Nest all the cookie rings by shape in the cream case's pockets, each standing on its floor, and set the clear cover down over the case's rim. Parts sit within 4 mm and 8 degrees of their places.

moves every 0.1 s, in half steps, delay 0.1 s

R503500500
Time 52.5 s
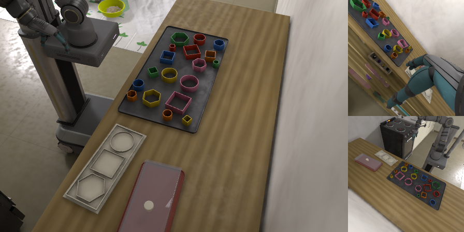C552 R398668457500600500597500474080t513490603i518589604m503590605e364626539

Rt500499500i500502500
Rt500493497i500508496m500505498
Rt499487492i500515491m500512493
Rt500483489i500518488m500514491
Rt499485489i500516488m500514490
Rt499491492i500508493m500512491
Ri500505494
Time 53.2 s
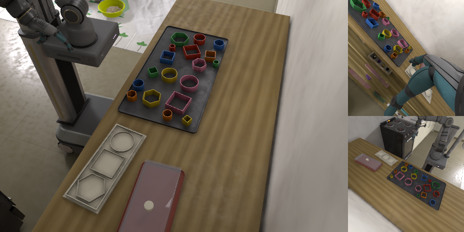C552 R398668457500600500597500474080t512472592i518606595m503605596e364626539

Ri500503496
Rt502499499
R503498497
R510488493498504504500
R524474485494510511500
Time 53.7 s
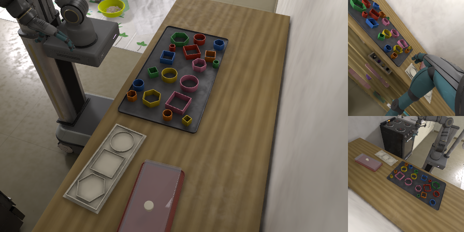C552 R398668457500600500597500474080t513469589i518610590m503611591e364626539

R547454477488516517500
R573436469483522522500
R607422464478526526500
R645418461474530528500
R687424464470532523500
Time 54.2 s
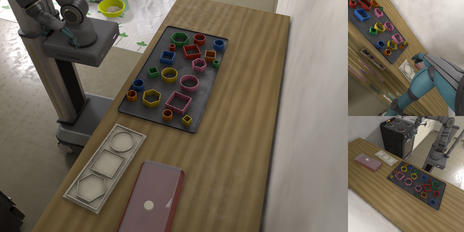C552 R408657452487599492592509462080t513469589i518610590m503611591e378621539

R728442472468530519500
R765472485467524512500
R794510501472518505500e660516477
R811554518479514495500e659534472
R813596538489510486500e652550465
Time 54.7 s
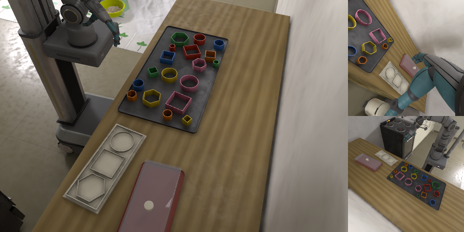C552 R454649448473593476582510444080t513469589i518610590m503611591e407622535

R799634555500506477500e644564462
R777658570510504473500e630574462
R743672580520504469500e614580463
R705670584526506469500e596582464
R667656581530508471500e576578469
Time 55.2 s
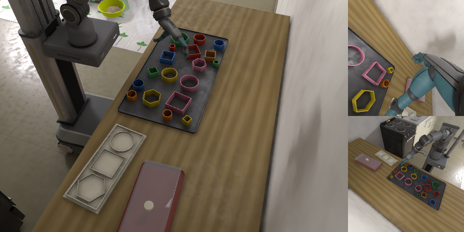C552 R510676459484597480580501440080t513469589i518610590m503611591e433636528

R629634574530508474500e559568474
R595606559529508478500e544556480
R563574542520506483500e529540486
R536542526513504490500
R517520512506502494500
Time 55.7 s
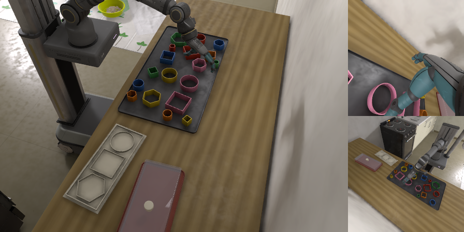C552 R532699472498600498577500436080t513469589i518610590m503611591e442647524

hold
hold
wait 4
R499498499
hold
hold
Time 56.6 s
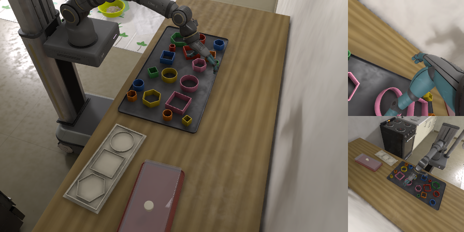C552 R534700473500600500576500435080t513469589i518610590m503611591e442647524

B500496499
B502486497
B504471494
B506456491
B507445488
B507439487
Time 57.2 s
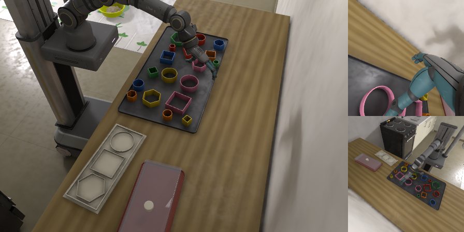C552 R531700458500600500575500434080t513469589i518610590m503611591e439647506

B508437487
B507440488
B507448489
B505461491
B503476495
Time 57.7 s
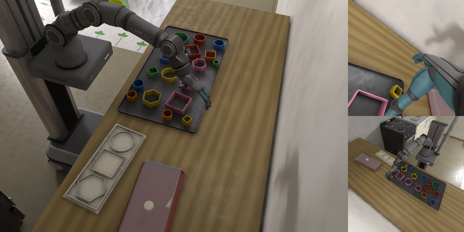C552 R522700422500600500572500431080t513469589i518610590m503611591e434647476

R500498506
hold
hold
hold
hold
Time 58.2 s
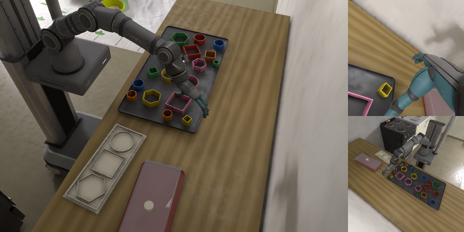C552 R521700418500600500572500430080t513469589i518610590m503611591e433647474

hold
hold
Rt500504504i500496504m500495504
Rt500509508i500490508m500489508
Rt500511509i500488509m500487509
Rt500509506i500487509m500487508
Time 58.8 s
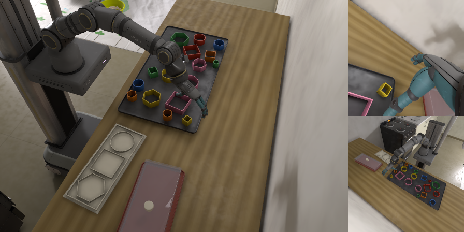C552 R521700418500600500572500430080t513476596i518602596m503602598e433647474

Rt500506504i500487508m500488508
Rt500504502i500488507m500488506
Rt500504502i500486504m500488503
Rt500505503i500487502m500487501
Rt500508504i500489501m500488500
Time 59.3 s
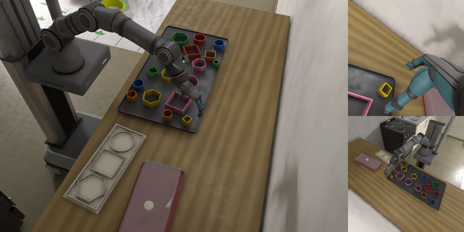C552 R521700418500600500572500430080t513484601i517582606m503584605e433647474

Rt500508503i500494499m500488500
Rt500512503i500493499m500488500
Rt500511501i500492499m500488500
Rt499513501i500490500m500495500
Rt499512500i500495500m500495500
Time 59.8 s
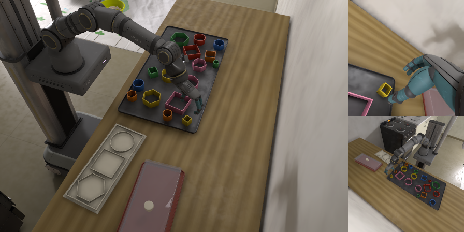C552 R521700418500600500572500430055t513500605i517569605m503567605e433647474

Rt500511500i500496500m500498500
Rt500511500
Rt500505500i500494499m500497499
Rt500499500i500499500m500499500
Rt500500499
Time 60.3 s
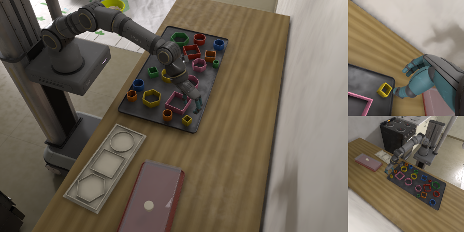C552 R521700418500600500572500430040t513511605i517563605m503564605e433647474

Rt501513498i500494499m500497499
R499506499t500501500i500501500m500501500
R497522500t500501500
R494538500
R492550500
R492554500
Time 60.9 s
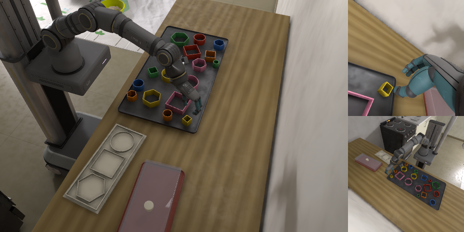C552 R520704418500600500572500430038t513514604i517564605m503565605e433647474

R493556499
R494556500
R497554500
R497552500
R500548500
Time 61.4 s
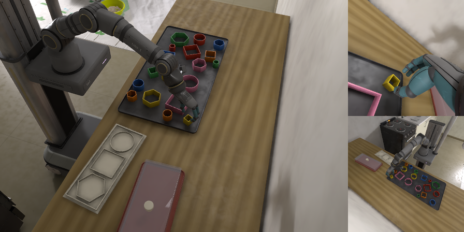C552 R519715418500600500572500430038t513514604i517564605m503565605e434648474

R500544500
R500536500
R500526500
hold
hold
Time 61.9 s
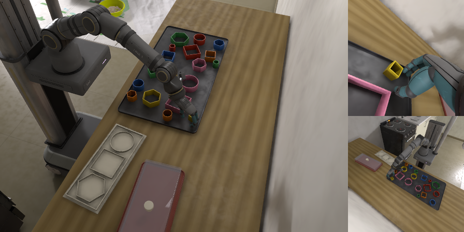C552 R519722418500600500572500430038t513514604i517564605m503565605e435651474

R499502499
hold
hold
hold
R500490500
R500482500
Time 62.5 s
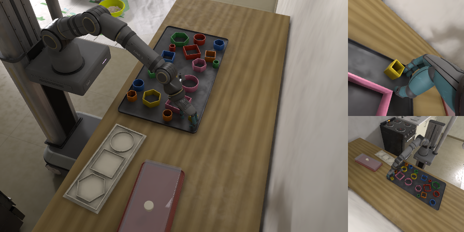C552 R519723418500600500572500430038t513514604i517564605m503565605e435651474

R500470500
R500464500
R500464500
R500468500
hold
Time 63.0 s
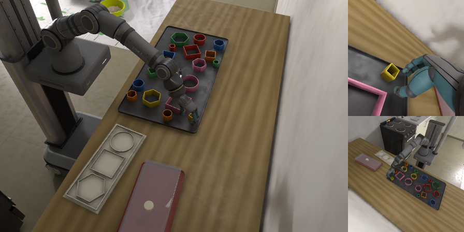C552 R519717418500600500572500430038t513514604i517564605m503565605e434649474

hold
hold
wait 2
R506500503
R513500509500498500500
R523502516500496500500
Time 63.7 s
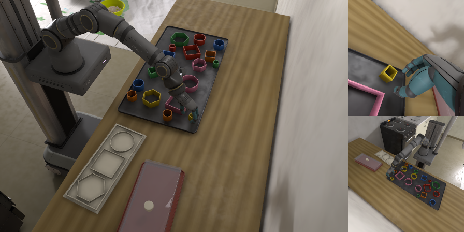C552 R519715418500600500572500430038t513514604i517564605m503565605e434649474

R529502521500494500500
R529504521
R525504517501496499500
R517512511
R509522505
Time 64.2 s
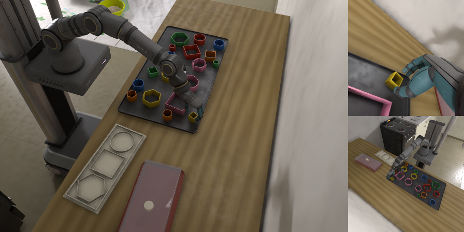C552 R525716422500600500574500432038t513514604i517564605m503565605e437652475

R504528501
R500530500
R500528500
R499522499
hold
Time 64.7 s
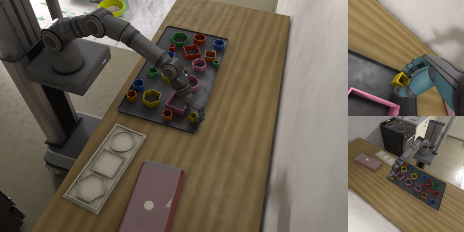C552 R525721422500600500574500433038t513514604i517564605m503565605e438654475

hold
hold
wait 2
Rt500502500i500498500m500497500
Rt500505500i500495500m500495500
Rm500495500
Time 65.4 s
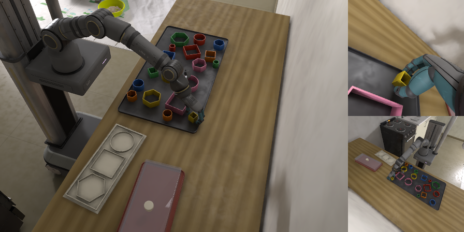C552 R525722422501600500574500433035t513515604i518564605m503563605e438654475

Rt500504500i500495500m500495500
Rt500503500i500495500m500495500
Rt500503500i500496500m500495500
Rt500503500i500496500m500495500
Rt500499500m500500499
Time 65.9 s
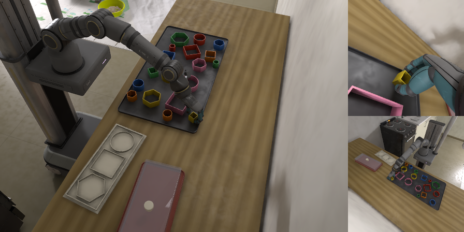C552 R525723422500600500574500433025t513519604i517557605m503556606e438654475

Rt500504499m500499499
Rt500507499i500497499m500499499
R500498500m500498500
R500492500t501507499i500497499m500497500
R500482500i500496499m500496499
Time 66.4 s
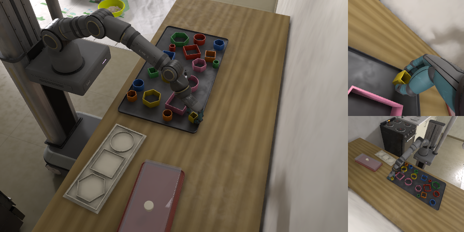C552 R525722422500600500574500433024t513520604i518556605m503557605e438654475

R500460500
R494442495500498500500
R466432477500496500500
R430436455500492500500
R398452434500488500500
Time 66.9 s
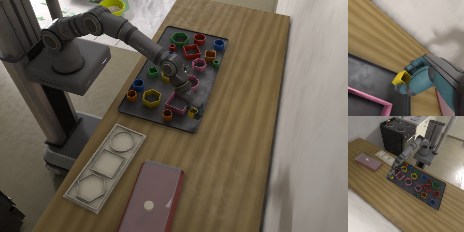C552 R522713420500600500575500434023t513520604i518556605m503556605e434649474

R379472422500486500500
R370488417500486500500
R369496415500486500500
R369498415500486500500
R369498415500486500500
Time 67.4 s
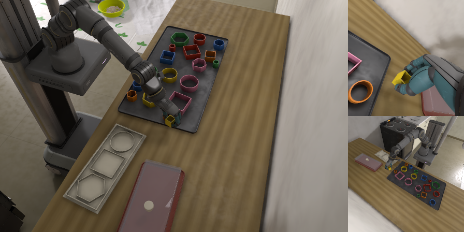C552 R498710404501600500581499441023t513520604i518556605m503556605e418638465

R367498414499486501500
R367498414500484500500
R367498414500484500500t499507498
R366500415501484501500
R367502414500486500500
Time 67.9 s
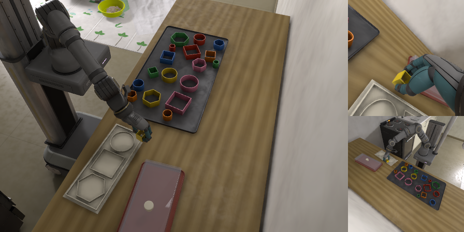C552 R472709388501600500586500450023t513520604i518556605m503556605e402637456

R370504417500486500500
R383508423500488500500
R401514436500488500500
R430518455
R455520472
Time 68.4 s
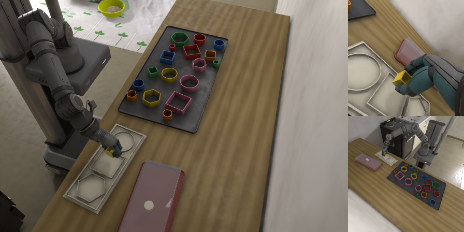C552 R450711374501600500590499457023t512520604i518556605m503556605e391642449

R478514485499498501500
hold
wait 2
R500500500
hold
hold
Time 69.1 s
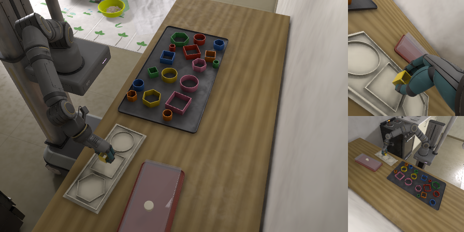C552 R447713372500600500591500458023t512520604i518556605m503556605e390643448

hold
R501500501
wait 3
R503502503500498500500
R504506504500496500500t501507499
R504512504500494500500
R503518503
R501524501
R501530501
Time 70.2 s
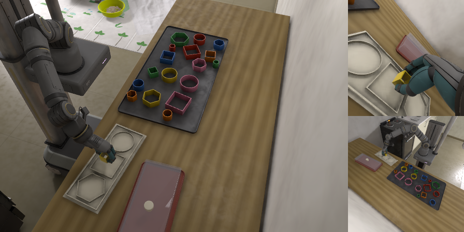C552 R448715372500600500592500460023t513520604i518556605m503556605e390644447

R501532501
R501532501
R501528501
R501520501
R501512499
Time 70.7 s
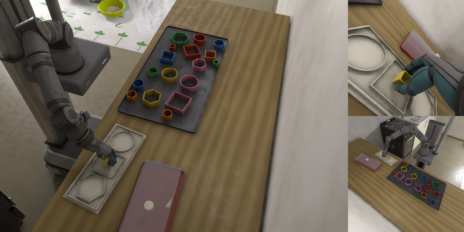C552 R448721373500600500592500460023t513520604i518556605m503556605e390646445

hold
hold
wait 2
R501500501t500503500i500498500m500498500
Rt499500500i500499500m500499500
R501502501t500499500i500501500m500501500
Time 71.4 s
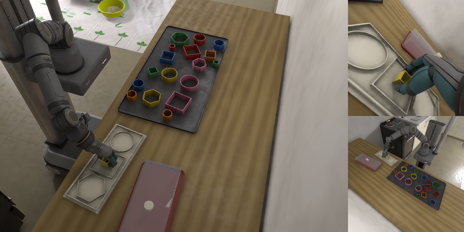C552 R448722372500600500592500460024t513519604i518556605m503556605e390647445

Rt500499500i500502500m500502500
R500496500t500498500i500503500m500503500
R500488500t500497500i500503500m500503500
R500470500t500495500i500506500m500507500
R501452501t500497500
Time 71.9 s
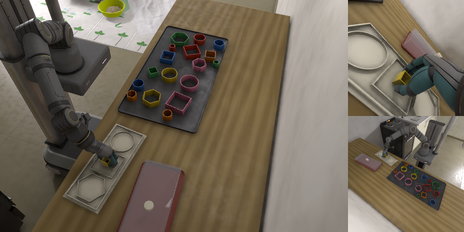C552 R448722373500600500592500460030t513516605i518559605m503559606e390646445

R506446505i500504500
R513450515500502500500i500502500
R529464537
R548474560500504500500
R566482585
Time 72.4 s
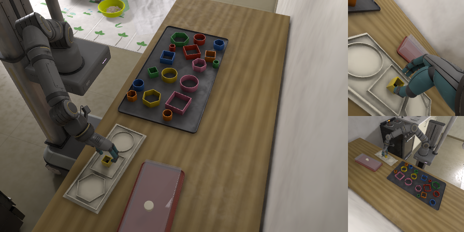C552 R450713375500600500592500460038t513514605i518564605m503565606e391641450

R580490605500504500500
R583496617500504500500
R585498624500506500500
R582498627
R579500627501504501500
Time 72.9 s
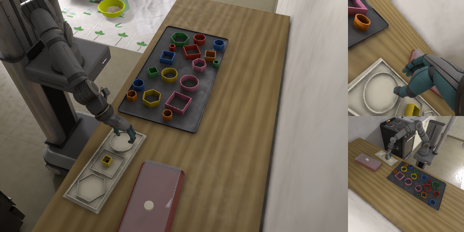C552 R465711396500600499590499457038t513514605i518564605m503565606e396631462

R575500628503504500500
R574500630503506500500
R570498631
R567498634500506500500
R563498636
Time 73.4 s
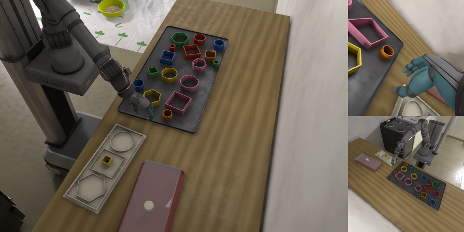C552 R480711421500600500589500454038t513514605i518564605m503565606e402626475

R560498636500504500500
R556500638500504500500
R554500639500506500500
R550500644
R547498644501506499500
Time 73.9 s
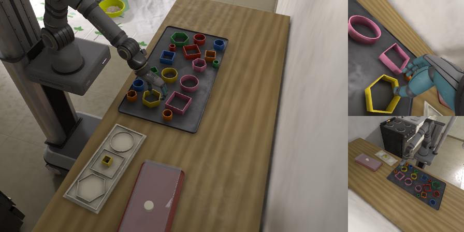C552 R491712448500600500587500451038t513514605i518564605m503565606e407624488

R543498645501506499500
R540498645
R536498647501506499500
R533500647
R528500647500506500500
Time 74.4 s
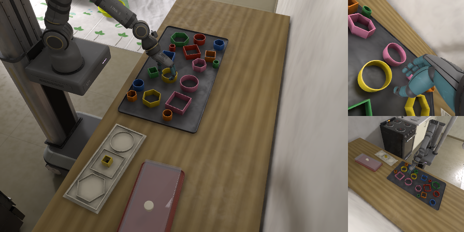C552 R499711476500600500586500448038t513514605i518564605m503565606e409624499

R525500648
R521500649500506500500
R517500648
R514502648501506499500
R511504645
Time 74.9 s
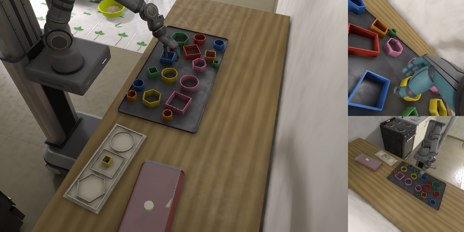C552 R503711504500600499584500445038t513514605i518564605m503565606e413626508

R507508631500504500500
R505512610500504500500
R502516578
R499518548
R498514523
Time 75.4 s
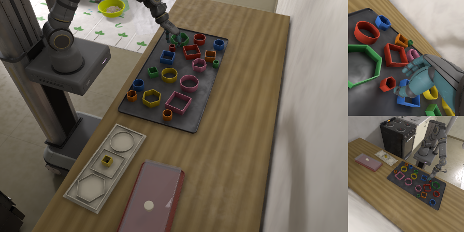C552 R505714527500600499582499443038t513514605i518564605m503565606e417630516

hold
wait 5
R501498496
hold
hold
hold
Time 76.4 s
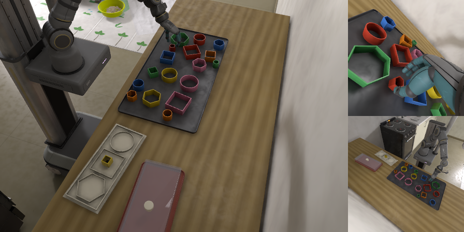C552 R505715529500600500582500443038t513514605i518564605m503565606e417631517

R500502494500506500500
R501506493500512500500
R501516493501512501500
R500524494
R500532497
R500534497500502500500
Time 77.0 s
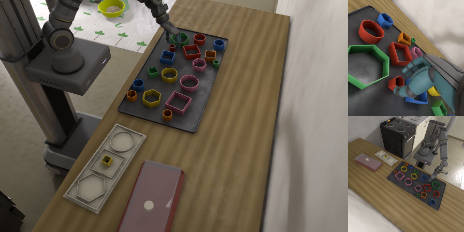C552 R505717528500600500579500438038t513514605i518564605m503565606e419632518

R499528499
R499522499e510506501
hold
R501506499
hold
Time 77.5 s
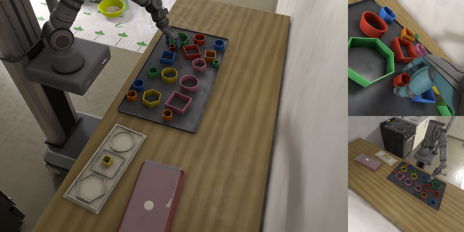C552 R504722528500600500578500438038t513514605i518564605m503565606e420633518

hold
hold
Rt500503500i500497500m500497500
Rt500506500i500495500m500494500
Ri500495500
Rt500505500i500495500m500494500
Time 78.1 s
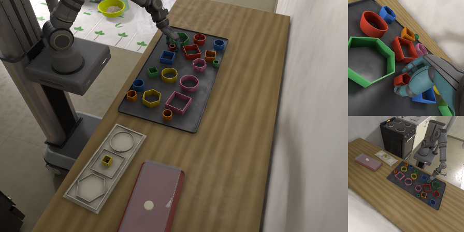C552 R505723528500600500578500438029t513518605i518560605m503560606e421633518

Rt500504500i500495500m500494500
Rt500504500i500495500m500494500
Rt500499500i500497500m500499500
Rt500505499i500498499m500499499
Rt501509498i500497499m500498499
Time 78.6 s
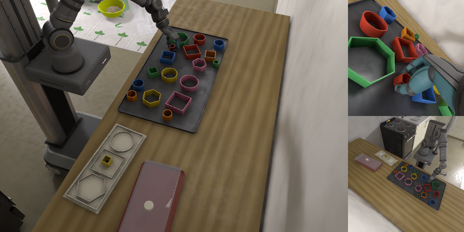C552 R505722528500600500578500438025t513519605i518556606m503556606e421633518

R499492499m500498499
R499482499i500496499m500496499
R499462499i500495499
R498446490
R495440458500502500500
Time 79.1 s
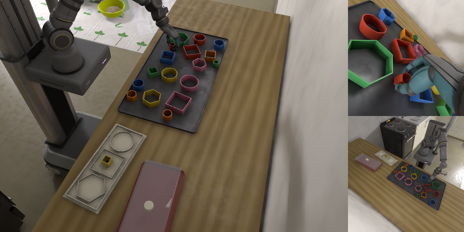C552 R504718528500600500578500438023t513520605i518556605m503556606e419632517

R491446418
R486462382500506500500
R481478361500506500500
R478490352500506500500
R475496350500506500500
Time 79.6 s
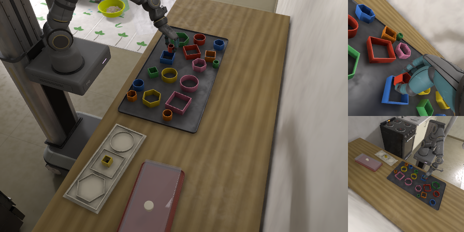C552 R502711508500600500577500436023t513520605i518556605m503556606e413626509

R474498351500506500500
R471500351500508500500
R468500354
R465500354500508500500
R464498353
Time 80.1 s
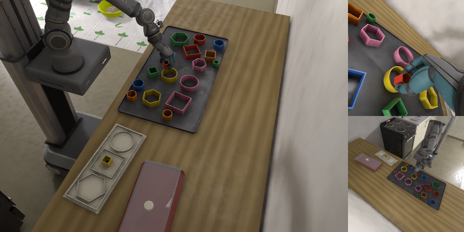C552 R496711480500600500574500432023t513520605i518556605m503556606e408623501

R462500354500506500500
R460500355500506500500
R458500356500508500500
R455498356
R454498355499508501500t499508499
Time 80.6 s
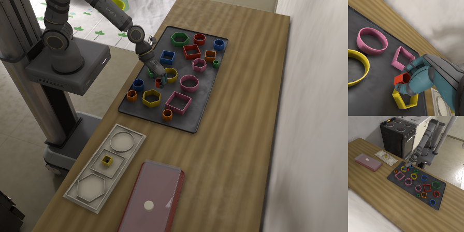C552 R489711452500600501571500429023t513520605i518556605m503556606e406623494

R453498356
R450500359497506500500
R447500359499506499500
R444500360499506499500
R441498360500506500500
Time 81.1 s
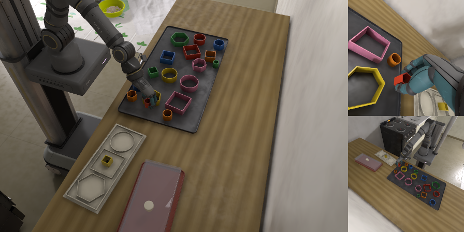C552 R479711425500600500568500426023t512520605i518556605m503556606e407624485

R440500361500506500500
R437500364500506500500
R434500364500508500500
R433500366
R430498366499506499500
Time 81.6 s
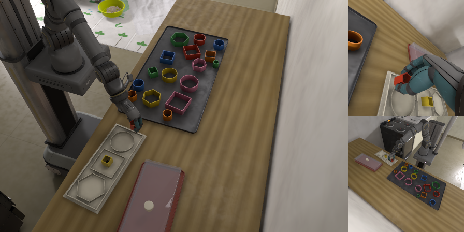C552 R467711398500600500564500423023t512520605i518556605m503556606e405628471

R429500367499506499500
R428500369499506499500
R426500370500508500500
R422500372t501508498
R421500373500508500500
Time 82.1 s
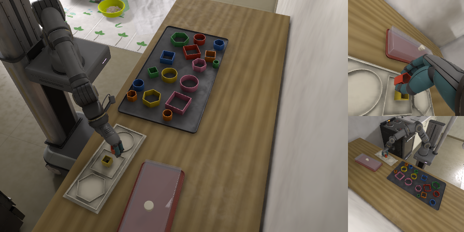C552 R453711373500600501561500421023t512520605i518556605m503556606e401636457

R419502378
R427504390497506500500
R438506408497506500500
R455508434
R470510456
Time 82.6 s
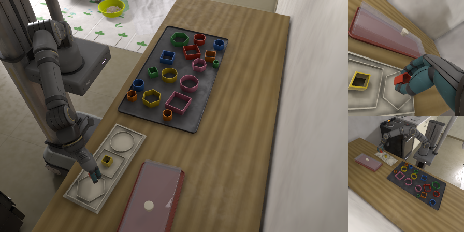C552 R439712352500600500558500418023t513520605i518556605m503556606e398649445

R483508477
hold
R500502497
hold
hold
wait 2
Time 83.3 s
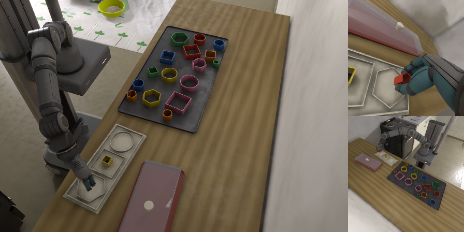C552 R437713349500600500558499418023t513520605i518556605m503556606e397652443

hold
R501498501
hold
R503500503
hold
R501500501
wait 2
R501502501500496500500
R503506500500494500500
R503512500
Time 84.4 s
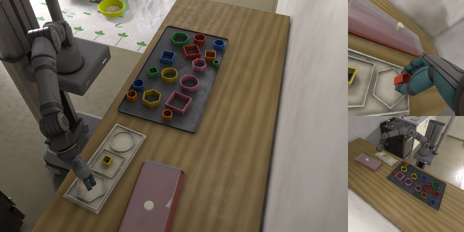C552 R438713350500600500559499419023t513520605i518556605m503556606e397652443

R501518499
R500526500
R500532500
R501534501
R501532501
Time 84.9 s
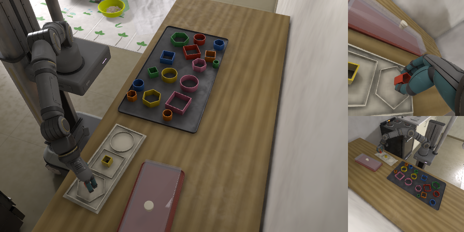C552 R438718349500600500560499420023t513520605i518556605m503556606e397653442

R500526500
R500520500
R500512500
hold
hold
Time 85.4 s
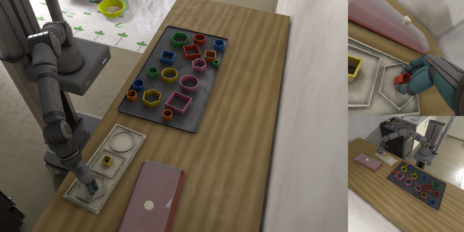C552 R438722349500600500560499420023t513520605i518556605m503556606e397655441

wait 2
R500500500t501504499i500498499m500498499
R500502500t501500500i500499500m500499500
Rt500499500i500501500m500501500
Rt499499500i500502500m500502500
R501496501t499498500i500503500m500503500
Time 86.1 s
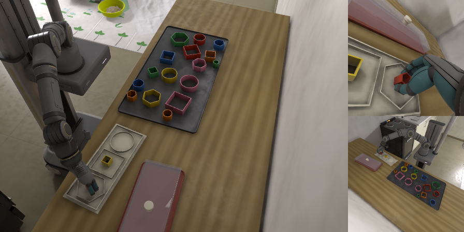C552 R438722349500600500560499420026t513519605i518557605m503557606e397655441

R501488501t500497500i500503500m500504500
R501468501t500492500i500508500m500509500
R501452501t500491500i500511500m500511500
R502446507
R505450518500498500500
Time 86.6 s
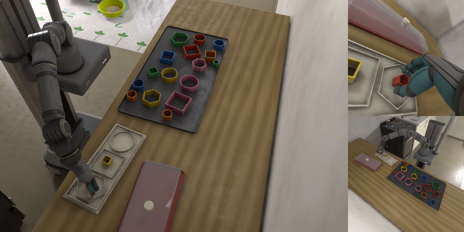C552 R438718350500600500560499420043t512511605i518567605m503567606e397653442

R512460546
R520472576500496500500
R528482609500494500500
R533490630501494501500
R536494644501494501500
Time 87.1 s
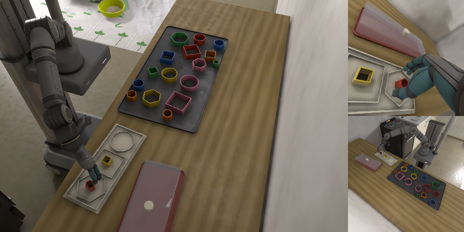C552 R441711361501600499561499421049t512509605i518570605m503570606e396639452

R538498648501494501500
R538500651503492500500
R538502651503492500500
R538502651503492500500
R536502650501494501500
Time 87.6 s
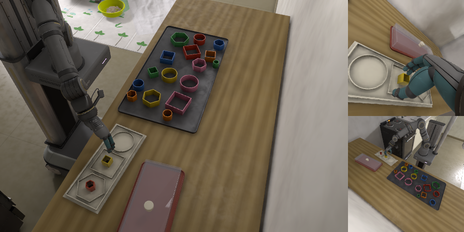C552 R448711390501600499565499424049t512509605i518570605m503570606e395626470

R536500650501492501500
R536500650
R536500650503492500500
R538500648503492500500
R538502648
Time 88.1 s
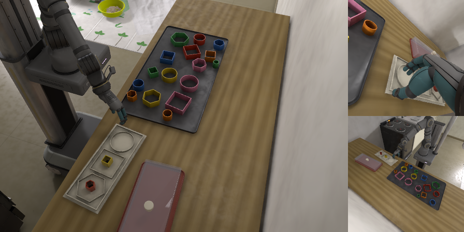C552 R455711419500600500568499427049t512509605i518570605m503570606e393620488

R536506644501494501500
R533510630500494500500
R528516609
R522520577500496500500
R515522549
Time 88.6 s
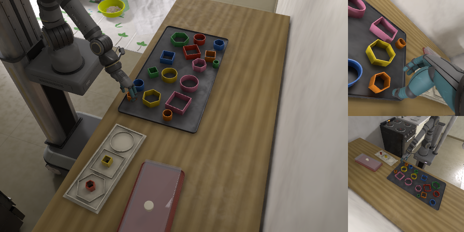C552 R461712445500600499571499430049t512509605i518570605m503570606e389619498

hold
R505510510
hold
hold
hold
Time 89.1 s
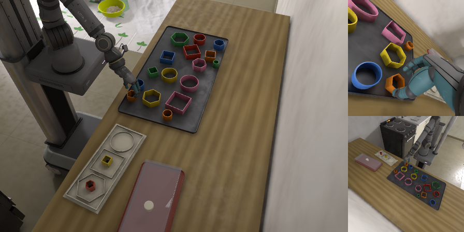C552 R463715450500600500572500430049t512509605i518570605m503570606e390619498

hold
hold
hold
R500500497
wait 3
R501504499501502499500
R501508499
R501518499500502500500
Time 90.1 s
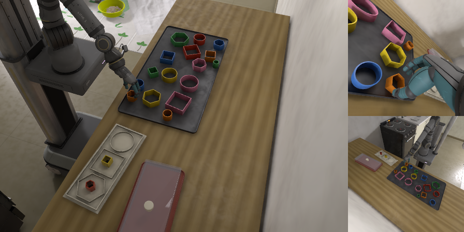C552 R463715449500600500572500430049t512509605i518570605m503570606e390619498

R501526499
R500532500
R500532500
R500526500
R503520500501500499500
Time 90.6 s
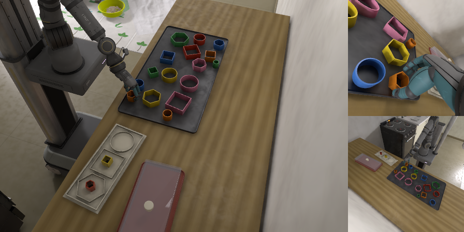C552 R462720449500600500571500430049t512509605i518570605m503570606e393620494

R503512500
hold
hold
hold
hold
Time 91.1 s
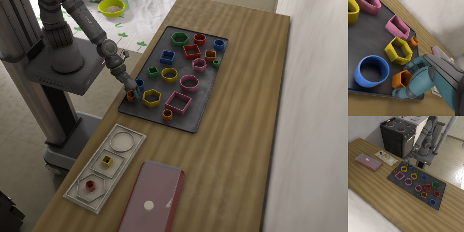C552 R463722450501600500571500430049t512509605i518570605m503570606e393620492

Rt501504500i500497500m500496499
Rt501506500i500495500m500494499
hold
R500500497i500495500m500495500
Rt501505500i500495500m500495500
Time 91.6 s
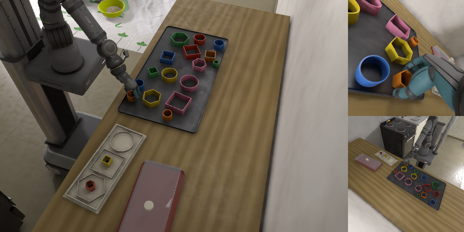C552 R463723450500600501571500430042t512510605i518565605m503564605e394620492

Ri500495500m500495500
Rt501500500i500495500m500495500
Ri500495500m500495500
Ri500495500m500495500
Ri500495500m500495500
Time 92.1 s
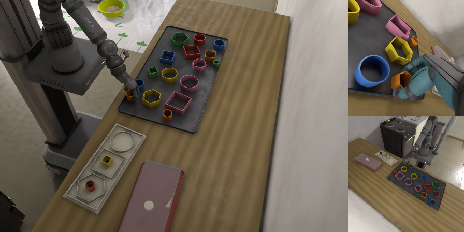C552 R463723450500600501571500430036t512509604i518557606m503557605e394620492

Ri500494500m501500500
Rt501506500i500498499m501500499
Rt501510500i499497499m500499499
hold
Ri499496499m500497500
R500492497
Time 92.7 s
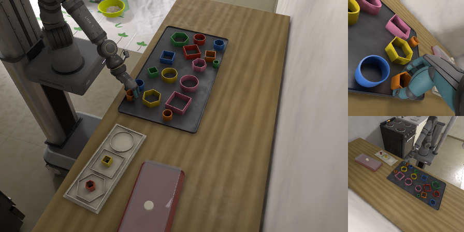C552 R463723450500600501571500430034t512509604i518557605m503557605e394620492

R498482496
R498464496
R500444494499500499500
R493440466500502500500
R484444429500504500500
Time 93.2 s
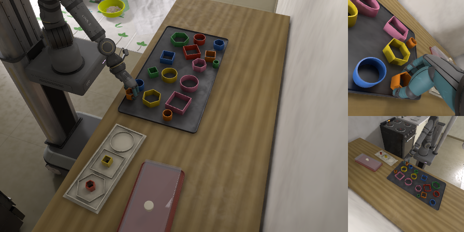C552 R462717449500600500571500429034t512510605i517557605m504557606e390619497

R474460389500506500500
R469476366500506500500
R464490356500506500500
R461498350500506500500
R461500350497506500500
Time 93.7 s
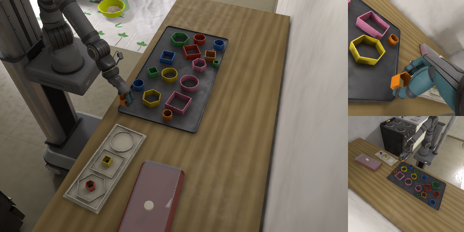C552 R457711428500600501568500427034t512510605i517557605m504557606e392620489

R461500350497506500500e510522412
R461500350497508500500
R462500352500508500500
R462498352500508500500
R462500352500508500500
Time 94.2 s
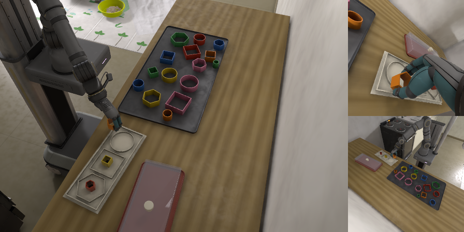C552 R450711399500600501564500424034t512510605i517557605m504557606e394626472

R462500352
R462500352497508500500
R462502352497508500500
R462502354497508500500
R466504366499506499500
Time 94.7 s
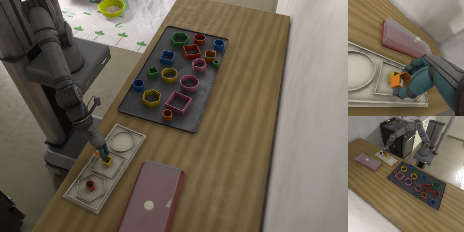C552 R443711370500600501560501420034t512510605i517557605m504557606e395638454

R471506384499506499500
R479508413
R486510441t499508499i501495499m500496499
R494508468
hold
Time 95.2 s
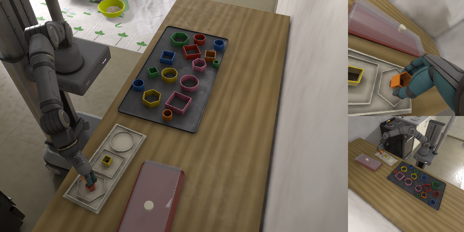C552 R438713351501600501558500419034t512510605i518557605m503556606e396651443

R500502494
hold
hold
Rt501509499
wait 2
R501498501
hold
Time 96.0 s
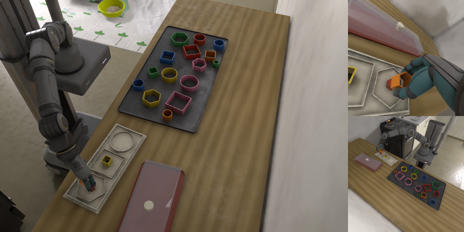C552 R437713349501600500558500418034t511510604i519556605m503556606e396652442

hold
R503500500
R504502498
R507502495499498501500t502509499i499496499m500496498
R507504495
R506510497
R503516497500498500500
R501524499
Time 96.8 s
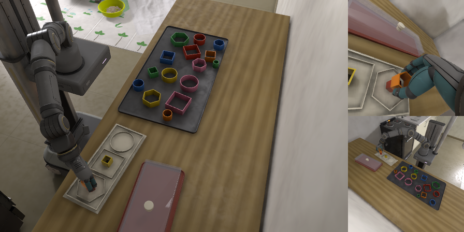C552 R438714349500600500559500419034t513510604i518557605m503556605e397654442

R501530499
R501534501
R501532501
R501526501
R500520500
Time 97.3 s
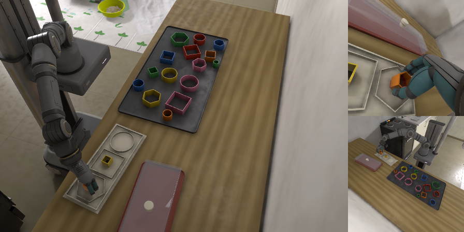C552 R438720349500600500559500419034t513510604i518557605m503556605e396656440

hold
hold
Rt499509500i500495499m500497499
hold
hold
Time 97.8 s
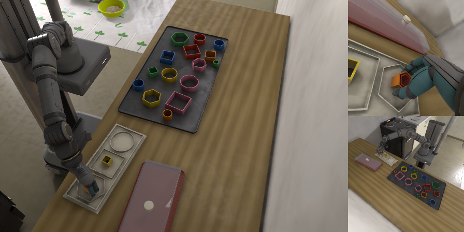C552 R438722348500600500559500419034t512510604i518557605m503556605e396656440

Rt500504500i500498500m500498500
R500502500t501500500i499500500m500499500
Rt501499500i500501500m500501500
Rt501498500i500502500m500502500
R501496501t500498500i500503500m500503500
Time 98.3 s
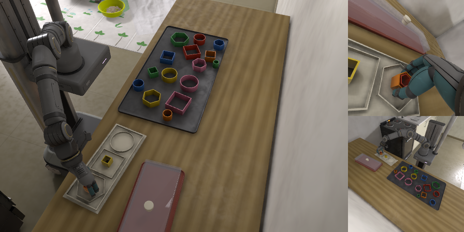C552 R438722348500600500559500419036t512509605i518558606m503557606e396656440

R501488501t500497500i500503500m500503500
R501470501t500494500i500511500m500511500
R501454501t500497500m500511500
R503446506500498500500t500501500
R508448515500496500500t500504500
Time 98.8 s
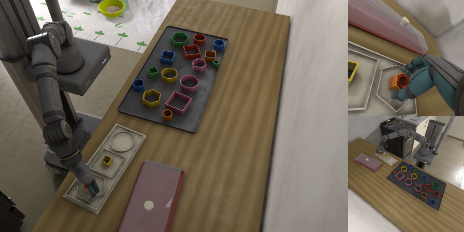C552 R438718349500600500559500419052t512504605i518568606m503568606e396654441

R517460540500488500500
R529470570500480500500t500503500
R540482599500472500500
R546490621501466501500
R550496632501464501500
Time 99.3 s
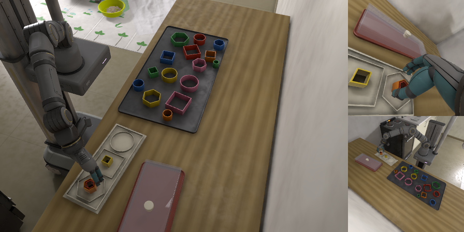C552 R443711359500600499567499426049t512508605i518570606m503570606e394643448

R552498639501462501500
R552498639500460500500
R552500639501460499500
R550500638503460500500
R549500639503460500500
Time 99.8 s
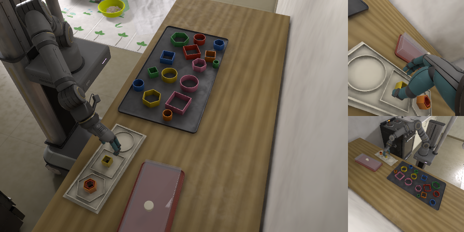C552 R453711386501600499584499446049t513508605i518570606m503570606e390632459

R549500639501460501500
R547500641501460501500
R546500640501460501500
R546500640501460501500
R546500640501460499500
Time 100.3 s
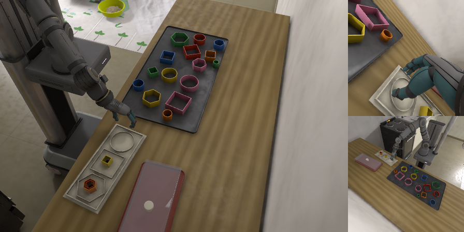C552 R462711413500600500595500470049t513508605i518570606m503570606e389626469

R545500641501460499500
R543500640501460499500e499486537
R542500641501460501500e503488535
R542500641501460501500
R542500641501460501500
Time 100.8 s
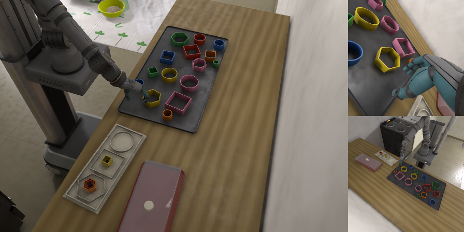C552 R470711440500600500600500496049t513508605i518570606m503570606e389623477

R542500641501460499500
R539502641501462499500
R539502641501462499500
R536506639501462501500
R532510625501464501500
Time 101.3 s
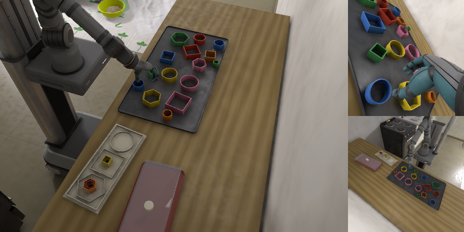C552 R478711468500600500598500522049t513508605i518570606m503570606e392622482

R527516604501470501500
R519518574501480499500
R512520546501488499500
R507514522501494499500
R503510508
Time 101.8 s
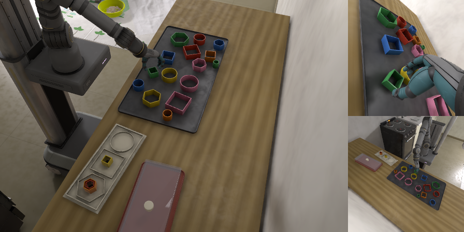C552 R482714485500600501593500538049t513508605i518570606m503570606e396623479

hold
hold
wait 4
R500498497
hold
hold
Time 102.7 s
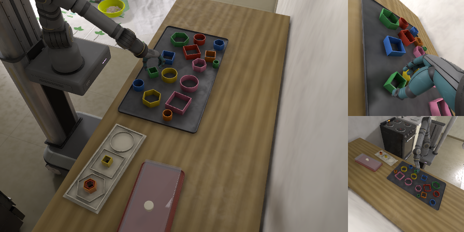C552 R483715486500600501592499539049t513508605i518570606m503570606e396623478

hold
R501502499
R500508500
R500516500500498500500
R500526500
R501530499
R501532499
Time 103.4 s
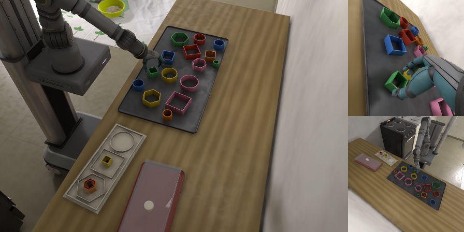C552 R483718486500600501592499539049t513508605i518570606m503570606e397625476

R501528499
R500522500
hold
R500506500
hold
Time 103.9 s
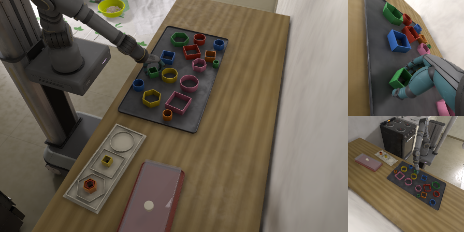C552 R483722486500600501592499540049t513508605i518570606m503570606e399626473

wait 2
Rt500504500i500496500m500495500
hold
Rt500504500m500494500
Rt500504500i500494500m500494500
Rt500504500i500494500m500494500
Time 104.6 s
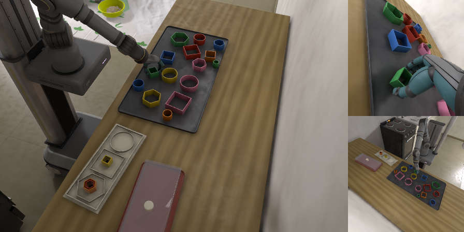C552 R483723486500600501592499540041t513512605i518566606m503565606e399626473

Rt500504500i500494500m500494500
Rt500499500i500493500m500497500
Rt500503499i500497499m500499499
Rt500509499i500496499m500498499
hold
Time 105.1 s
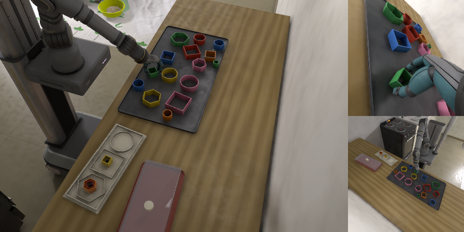C552 R483723486500600501592499540035t513512605i518560606m503560606e399626473

R501496499t501510499i499496499
R501488499t501508499i499495499m500497499
R501472499
R500454500
R495444487500504500500
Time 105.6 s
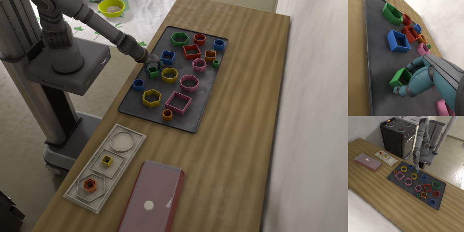C552 R483720486500600501592499539034t513514605i517561606m503561605e398625475

R489444465500508500500
R479456434500514500500
R470472402500520500500
R463484377500526500500
R460494363500528500500
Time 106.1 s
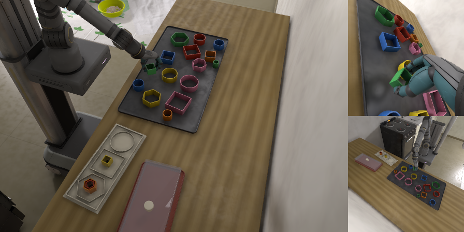C552 R480711476501600501595499532034t513514605i517561606m503561605e392622481

R457498358499530501500
R455500356499530501500
R455500356499530501500
R457500358500530500500
R457500358500530500500
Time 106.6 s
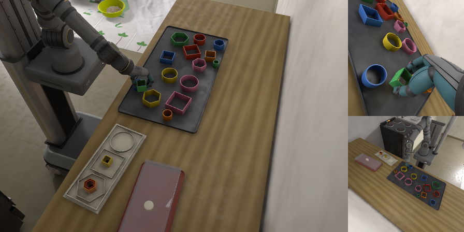C552 R471711448500600500599500513034t513514605i517561606m503561605e388624475

R455500359500530500500
R455500359499530501500
R455500359499530501500
R457500358499530501500
R457500358500530500500
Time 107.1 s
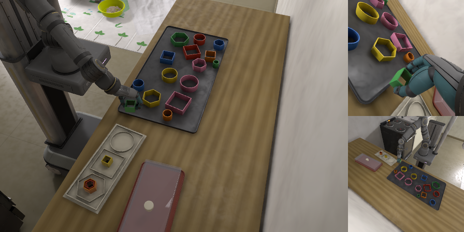C552 R463711421500600501600500493034t513514605i517561606m503561605e386628466

R457500358500532500500t499508499i500495499
R457500358499530501500
R457500358499530501500
R458502359499530501500
R459504367497528500500
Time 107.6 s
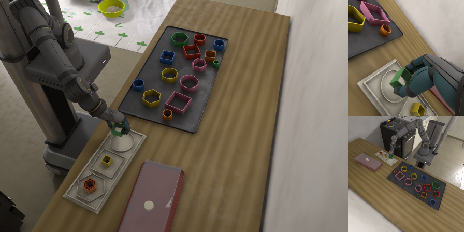C552 R454711393500600501596500473034t512514605i517560605m503561605e387635455

R464506383497526500500
R472508409497520500500
R482510437500514500500
R488510462500508500500
hold
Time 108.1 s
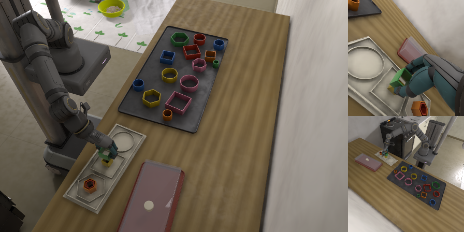C552 R448712374500600501591500459034t512514605i517560605m503561605e389643448

hold
hold
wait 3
Rt501508499
R501500501
hold
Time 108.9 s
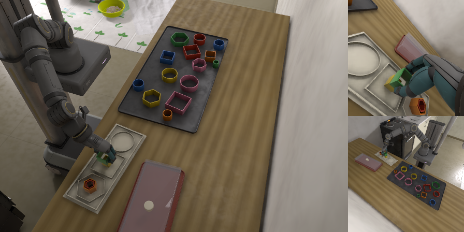C552 R448713372500600500591500458034t512514605i517560605m503561605e389644447

hold
R501498501
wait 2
R503502503
R503506503
R503512503
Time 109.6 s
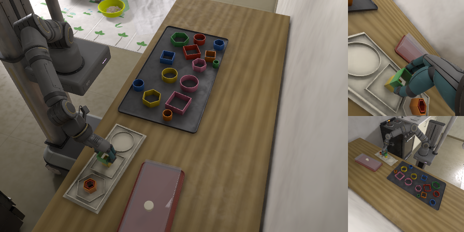C552 R448713372500600500591500458034t512514605i517560605m503561605e389644447

R503518503
R501526501500502500500
R501532501
R500534500
R500532500
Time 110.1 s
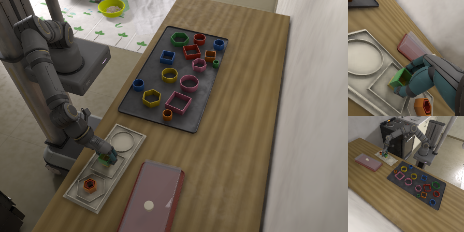C552 R448718373500600500591500458034t512514605i517560605m503561605e389645446

R500526500
R500520500
hold
hold
hold
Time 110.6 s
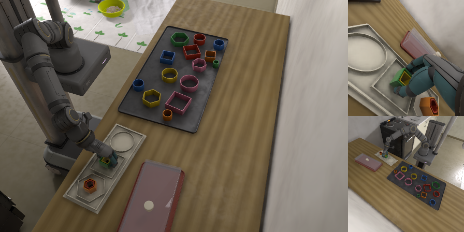C552 R448722373500600500591500458034t512514605i517560605m503561605e389646445

R501500501
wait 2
Rt501504500i500497500m500499500
R501502499t499500500i500499500m500499500
Rt500499500i500501500m500501500
Rt500499500i500502500m500502500
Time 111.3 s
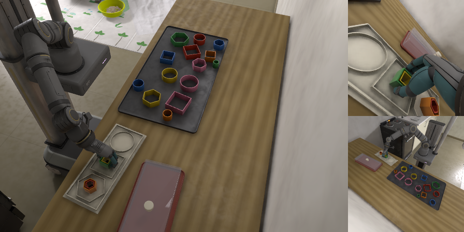C552 R448722373500600500591500458036t512513605i518561606m503561606e389647445

R501496501t500498500i500503500m500503500
R501488501t500497500i500503500m500503500
R501470501t500492500i500509500m500509500
R503452503t501494500i500510500m500509500
R508444512500498500500
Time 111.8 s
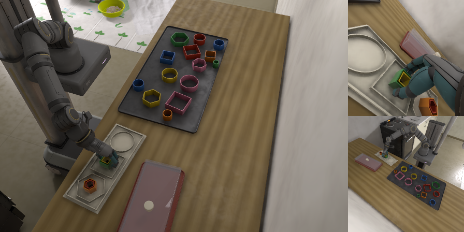C552 R448719373500600500591500458050t512507605i518569606m503569606e389645446

R520448529
R538460554500496500500i500501500
R556472578500496500500
R572484599500494500500
R583492614500492500500t500501500
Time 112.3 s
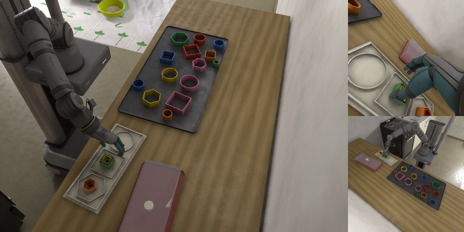C552 R455711383500600500591500460055t513505605i518573606m503572606e391638453

R586498619500492500500
R588498623500492500500
R588500623500492500500
R588500623
R588500623501492501500
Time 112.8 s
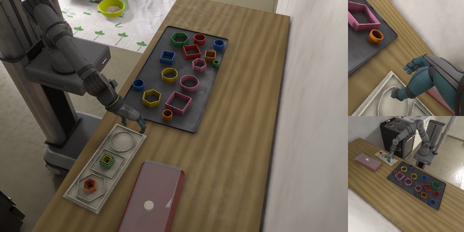C552 R472711406500600500593500464054t513506605i518573606m503572606e396631463

R588500623501492501500
R588498623500492500500
R586498622500492500500
R586498622501492499500
R586500622501492499500
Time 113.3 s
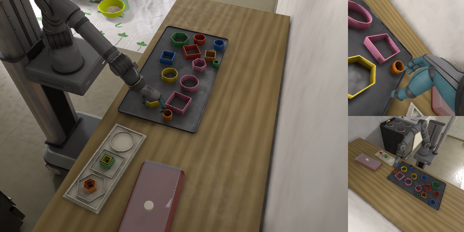C552 R489711430500600500595500469054t513506605i518573606m503572606e404628472

R589500622501492499500
R589500622500494500500
R589500622500494500500
R586500622500494500500
R588498623500492500500
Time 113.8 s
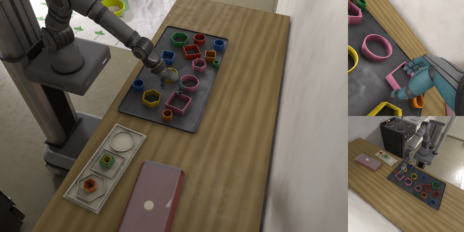C552 R506711454500600500596500473054t513506605i518573606m503572606e414629480

R588498623499492499500
R588498623499492499500
R586500622500492500500
R586500622501492499500
R586500622501492499500
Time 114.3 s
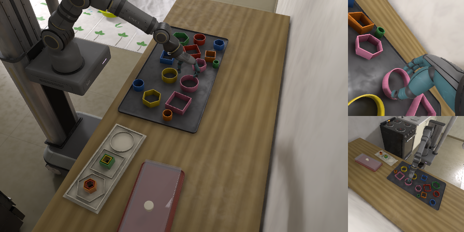C552 R523711478500600500598500479054t513506605i518573606m503572606e425634489

R586500622500492497500
R586500622499492499500
R586502622500492500500
R586504619500494500500
R576510607501494499500
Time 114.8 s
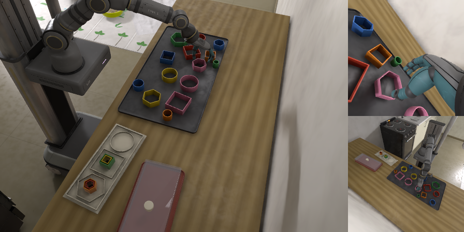C552 R540711502499600500599501484054t513506605i518573606m503572606e438646499

R564514591
R545518563500496497500
R527518538
R514514518
hold
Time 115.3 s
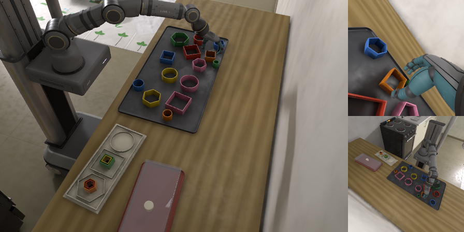C552 R549715514500600500599500486054t513506605i518573606m503572606e445660505

hold
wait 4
R498498496
hold
hold
hold
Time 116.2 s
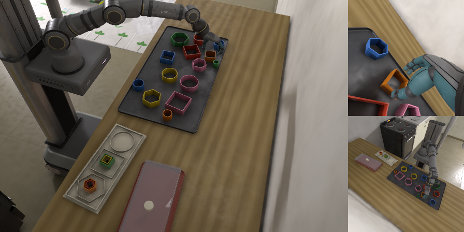C552 R549715515500600500599500486054t513506605i518573606m503572606e445660505

hold
R499500499
R500506500
R500514500501500501500
R500522500
R499528499
R499530499
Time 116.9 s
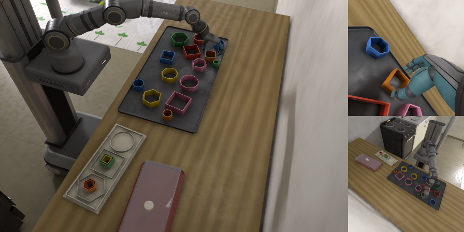C552 R549718515500600500599500486054t513506605i518573606m503572606e446661505

R499526499
R500520497
R500512497
hold
hold
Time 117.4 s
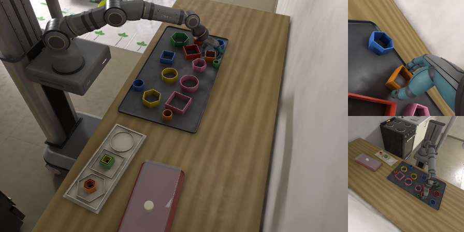C552 R549722515500600500599500486054t513506605i518573606m503572606e446662505

hold
Rt500501500i500499500m501497500
Rt500503500i500497500m501495500
hold
Rt500504500i500497500m500495500
Ri500497500m500495500
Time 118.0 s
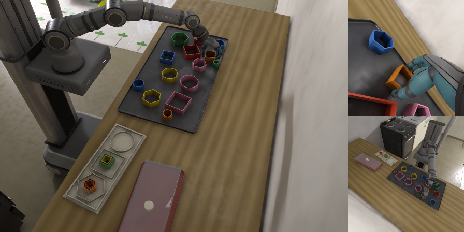C552 R549722515500600500599500486049t513508605i518571606m504568606e446662505

Rt500499500i500497500m500499500
Ri500496500
Ri500495500
Rt500499500i500494500
Ri500499500m500499500
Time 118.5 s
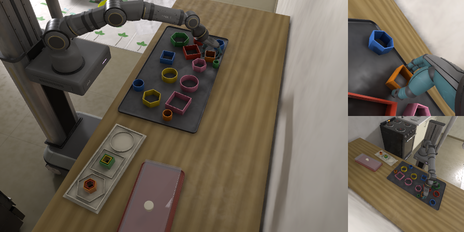C552 R549722515500600500599500486047t513507605i518566606m504567606e446662505

Rt500506499i500498499m500498499
Rt500509499i500498499m500497499
R499498499i500497499
R499490499t500507500i500494500m500496500
R499480499
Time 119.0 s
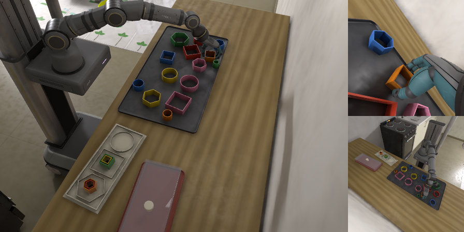C552 R549722515500600500599500486045t513508604i518566605m504566605e446662505

R499460499
R497444494t501508500i500495499
R483440477500502500500
R467446453
R444464422500504500500
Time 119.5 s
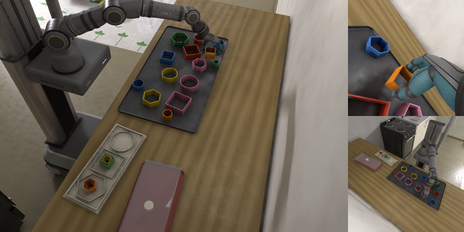C552 R548714513500600500599500486044t513508605i518564605m504565606e444656504

R426478394500506500500e440400447
R414490381500508500500
R408494372500508500500
R406498371500508500500
R406500371500508500500
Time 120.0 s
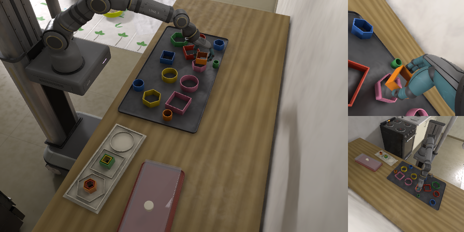C552 R534711493501600500598499482044t513508605i518565605m504565606e431639494

R406500371499508501500
R408500372500508503500
R408500372500508503500
R408500372
R409500371500508500500
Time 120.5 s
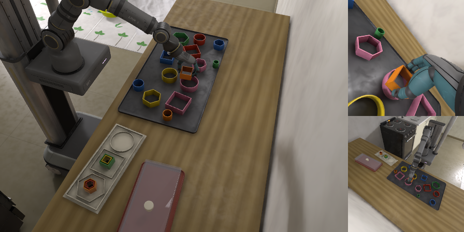C552 R516711468500600500597500476044t513508605i518565605m504565606e419630484

R408498370500508500500
R409498371500508500500
R408500372499508501500
R408500372499508501500
R408500372500508500500
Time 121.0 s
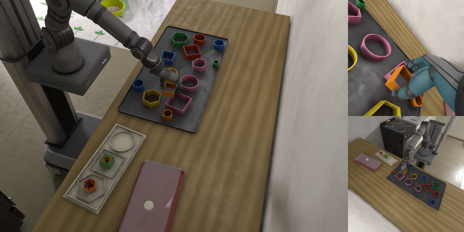C552 R499711444501600500596499472044t513508605i518565605m504565606e408628476

R409500371501508501500
R409498371
R409498371500508500500
R408500372500508500500
R408500372500508500500
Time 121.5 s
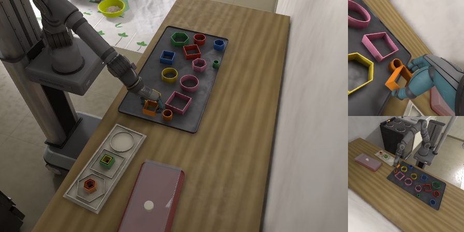C552 R481711419500600500594500467044t513508605i518565605m504565606e399629467

R408500372499508501500
R409500371499508501500
R409500371499508501500
R409500371500508500500
R409502374500508500500
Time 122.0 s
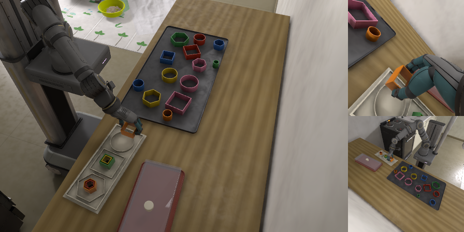C552 R463711394500600500592500462044t513508605i518565605m504565606e393635457

R419504388
R431508404500506500500
R450510430
R467512453
R482508475497502500500
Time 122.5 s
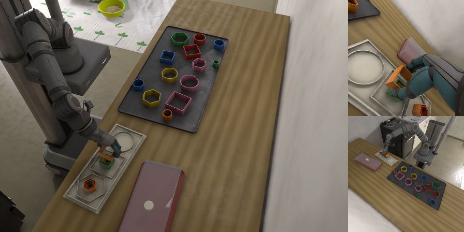C552 R449712374500600501591500458044t513508605i518565605m504565606e389643448

hold
hold
hold
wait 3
R503500503
hold
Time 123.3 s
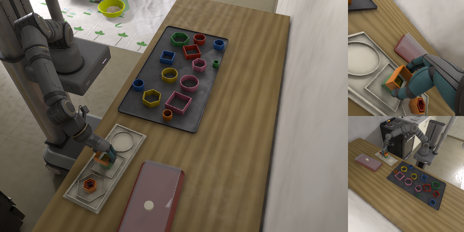C552 R447713372500600499591500458044t513508605i518565605m504565606e389643448

hold
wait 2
R503502500
R504506498499498501500
R504512498
R504518498
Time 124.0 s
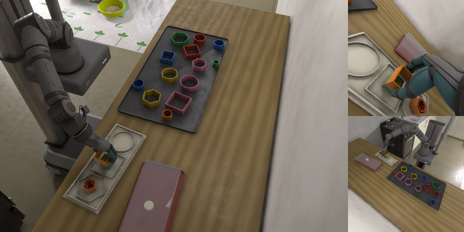C552 R448713372500600499591500458044t513508605i518565605m504565606e389643448

R503526500
R501532501
R501532501
R500530500
R500526500
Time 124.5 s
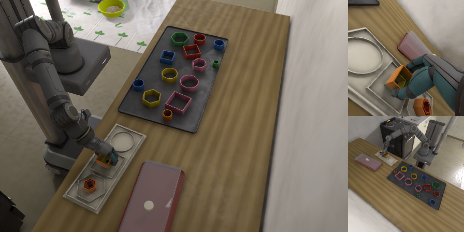C552 R448719372499600499591500459044t513508605i518565605m504565606e389645446

R500520500
R500512500
hold
hold
hold
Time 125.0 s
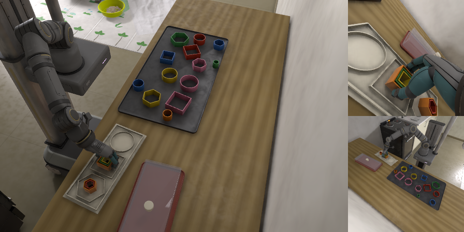C552 R448722372499600499591500459044t513508605i518565605m504565606e389646445

R501502501t500506500i499497500
Rt500502500i500499500m500499500e493504496
Rt500499500i500501500m500501500
Rt500499500i500501500m500502500
R500496500t500498500i500502500m500502500
R501488499t500498500i500503500m500503500
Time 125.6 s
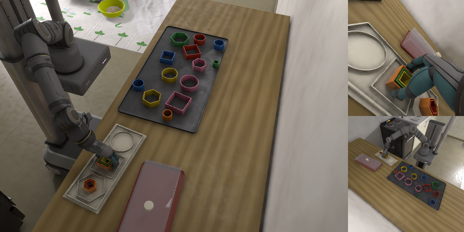C552 R448722372499600499591500459047t513506605i518566605m504566606e388647445

R501468499t500494500i500507500m500507500
R501452501t500490500i500513500m500513500
R507446507t500492500i500512500m500512500
R516452518t500497500
R534464540
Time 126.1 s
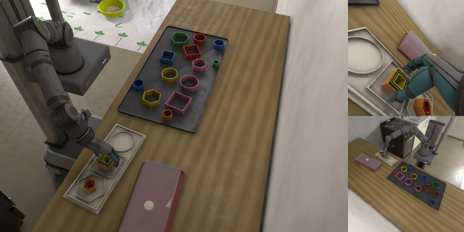C552 R449715373499600499591500459070t513497605i518579606m504579606e389644447

R554474563500498500500
R572484587500496500500
R584490607500494500500
R589496619501494499500
R589498625501494499500
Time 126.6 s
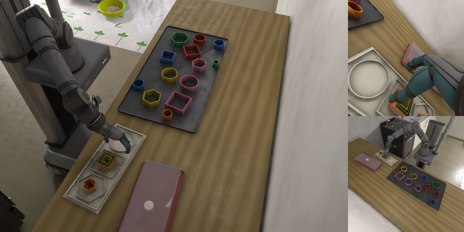C552 R460711386500600499592500460070t513498605i518581606m504581606e393636455

R585500629
R581500631501494501500
R578500634501494501500
R574500635501494501500
R570500637500494500500
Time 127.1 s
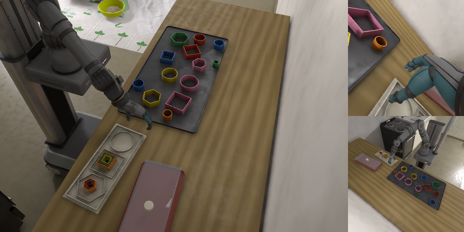C552 R476711412500600499593500464070t513498605i518581606m504581606e399629466

R564498640
R559498643501494499500
R555498645501494499500
R550500646
R548500647501494499500
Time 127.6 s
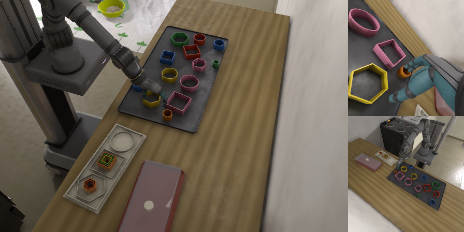C552 R488711439500600499594500467070t513498605i518581606m504581606e403625479

R541500648
R536500650501494501500
R532500651501494501500
R528498653500494500500
R522498653501494499500
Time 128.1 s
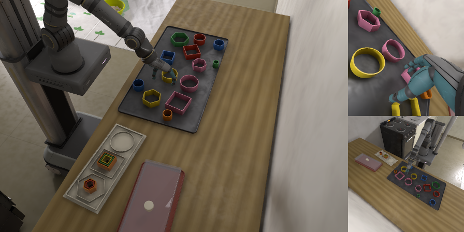C552 R496711468500600500596500471070t513498605i518581606m504581606e406623490

R517498654501494499500
R513502655
R508506651501496501500
R505510637500496500500
R501516615501496499500
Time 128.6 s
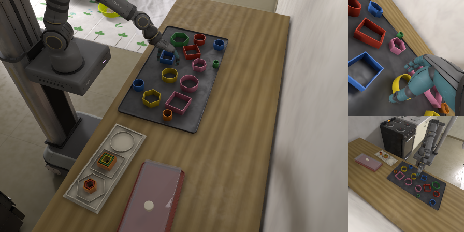C552 R499712498500600500597500474070t513498605i518581606m504581606e407623499

R499518581
R499520551
R500514524
R500510508
hold
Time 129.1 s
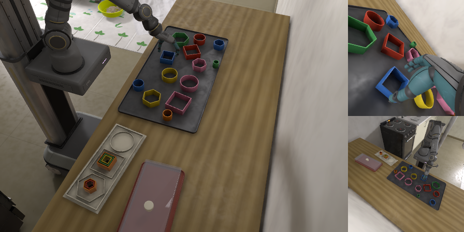C552 R499715511501600500597499475070t513498605i518581606m504581606e409624503

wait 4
R500498497
hold
hold
R500500497
hold
hold
R500502497
R500506497
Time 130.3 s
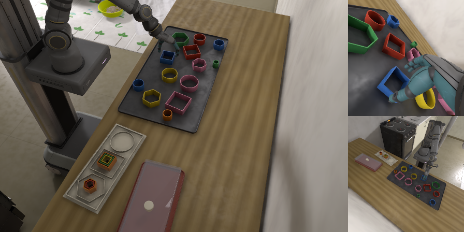C552 R499715511501600500597499475070t513498605i518581606m504581606e409624503

R500514497
R500522497
R500528497
R500530497
R500526500
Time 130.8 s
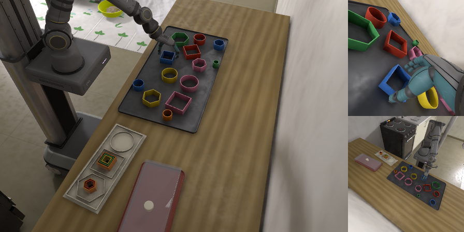C552 R499719511501600500597499475070t513498605i518581606m504581606e411625504

R499520499
hold
R500506500
hold
hold
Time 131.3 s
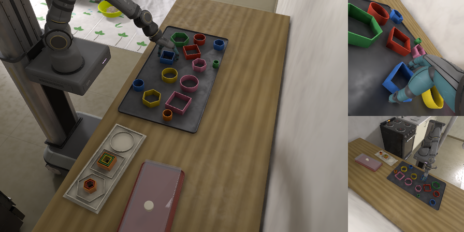C552 R499722511501600500597499475070t513498605i518581606m504581606e412626505

hold
Rt500502500i500498500m500498500
R500500497t500504500i500496500m500496500
hold
Rt500504500i500496500m500496500
Rt500504500i500496500m500496500
Ri500496500m500495500
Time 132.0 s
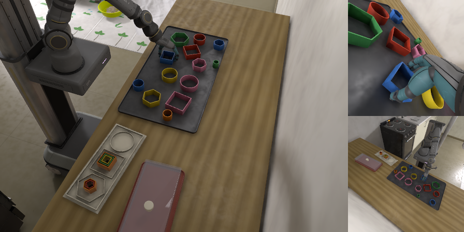C552 R499722511501600500597499475060t513503605i518575606m504576606e412626505

Rt500504500i500496500m500495500
Rt499500500i500496500m500495500
Ri500501500m500500499
Rt500505500i500499500m500499499
R500498497t500508500i500498500
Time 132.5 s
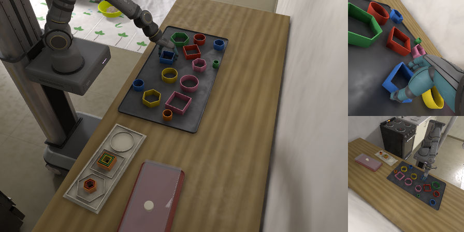C552 R499722511501600500597499475057t513503605i518573606m504573605e412626505

R500490497i500496500m500498500
R500480497m500497500
R500462500t501506500i500495500m500496500
R501446493
R501440457500502503500
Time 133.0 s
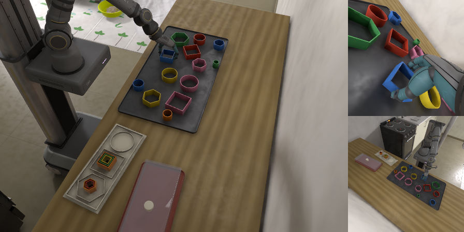C552 R499718511501600500597499475055t513505605i518572605m504572605e410625504

R499446415
R499462377500504503500
R496478356500504500500
R493490347500506500500
R487496345499506499500
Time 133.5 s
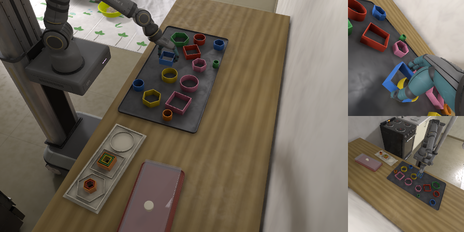C552 R499711490500600500596501473055t513504605i518572606m504572605e406623497

R482498345499506499500
R479500345
R473500345500504500500
R469500347500506500500
R463500347
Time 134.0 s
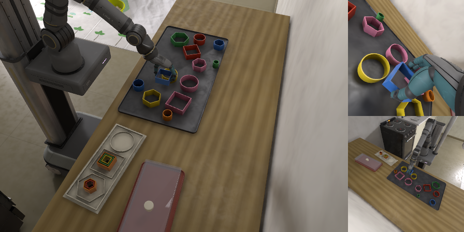C552 R494711461500600500595500469055t513504605i518572606m504572605e405623487

R459498349500506500500
R452500351
R449498351497506500500e480516433
R444500354e477518433
R440500355497506500500
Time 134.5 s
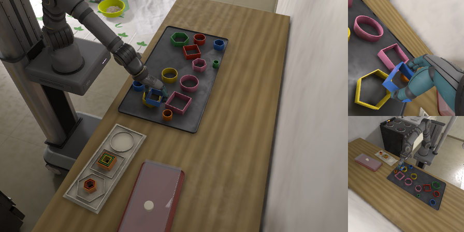C552 R486710432500600500594500466055t513504605i518572606m504572605e402626475

R434500359500506500500
R432500362500506500500
R426500365500506500500
R423498368
R419498369500506500500
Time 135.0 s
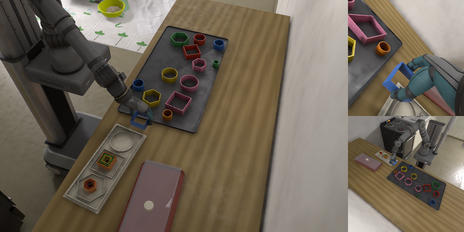C552 R472710405500600500593500463055t513504605i518572606m504572605e397631463

R415500371500506500500
R409502374500506500500t499507500m500498500
R408502378500506500500
R414504392
R427508411499504501500
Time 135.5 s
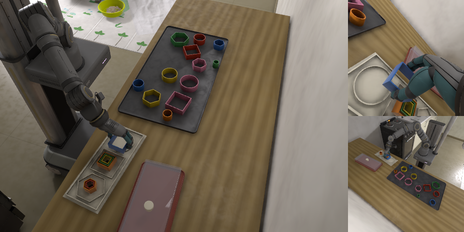C552 R455711381500600501591500459055t513504605i518572606m504573605e392639452

R446510437
R464512459
R482508478
hold
hold
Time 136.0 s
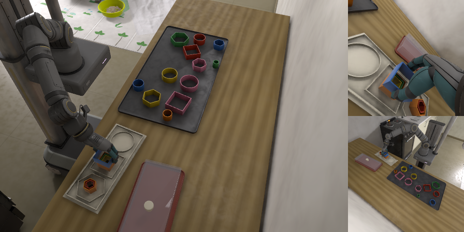C552 R448713372499600500591501459055t513505605i518572606m504573605e390643448

hold
R500500500
hold
Rt501507500
hold
R501498501
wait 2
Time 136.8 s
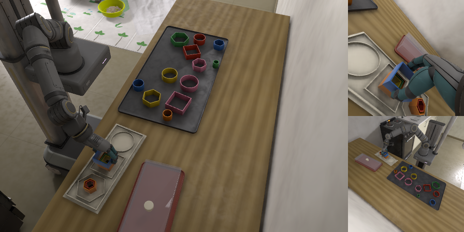C552 R448713372499600500591500458055t513505605i518572606m504573605e390643448

R503502503
R500506503500502500500
R500512503
R501518501
R501526501
R501532501
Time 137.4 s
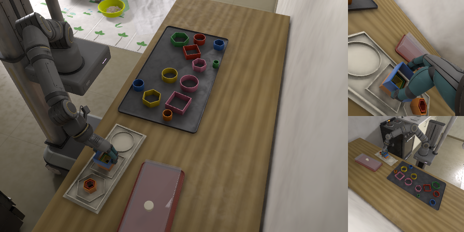C552 R448714373499600500591500458055t513505605i518572606m504573605e390643448

R500534500
R500532500
R500526500
R500520500
R501514501
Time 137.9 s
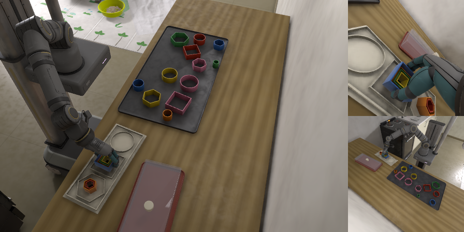C552 R448720373499600500591500458055t513505605i518572606m504573605e390645446

hold
hold
hold
hold
Rt501503500i500498500m500499500
R500500500t501500500i500499500m500499500
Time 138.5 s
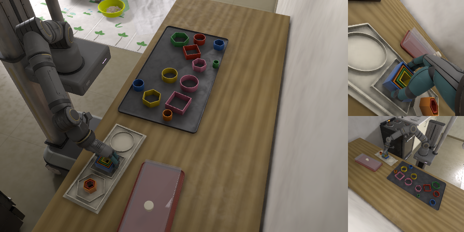C552 R448722373499600500591500458055t513504605i518572606m504573606e390646446

R500502500t500499500i500501500m500501500
Rt499499500i500502500m500502500
R500496500t499498500i500503500m500503500
R500486500t500497500i500503500m500504500
R500468500t500492500i500509500m500509500
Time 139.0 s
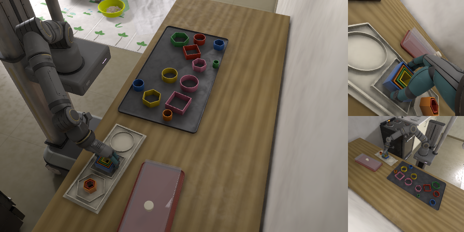C552 R448722373499600500591500458061t513502604i518575606m504575606e390646446

R503450503t500490499i500510500m500512500
R511446515500498500500
R520450534500494500500i500505499
R535462565500492500500
R549474591500488500500
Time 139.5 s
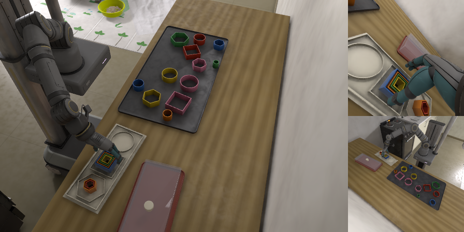C552 R450713377500600500591500459080t513492604i518586605m504587606e390641450

R562486613500486500500
R568494627501484501500
R573498634501482501500
R574498638501482501500
R574500638500482500500
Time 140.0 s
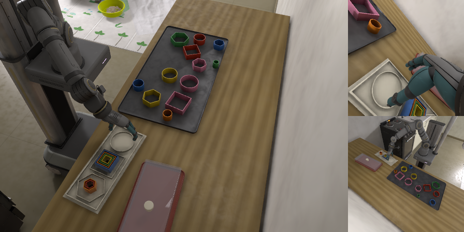C552 R463711400499600500595501469080t513492604i518587605m504587606e392631461

R573500640501482499500
R571500638501482499500
R574500638501482499500
R574500638500482500500
R573500637501482501500
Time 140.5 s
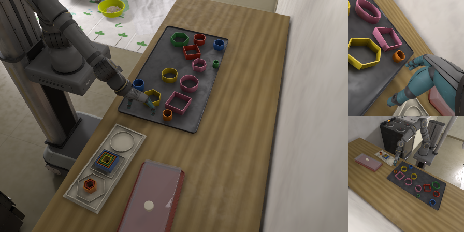C552 R477711427500600500598500481080t513492604i518587605m504587606e396626470

R573500637501482501500
R573500637501482499500
R574500638501482499500
R574500638501482499500
R574498638500482500500
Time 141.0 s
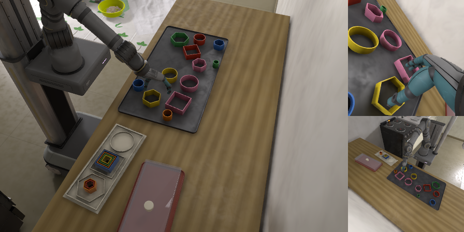C552 R491711454500600500600500493080t513492604i518587605m504587606e402625477

R573498637500484500500
R573500637500484500500
R573500637501484499500
R574500638501482499500
R574500638501482499500
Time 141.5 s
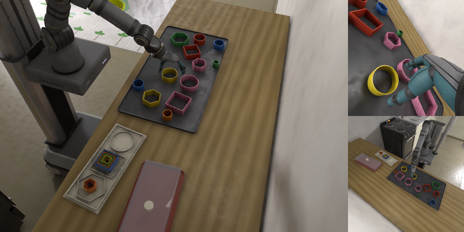C552 R505711481500600500600500504080t513492604i518587605m504587606e411626484

R574498638500482500500
R573500637500482500500
R573502637500482500500
R571504636501482499500
R563510620501484499500
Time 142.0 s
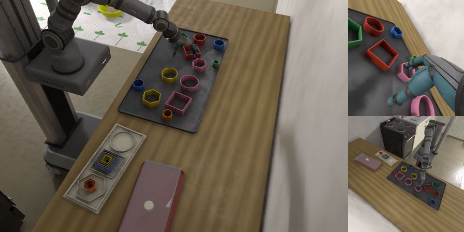C552 R520711507499600500599501516080t513492604i518587605m504587606e424632492

R553514602501488499500
R537520572500492497500
R523520546
hold
R505508507500498500500
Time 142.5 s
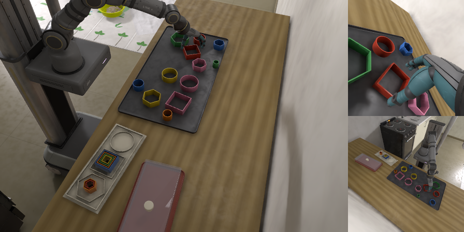C552 R527715522500600500598500521080t513492604i518587605m504587606e431638498

hold
hold
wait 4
R498498496
hold
hold
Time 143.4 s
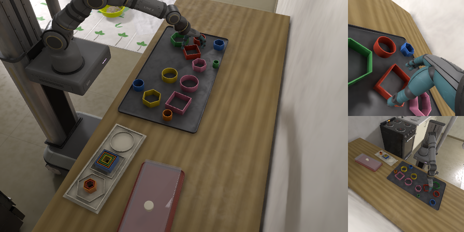C552 R528715522500600500598500522080t513492604i518587605m504587606e432639498

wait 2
R499502499
R500506500
R500514500
R500522500
R499526499
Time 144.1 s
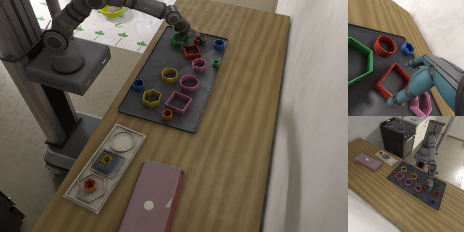C552 R528716522500600500598500522080t513492604i518587605m504587606e432639498

R499528499
R499524499
R499518499
hold
R500506497
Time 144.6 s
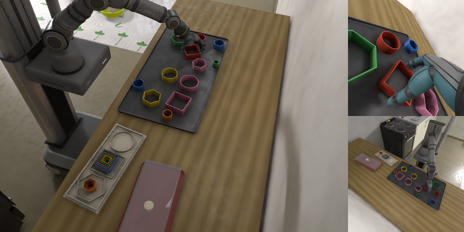C552 R527721522500600500598500522080t513492604i518587605m504587606e433641498

hold
hold
hold
hold
Rt500509501i500493501m500496500
hold
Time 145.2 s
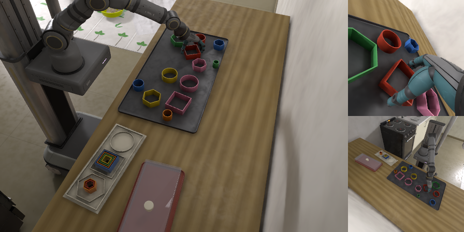C552 R527722522500600500598500522080t513493604i518586605m504587606e434641498

Rm500496500
Rt500505500i500496500m500496500
Ri500496500m500496500
Rt499500500i500501500m500496500
Rm500496500
Rm500495500
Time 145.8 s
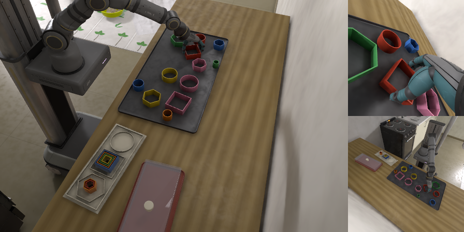C552 R527722522500600500598500522068t513500604i518580605m504580606e434641498

Rt500506501i500497500m500500499
Rt501511501i500494501m499500500
R499494499
R499488499t501508500m500498500
R499472499m500497500
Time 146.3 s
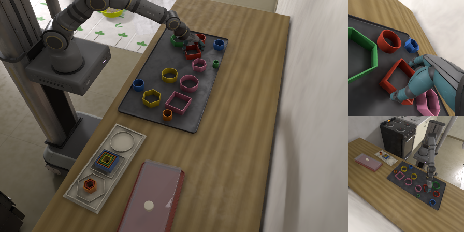C552 R527722522500600500598500522066t513502605i518580606m503581605e433641498

R499454499t500506500
R491440481501502499500
R472440447501506499500
R454452411500510500500
R440470385500514500500
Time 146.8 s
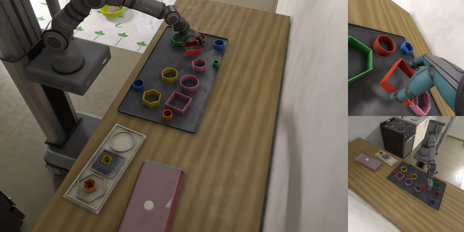C552 R525713518500600500598500521066t513502604i518580606m503580605e428635495

R433484374500516500500
R430494369501516501500
R429498367501516501500
R430498366500516503500
R429498367499516501500
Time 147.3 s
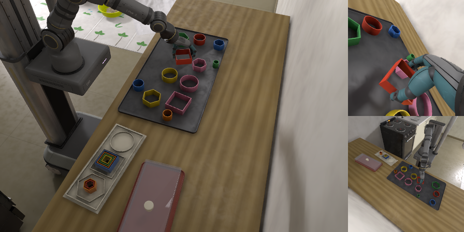C552 R513710494501600501599499511066t513502604i518580606m503580605e415628487

R430498369499516501500
R429500367500518500500
R429500367500518500500
R429500367500518500500
R429500367499516501500
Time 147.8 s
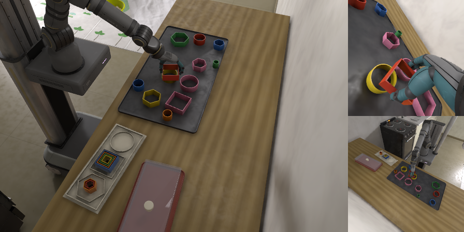C552 R499710469501600500600499499066t513502604i518580606m503580605e405625481

R432500367499516501500
R430500369501516501500
R432500367500516500500e466506463
R429500367500516500500e467508462
R429500367500516500500e468510460
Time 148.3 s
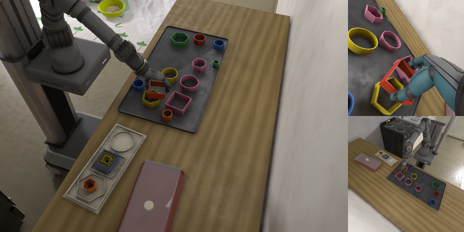C552 R486710443500600501599500488066t513502604i518580606m503580605e398625474

R429498367500518500500e473512462
R430498369500518500500
R430500369499518501500
R430500369499516501500
R430500369499516501500
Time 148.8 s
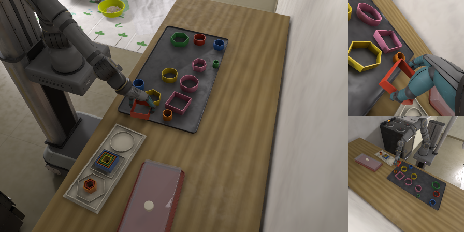C552 R472710418500600501597500477066t513502604i518580606m503580605e394628466

R429500367500516500500
R429500367500518500500
R430500369500518500500
R430502369499518501500
R435504376499516501500t499507500i499495500m501497500
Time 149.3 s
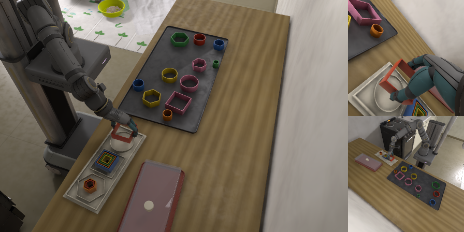C552 R458710392500600501594500466066t513502604i518580606m503580605e391635456

R443506391500514500500
R454508414500510500500
R468510441500508500500
R483510465
hold
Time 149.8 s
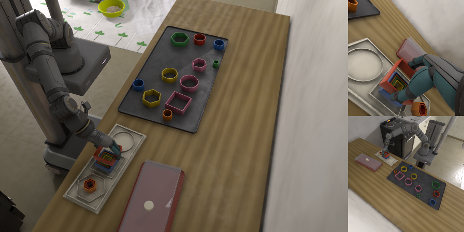C552 R448711374500600501591500459066t512501604i517579605m504580605e390643448

hold
R500500500497500500500
R500500500
hold
hold
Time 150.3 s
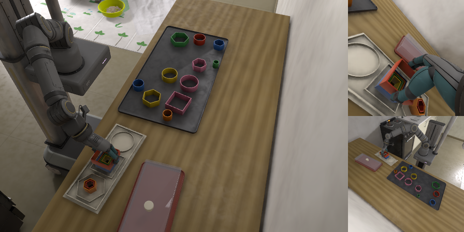C552 R448712372500600500591500458066t512501604i517579605m504580605e390643448

R499502501500502500500t501507501i500496501
R497506503500504500500
R497512503
R499518501500504500500
R499524501
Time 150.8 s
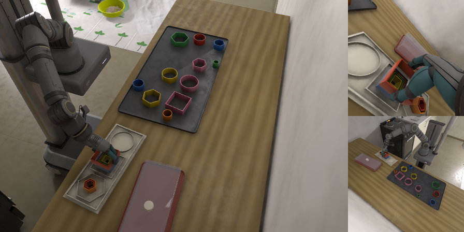C552 R447714372500600500590500457066t512501605i518580606m504580605e390643448

R500530500
R500532500
R501532501
R501528501
R501522501
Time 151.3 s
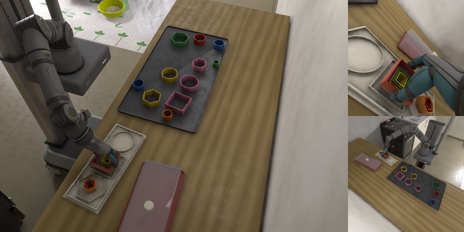C552 R447720373500600500590500456066t512501605i518580606m504580605e390645447

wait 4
R500500500
hold
hold
R501500501t502507500m499498500
hold
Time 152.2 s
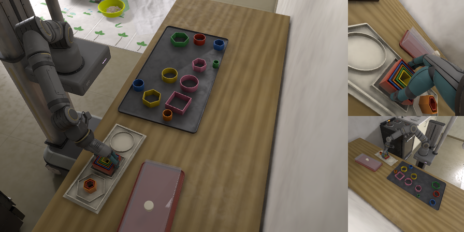C552 R447721372500600500590500456066t512501605i518580606m504580605e390645446

hold
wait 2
R500500500t500503500i500498500m500499500
R500502500t499500500i500499500m501500500
Rt500499500i500501500m500501500
Rt500499500i500502500m500502500
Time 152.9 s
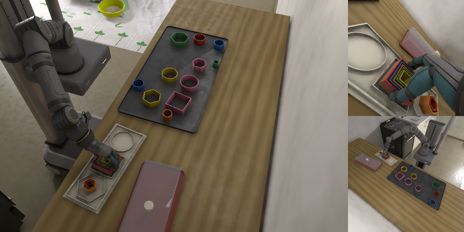C552 R447722373500600500590500456068t514500604i518580606m503580605e390645446

R501496501t500498500i500503500m500503500
R501488501t500497500i500503500m500503500
R501470501t500490499i500508498m500508500
R503452503t500487497i500513495m500512497
R513446512i500510496m500510498
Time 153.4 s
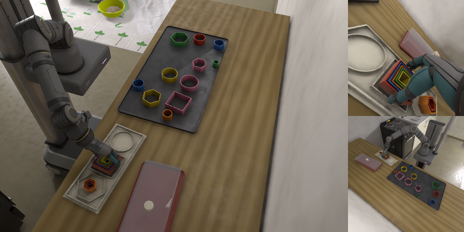C552 R447719373500600500590500456080t514491603i518589604m503589605e390644447

R527450527t499494497i500504498
R548464552
R568476573
R585486591501502501500t501499500
R595494603
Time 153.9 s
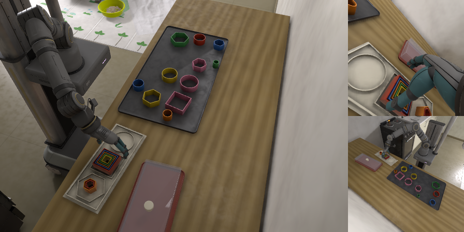C552 R456711382500600500590500456080t513485601i518593602m503594603e393637454

R600498607t500499500
R603498610501502499500t499500500
R603498610
R603500610
R603500613500502500500
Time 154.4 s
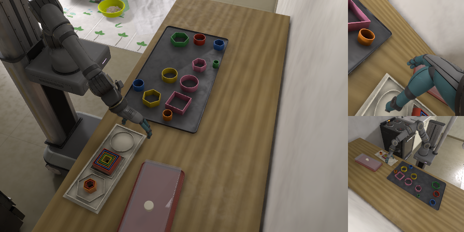C552 R476711403500600501589500455080t513485601i518593602m503594603e401632463

R603500613
R604498611
R603500610500502500500
R603502610
R601504609
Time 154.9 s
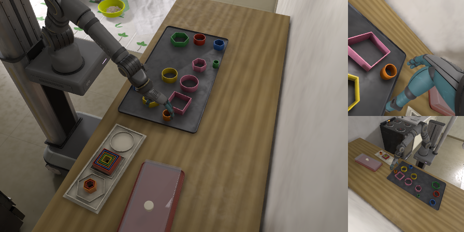C552 R496711425500600500588501453080t513485601i518593602m503594603e412631473

R591510599
R576514583499502499500
R554520557
R533520535
R516516518
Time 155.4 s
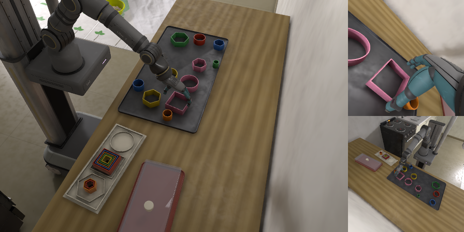C552 R510714440500600500588500452080t513485601i518593602m503594603e422633481

hold
hold
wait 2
R501502499
R501506499
R500514497
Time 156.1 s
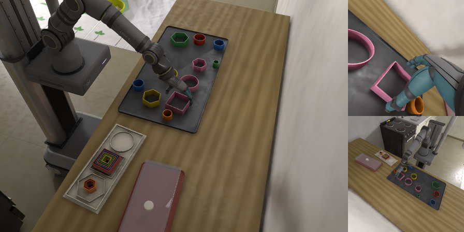C552 R511715441500600500588500453080t513485601i518593602m503594603e423634481

R499522499
R499526499
R500526500
R500522500
R500518500
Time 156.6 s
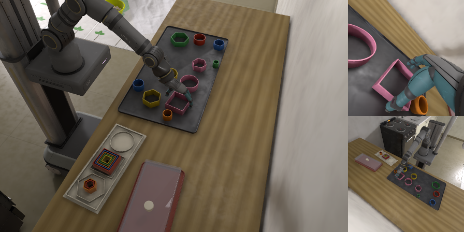C552 R511720441500600500588500453080t513485601i518593602m503594603e424635480

hold
hold
hold
hold
Rt500503502i500498502m500496502
Rt500505503i500496503m500494502
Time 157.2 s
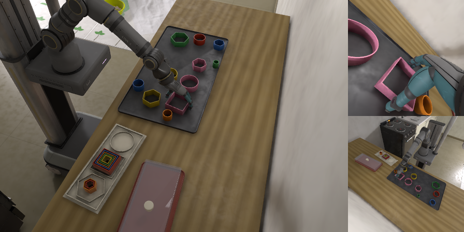C552 R511721441500600500588500453080t513485601i518593602m503594604e425636480

Rt500506503i500495503m500494502
Rt500506502i500494502m500494500
Rt500505502i500495502m500495500
Rt500499500i500501500m500495500
Rm500495500
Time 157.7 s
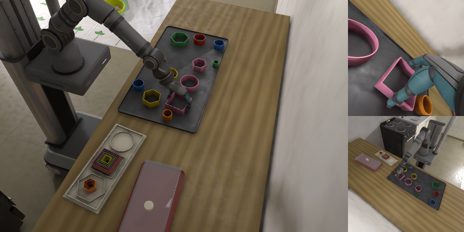C552 R511721441500600500588500453080t513491604i518588605m503585605e425636480

Rm500495500
Rm500499500
Rt500505502i500497501
Rt500509502i500495501m500499500
R500492500
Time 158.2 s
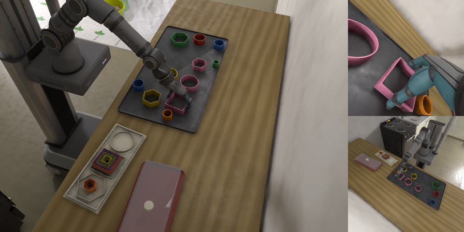C552 R511721441500600500588500453080t513489603i518587605m503583605e425636480

R500484500t500509502i500496501m500497500
R499464499
R495446493i500497501
R470438467
R443444437500498500500
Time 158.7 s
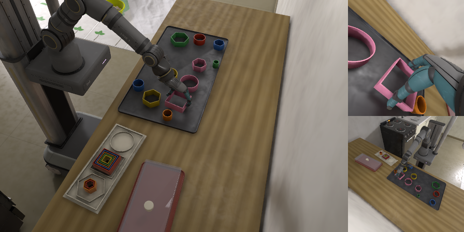C552 R510715440500600500588500453080t513490603i518587605m503583605e422634481

R417462407
R403480392501496501500
R396492386
R394496384
R394498384500498500500
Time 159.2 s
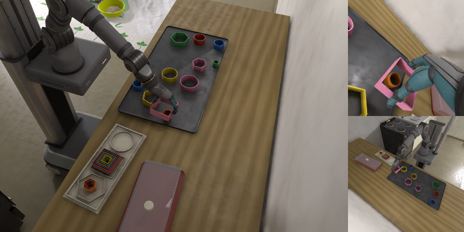C552 R492710421500600500589500454080t513491603i518587605m503584605e410630472

R394500384500496500500
R394500384
R394500384
R394498384500498500500
R394500384500496500500
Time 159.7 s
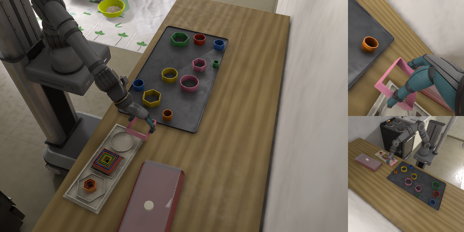C552 R472710399500600500590500456080t513491603i518587605m503584605e400632462

R394500384
R397502387
R406504398500498500500
R420508413
R442510436500498500500
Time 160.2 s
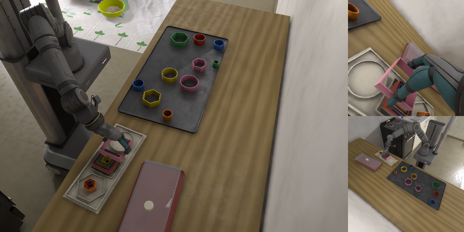C552 R453710378500600500591500458080t513491603i518587605m503584605e393639452

R461512459
R481508480
hold
R498502496
hold
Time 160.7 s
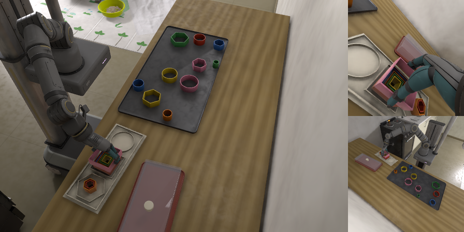C552 R448712372500600501591500458080t513491603i518587605m503584605e391643448

hold
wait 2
Ri499496501m501495501
R501498501
hold
hold
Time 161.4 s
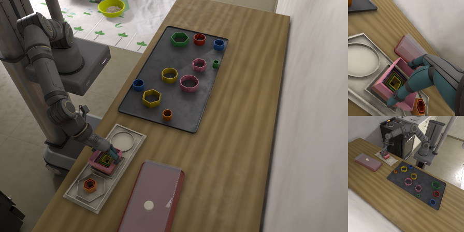C552 R448712372500600500591500458080t513491603i517587605m504583606e391643448

R501500501
R500504503500502500500
R500510503
R500516503
R501524501
R501530501
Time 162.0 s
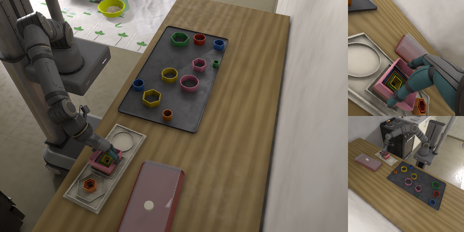C552 R448714373500600500590500457080t513491603i517587605m504583606e391643448

R501532501
R500530500
R500524500
R501518499
Rt500509503i500498501m500496500
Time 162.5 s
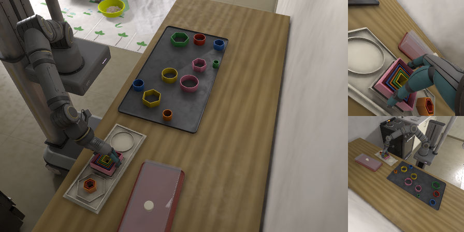C552 R448719373500600501590500457080t513491603i517587605m504583606e391645447

R501506501
hold
hold
Rt499506501i500496501m500495500
hold
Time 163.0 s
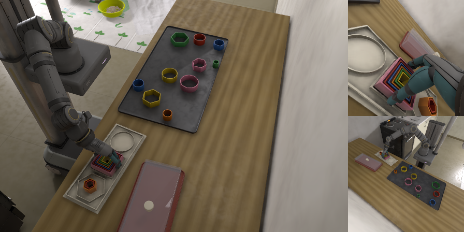C552 R448721373500600500590500457080t513493604i518587605m504584606e391645446

Rt499504501i500498501m500496500
R500500500t500501500i500501500m500499500
Rt501500500i500502499m500501500
R500502500t501499500i500502499m500502500
Rt500498500i500502499m500503500
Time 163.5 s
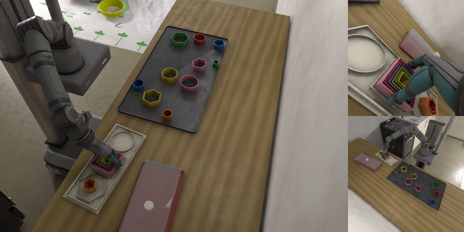C552 R448721373500600500590500457080t513492604i518587605m504584605e391645446

R501496499i500504498m500504500
R501488501t500497498i500508496m500507499
R501468501t500496498i500509495
R506452505i500506497
R516448518500498500500t500498499i500502499m500502499
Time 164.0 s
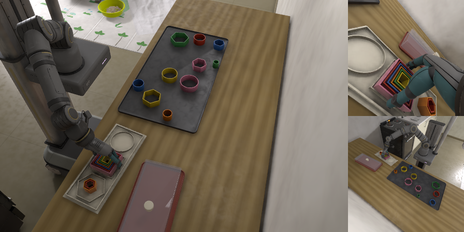C552 R448718373500600501590500457080t513487602i517591603m503591605e391644447

R533456535
R554470560500496500500
R571482579500496500500
R588490597500494500500
R597494608
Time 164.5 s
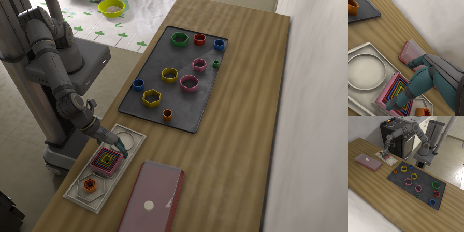C552 R456711382500600500591500459080t513486601i517589604m503592604e394637454

R604498614500494500500
R604498617500494500500
R604500617500494500500
R604500617500494500500
R604500617500494500500
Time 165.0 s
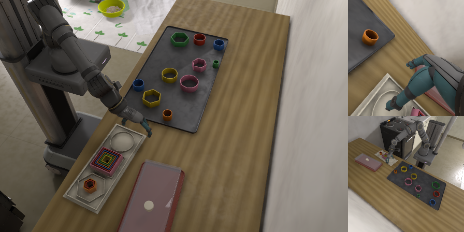C552 R476711404500600500593500462080t513486601i517589604m503592604e402632463

R606500616501494499500
R606498616501494499500
R606498616500494500500
R604498617500492500500
R604500617
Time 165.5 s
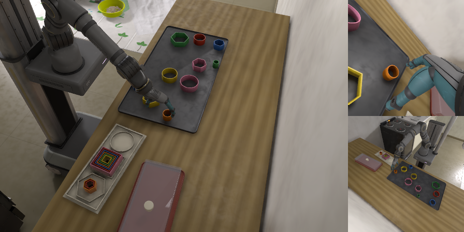C552 R496711426500600500594500466080t513486601i517590604m503592604e412631471

R604500617500494500500
R606500616500494500500
R604500617500494500500
R604500617500494500500
R604500617500494500500
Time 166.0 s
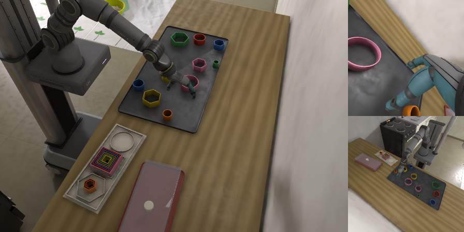C552 R517711449500600500595500470080t513486601i517590604m503592604e424635480

R601500614501494499500
R592502603500494497500
R578502587500494497500
R558504564
R539504544
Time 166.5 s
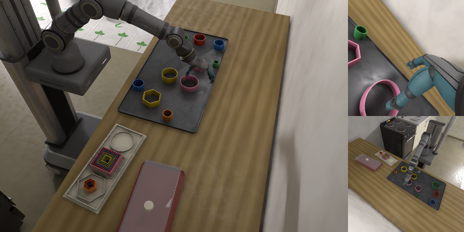C552 R535711469500600500597500474080t513486601i517590604m503592604e435644488

hold
Ri500502499
R503500503
hold
hold
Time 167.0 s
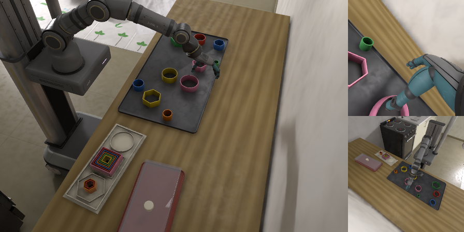C552 R539712474501600500597500475080t513486601i517589604m503592604e437646489

hold
hold
hold
R497498497
hold
hold
hold
R500500497
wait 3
B501504500
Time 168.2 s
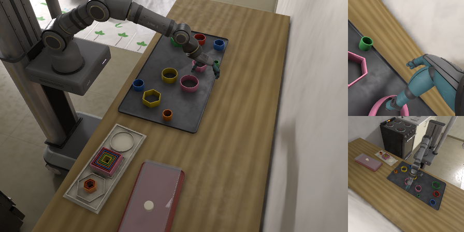C552 R539712473501600500597500475080t513486601i517590604m503592604e437646489

B503516500
B506532499
B509546499
B511553499
B512553499
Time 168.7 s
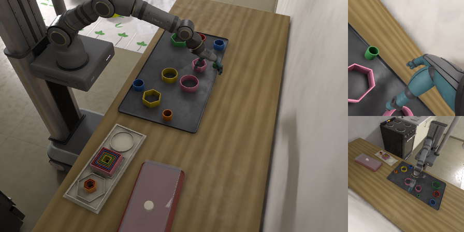C552 R545712485501600501597499474080t513486601i517590604m503592604e445646503

B510546499
B507532500
B503515500
hold
hold
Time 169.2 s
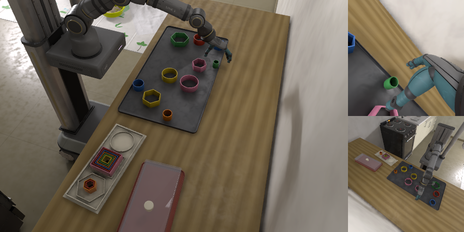C552 R555712500500600500597500474080t513486601i517590604m503592604e453646515

hold
hold
hold
hold
Rt500502501i500496501m500497501
Rt500507503i500491502m500491501
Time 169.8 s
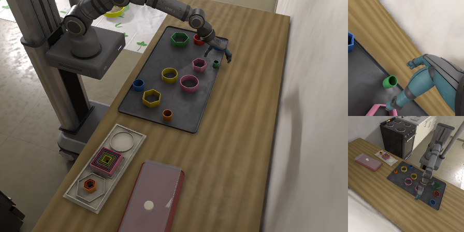C552 R554712499501600500597500474080t513486601i517591604m503592604e453646515

Rt500511503i500488501m500488501
Rt500510502i501491500m500489501
Rt500508501m500488501
Rt499507500i500493499m500488500
Rt499510500i500490500m500488500
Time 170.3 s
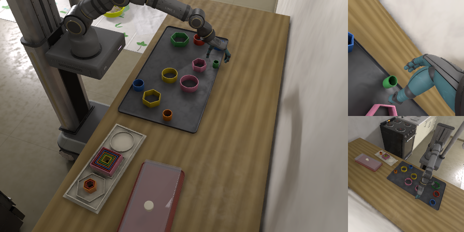C552 R554712499501600500597500474065t513498605i518576606m504577606e453646515

Rt500512500i500490500m500493500
Rt500511500i500496500m500495500
Rt501500500m500499500
Rt500503500i500496500m500496500
Rt500501500i500498500m500498500
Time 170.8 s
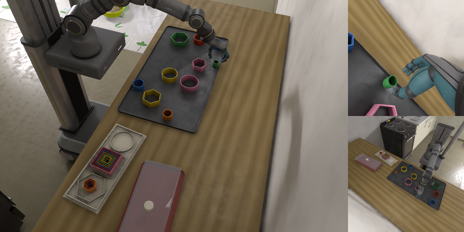C552 R554712499501600500597500474045t513510605i518567606m504567605e453646515

Rt500504500
Rt500502500i500499500m500499500
R500500500t500506499i500496499m500498499
R500502503t500501500i500499500m500499500
R502506507t500501500i500501500m500501500
R502508510m500501500
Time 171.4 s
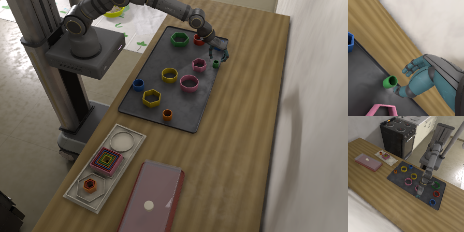C552 R554712499501600500597499474036t513514604i518562605m504564605e453646515

R502510510499498501500
R500520506
R500532503
R500540500
R500542500
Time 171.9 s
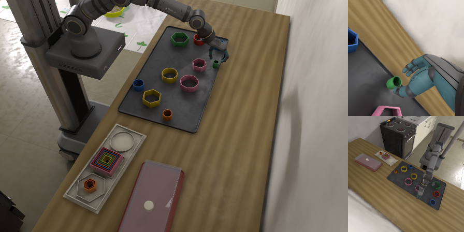C552 R555716501500600500597500475038t513514604i518564605m504564605e454648516

R499538499
R499530499
hold
hold
hold
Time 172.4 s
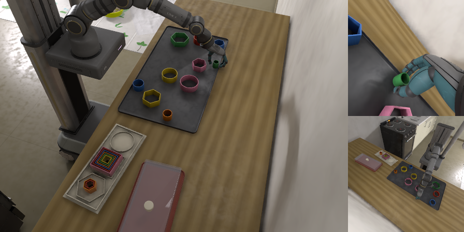C552 R555722501500600500597500475038t513514604i518564605m504564605e455650516

hold
Rt500503500i500497500m500498500
Rt500505500i500495500m500495500
Rt500505500i500495500
Rt500505500i500495500m500495500
Rt500504500i500495500m500495500
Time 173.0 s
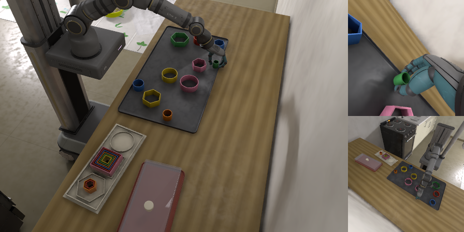C552 R555722501500600500597500475028t513518605i518559605m504560605e455650516

Rt500504500i500495500m499500500
Rt500504500i500499500m500501500
R499500499t500501500i500498500m500499500
Rt500505499i500495499m500497500
Rt500504499
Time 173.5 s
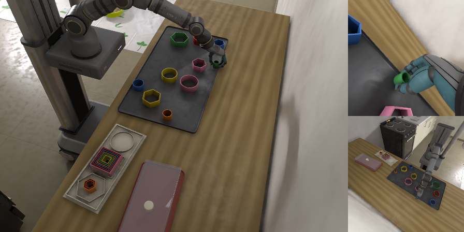C552 R555722501500600500597500475024t513521605i518557606m503559605e455650516

Ri500494499
R499492499t501504499m500497499
R500484500
R500464500t501505499
R496446496500502500500t501504499i499496499
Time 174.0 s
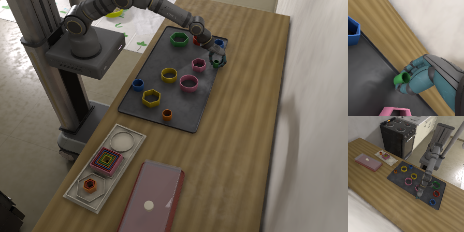C552 R555721501500600500597500475022t513521604i518556606m503556605e455649516

R473440470500508500500
R448444442500514500500
R424462415500520500500t501505499
R410476400501522501500
R404490394501524501500
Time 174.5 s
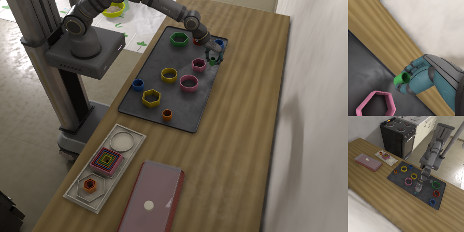C552 R545711491500600500594500467022t513521604i517556606m503556605e447640514

R400496390501526501500
R400498390500526500500
R400500390500526500500
R401500392500526500500
R401500392500526500500
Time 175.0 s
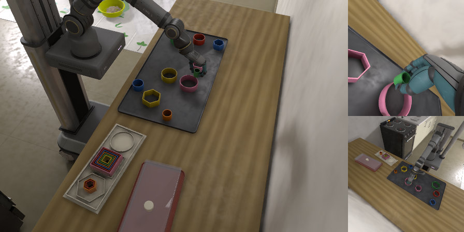C552 R526711470501600500587500451022t513521604i517556606m503556605e437632510

R401500392499526501500
R401498392499526501500
R403498390501526501500
R403498390500526500500
R403500390500526500500
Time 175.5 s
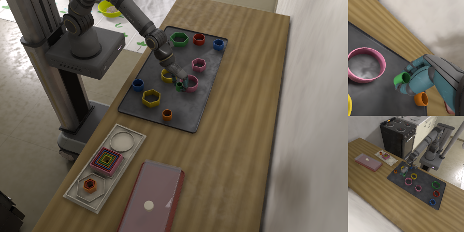C552 R507711448500600500577500437022t513521604i517556606m503556605e429629505

R401500392499526501500
R401500392500526500500
R401500392501526501500
R401500392500526500500
R401500392499526501500
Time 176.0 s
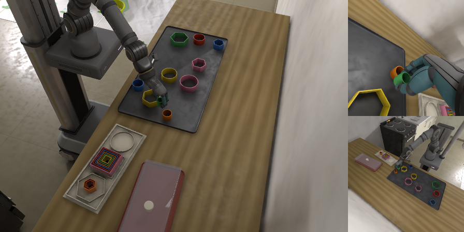C552 R488711427500600501565500424022t513521604i517556606m503556605e424629499

R401500392499526501500
R401500392499524501500
R403500393500524500500
R404502394500524500500
R413504405500524500500
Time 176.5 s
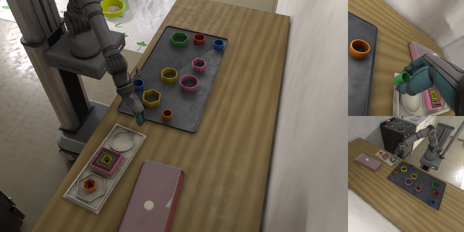C552 R469711406500600500552500414022t513521604i517556606m503556605e421632491

R425508419500520500500
R446510440500514500500
R464510459500510500500
R482508478
hold
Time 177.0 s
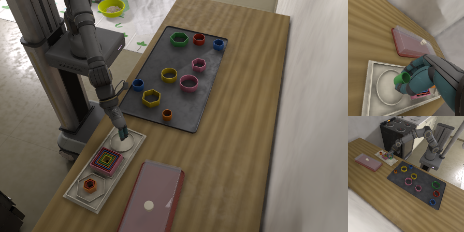C552 R458713395500600501543501410022t513521604i517556606m503556605e419636485

hold
hold
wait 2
Rt500505499i500495498
hold
R501500501
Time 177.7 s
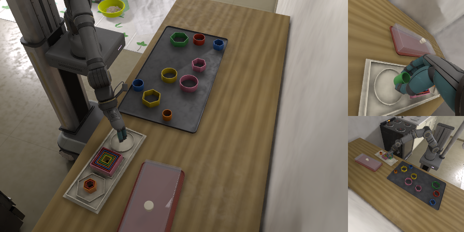C552 R458713394500600501542500409022t513521604i517556605m503556605e419636485

hold
hold
hold
R501502501
R501506501
R501512501
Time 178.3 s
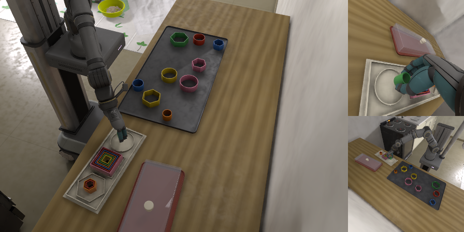C552 R458713395500600500543500409022t513521604i518556605m503556605e419636485

R500518500
R500526500
R500530500
R500534500
R500532500
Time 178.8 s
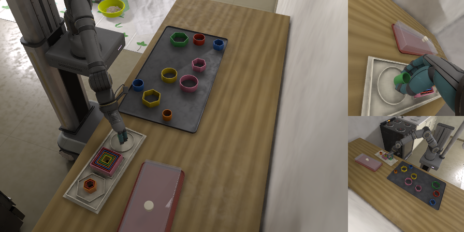C552 R458718395500600501542501409022t513521604i518556605m503556605e420638483

R500526500
R501520501
R501512501
hold
hold
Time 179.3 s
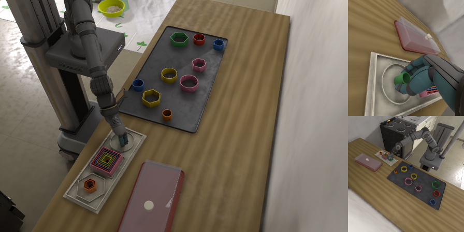C552 R458722395500600501543500409022t513521604i518556605m503556605e420639482

hold
Rt501504500i500497500
R501502499t500501500i500499500
Rt500499500i500501500m500501500
Rt500499500m500502500
R500496500t500498500i500502500m500503500
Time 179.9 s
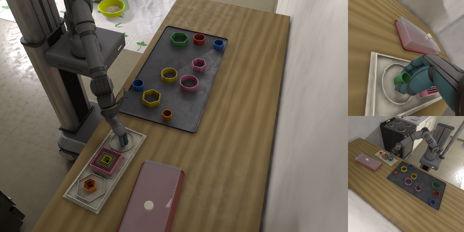C552 R458722395500600501543500409024t512520605i518557605m503556605e420639482

R500488500t500497500i500503500m500503500
R500472500t500494500i500506500m500506500
R501456501t500490500i500511500m500511501
R510448507
R521448516500498500500m500507500
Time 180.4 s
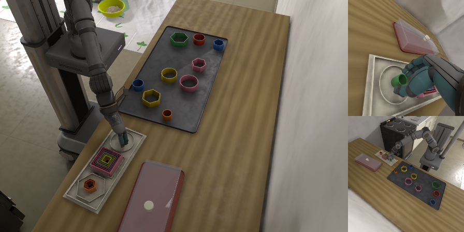C552 R458717395500600501542500409043t512511605i518567606m503567606e420637484

R544458532500494500500
R566470549500492500500i500501500
R589482562500488500500
R603490571500488500500
R608496577500486500500
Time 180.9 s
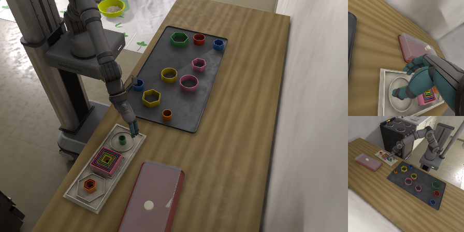C552 R471711404500600500547500412048t512509605i518569605m503570605e424634490

R611498580500486500500
R610502581500486500500
R607506578500486500500
R598512570500488500500
R582516558500490500500
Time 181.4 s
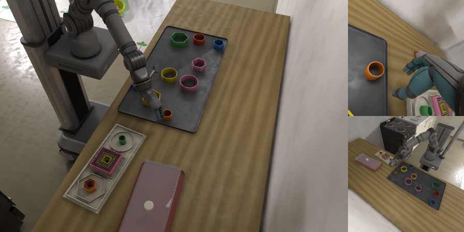C552 R492712419500600500555500417048t512509605i518569605m503570605e431634496

R559518542
R537518525500496500500
R518514513
hold
hold
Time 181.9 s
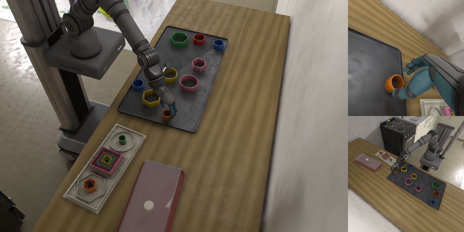C552 R500715424500600500558500418048t512509605i518569605m503570605e435636498

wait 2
R499502499
R499508499
R497516500
R497526500
R499530499
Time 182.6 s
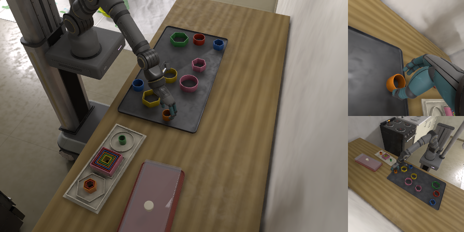C552 R499717425500600500558500418048t512509605i518569605m503570605e436636498

R499532499
R500528500
R500522500
R500514500
hold
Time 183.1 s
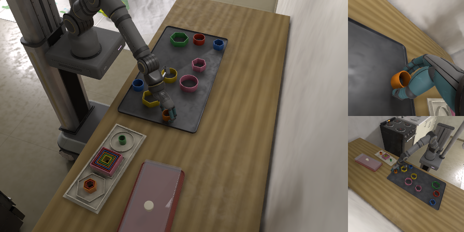C552 R499722424500600500558500418048t512509605i518569605m503570605e437638497

hold
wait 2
Rt500505500i500495500m500495500
hold
Rt500505500i500495500m500495500
Rt500505500i500495500m500495500
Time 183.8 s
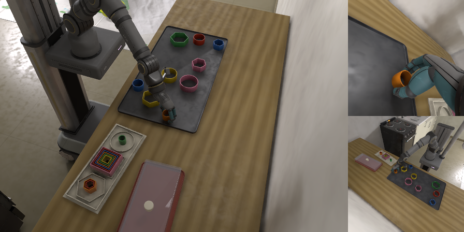C552 R499723424500600500558500418039t512513605i518565605m503565605e437638497

Rt500504500i500495500m500495500
Rt500504500i500494500m500495500
Rt500499500i500499500m500495500
Rt500502500i500498500m501500500
Rt501507499i500496499m500500499
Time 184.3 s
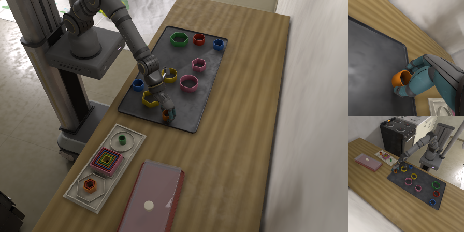C552 R499723424500600500558500418034t512514605i518561606m503560605e437638497

Rt501508499
R500496500m500498500
R500490500
R500474500i500495499
R500456500
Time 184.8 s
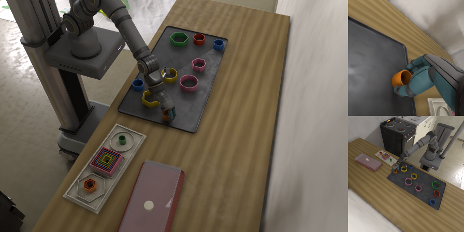C552 R499721424500600500558500418033t513515605i518561605m503561606e437638497

R484444488m500498499
R457440467499504499500
R427452447500508500500t500507499
R405468430501512499500
R393484422500514500500i499495499
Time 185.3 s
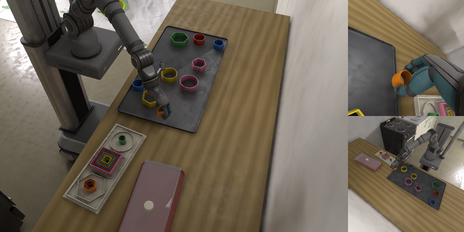C552 R491712418500600500555500417032t512516605i518560605m503561605e431634496

R388494418500514500500
R384498416500514500500t501507499
R384500416500514500500
R390502422500514500500
R406506431500512500500t501508499
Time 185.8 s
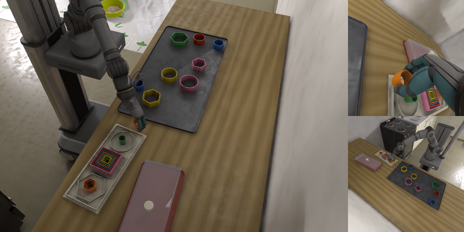C552 R469711402501600500547500412032t513516605i518561605m503561605e422634489

R425508446
R449510461500506500500
R469510477
hold
hold
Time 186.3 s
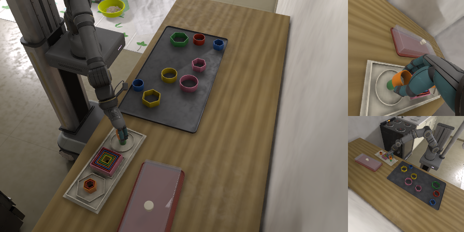C552 R458713394501600500543500410032t513516605i518561605m503561605e419636485

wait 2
R501502501
R501506501
R503512500
R503518500
R501526499
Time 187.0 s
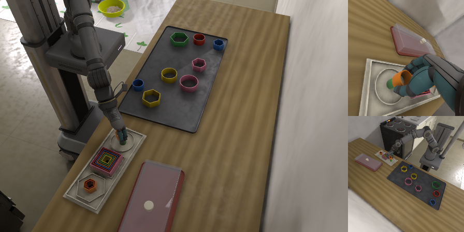C552 R458714395501600500543500410032t513516605i518561605m503561605e419636484

R500532500
R500534500
R500532500
R500526500
R500522500
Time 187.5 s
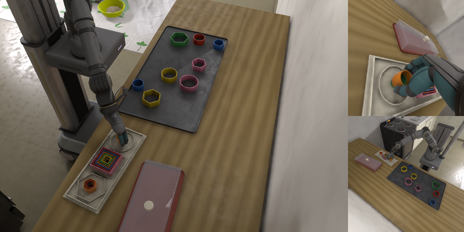C552 R458720394501600500543500410032t513516605i518561605m503561605e419638482

hold
hold
hold
hold
R500500500t500506499i500496499
R500502500t500502500i500499500m500499500
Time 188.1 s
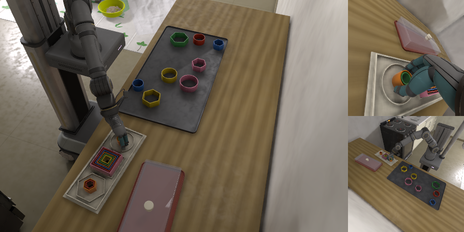C552 R458722394501600500543500410032t513516605i518561605m503561605e420639482

Rt500499500i500501500m500501500
Rt500499500i500501500m500502500
R501496501t500498500i500502500m500502500
R501490501t500497500i500503500m500503500
R500472500t500494500i500506500m500506500
R500456500t500490500i500511500m500511500
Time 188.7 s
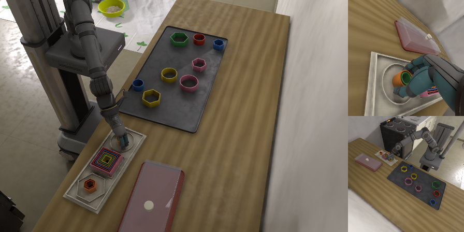C552 R458722395501600500543500410038t512513605i518564605m503564605e420639482

R500448503i500510500m500510500
R503450511500498500500
R507458536500492500500
R510468566500486500500
R515478600500478500500
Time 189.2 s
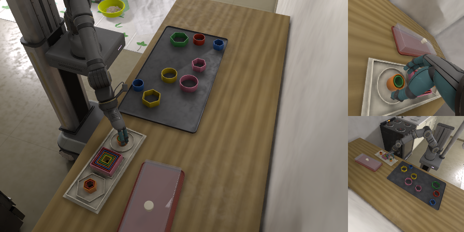C552 R459713397501600500545500411058t512504605i518574605m503574605e418634487

R516488620500474500500
R519494634500472500500
R519498636500470500500
R519500639501470501500
R520500639501470501500
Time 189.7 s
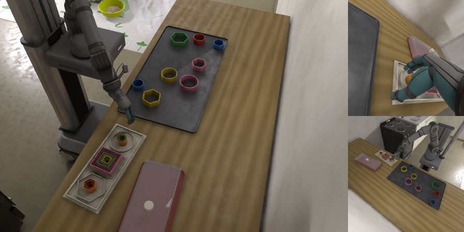C552 R462711420501600499560499420058t512503605i518574605m503574605e411624501

R520500639501470501500
R520500639501470501500
R520504639501470501500
R519506634501470501500
R517512621500474500500
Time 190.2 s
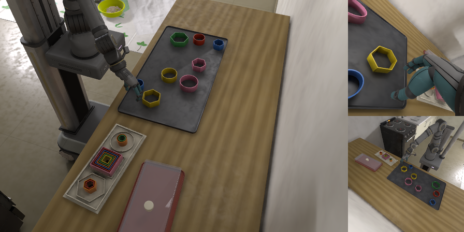C552 R466711448500600499574499433058t512503605i518574605m503574605e406620517

R513516601500478500500
R511520572500484500500
R506520544
R504516520
hold
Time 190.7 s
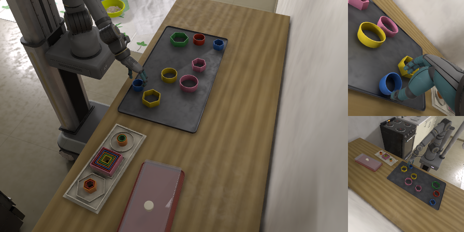C552 R468714464500600499582499443058t512503605i518574605m503574605e404619523

hold
hold
hold
R500504500
R500508500
R500516500
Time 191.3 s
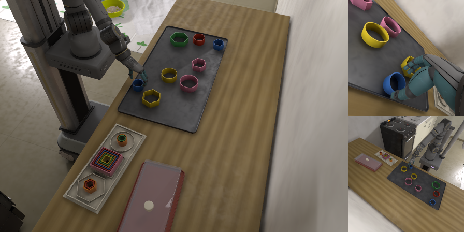C552 R468715465500600499582499443058t512503605i518574605m503574605e404619523

R500524500
R500530500503500500500
R500530500
R499528499
R499522499
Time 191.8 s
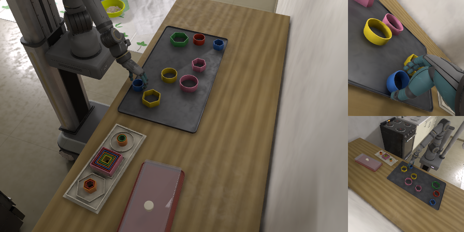C552 R468720465501600500582500443058t512503605i518574605m503574605e406620519

R500514500499500501500
hold
hold
R501500499500500500500
hold
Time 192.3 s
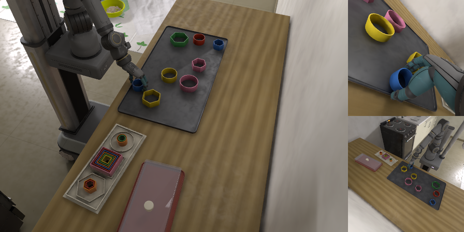C552 R468722465500600500582500443058t512503605i518574605m503574605e407620518

hold
Rt500502500i500498500m500497500
Rt500504500i500495500m500495500
hold
Rt500504500i500495500m500495500
Rt500504500i500495500m500495500
Rt500504500i500495500m500495500
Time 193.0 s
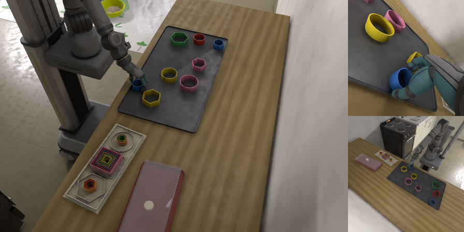C552 R468722465500600500582500443048t512508605i518568605m503568605e407620518

Rt500504500i500495500m500495500
Rt500499500i500495500m500495500
Rt500502500i500499500m500499500
Rt501508499i500497499m500499499
Rm500500499
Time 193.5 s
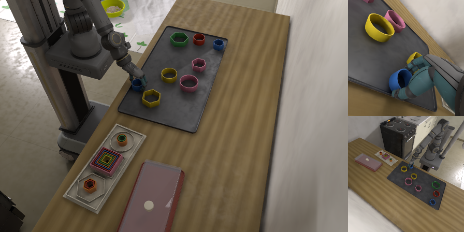C552 R468722465500600500582500443044t513508605i518565605m503565605e407620518

R501492499t501509499i500496499m500498499
R501484499t500507500i500495500m500496500
R503464500
R500450494
R496442466500506500500
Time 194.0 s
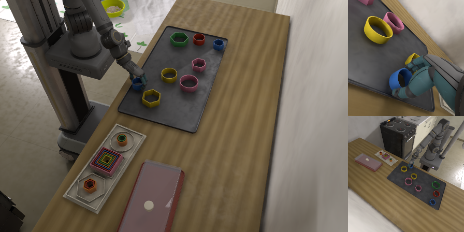C552 R468718465500600500582500443043t513509605i518564606m503564606e405620521

R490446431500514500500
R486460396500522500500
R483476376500528500500
R481490366500530500500
R482496362500530500500
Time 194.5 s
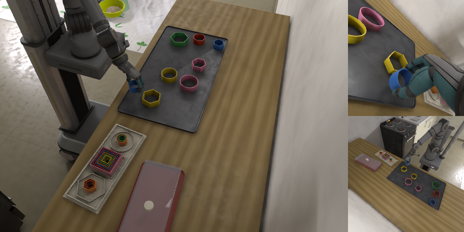C552 R465711447500600500574500433042t513509605i518564606m503564606e406620516

R480500361500530500500
R482500362500528500500
R482500362499528501500
R482500362499530501500
R482502362499530501500
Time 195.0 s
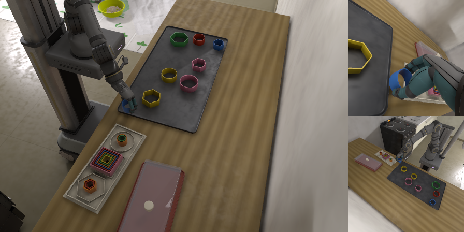C552 R462711421500600501560501420042t513509605i518564606m503564606e412625500

R482502365497530500500
R484506378499526499500
R488508397499522499500
R492510425499516499500
R495510452
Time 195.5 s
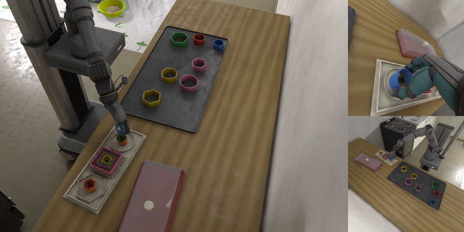C552 R459712398500600501545501411043t513509605i518564606m503564606e418634487

R499508475
hold
R498502496499502501500
hold
hold
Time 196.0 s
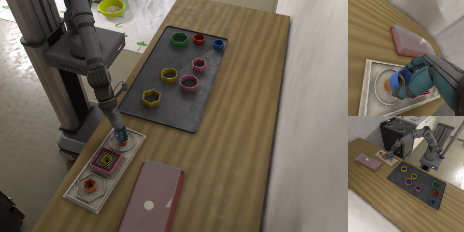C552 R458713394500600500543500410043t513509605i518564606m503564606e419636485

hold
R503502500
R504504498
R504512498
R504518498
R503526500
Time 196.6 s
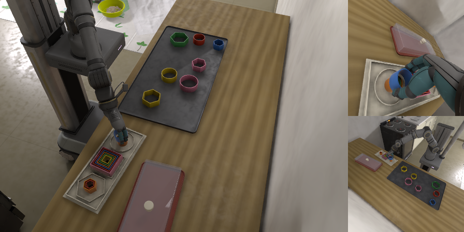C552 R458714394500600500543500410043t513509605i518564606m503564606e420637484

R500532500t499508499i499496499m501497499
R500532500
R500532500
R500526500
R500522500
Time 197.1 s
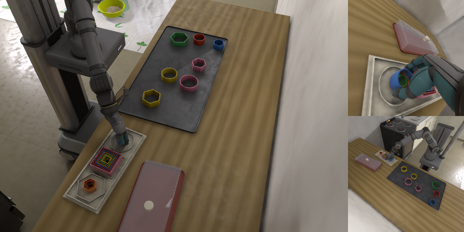C552 R459720394500600500543500410043t512509604i518564605m504565605e420638482

hold
hold
hold
hold
Rt501506500i500497500m500498499
R500502500t500502500i500499500m500499500
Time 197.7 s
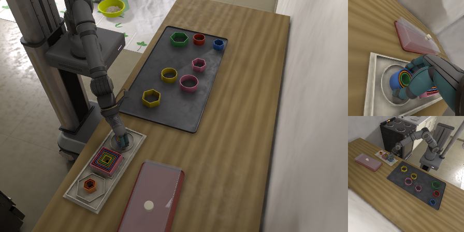C552 R459722394500600500543500410043t512509604i518564605m504565605e421639482

Rt500499500i500501500m500501500
Rt500499500i500501500m500501500
R501496501t500498500i500502500m500502500
R501488501t500498500i500503500m500503500
R503470500t500495500i500507500m500507500
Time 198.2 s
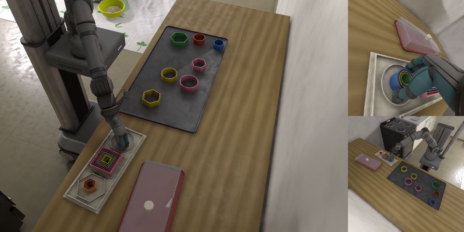C552 R458722394500600500543500410047t512507604i518566605m504567605e420639482

R501452501t500490500i500512500m500512500
R509444511500498500500t501492500i500511500m500511500
R518448527500494500500t501495500
R537460555500490500500t501499500i500503500
R555472579500486500500
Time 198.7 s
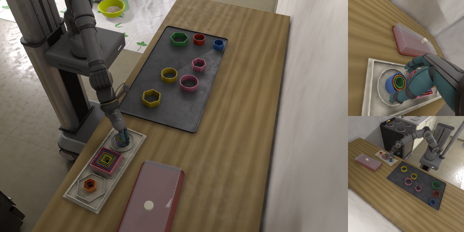C552 R460714396500600500544500410068t513498604i518579605m504579605e420635487

R567484602500482500500
R576492615501480499500
R578498622501478499500
R578500625503478500500
R578500625501478501500
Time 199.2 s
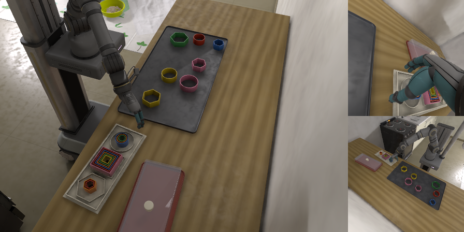C552 R473711416501600500555499416069t513498604i518580605m504580605e421628498

R578500628501478501500
R577500627500478500500
R576500628500478500500
R574500629500478500500
R574498629500478500500
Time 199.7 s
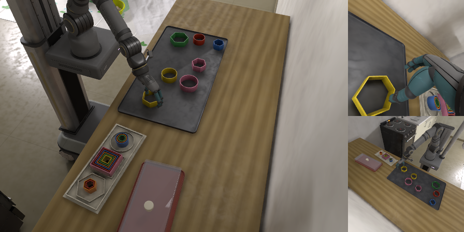C552 R488711441500600500567500425069t513498604i518580605m504580605e422625509

R573500631500480500500
R571500630500480500500
R570500631501478499500
R569500630503478500500
R567500631503478500500
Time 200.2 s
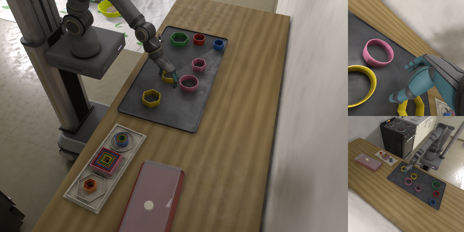C552 R502711466501600499576499435069t513498604i518580605m504580605e423624517

R567500631501478501500
R567500634500478500500
R565500634500478500500
R565498634500478500500
R562500634500478500500
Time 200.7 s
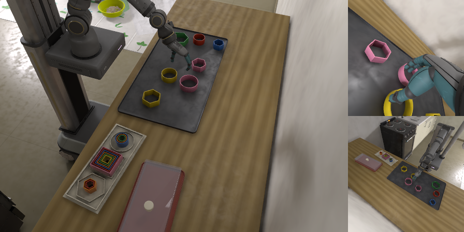C552 R515711492500600500585500447069t513498604i518580605m504580605e427625524

R562498634500478500500
R560500636501478499500
R559500634501478499500
R559500634501478499500e537522528
R558502636500478500500
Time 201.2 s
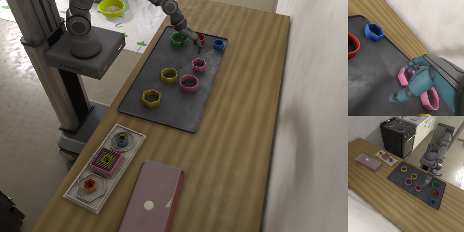C552 R527711518500600500592500460069t513498604i518580605m504580605e433628531

R555504633500478500500
R548510619500480500500
R540516601501484499500
R529520572
R518520543501494499500
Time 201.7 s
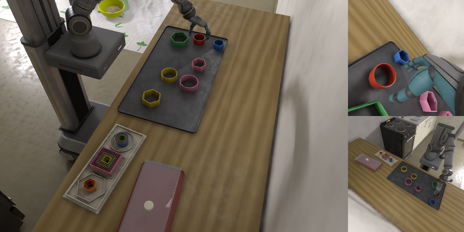C552 R537713542500600500596500473069t513498604i518580605m504580605e441634536

R508516521
hold
hold
hold
hold
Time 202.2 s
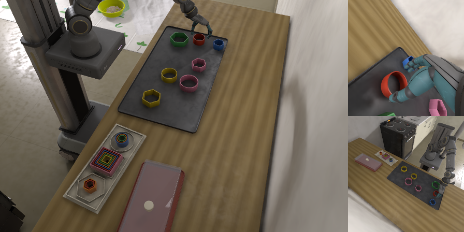C552 R539715547501600500597499475069t513498604i518580605m504580605e442636538

hold
hold
R498498496
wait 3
R500498497
hold
hold
R499502499
R497506500
R494514500
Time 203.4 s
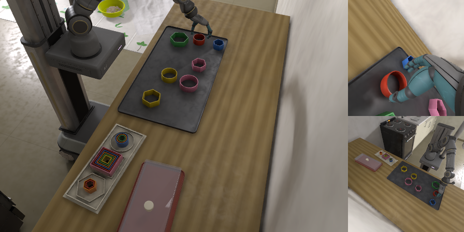C552 R538715546501600500597499475069t513498604i518580605m504580605e442636538

R497522500
R499528499
R499530499
R499526499
R499520499
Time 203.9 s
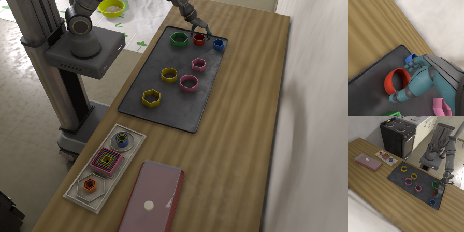C552 R538720547501600500597499475069t513498604i518580605m504580605e443637539

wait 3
R500500497
hold
hold
Rt500505500i500496500m500495500
hold
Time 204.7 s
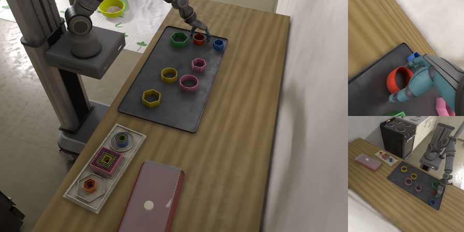C552 R538722546501600500597499475069t513498604i518580605m504579605e443637539

Rt500505500i500496500m500495500
Rt500505500i500496500m500495500
Rt500505500i500496500m500495500
Rt500505500i500496500m500495500
Rt499500500i500496500m500500499
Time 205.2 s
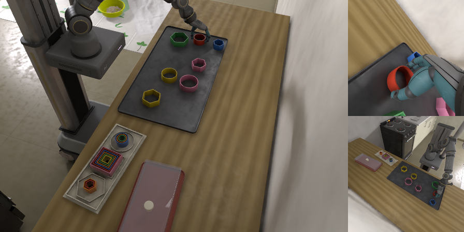C552 R538722546501600500597499475055t513505605i518573605m504572606e443637539

Rt500502500i500499500m500499500
Rt500506500i500498500m500498500
Rt500509500i500497500
R500494500m500497500
R500488500i500496500m500496499
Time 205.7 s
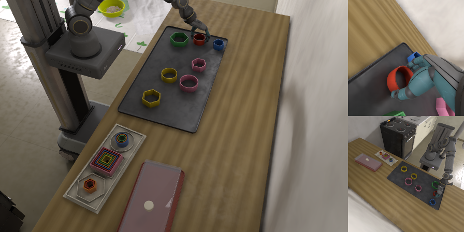C552 R538722546501600500597499475054t513506605i518573605m504572606e443637539

R500472500
R500454497t501507500
R492442476500502500500
R477440442500508500500
R463452404500514500500
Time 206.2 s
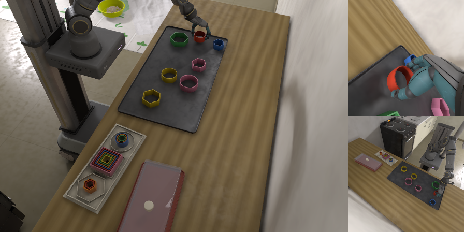C552 R538715545501600500597499474053t513506605i518572605m504572605e440634537

R452468378500520500500
R444484365501520501500
R441494360500522503500
R441498360501522501500
R439500361499522501500
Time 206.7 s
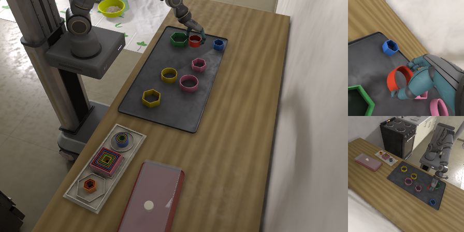C552 R528710522500600500593500462053t513506605i518572605m504572605e432627529

R439500361500522500500
R437500361499522501500
R437500361500522500500
R434500362500522500500
R434500362500522500500
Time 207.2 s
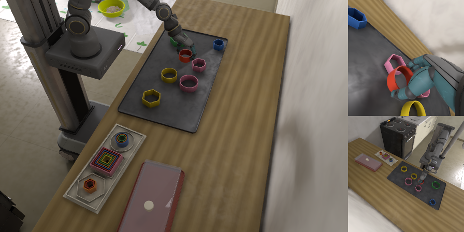C552 R516710495500600500586500449053t513506605i518572605m504572605e426624523

R432500363500522500500
R432498363500522500500
R431500365499522501500
R430500366499522501500
R430498366499522501500
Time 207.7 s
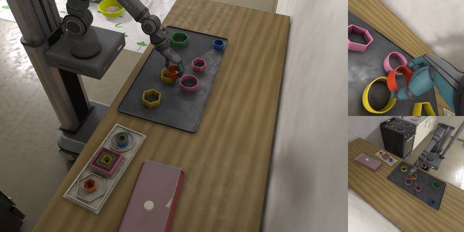C552 R503710469500600500578500437053t513506605i518572605m504572605e422623516

R427498366500522500500
R427500366500522500500
R426500368500524500500
R426500368500522500500
R424500369500522500500
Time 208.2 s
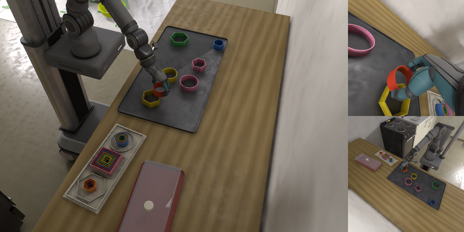C552 R489710443500600500568500426053t513506605i518572605m504572605e421625508

R421500369500522500500
R420500371500522500500t499507500m500497500
R420498371499522501500
R419500372499522501500
R419500372500522500500
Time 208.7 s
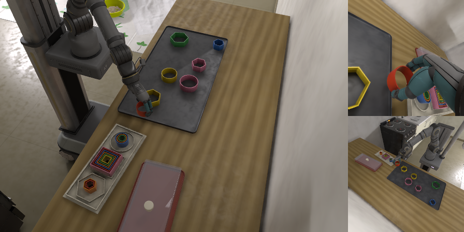C552 R474710418500600501556500417053t513506605i518572605m503572605e420629497

R422504381500522500500
R431506394499520499500
R447510419
R462512444497510500500
R479510467
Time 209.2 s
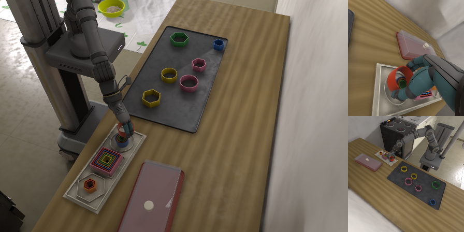C552 R460711397500600501545500411053t513506605i518572605m503572605e419635486

hold
R497502494
hold
hold
hold
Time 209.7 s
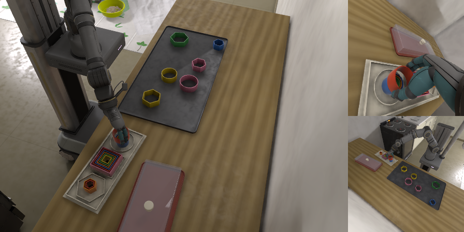C552 R458712394500600500543500410053t513506605i518572605m503572605e419636485

hold
hold
R501500501
hold
Rt501507500i499496500
R501500501
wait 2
R500502503
R499506501
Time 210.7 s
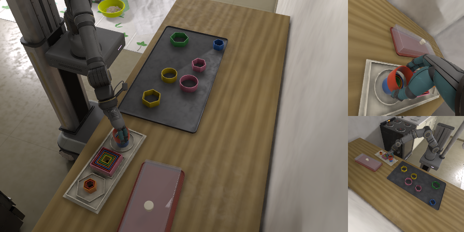C552 R458713395500600500543500410053t513506605i517572605m503572605e420636485

R499512501
R500518500
R500526500
R500530500
R500534500
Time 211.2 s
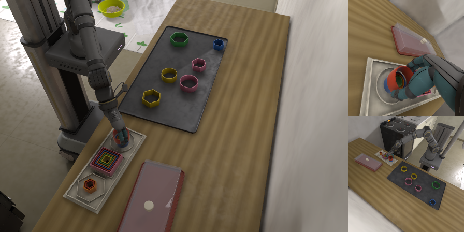C552 R458716395500600500543500410053t513506605i517572605m503572605e420637484

R500532500
R500526500
R500520500
hold
hold
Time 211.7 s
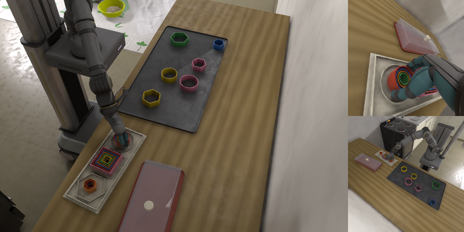C552 R458721395500600500543500410053t513506605i517572605m503572605e420638482

R501502501
hold
hold
Rt500504500i500498500m500499500
R501502499t499500500i500499500m500499500
Rt500499500i500501500m500501500
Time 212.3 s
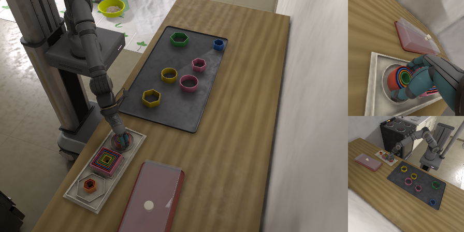C552 R458722395500600500543500410054t513505605i517573605m503572605e420638482

Rt500498500i500502500m500502500
R500496500t500498500i500503500m500503500
R501486501t500497500i500503500m500503500
R501468501t500492500i500508500m500509500
R502450504t500489500i500509501m500512500
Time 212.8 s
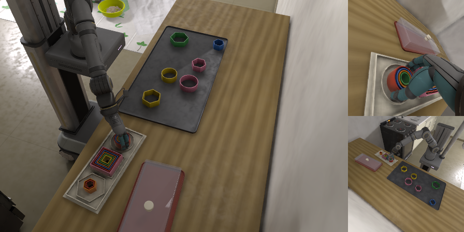C552 R458720395500600500543500410063t513501605i517577605m503576605e420638483

R508446515
R517450535500498500500i500505500
R533464565500496500500
R547474591500494500500
R558486615500494500500
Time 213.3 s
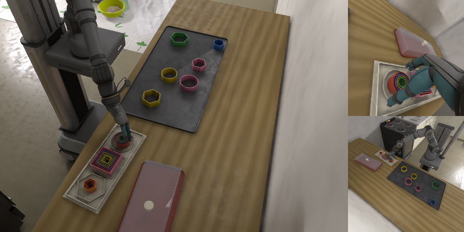C552 R462712403500600499545499411080t513492604i517585606m503586605e420632491

R564494629501492501500
R568498637501492501500
R569500638503492500500
R570500640501492499500
R570500640501492499500
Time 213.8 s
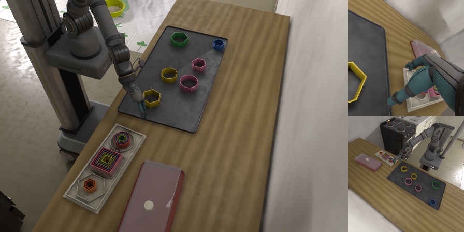C552 R475711428500600500549500413080t513492604i517585606m503586605e422625506

R570500640500492500500
R570500640501492501500
R570500640501492501500
R570500640501492501500
R570502640500492500500
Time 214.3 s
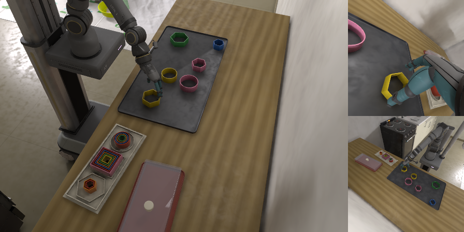C552 R488711455500600500554500416080t513492604i517585606m503586605e421623519

R569504638501492499500
R561510623501494499500
R552516604501494499500
R536520573
R523522546
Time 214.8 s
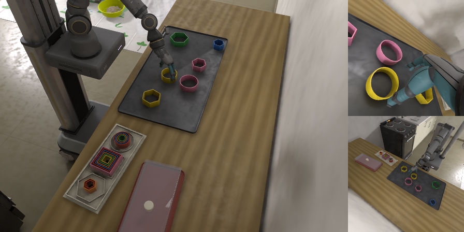C552 R500713478501600500558500418080t513492604i517585606m503586605e423623526

hold
R505510510
hold
hold
hold
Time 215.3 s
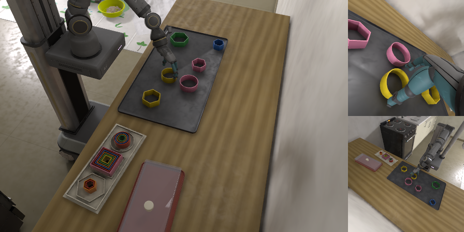C552 R501715481501600500558500418080t513492604i517585606m503586605e425624527

hold
hold
R500498497
hold
R500500494
R500500497
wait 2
R500502497
R500508497
R500516497
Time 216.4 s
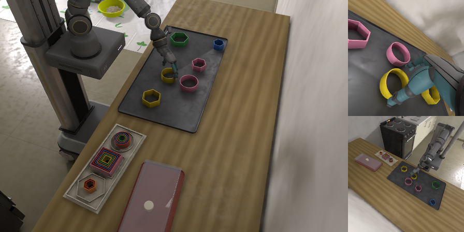C552 R501715481501600500558500418080t513492604i517585606m503586605e425624527

R499522499
R500526500
R500528500
R501524499
R501520499
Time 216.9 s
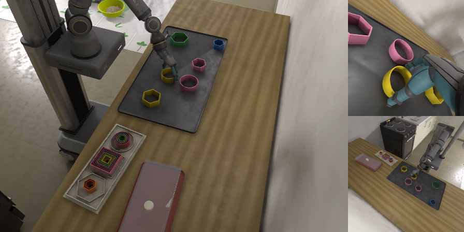C552 R501720481501600500558500418080t513492604i517585606m503586605e428625529

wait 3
R499500499
hold
hold
Rt500504501i500500499m500498500
Rt500507501i500498500m500495500
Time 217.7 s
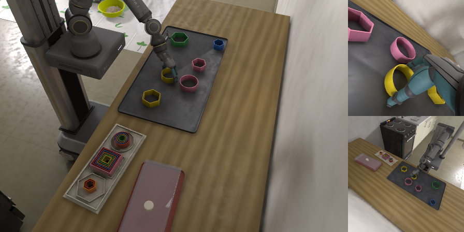C552 R501722481501600500558500418080t513493604i517584606m503586605e429626529

Ri500498500
Rt500504500i500500499m500495500
Rt500498500i500506498m500495500
Rm500495500
Rm500495500
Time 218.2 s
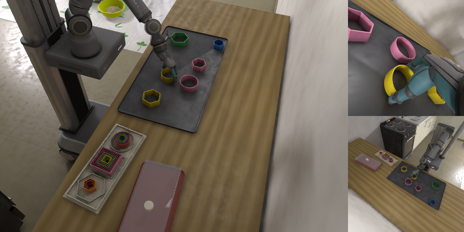C552 R501722481501600500558500418073t513495605i517582606m503578605e429626529

Rm500495500
Rt500499500m500495500
Rt500501500m500500499
Rt500506502i501500500m500500499
Rt500509502i500499500
Rm500498500
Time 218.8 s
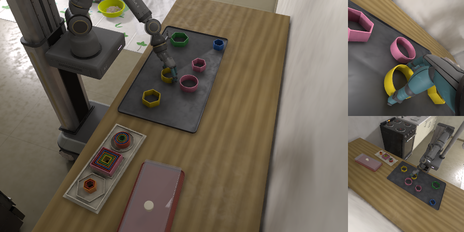C552 R501722481501600500558500418071t513496605i518582606m503576605e429626529

R501494499t500505501m500497501
R501484499m500496501
R501464499
R497448494
R484440467
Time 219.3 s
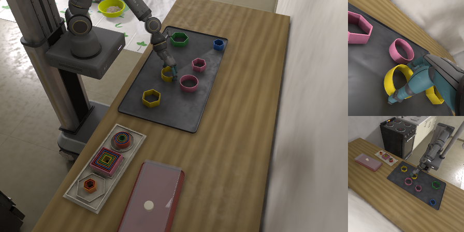C552 R501718481501600500558500418069t513496605i517581607m503575606e426625528

R468444434499502501500
R451460402500506503500
R442476382
R437490373500508500500
R437496370500508500500
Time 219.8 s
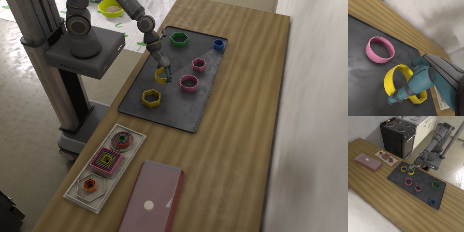C552 R493710464500600500556500417069t513496605i517581607m503575606e420622521

R436498369500508500500
R436498369500508500500
R436500369500508500500
R436500369497508500500
R434500370497508500500
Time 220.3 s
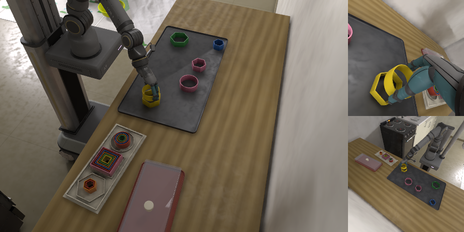C552 R481710439500600501551501414069t513496605i517581607m503575606e422624512

R434500370497508500500t499505501i501502500
R434500370500508500500
R434500370500506500500
R434500370500506500500
R437502373500506500500
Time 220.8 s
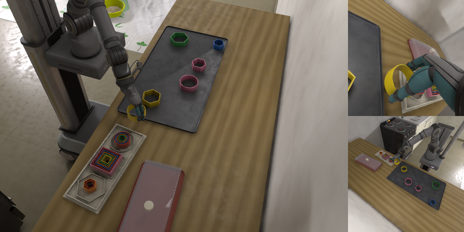C552 R468710414500600500547500412069t513498605i518583606m503576606e422628498

R442506385500508500500
R451508402
R466510431
R477510454499502499500
R489508476
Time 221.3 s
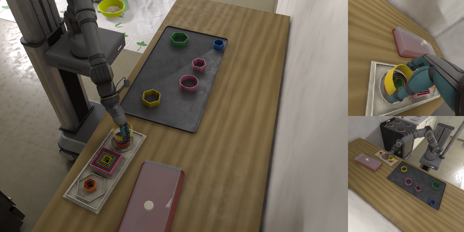C552 R459712396500600501544501410069t513498605i518583606m503576606e421635486

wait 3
R500500500
hold
hold
R500502500
R500506500
R500512500
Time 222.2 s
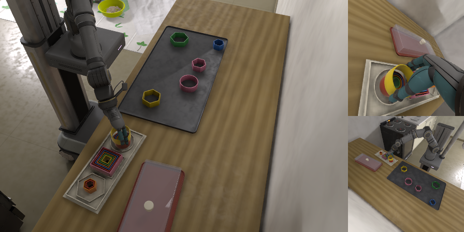C552 R458712394500600500543500410069t513498605i518583606m503576606e420636485

R500518500
R500524500
R500530500
R500532500
R500532500
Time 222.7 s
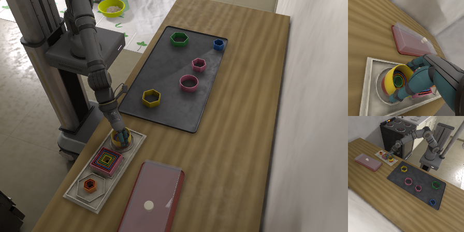C552 R458717394500600500543500410069t513498605i518583606m503576606e421637484

R500526500
R500520500
R501512501
hold
hold
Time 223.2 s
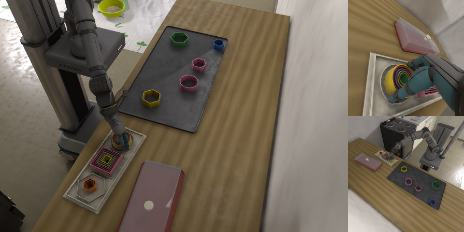C552 R458721394500600500543500410069t513498605i518583606m503576606e421638483

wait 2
Rt499502500
R501500499t500501500m500498500
Rt501500500m500500501
R500502500t500499500i500501500m500501500
R500502500t500498500i500502500m500502500
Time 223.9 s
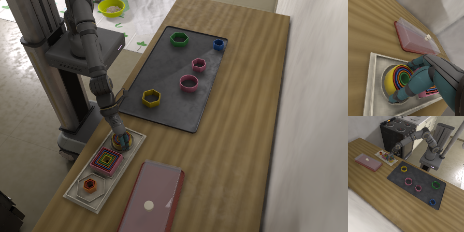C552 R458721394500600500543500410071t513497605i518583606m503577606e421639482

R500500500t500498499i500503499m500503499
R500494500t500498500i500503499m500503500
R500480500t500491496i500511495m500512499
R500462500t500492497i500510496m500514498
R506450505500498500500t500494497i500507496
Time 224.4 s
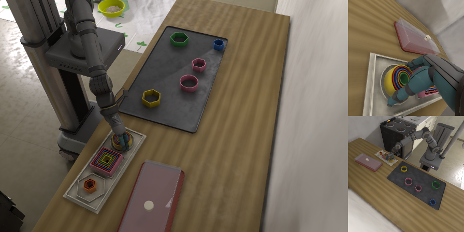C552 R458719394500600500543500410080t513488602i518589604m503588605e421638483

R516450518500496500500
R533456535500492500500
R551470560500488500500
R569480579500484500500
R582490594500482500500
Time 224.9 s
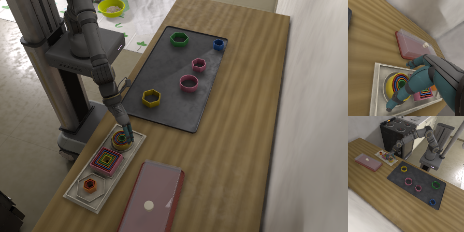C552 R465712402500600500548500412080t513486601i518589604m503593604e421633489

R590494603501480501500
R593498606501480501500
R593498609501478501500
R593500606500478500500
R594500607500478500500
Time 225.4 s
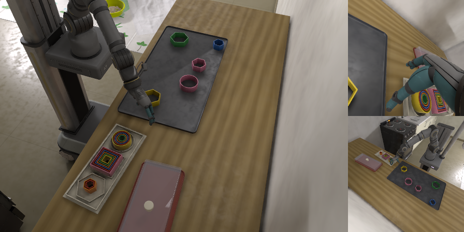C552 R482711422500600500560500420080t513486601i518589604m503593604e424629499

R594500607500478500500
R593500609500478500500
R592498607500478500500
R592500607500478500500t500499500
R593500606501478499500
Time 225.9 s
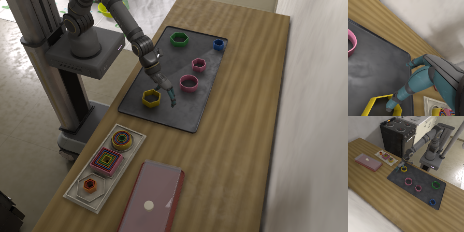C552 R500711443500600499571500430080t513486601i518590604m503593604e429628507

R593502606501478499500
R594504607501478499500
R587508601500480500500
R576514588500482500500
R560518568500486500500
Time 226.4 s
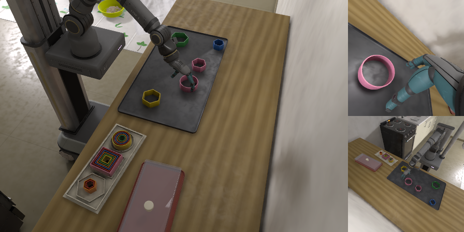C552 R518712463500600500580500440080t513486601i518590604m503593604e435630513

R539522543
R521518524
R509512511
hold
hold
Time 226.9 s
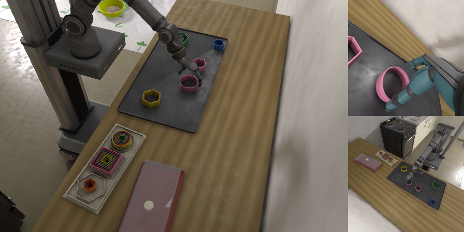C552 R523715469500600500582500443080t513486601i518590604m503593604e438632514

hold
R497502500
R497506500
R497514500
R500522500
R500526500
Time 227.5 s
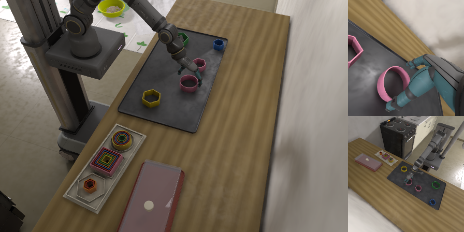C552 R522716469500600500582500443080t513486601i518590604m503593604e439632514

R500528500
R500524500
R500518500
hold
hold
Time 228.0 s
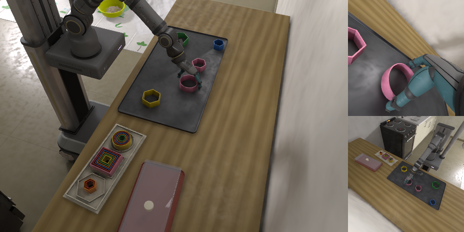C552 R523721469500600500582500443080t513486601i518591604m503593604e440634514

R499502499
hold
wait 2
Rt500503502i500496502m501496502
Rt500505502i500494502m501494501
Rt500506502m500494501
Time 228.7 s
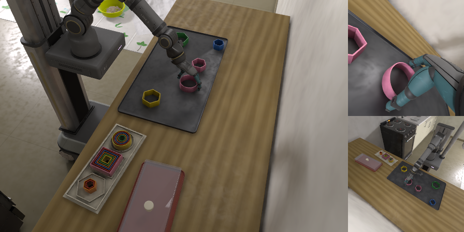C552 R522722469500600500582500443080t512487602i518588605m504590605e440634514

Rt500505502m500495500
Ri500495500m500494500
Ri500495500
Rt500497499i500501500m500494500
Ri500503500m500494500
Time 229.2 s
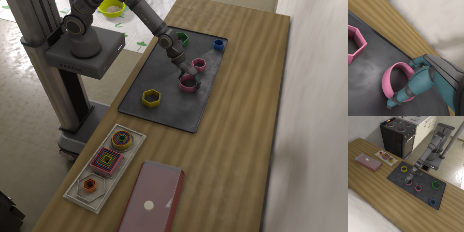C552 R522722469500600500582500443080t512490603i518583605m504583605e440634514

Rt501500500i500499500m500499500
Rt500507502i500494500
Rt500511503i500493501
R501492499t500508502m500499500
R501482499t500509502i500493500m500495500
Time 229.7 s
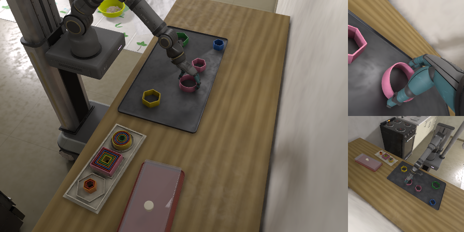C552 R522721469500600500582500443077t513492604i518582606m504582605e440634514

R501464499t500507502m500494500
R494448495
R475440472500506500500t500508502
R450442442500512500500
R426458414500516500500
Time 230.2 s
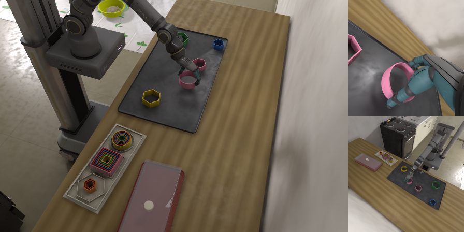C552 R520713466500600500581500441077t513491604i518580605m503581605e436631514

R414476398500520500500
R407490391500522500500
R405496390500522500500
R404498389500522500500
R404500389501522501500
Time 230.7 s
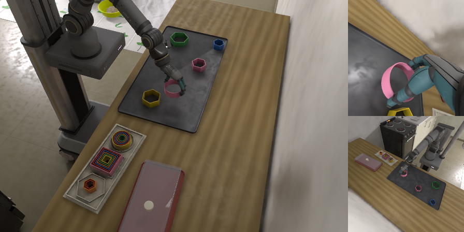C552 R503710446500600500572500431077t513491604i518580605m503581605e429628508

R403500387501522501500
R404500389500522500500
R404500389499524501500
R404500389499524501500
R404500389499524501500
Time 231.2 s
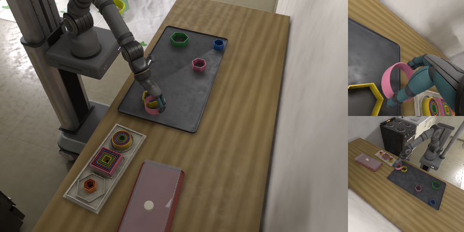C552 R484710424500600500561500421077t513491604i518580605m503581605e425629500

R404500389500522500500
R404502389500522500500
R407502391500522500500
R416504402500520500500
R428508416499518499500
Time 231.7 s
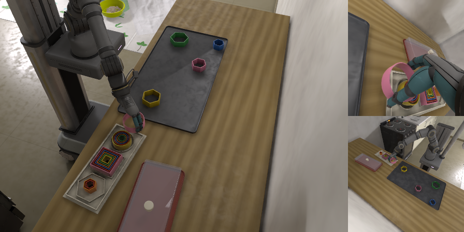C552 R466710403500600501548501412077t513491604i518580605m503581605e422633491

R447510439
R466512461497508500500
R483508480499504501500
hold
Rt499508502i499494501m500496500
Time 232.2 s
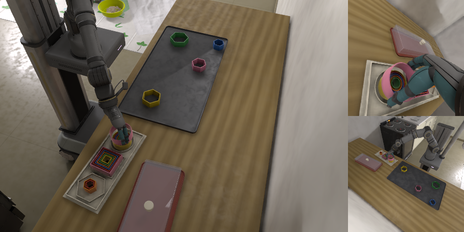C552 R458712395500600500543500410077t513491604i518580605m503581605e421636486

R500500500
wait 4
R501498501
hold
hold
R500502500
R501506499
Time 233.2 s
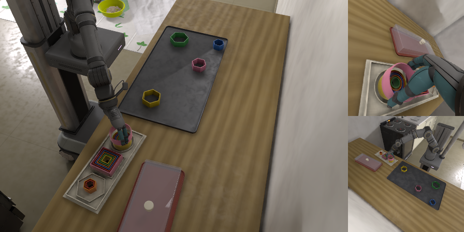C552 R458712395500600500543500410077t512491604i517580605m503581605e421636486

R501512499501500501500
R501518499
R500526500
R500532500
R500534500
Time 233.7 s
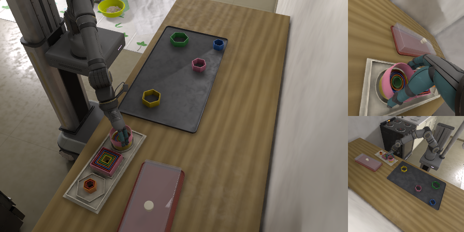C552 R458715395499600501543501410077t512491604i517580605m503581605e421637484

R500532500
R500526500
R500520500
hold
hold
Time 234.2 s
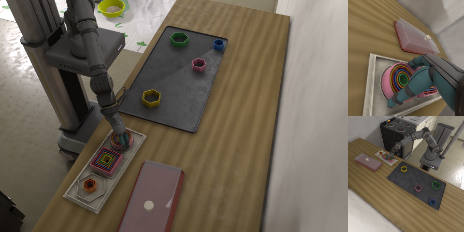C552 R458721395499600501543501410077t512491604i517580605m503581605e422639483

Rt501507502
R500500500
hold
hold
Rt500506502i500495501m500498500
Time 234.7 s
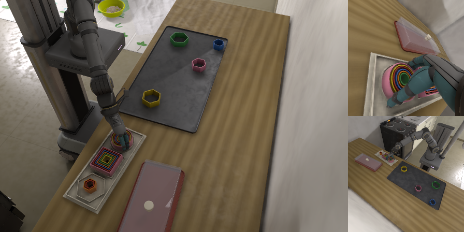C552 R458721394499600501543501410078t513490603i517580605m503581605e422639483

R501502499t500502500i500499500m500499500
Rt500499500i500501500m500501500
Ri500501500m500501500
R500496500t500498499i500502500m500502500
R501488501t500498499i500503500m500503500
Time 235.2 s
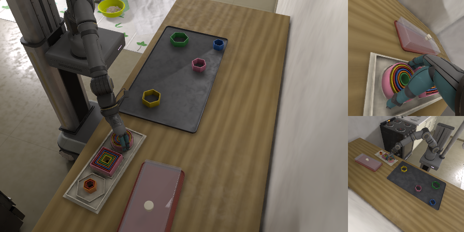C552 R458721394499600501543501410080t513489603i518582605m503582605e422639483

R501468501t500495497i500507499m500507500
R502452504i500509498m500510499
R511446515500496500500t500498499
R524454533500492500500t501501501m500504499
R544466559500484500500t500502502
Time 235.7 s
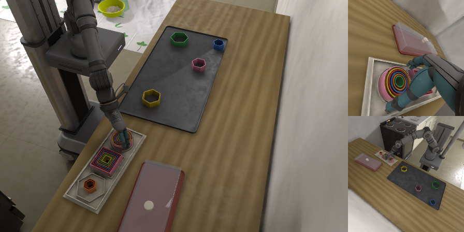C552 R460714396499600500544501410080t513485601i518592603m503592604e421636486

R559476581500478500500t500502501
R573486601500472500500
R582494612500470500500
R588498620500468500500
R588500623500468500500
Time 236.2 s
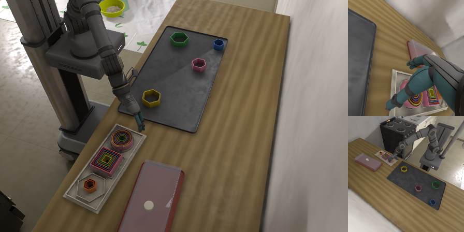C552 R473711414499600500559500419080t513487602i518592603m503592604e421630495

R590500624501468499500
R588500623501468499500
R590500624503468500500
R589500622501468501500
R591500623501468501500
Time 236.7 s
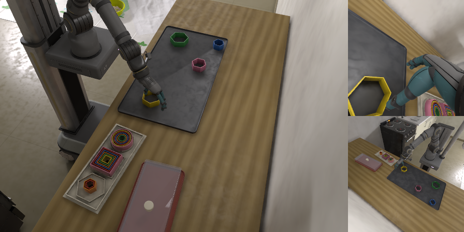C552 R490711438499600500575500434080t513487602i518592603m503592604e422626504

R589498622500466500500
R588500623501466499500
R588500623501468499500
R588500623501468499500
R590500624500468500500
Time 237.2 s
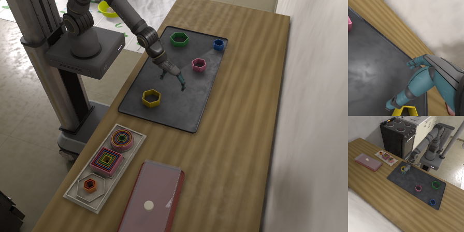C552 R508711462500600500588500452080t513487602i518592603m503592604e425626509

R588500623500468500500
R589500622500468500500
R589498622501468499500
R589500622501468499500
R588498623501466499500
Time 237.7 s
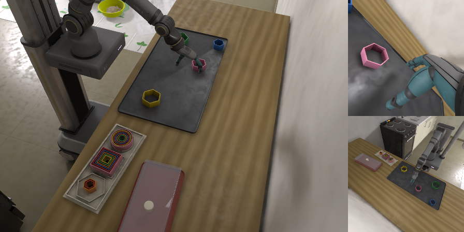C552 R525711486500600500596500472080t513487602i518592603m503592604e433629513

R588500623501466499500
R588500623501468499500
R588500623500468500500
R588500623500468500500
R588498623501468499500
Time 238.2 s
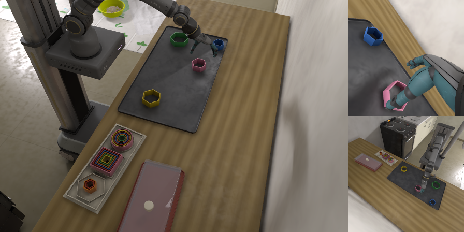C552 R542711510499600500600501493080t513487602i518592603m503592604e443636517

R588502620501468499500
R586504619501468499500
R577510608500470497500
R564516590500476497500
R546520563500484497500
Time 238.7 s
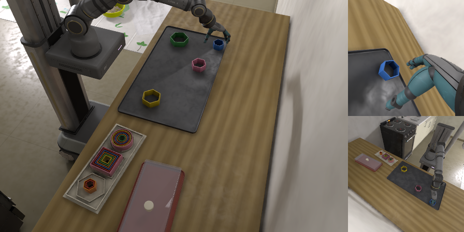C552 R558712533500600500599500514080t513487602i518592603m503592604e456650522

R529520537501490499500
R514514518
hold
hold
hold
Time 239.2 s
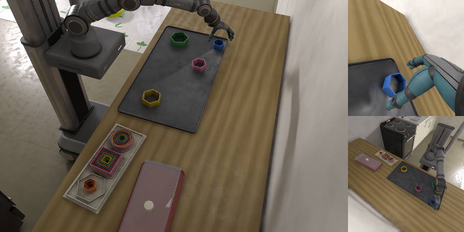C552 R562715538500600500598500518080t513487602i518592603m503592604e459656523

hold
hold
hold
R498498496
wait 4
R499500499500506500500t500505502i500494502m500495501
R499502499500514500500t500511502i500488502m500489501
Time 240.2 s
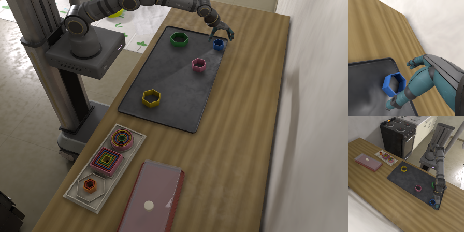C552 R562715537500600500598500518080t513488602i518591603m503591604e459655523

R496504499500520500500t500511502i500488502m500489501
R497506497500522500500t500508501m500489500
R497512500t500507500i500495500m500494500
R499520499t499506500i500496500m500495500
R499528499m500499500
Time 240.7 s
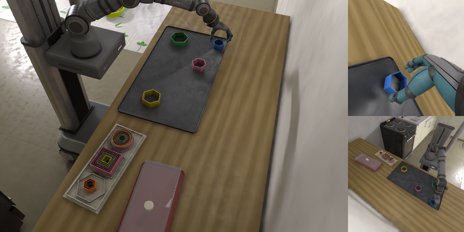C552 R561717537500600500600500507063t513501604i518577605m503577605e459654526

R500530497t500502500m500498500
R500526497i500499500
R500520497
hold
R499506499
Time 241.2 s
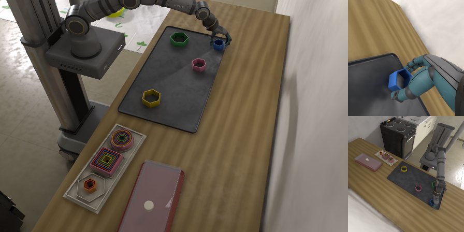C552 R561722537500600500600500506059t513503604i518575605m503575605e459656526

hold
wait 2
Rt500503500i500497500m500497500
Rt500506500i500495500m500495500
Ri500495500m500495500
Rt500505500i500495500m500495500
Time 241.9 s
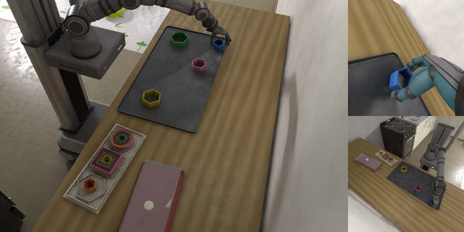C552 R561722537500600500600500506053t513507604i517572605m503572605e459656526

Rt500505500i500495500m500495500
Rt500505500i500495500m500495500
Rt499500500i501500500m500495500
Rt500504500i500498500m501500500
Rt500508500i500496500m500499500
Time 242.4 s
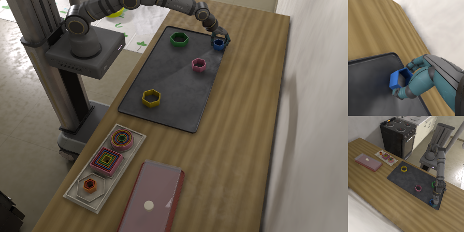C552 R561722537500600500600500506046t513509604i518568605m503567605e459656526

hold
R499498499m500498500
R499492499i500495499m500497499
R499482499
R500462497
R498444493500502500500
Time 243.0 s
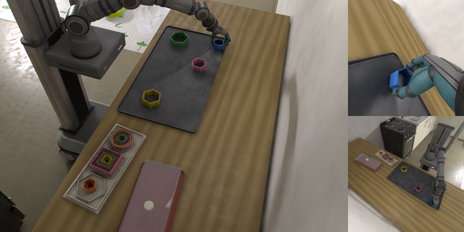C552 R561721537500600500600500506044t513510605i518567605m504568605e459655526

R481438467500508500500
R460442434500514500500
R440458402500520500500
R428476383500524500500
R420490374500528500500
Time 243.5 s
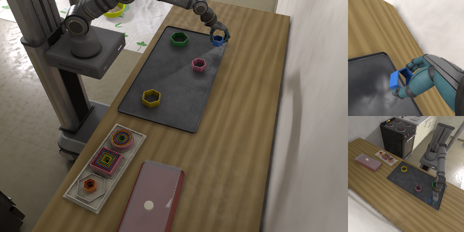C552 R556711528501600500600500499044t513510605i518567605m504568605e452644523

R416496372500528500500
R412498374499528501500
R410500375499528501500
R408500378500528503500
R406500380501528501500t501508499i500496500m500498500
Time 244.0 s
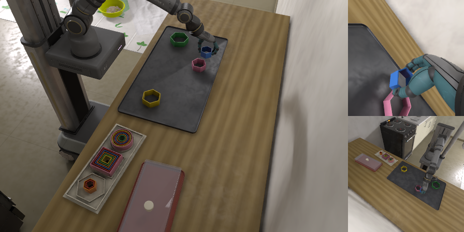C552 R539710503501600500598499481044t513510605i518567605m504568605e440633517

R405498381501528501500
R404498383500528500500
R401500386499528501500
R400500387499528501500
R397500387499526501500
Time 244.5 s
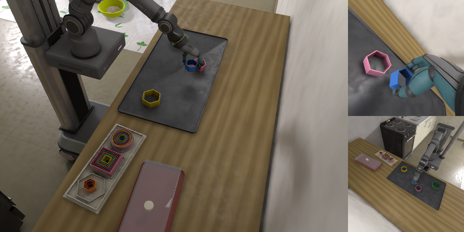C552 R521710481501600500593499462044t513511605i518568605m504568605e429627513

R396500389500528500500
R393500392500528500500
R390500395501528501500
R389498396500528503500
R386498399500528503500
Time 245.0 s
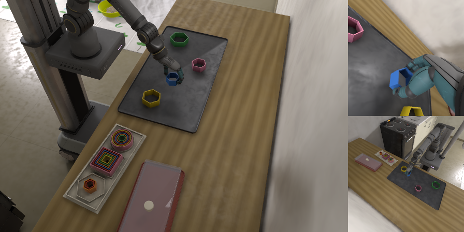C552 R500710460501600500584500446044t513511605i518568605m504568605e420624510

R385498401499528501500
R382500404500528500500
R382500404500526500500
R381502408500526500500
R380500410500528500500
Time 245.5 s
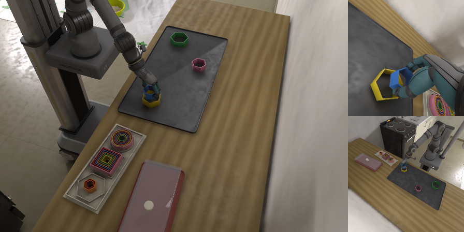C552 R478710441500600500573500431044t513511605i518568605m504568605e414623508

R380500412500528500500
R389500423499526501500
R405500435499520501500
R428500454499516501500
R452500467
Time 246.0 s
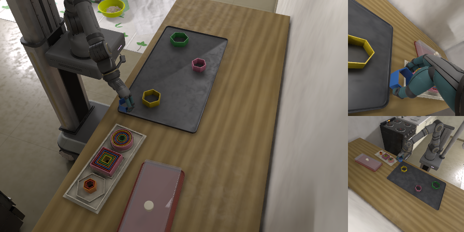C552 R456710426500600500560500420044t513511605i518568605m504568605e410623505

R474500481
hold
hold
hold
hold
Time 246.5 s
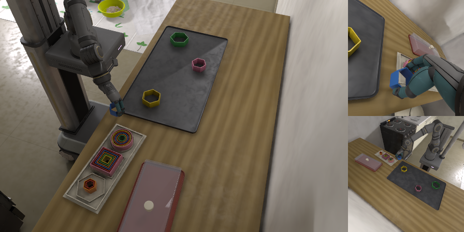C552 R451710423500600500558500418044t513511605i518568605m504568605e409623504

hold
hold
R501500501
R503502503
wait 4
B500497500
B502489500
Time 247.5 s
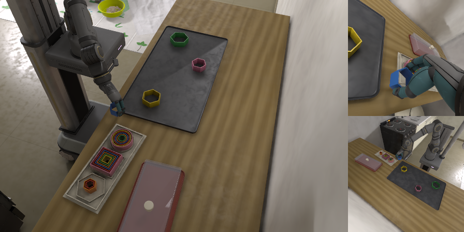C552 R452711423500600500558500418044t513511605i518568605m504568605e409623504

B503477500
R500500494 B505464500
B507453500
B508443500
B509436500
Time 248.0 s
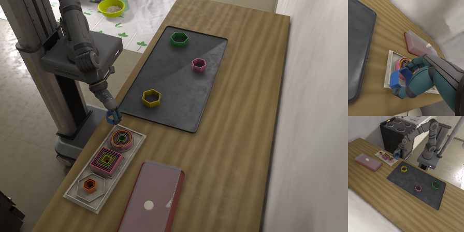C552 R449710407500600500558500418044t513511605i518568605m504568605e406623486

B509432500
B510430500
B510431500
B510434500
B509439500
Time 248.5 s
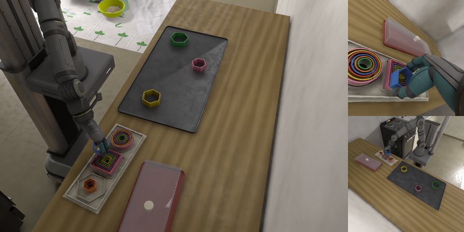C552 R442711373500600500558500418044t513511605i518568605m504568605e399623452

B507447500
B506457501
B504469501
B503481500
hold
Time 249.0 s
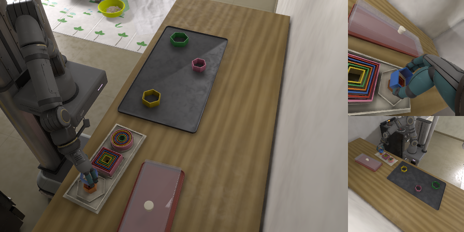C552 R438711351500600500558500419044t513511605i518568605m504568605e395623432

hold
hold
hold
hold
R500504497
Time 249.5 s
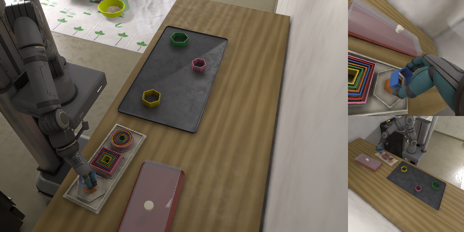C552 R438710350500600500558500418044t513511605i518568605m504568605e395623432

R500510497
R500514494
R500516494
R500518494500502500500
R500522497
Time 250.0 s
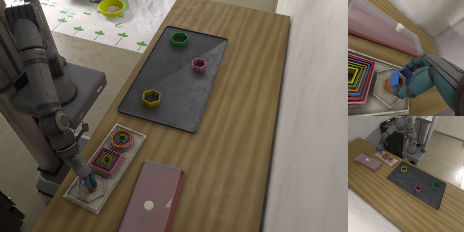C552 R437713350500600500558500418044t513511605i518568605m504568605e395623430

R500528497
R501534499
R501536499
R500534500
R500528500
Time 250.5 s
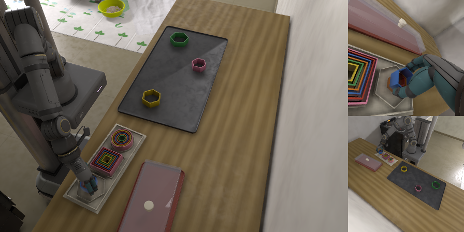C552 R437718349500600500557500418044t513511605i518568605m504568605e396625427

R500522500
hold
hold
hold
hold
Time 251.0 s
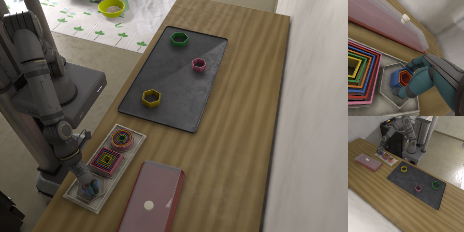C552 R437722349500600500557500418044t513511605i518568605m504568605e396626425

R501502501t500505500i500496500
Rt500502500i500499500m500499500
Rt500499500i500501500m500501500
R501502499t500499500i500502500m500502500
R501496499t500498500i500502500m500502500
R501488499t500498500i500503500m500503500
R500470500t500494500i500505500m500506500
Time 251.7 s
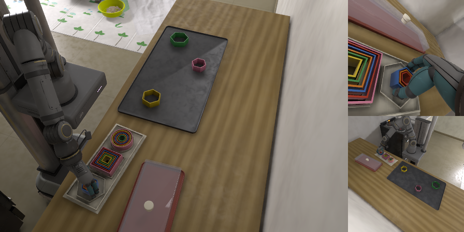C552 R437722349500600500557500418048t513509605i518570605m504570605e396626425

R501452501t500489500i500510500m500511500
R512442508500498500500m500508500
R526442516500494500500m500505500
R554452533500488500500
R579464547500484500500
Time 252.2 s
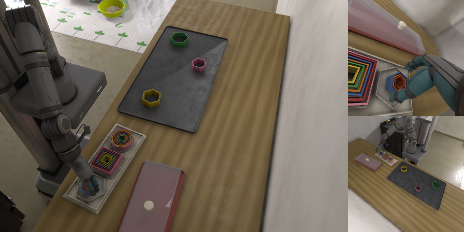C552 R439713351500600500559500419069t513498605i518580605m503580605e396623431

R602478566500480500500
R617490577500476500500
R622496586500474500500
R622498589500474500500
R619500595500474500500
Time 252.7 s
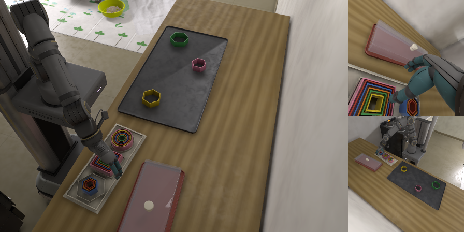C552 R459710364500600499570500428070t513498605i518580605m503580605e400623436

R617500598500474500500
R613500602501474501500
R610500605500474500500
R607498608501474499500
R604500611501474499500
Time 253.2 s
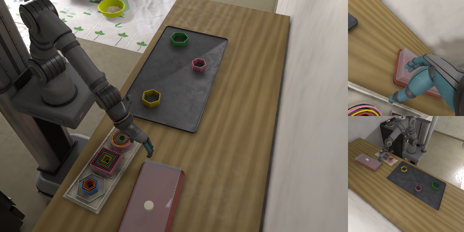C552 R481710383499600499581500441070t513498605i518580605m503580605e406624439

R600500613501474499500
R596500617500474500500
R591500620500474500500
R588498623500474500500
R583500626500474500500
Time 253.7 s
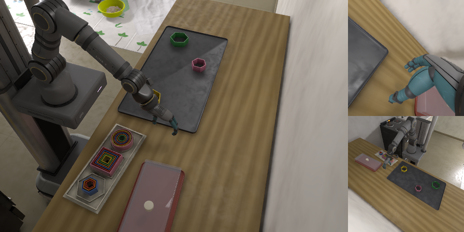C552 R500710406499600499590500456070t513498605i518580605m503580605e413626443

R580500629501472499500
R574500632501472499500
R570500634501474499500
R566498636501474499500
R562500637500474500500
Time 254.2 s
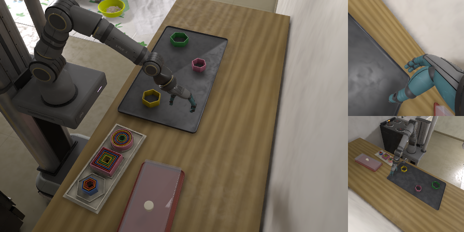C552 R516710431500600500596500473070t513498605i518580605m503580605e421629449

R556498637500474500500
R553500640500474500500
R546500642500474500500
R544500645501474499500
R538500645501474499500
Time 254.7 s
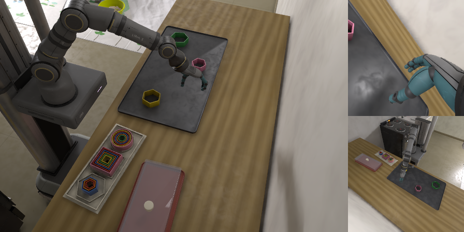C552 R526710458499600499600501490070t513498605i518580605m503580605e428634456

R535500646501474499500
R531502644501474499500
R527506643501474501500
R522516628501476501500
R515524605500480500500
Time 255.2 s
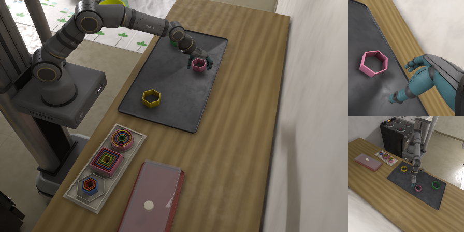C552 R533710487499600500600501508070t513498605i518580605m503580605e435642464

R509528573
R505526542501492499500
R502518518
hold
hold
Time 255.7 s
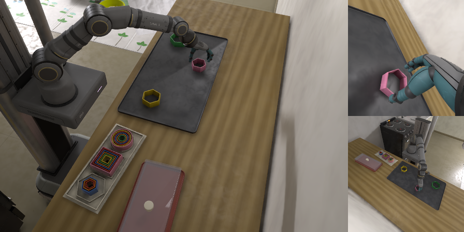C552 R535715499499600500599501515070t513498605i518580605m503580605e438647468

hold
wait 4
R498496496
hold
hold
hold
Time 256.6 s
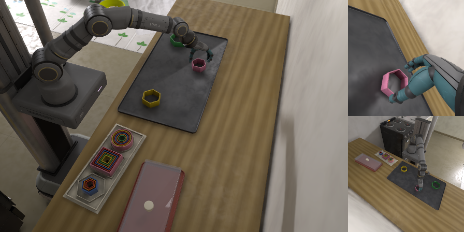C552 R535715499500600500599500515070t513498605i518580605m503580605e438647468

hold
R499502499
R500506500500502500500
R500516500
R501522499
R500528497
R500528497
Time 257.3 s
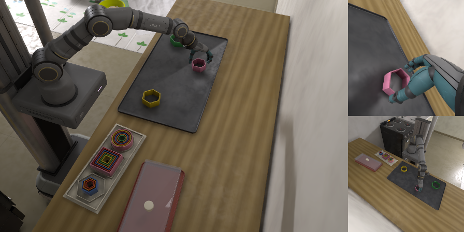C552 R535718499499600500599501515070t513498605i518580605m503580605e438648468

R500524497
R500518497
R500512497
hold
hold
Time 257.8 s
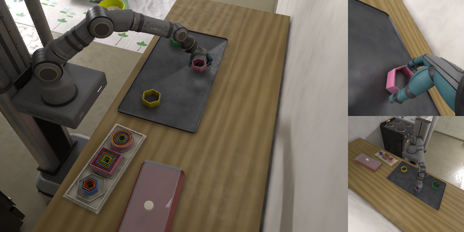C552 R535722499500600500599500515070t513498605i518580605m503580605e439649469

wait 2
Rt500504500i500495500m500495500
hold
Rt500504500i500495500m500495500
Rt500504500i500495500m500495500
Rt500504500i500495500m500495500
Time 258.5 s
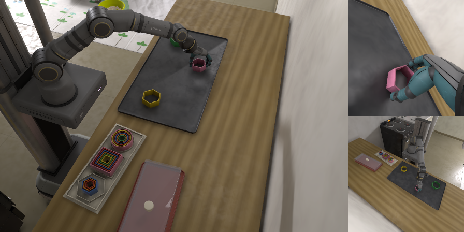C552 R535722499500600500599500515060t513502605i518574605m504575605e439649469

Rt500504500i500495500m500495500
Rt500499500i500499500m500498500
Rt500504500i500498500m500499500
Rt500508500i500496500
hold
R499494499t500508500i500495500m500497499
R499486499
R499472499
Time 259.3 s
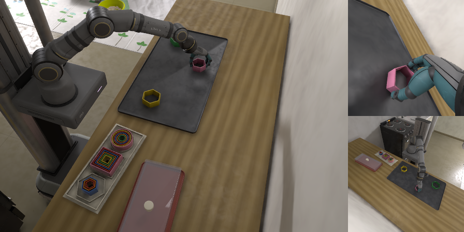C552 R535722499500600500599500515055t513504605i518572605m504572605e439649469

R499452499m500497500
R496438478501504499500
R492430441501510499500
R485442400500516500500
R480460371500522500500
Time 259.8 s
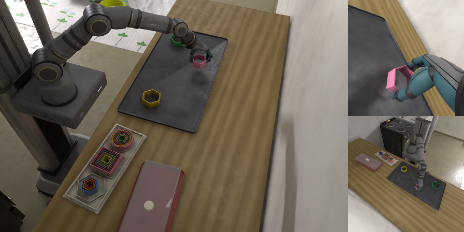C552 R534712495500600500599500512055t513504605i518572605m504572605e435643465

R475480355500524500500
R472490350500526500500
R464496349500526500500
R462498349499526501500
R456500349499526501500
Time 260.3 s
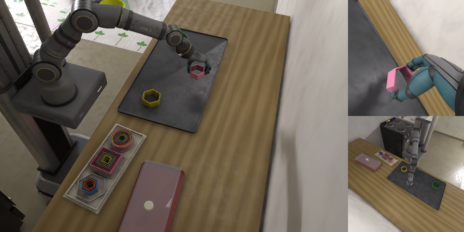C552 R529709468501600501600500496055t513504605i518572605m504572605e428634456

R452500351499526501500
R448500352500528500500
R442498356500528500500
R439498358500526500500
R434498362500526500500
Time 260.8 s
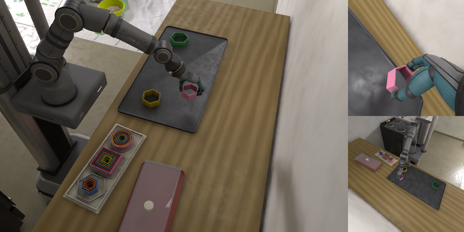C552 R519709439501600500598500478055t513504605i518572605m504572605e421629449

R431500362500526500500
R426500365500526500500
R421500366500526500500
R416500370499526501500
R412498371499526501500
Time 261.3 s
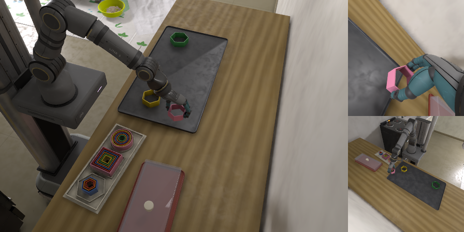C552 R506709413501600500592499461055t513504605i518572605m504572605e413626443

R408498376500526503500
R405500379501526501500
R401500383501526501500
R397500385500526500500
R393500389500526500500
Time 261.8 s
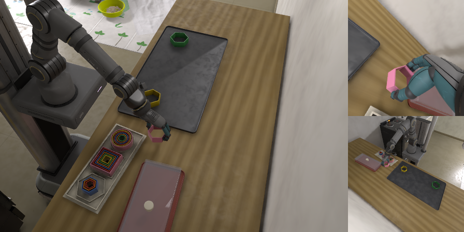C552 R487709389500600501584500446055t513504605i518572605m504572605e406624439

R389500393500526500500
R386500396500528500500
R383498399499528501500
R381500402499526501500
R378500405499526501500
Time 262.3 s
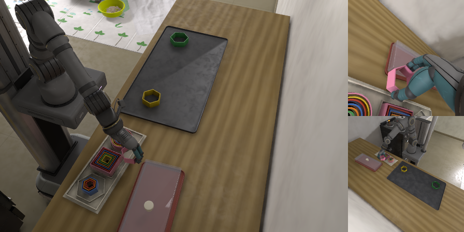C552 R466709369501600500573500432055t513504605i518572605m504572605e400623436

R375504408500526500500
R380506418500524500500
R393512430500522500500
R418516447500518500500
R445520466
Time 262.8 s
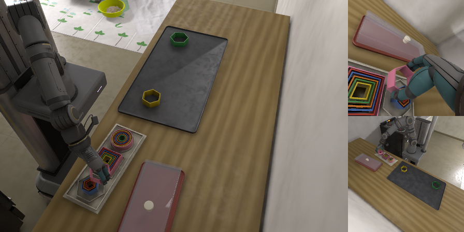C552 R443710353501600500561500421055t513504605i518572605m504572605e396623432

R469518480
hold
R496506496499502501500
hold
R500500500
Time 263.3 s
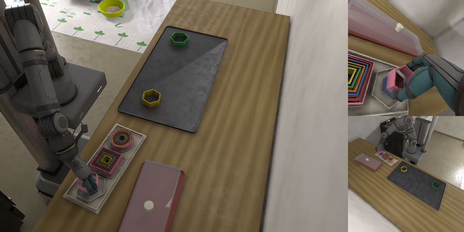C552 R437712349501600500558500418055t513504605i518572605m504572605e396624430

hold
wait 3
R501500501
R503502503
hold
R503500500
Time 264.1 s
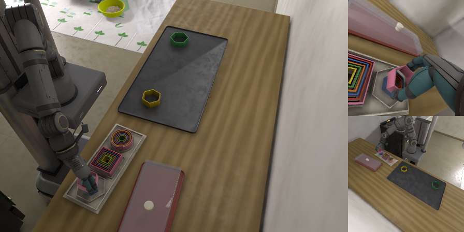C552 R437713350501600500557500418055t513504605i518572605m504572605e396623431

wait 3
R500502500
R499506499
R499512499
R500518497
R501526499
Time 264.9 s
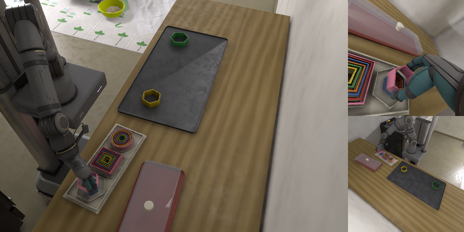C552 R437714349500600500558500418055t513504605i518572605m504572605e396624430

R500532500
R500534500
R500532500500502500500
R501526499
R501520499
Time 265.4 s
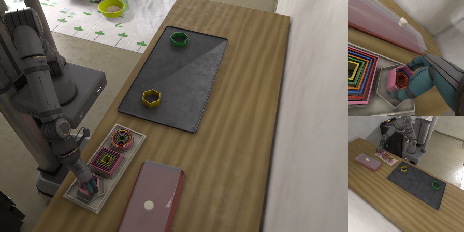C552 R437720349500600500557500418055t513504605i518572605m504572605e396625426

R500514500
hold
R501502501
hold
hold
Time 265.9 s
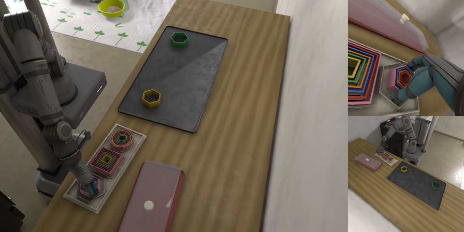C552 R437722349501600500557500418055t513504605i518572605m504572605e396626425

hold
R501500499t501504500i499498500m500498500
R501502499t501500500i500499500m500499500
Rt500499500i500501500m500501500
Rt499498500i500502500m500502500
R500496500t499498500i500503500m500503500
R500488500t500497500i500503500m500504500
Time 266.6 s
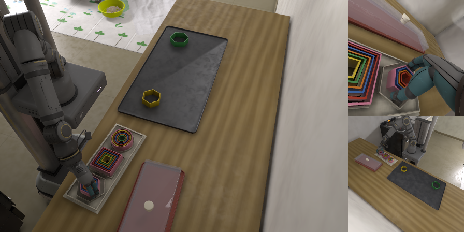C552 R437722349501600500557500418059t513502604i518573605m504573605e396626425

R500468500t500493500i500510500m500509500
R503452503500498500500t500490499i500510500m500513500
R513446515500496500500t500492499m500510500
R526450531500490500500i500505500
R547464556500484500500t500499500
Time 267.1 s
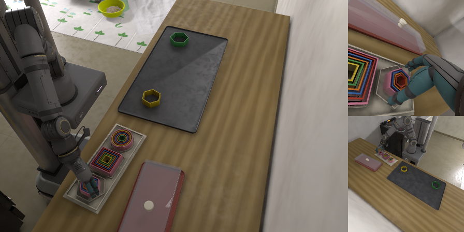C552 R438715350501600500558499418080t513492604i518585605m503586606e396624430

R565476580500476500500
R579488604501472501500
R585494618501468501500
R585496626500466500500i500502499
R584498630500466500500
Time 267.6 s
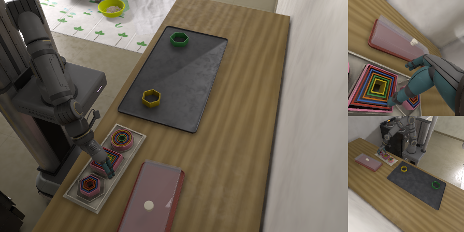C552 R451711367500600500570500429080t513492604i518585606m503587605e395621440

R581500633500466500500
R577500635501464501500
R572500638503464500500
R568498640501464499500
R564500644501466499500
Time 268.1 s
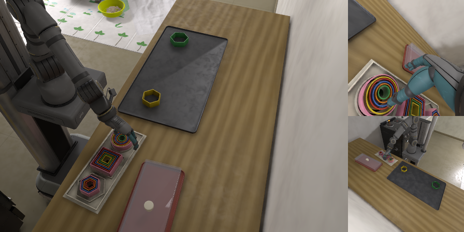C552 R466711393500600500585500447080t513492604i518583606m503587605e393620447

R559498646500466500500
R555500647500466500500
R550500648501464501500
R545502649501464501500
R541504648503466500500
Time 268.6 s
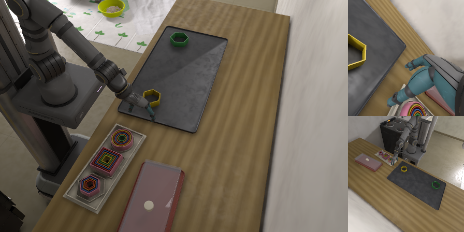C552 R477711422500600500595500468080t513492604i518583606m503587605e392619452

R535510634501470499500
R527516613501474499500
R518520581500482500500
R512522552500488500500
hold
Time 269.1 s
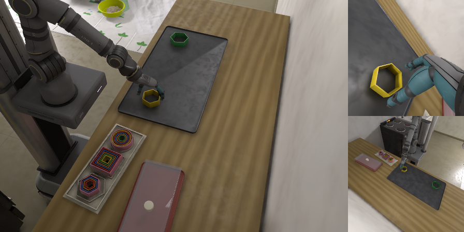C552 R482714445500600500599500486080t513492604i518583606m503587605e394620452

R503510511
hold
hold
hold
hold
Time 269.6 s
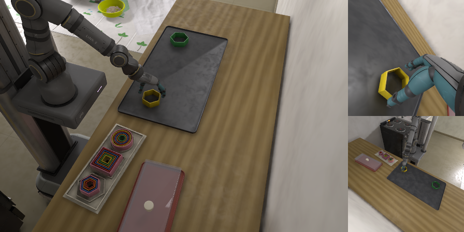C552 R483715447500600500599500488080t513492604i518583606m503587605e395620451

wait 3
R500498497
hold
hold
R500500497
hold
hold
R501504499
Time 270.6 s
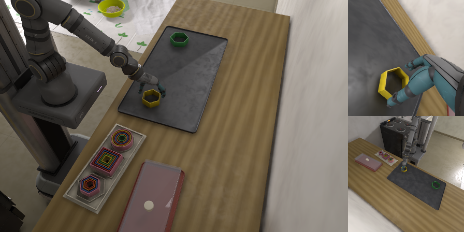C552 R483715447500600500599500488080t513492604i518583606m503587605e395620451

R500508500
R501514499
R499522499
R500526497
R500528500
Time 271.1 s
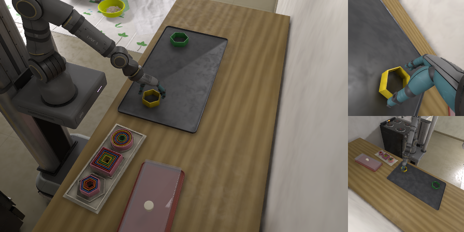C552 R483718447500600500599500488080t513492604i518583606m503587605e397620450

R500524500
R500520500501498501500
hold
hold
hold
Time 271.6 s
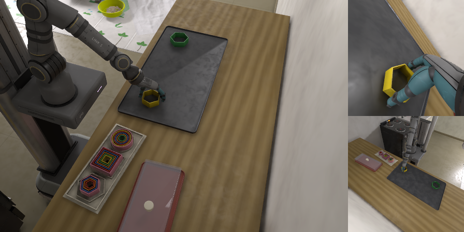C552 R483722447500600500599500488080t513492604i518583606m503587605e400621449

hold
Rt500505501i500501500m500498500
Rt500507501i500499500m500496500
Rm500496500
Rt500505500i500499499m500496500
Rt500503500i500498499m500495500
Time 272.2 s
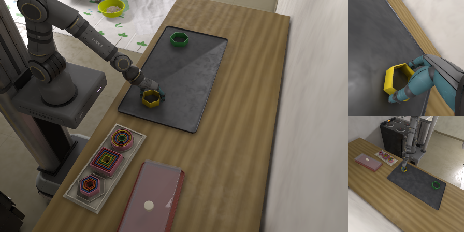C552 R483722447500600500599500488071t513499605i518582606m503583605e400621449

Rt500503500
Rt500504500i500496500m500495500
Rt500499500i500495500m500501500
Rt499499500i500499500m500500499
Rt500505501i500498501m500499500
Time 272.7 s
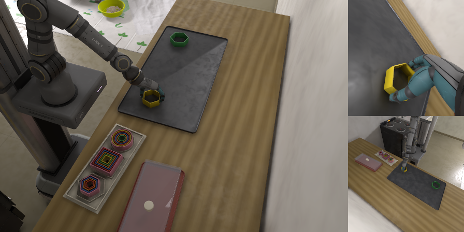C552 R483722447500600500599500488068t513498605i518578605m503580605e400621449

Rt500510501i500498501m500497500
R501494499i500496500
R501484499500502500500t500507500
R500464497t500506500
R500448492i500496501
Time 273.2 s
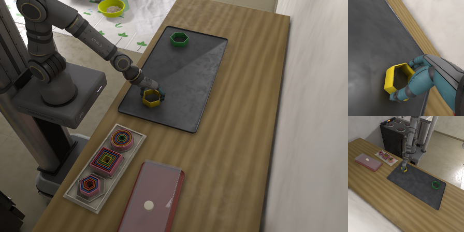C552 R483720447500600500599500488066t513501605i518579605m503580605e398620449

R491442462500508500500
R485446427500516500500
R478460393501524499500
R473476372501528499500
R466490361501530499500
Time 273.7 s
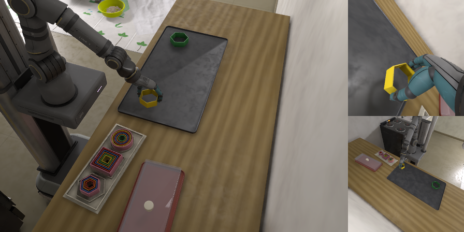C552 R480711434500600500597500477066t513501605i518579606m503580605e391619453

R461496359500532500500
R455498359500532500500
R452500359499532501500
R448500361499532501500
R445500364499532501500
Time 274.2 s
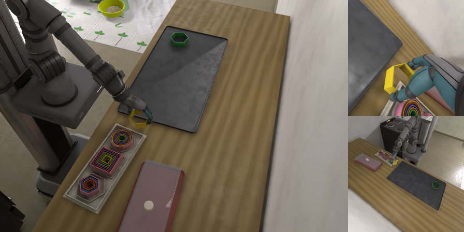C552 R472710407501600501590500457066t513501605i518579606m503580605e392619449

R441500365500532500500
R437500367500532500500
R433502369500532500500
R429500370499532501500
R426500373499532501500e502506459
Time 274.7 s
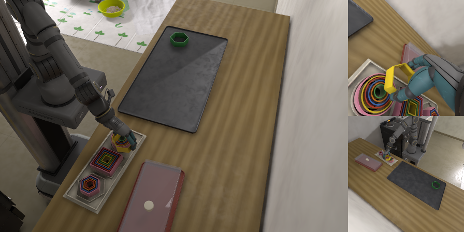C552 R460710381501600501579500439066t513501605i518579606m503580605e394620443

R422500375499532501500
R418502379500532500500
R417502384500532500500
R423504398500530500500
R434506413500524500500
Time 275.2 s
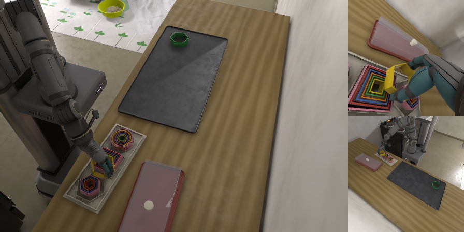C552 R444711358501600501565500424066t513501605i518579606m503580605e394622434

R452510437500518500500t501506500i499496500
R467512459499512501500
R482510478
hold
hold
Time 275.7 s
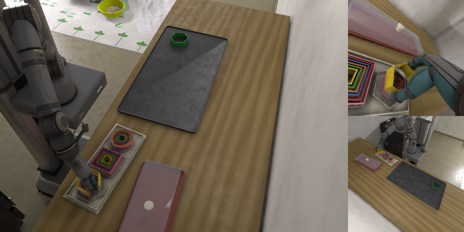C552 R437712349500600501558500418066t514501604i517579605m503579605e394624430

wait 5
R503498500
hold
hold
R501500501
hold
hold
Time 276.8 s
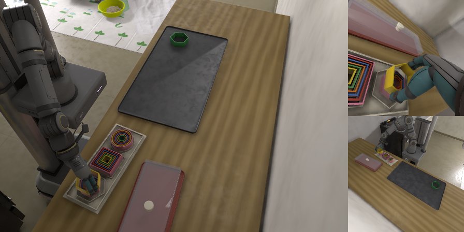C552 R438712349500600500558500418066t514501604i517579605m503579605e394624430

Rt499507501i501496501
hold
R499504501
R499508501499500501500
R499516501
R499522501
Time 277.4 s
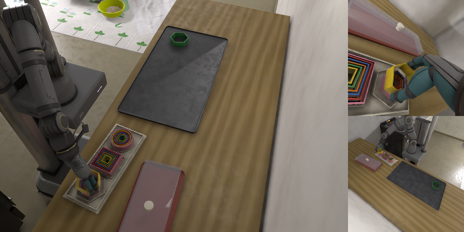C552 R437713350500600500558500418066t513501605i518579606m503579605e394624430

R500530500
R500532500
R501532499
R500528500
R500524500
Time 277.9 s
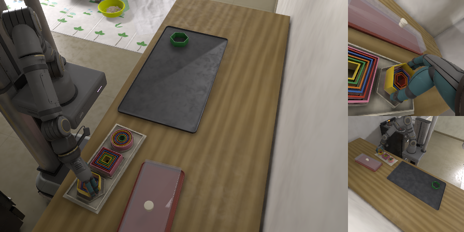C552 R437719350499600500558500418066t513501605i518579606m503580605e395625426

R500516500
Rt501507500i499496500
hold
hold
hold
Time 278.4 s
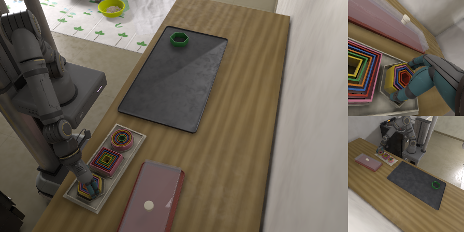C552 R437721350499600500558500418066t513501604i518579605m503579605e394625425

hold
R501502499t500503500i500498500m500499500
Rt499500500i501500500m500499500
R501504499t500499500i500501500m500501500
Rt500499500i500502500m500502500
R501496501t500498500i500503500m500503500
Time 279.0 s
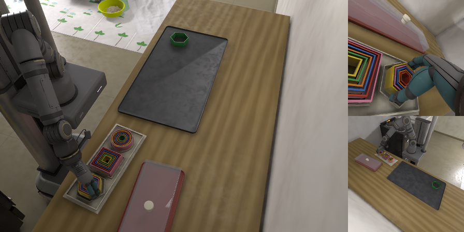C552 R437722350499600500558500418069t513499604i518581605m503580605e394626425

R501486501t500497500i500503500m500503500
R501468501t500491499i500506500m500508500
R504450501500498500500t500487497i500512496m500513497
R522440512500494500500i500509497m500510498
R547440526500490500500
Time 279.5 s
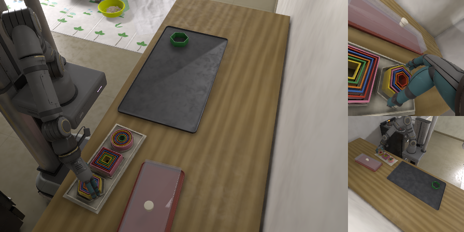C552 R438716350499600500558500419080t513487602i518591604m503593604e395624429

R579454547500484500500i500503498
R604470564500478500500i500503498
R620484579500476500500
R626492587500474500500
R625496592500472500500
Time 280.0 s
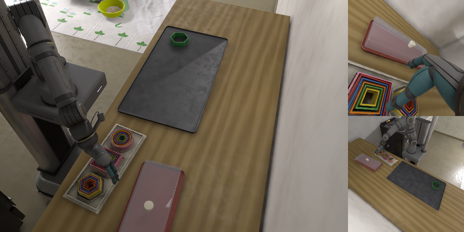C552 R456710362499600500569500427080t513485601i518590604m503594603e398623434

R625498595501472499500
R621500599501472499500
R618500602501472499500
R614500606500472500500
R610500611500472500500
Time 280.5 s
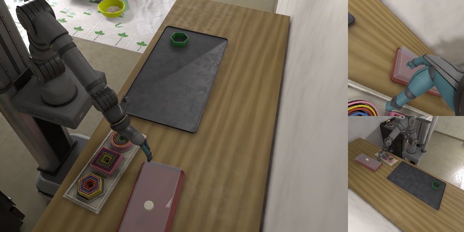C552 R480709381500600500581500441080t513485601i518590604m503594603e404623437

R605500614500472500500
R602500617501472499500
R596500620501472499500
R592500624501472499500
R585500629500472500500
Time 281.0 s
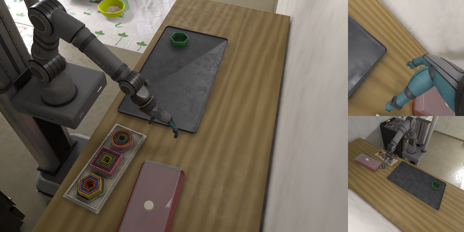C552 R499709404500600500591500458080t513485601i518590604m503594603e411625440

R580500632500472500500
R573500637500472500500i500503498
R569500638501474499500i500503498
R561498642501474499500i500503498
R555498645501472499500
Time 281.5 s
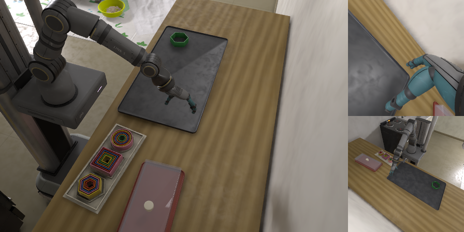C552 R514709430500600500597500475080t513485601i517590604m503594603e418628446

R548500646500472500500
R541500648500472500500
R534500650501472499500
R527498652501472499500
R519500652501472499500
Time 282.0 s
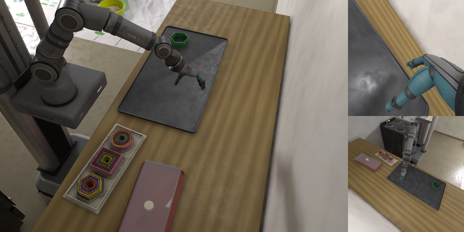C552 R522710459500600500600500493080t513485601i517590604m503594603e424631453

R516498652500472500500
R507500653500472500500
R502498653500472500500
R496498653501472499500
R490500653501472499500
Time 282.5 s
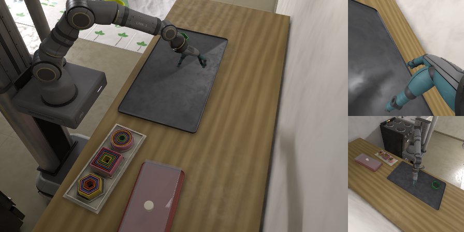C552 R524709489500600499599500512080t513485601i517590604m503594603e428635461

R486500652501472499500
R480500652500474500500
R476500651500474500500
R472498650500472500500
R467502649501472499500
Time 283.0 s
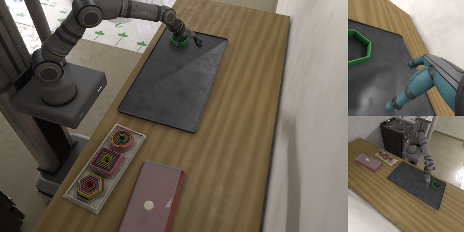C552 R520710519500600499595500530080t513485601i517590604m503594603e431640471

R463506645503472500500
R464516629503476500500
R468524606501480501500
R478528572500486500500
R486526542
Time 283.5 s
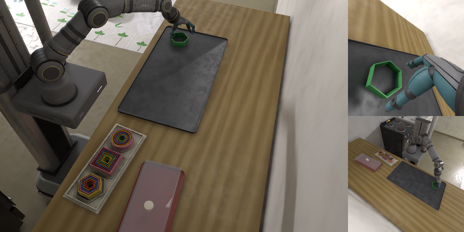C552 R514713543500600500590500544080t513485601i517591604m503594603e432648481

R494518519
hold
hold
hold
hold
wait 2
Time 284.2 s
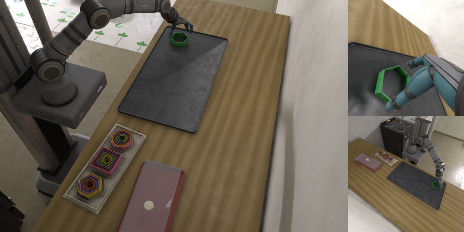C552 R513715546500600500589500546080t513485601i517591604m503594603e433649482

R498498496
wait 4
R499502499
R499506499
R497514500
R499520499
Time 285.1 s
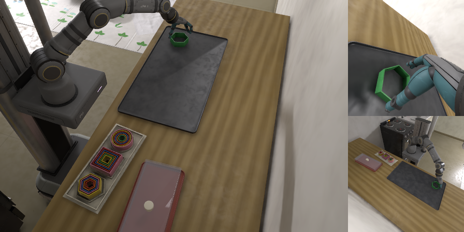C552 R513716546500600500589500546080t513485601i517591604m503594603e432649482

R499526499
R500526497
R500522497
R500516497
R499510499
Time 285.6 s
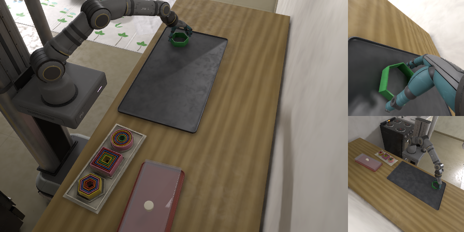C552 R513721546500600500589500546080t513485601i517591604m503594603e433650483

hold
hold
hold
hold
Rt500507503i500494502m500494502
hold
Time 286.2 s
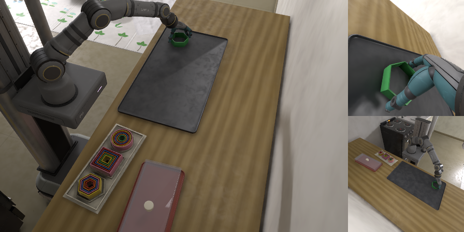C552 R513722546500600500589500546080t513486602i517590604m503593604e433651483

Ri500494501
Rt500501500i500501499m500496500
Rm500495500
Rm500495500
Rm500494500
Rt500501500m500495500
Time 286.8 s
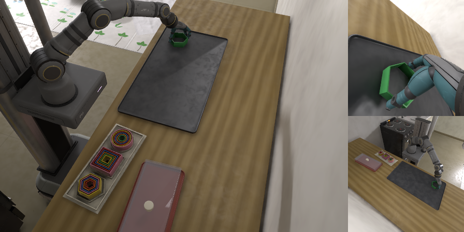C552 R513722546500600500589500546080t513488602i517585606m503584605e433651483

Rm500495500
Rm500495500
Rt500499500m500495500
Rt500503501i500501500m500499500
Rt500508502i500498500
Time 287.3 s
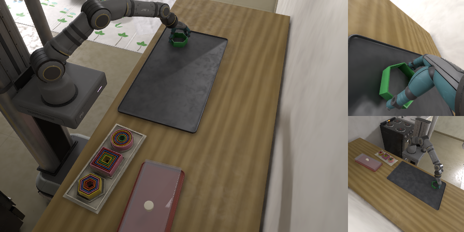C552 R513722546500600500589500546080t513486602i517584606m503578605e433651483

Ri500499500
R501494499t499510503i500494500m500493500
R501488499i500494501m500490500
R500472497m500489500
R500452497m500491500
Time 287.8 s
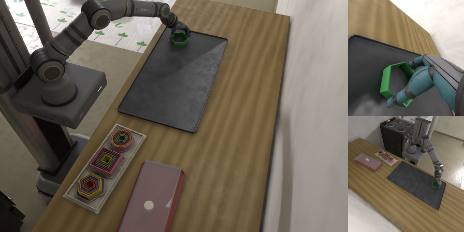C552 R513721546500600500589500546078t513490603i517581606m503580605e433650483

R505436480501502499500t500510503i500498500m500492500
R514430446500510500500
R524440405500516500500
R529460375501522501500
R531478358500524500500
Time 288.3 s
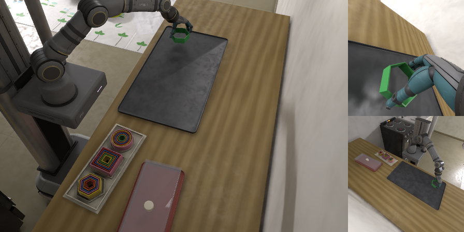C552 R515710538500600500591500541079t513489603i517581606m503580605e431643477

R531490353500526500500
R527496351500528500500
R521498349500528500500
R517498348500528500500
R512498346500528500500t498510503
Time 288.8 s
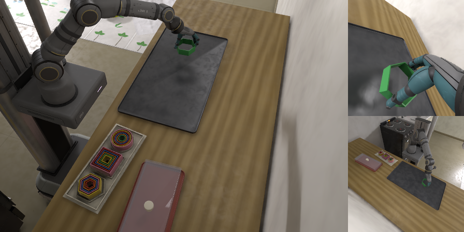C552 R520708510501600500597499525079t513489603i517581606m503580605e428636467

R510498347499528501500
R504500347499528501500
R498500347499526501500
R493500347500526500500
R487498348500526500500
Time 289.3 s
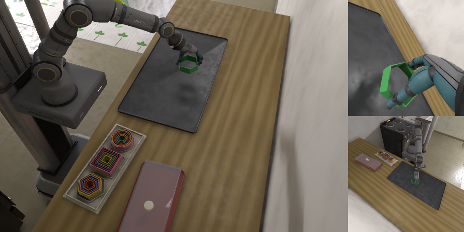C552 R522708480500600500600500507079t513489603i517581606m503580605e424632458

R483498349500528500500
R477498350500528500500
R472500350500528500500
R465498352500528500500
R459500352500528500500
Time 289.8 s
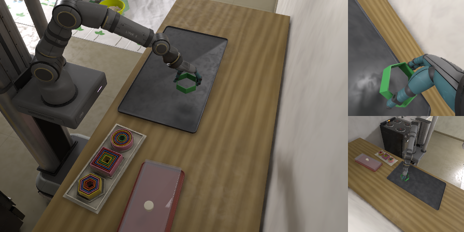C552 R518708451501600500599499488079t513489603i517581606m503580605e419628450

R453498355500528500500
R446500357501526501500
R441500360501526501500
R435500363499526501500t500509503i500497501
R430498366499528501500
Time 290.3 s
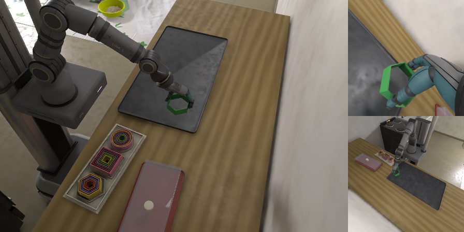C552 R508708424501600501596500471079t513489603i517581606m503580605e414626444

R424498369499528501500
R419498372500528500500
R413500375500528500500
R408500378500526500500
R405500381500526500500
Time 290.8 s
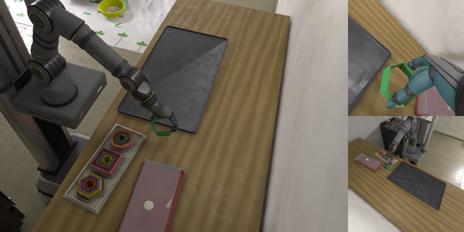C552 R493708399501600501588500453079t513489603i517581606m503580605e407624440

R401500386500526500500
R398500389500528500500
R393498392499528501500
R390500395500528503500
R386500399500528503500
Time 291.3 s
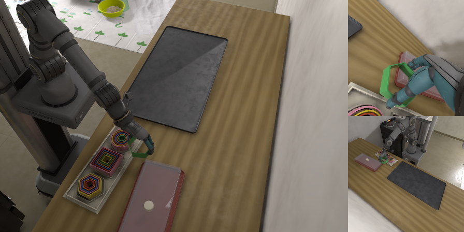C552 R474708377501600500579500438079t513489603i517581606m503580605e401623437

R383500402501528501500
R382500407500528500500
R380502409500528500500
R386506418500524500500t498508502
R397512428500522500500
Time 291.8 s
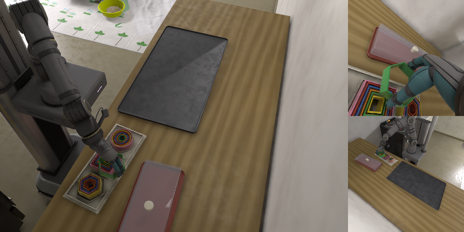C552 R451708358501600501566500425079t513489603i517581606m503580605e397623434

R420516446499516501500
R446520464499512501500
R469518480
R487512491
R496506496500502500500t500509502
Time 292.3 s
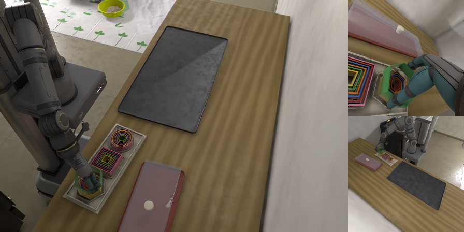C552 R438711349500600500558500419078t512489603i517581606m503580606e395623431

hold
hold
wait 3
R501500501
hold
hold
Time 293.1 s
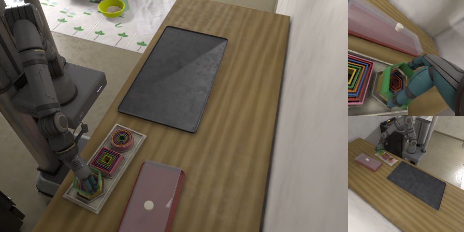C552 R437712349500600501558500418077t512490603i517581606m503580606e395623430

hold
R504504498t501508502i500497500
R506506497500502500500
R506512497
R503518497
R501524499
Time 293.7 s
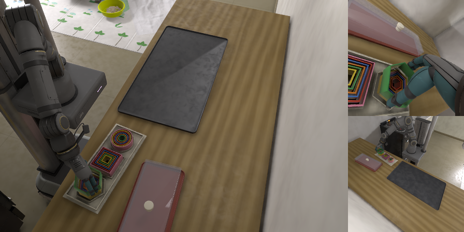C552 R438714349500600501557500418077t513490603i517580606m503579606e396624429

R501530499
R500532500
R500532500
R500526500
R503520500
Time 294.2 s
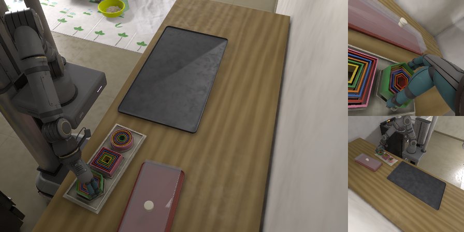C552 R438719349500600501557500418077t513490603i517580606m503579606e396625426

R501514499
hold
hold
Rt498508502
hold
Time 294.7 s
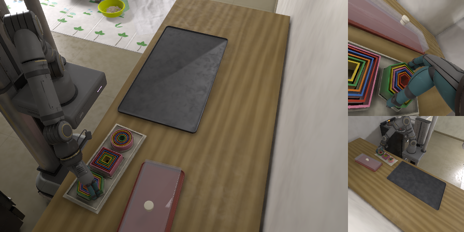C552 R438721349500600500557500418077t513490603i517580606m503579606e396626425

hold
Rt500504501i500499500m500496500
Rt501500500i500501500m500500501
R500502500t501499500m500501500
Rt501499500i500502500m500502500
R500498500t500499499i500502500m500502499
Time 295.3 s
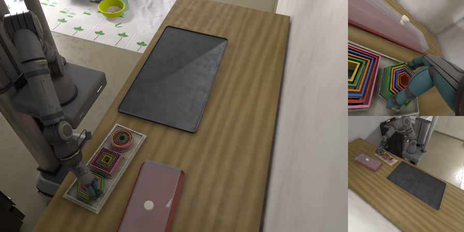C552 R438721349500600500557500418080t513487602i517581606m503581606e396626425

R500488500t500498500i500503500m500503500
R503468500t500495497i500508497m500510498
R507446498t500497499m500510499
R527420492500496500500t499500500i500506498
R551406479500494500500t499502501
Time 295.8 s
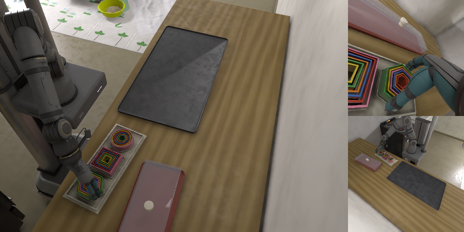C552 R438716349500600500557500418080t513484601i517589603m503591604e396624428

R586416465500490500500t500503501
R614440455501488501500
R635468447501486501500t500501500
R643486444500486500500
R647498442499486499500
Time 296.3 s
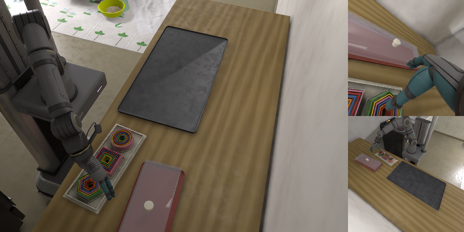C552 R457703341500600501563501422080t513487602i517591603m503592604e406629423

R645504445499484499500
R632508450499486499500
R611512458499488499500
R581516471499492499500
R553518480499494499500
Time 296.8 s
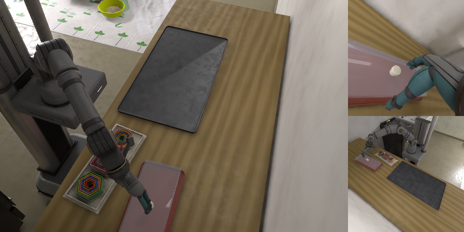C552 R482704331500600501570501428080t513487602i517591603m503592604e419645411

R528514490
hold
hold
hold
hold
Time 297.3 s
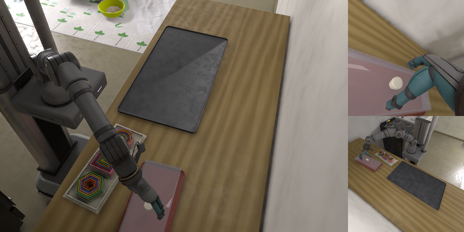C552 R487706330500600501571500430080t513487602i517591603m503592604e421649409

R499500499t500505502i500494502m501493501
R499502499t500510503i500489502m501488501
R500504497t500511503i501489502m500488501
R500506497t500508501i501491500m500488500
R501508499t500506500i500490500m500488500
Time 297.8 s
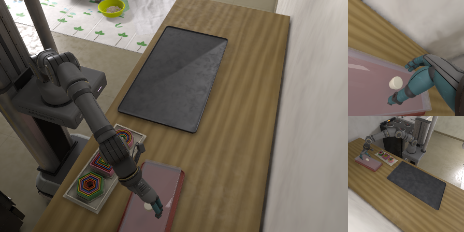C552 R487707329500600501571500430069t513497605i518579605m503579605e421650409

R500510500t500509500i500488500m500488500
R500512500t499511500i500494500m500495500
R500514500t500511500i500495500m500495500
R500514500t500501500m500498500
R500514500t500504500i500494500m500496500
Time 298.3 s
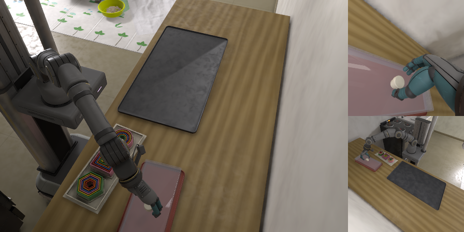C552 R487709329500600501571500430046t513509605i518569605m504568605e422650409

R500514500i500498500m500499500
R500514500i500499500m500499500
R500512500t500507499i500496499m500498499
R500510500t500501500i500501500m500501500
R500508500m500501500
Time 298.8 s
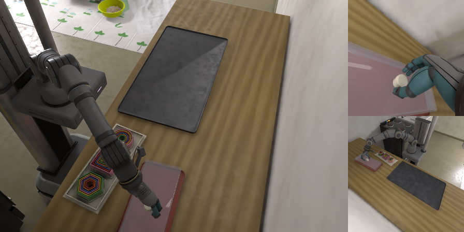C552 R487712329500600500571500430038t513514604i518564605m504566605e422651408

R500506500
R500504500
hold
hold
hold
Rt500505500i500495500m500495500
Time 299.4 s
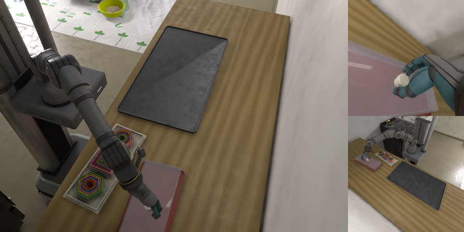C552 R487713329500600501571500430042t513512605i518567605m504567605e422651408

hold
Rt500505500i500495500m500495500
Rt500505500i500495500m500495500
Rt500505500i500495500m500495500
Ri500495500m500495500
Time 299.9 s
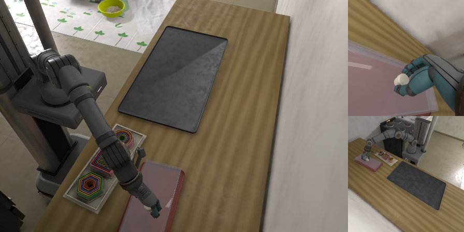C552 R487713329500600501571500430028t513518605i518559605m504560605e422651408

R500500500t500499500i500495500m500495500
Ri500499500m500495500
Rt500505499i500498500m500499500
Rt501512498i500497499m500500499
R500498500i500496499
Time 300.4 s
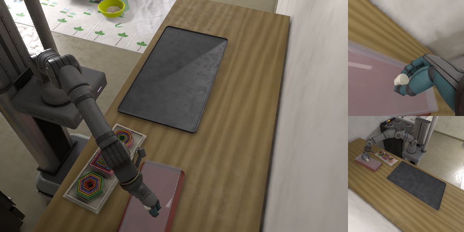C552 R487713329500600501571500430025t513519605i518557606m504557606e422651408

R500492500i500495499m500498499
R500482500t500508498
R500468500m500496499
R495454506i499494498
R484442518500502500500
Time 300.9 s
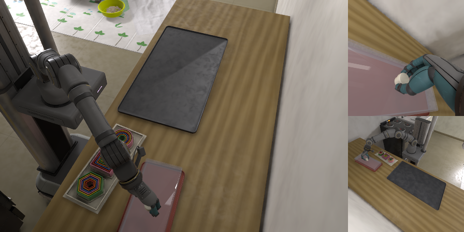C552 R487710329500600501571500430024t513521605i518557606m503557605e421650409

R468440536500504500500t501509498
R446450559500506500500
R430464577500508500500i500494499
R419478589500510500500
R415490593500512500500
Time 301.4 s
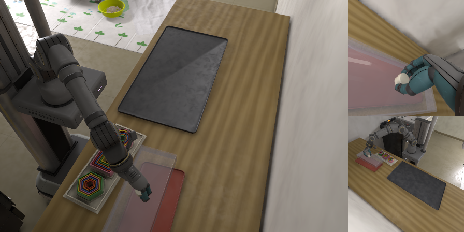C552 R477701340501600500568500427024t513521605i518557605m503557605e414635420

R415496593501512501500
R415498593501512501500
R415500593501510501500
R417500592501510501500
R422502586501510501500
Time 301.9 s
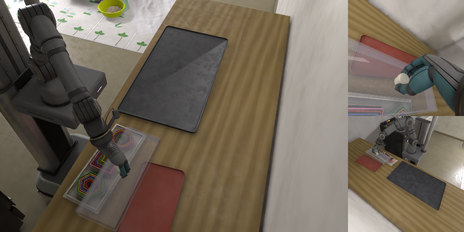C552 R461700358501600500562499422023t513521605i518557606m503557605e401623436

R429504576
R441506565501508501500
R454508550
R468508536
R480508522
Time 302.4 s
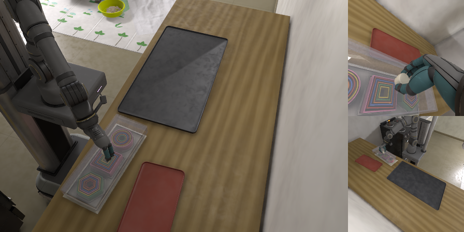C552 R449702371500600500559500419023t513521605i518557606m503557605e390620446

hold
hold
hold
R500498500501502499500
hold
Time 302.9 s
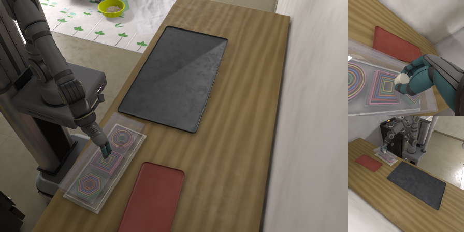C552 R448702372500600500558500419023t513521605i518557606m503557605e389619447

hold
R501498499500500500500
hold
R501500499
R500504500
R497508500500498497500
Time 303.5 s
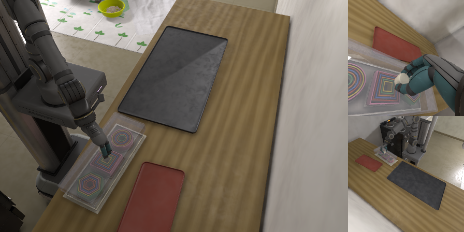C552 R448702372501600501558500419023t513521605i518557606m503557605e389619447

R494512500500498494500
R493512499498498493500
R491512498498500493500
R492512500498500493500
R492512500500498494500
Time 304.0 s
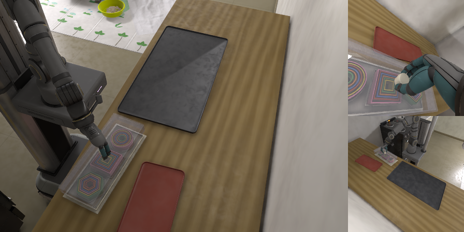C552 R447705372504600500559498419023t513521605i518557606m503557605e388619447

R493514502500498494500
R493514499500498494500
R491514498497500494500
R494514497
R496512499499500499500
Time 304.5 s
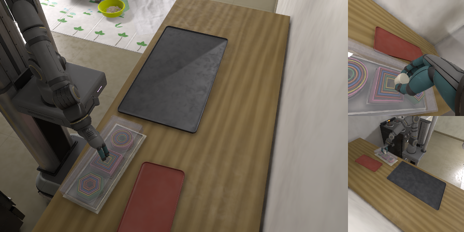C552 R445708372508600499559495420023t513521605i518557606m503557605e388619447

R500510500
R503508503
hold
R502504504
R502504504
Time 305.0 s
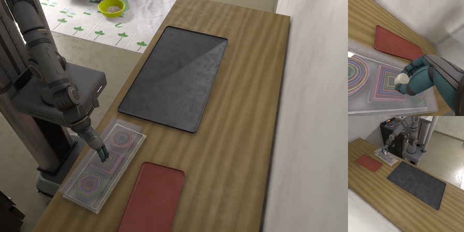C552 R445709373509600499559494420023t513521605i518557606m503557605e389619446

R502504504497500500500
R501506501
R503506500496500502500
R504504498
R507502498
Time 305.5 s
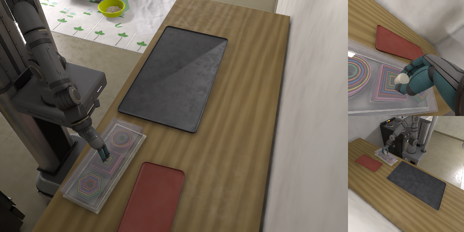C552 R446711373508600497559493420023t513521605i518557606m503557605e389620446

R508500497
R510500495500500503500
R507502495502500504500
R507504495502500507500
R506506497503500508500
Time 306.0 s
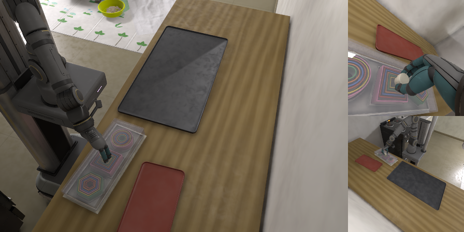C552 R447711373507600497559494420023t513521605i518557606m503557605e391620445

R506508497503500508500
R504508496503500508500
R503508497503500508500
hold
hold
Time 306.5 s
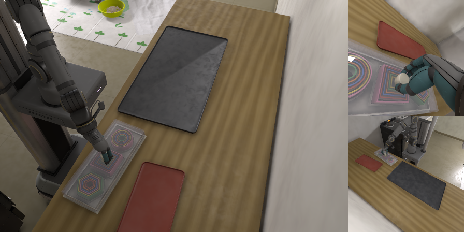C552 R448713372501600499560499420023t513521605i518557606m503557605e393620444

hold
Rt500509498
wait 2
R501502499t500506499i500496499m500498499
Rt500501500i500499500m500499500
Rt500499500i500501500m500501500
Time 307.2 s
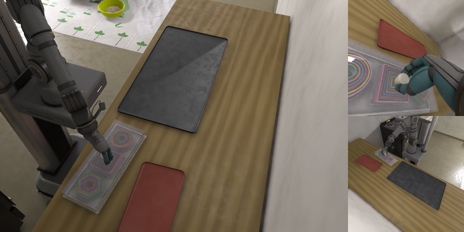C552 R448713372500600500560499420024t513520605i518557606m503557605e393620444

Rt500499500i500502500m500502500
Rt500498500i500503500m500503500
Rt500498500i500503500m500503500
R500500500t500493500i500507500m500507500
Rt500489500i500511500m500511500
Ri500510500m500510500
hold
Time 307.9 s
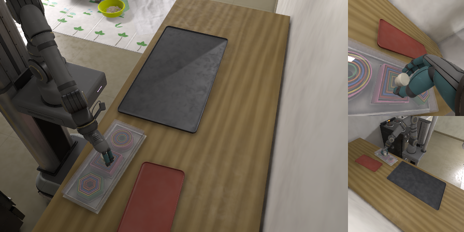C552 R448713372500600500560500420046t512510605i518568606m503569605e393620444

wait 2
R501498499
R501490499
R501478499
R501460499
R499442501
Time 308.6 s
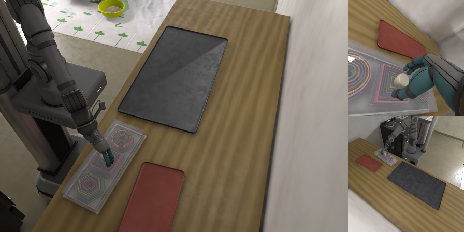C552 R448711372500600500560500420051t512507605i518571606m503571605e392620445

R496424504
R492410512
R485404519
R479406527501500501500
R475422531
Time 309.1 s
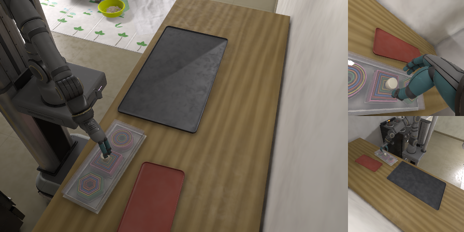C552 R446696374500600499560499420051t512507605i518571606m503571605e382619451

R475440531
R480460525
R487476518
hold
R499496504
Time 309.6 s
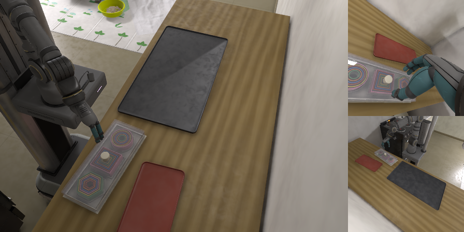C552 R442686379500600500560500420051t512507605i518571606m503571605e375620457

hold
hold
hold
hold
hold
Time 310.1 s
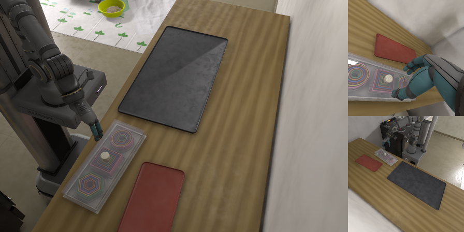C552 R442686380500600500560500420051t512507605i518571606m503571605e375620457

hold
hold
hold
hold
hold
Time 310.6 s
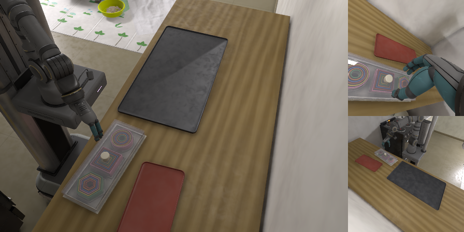C552 R442686380500600500560500420051t512507605i518571606m503571605e375620457

done
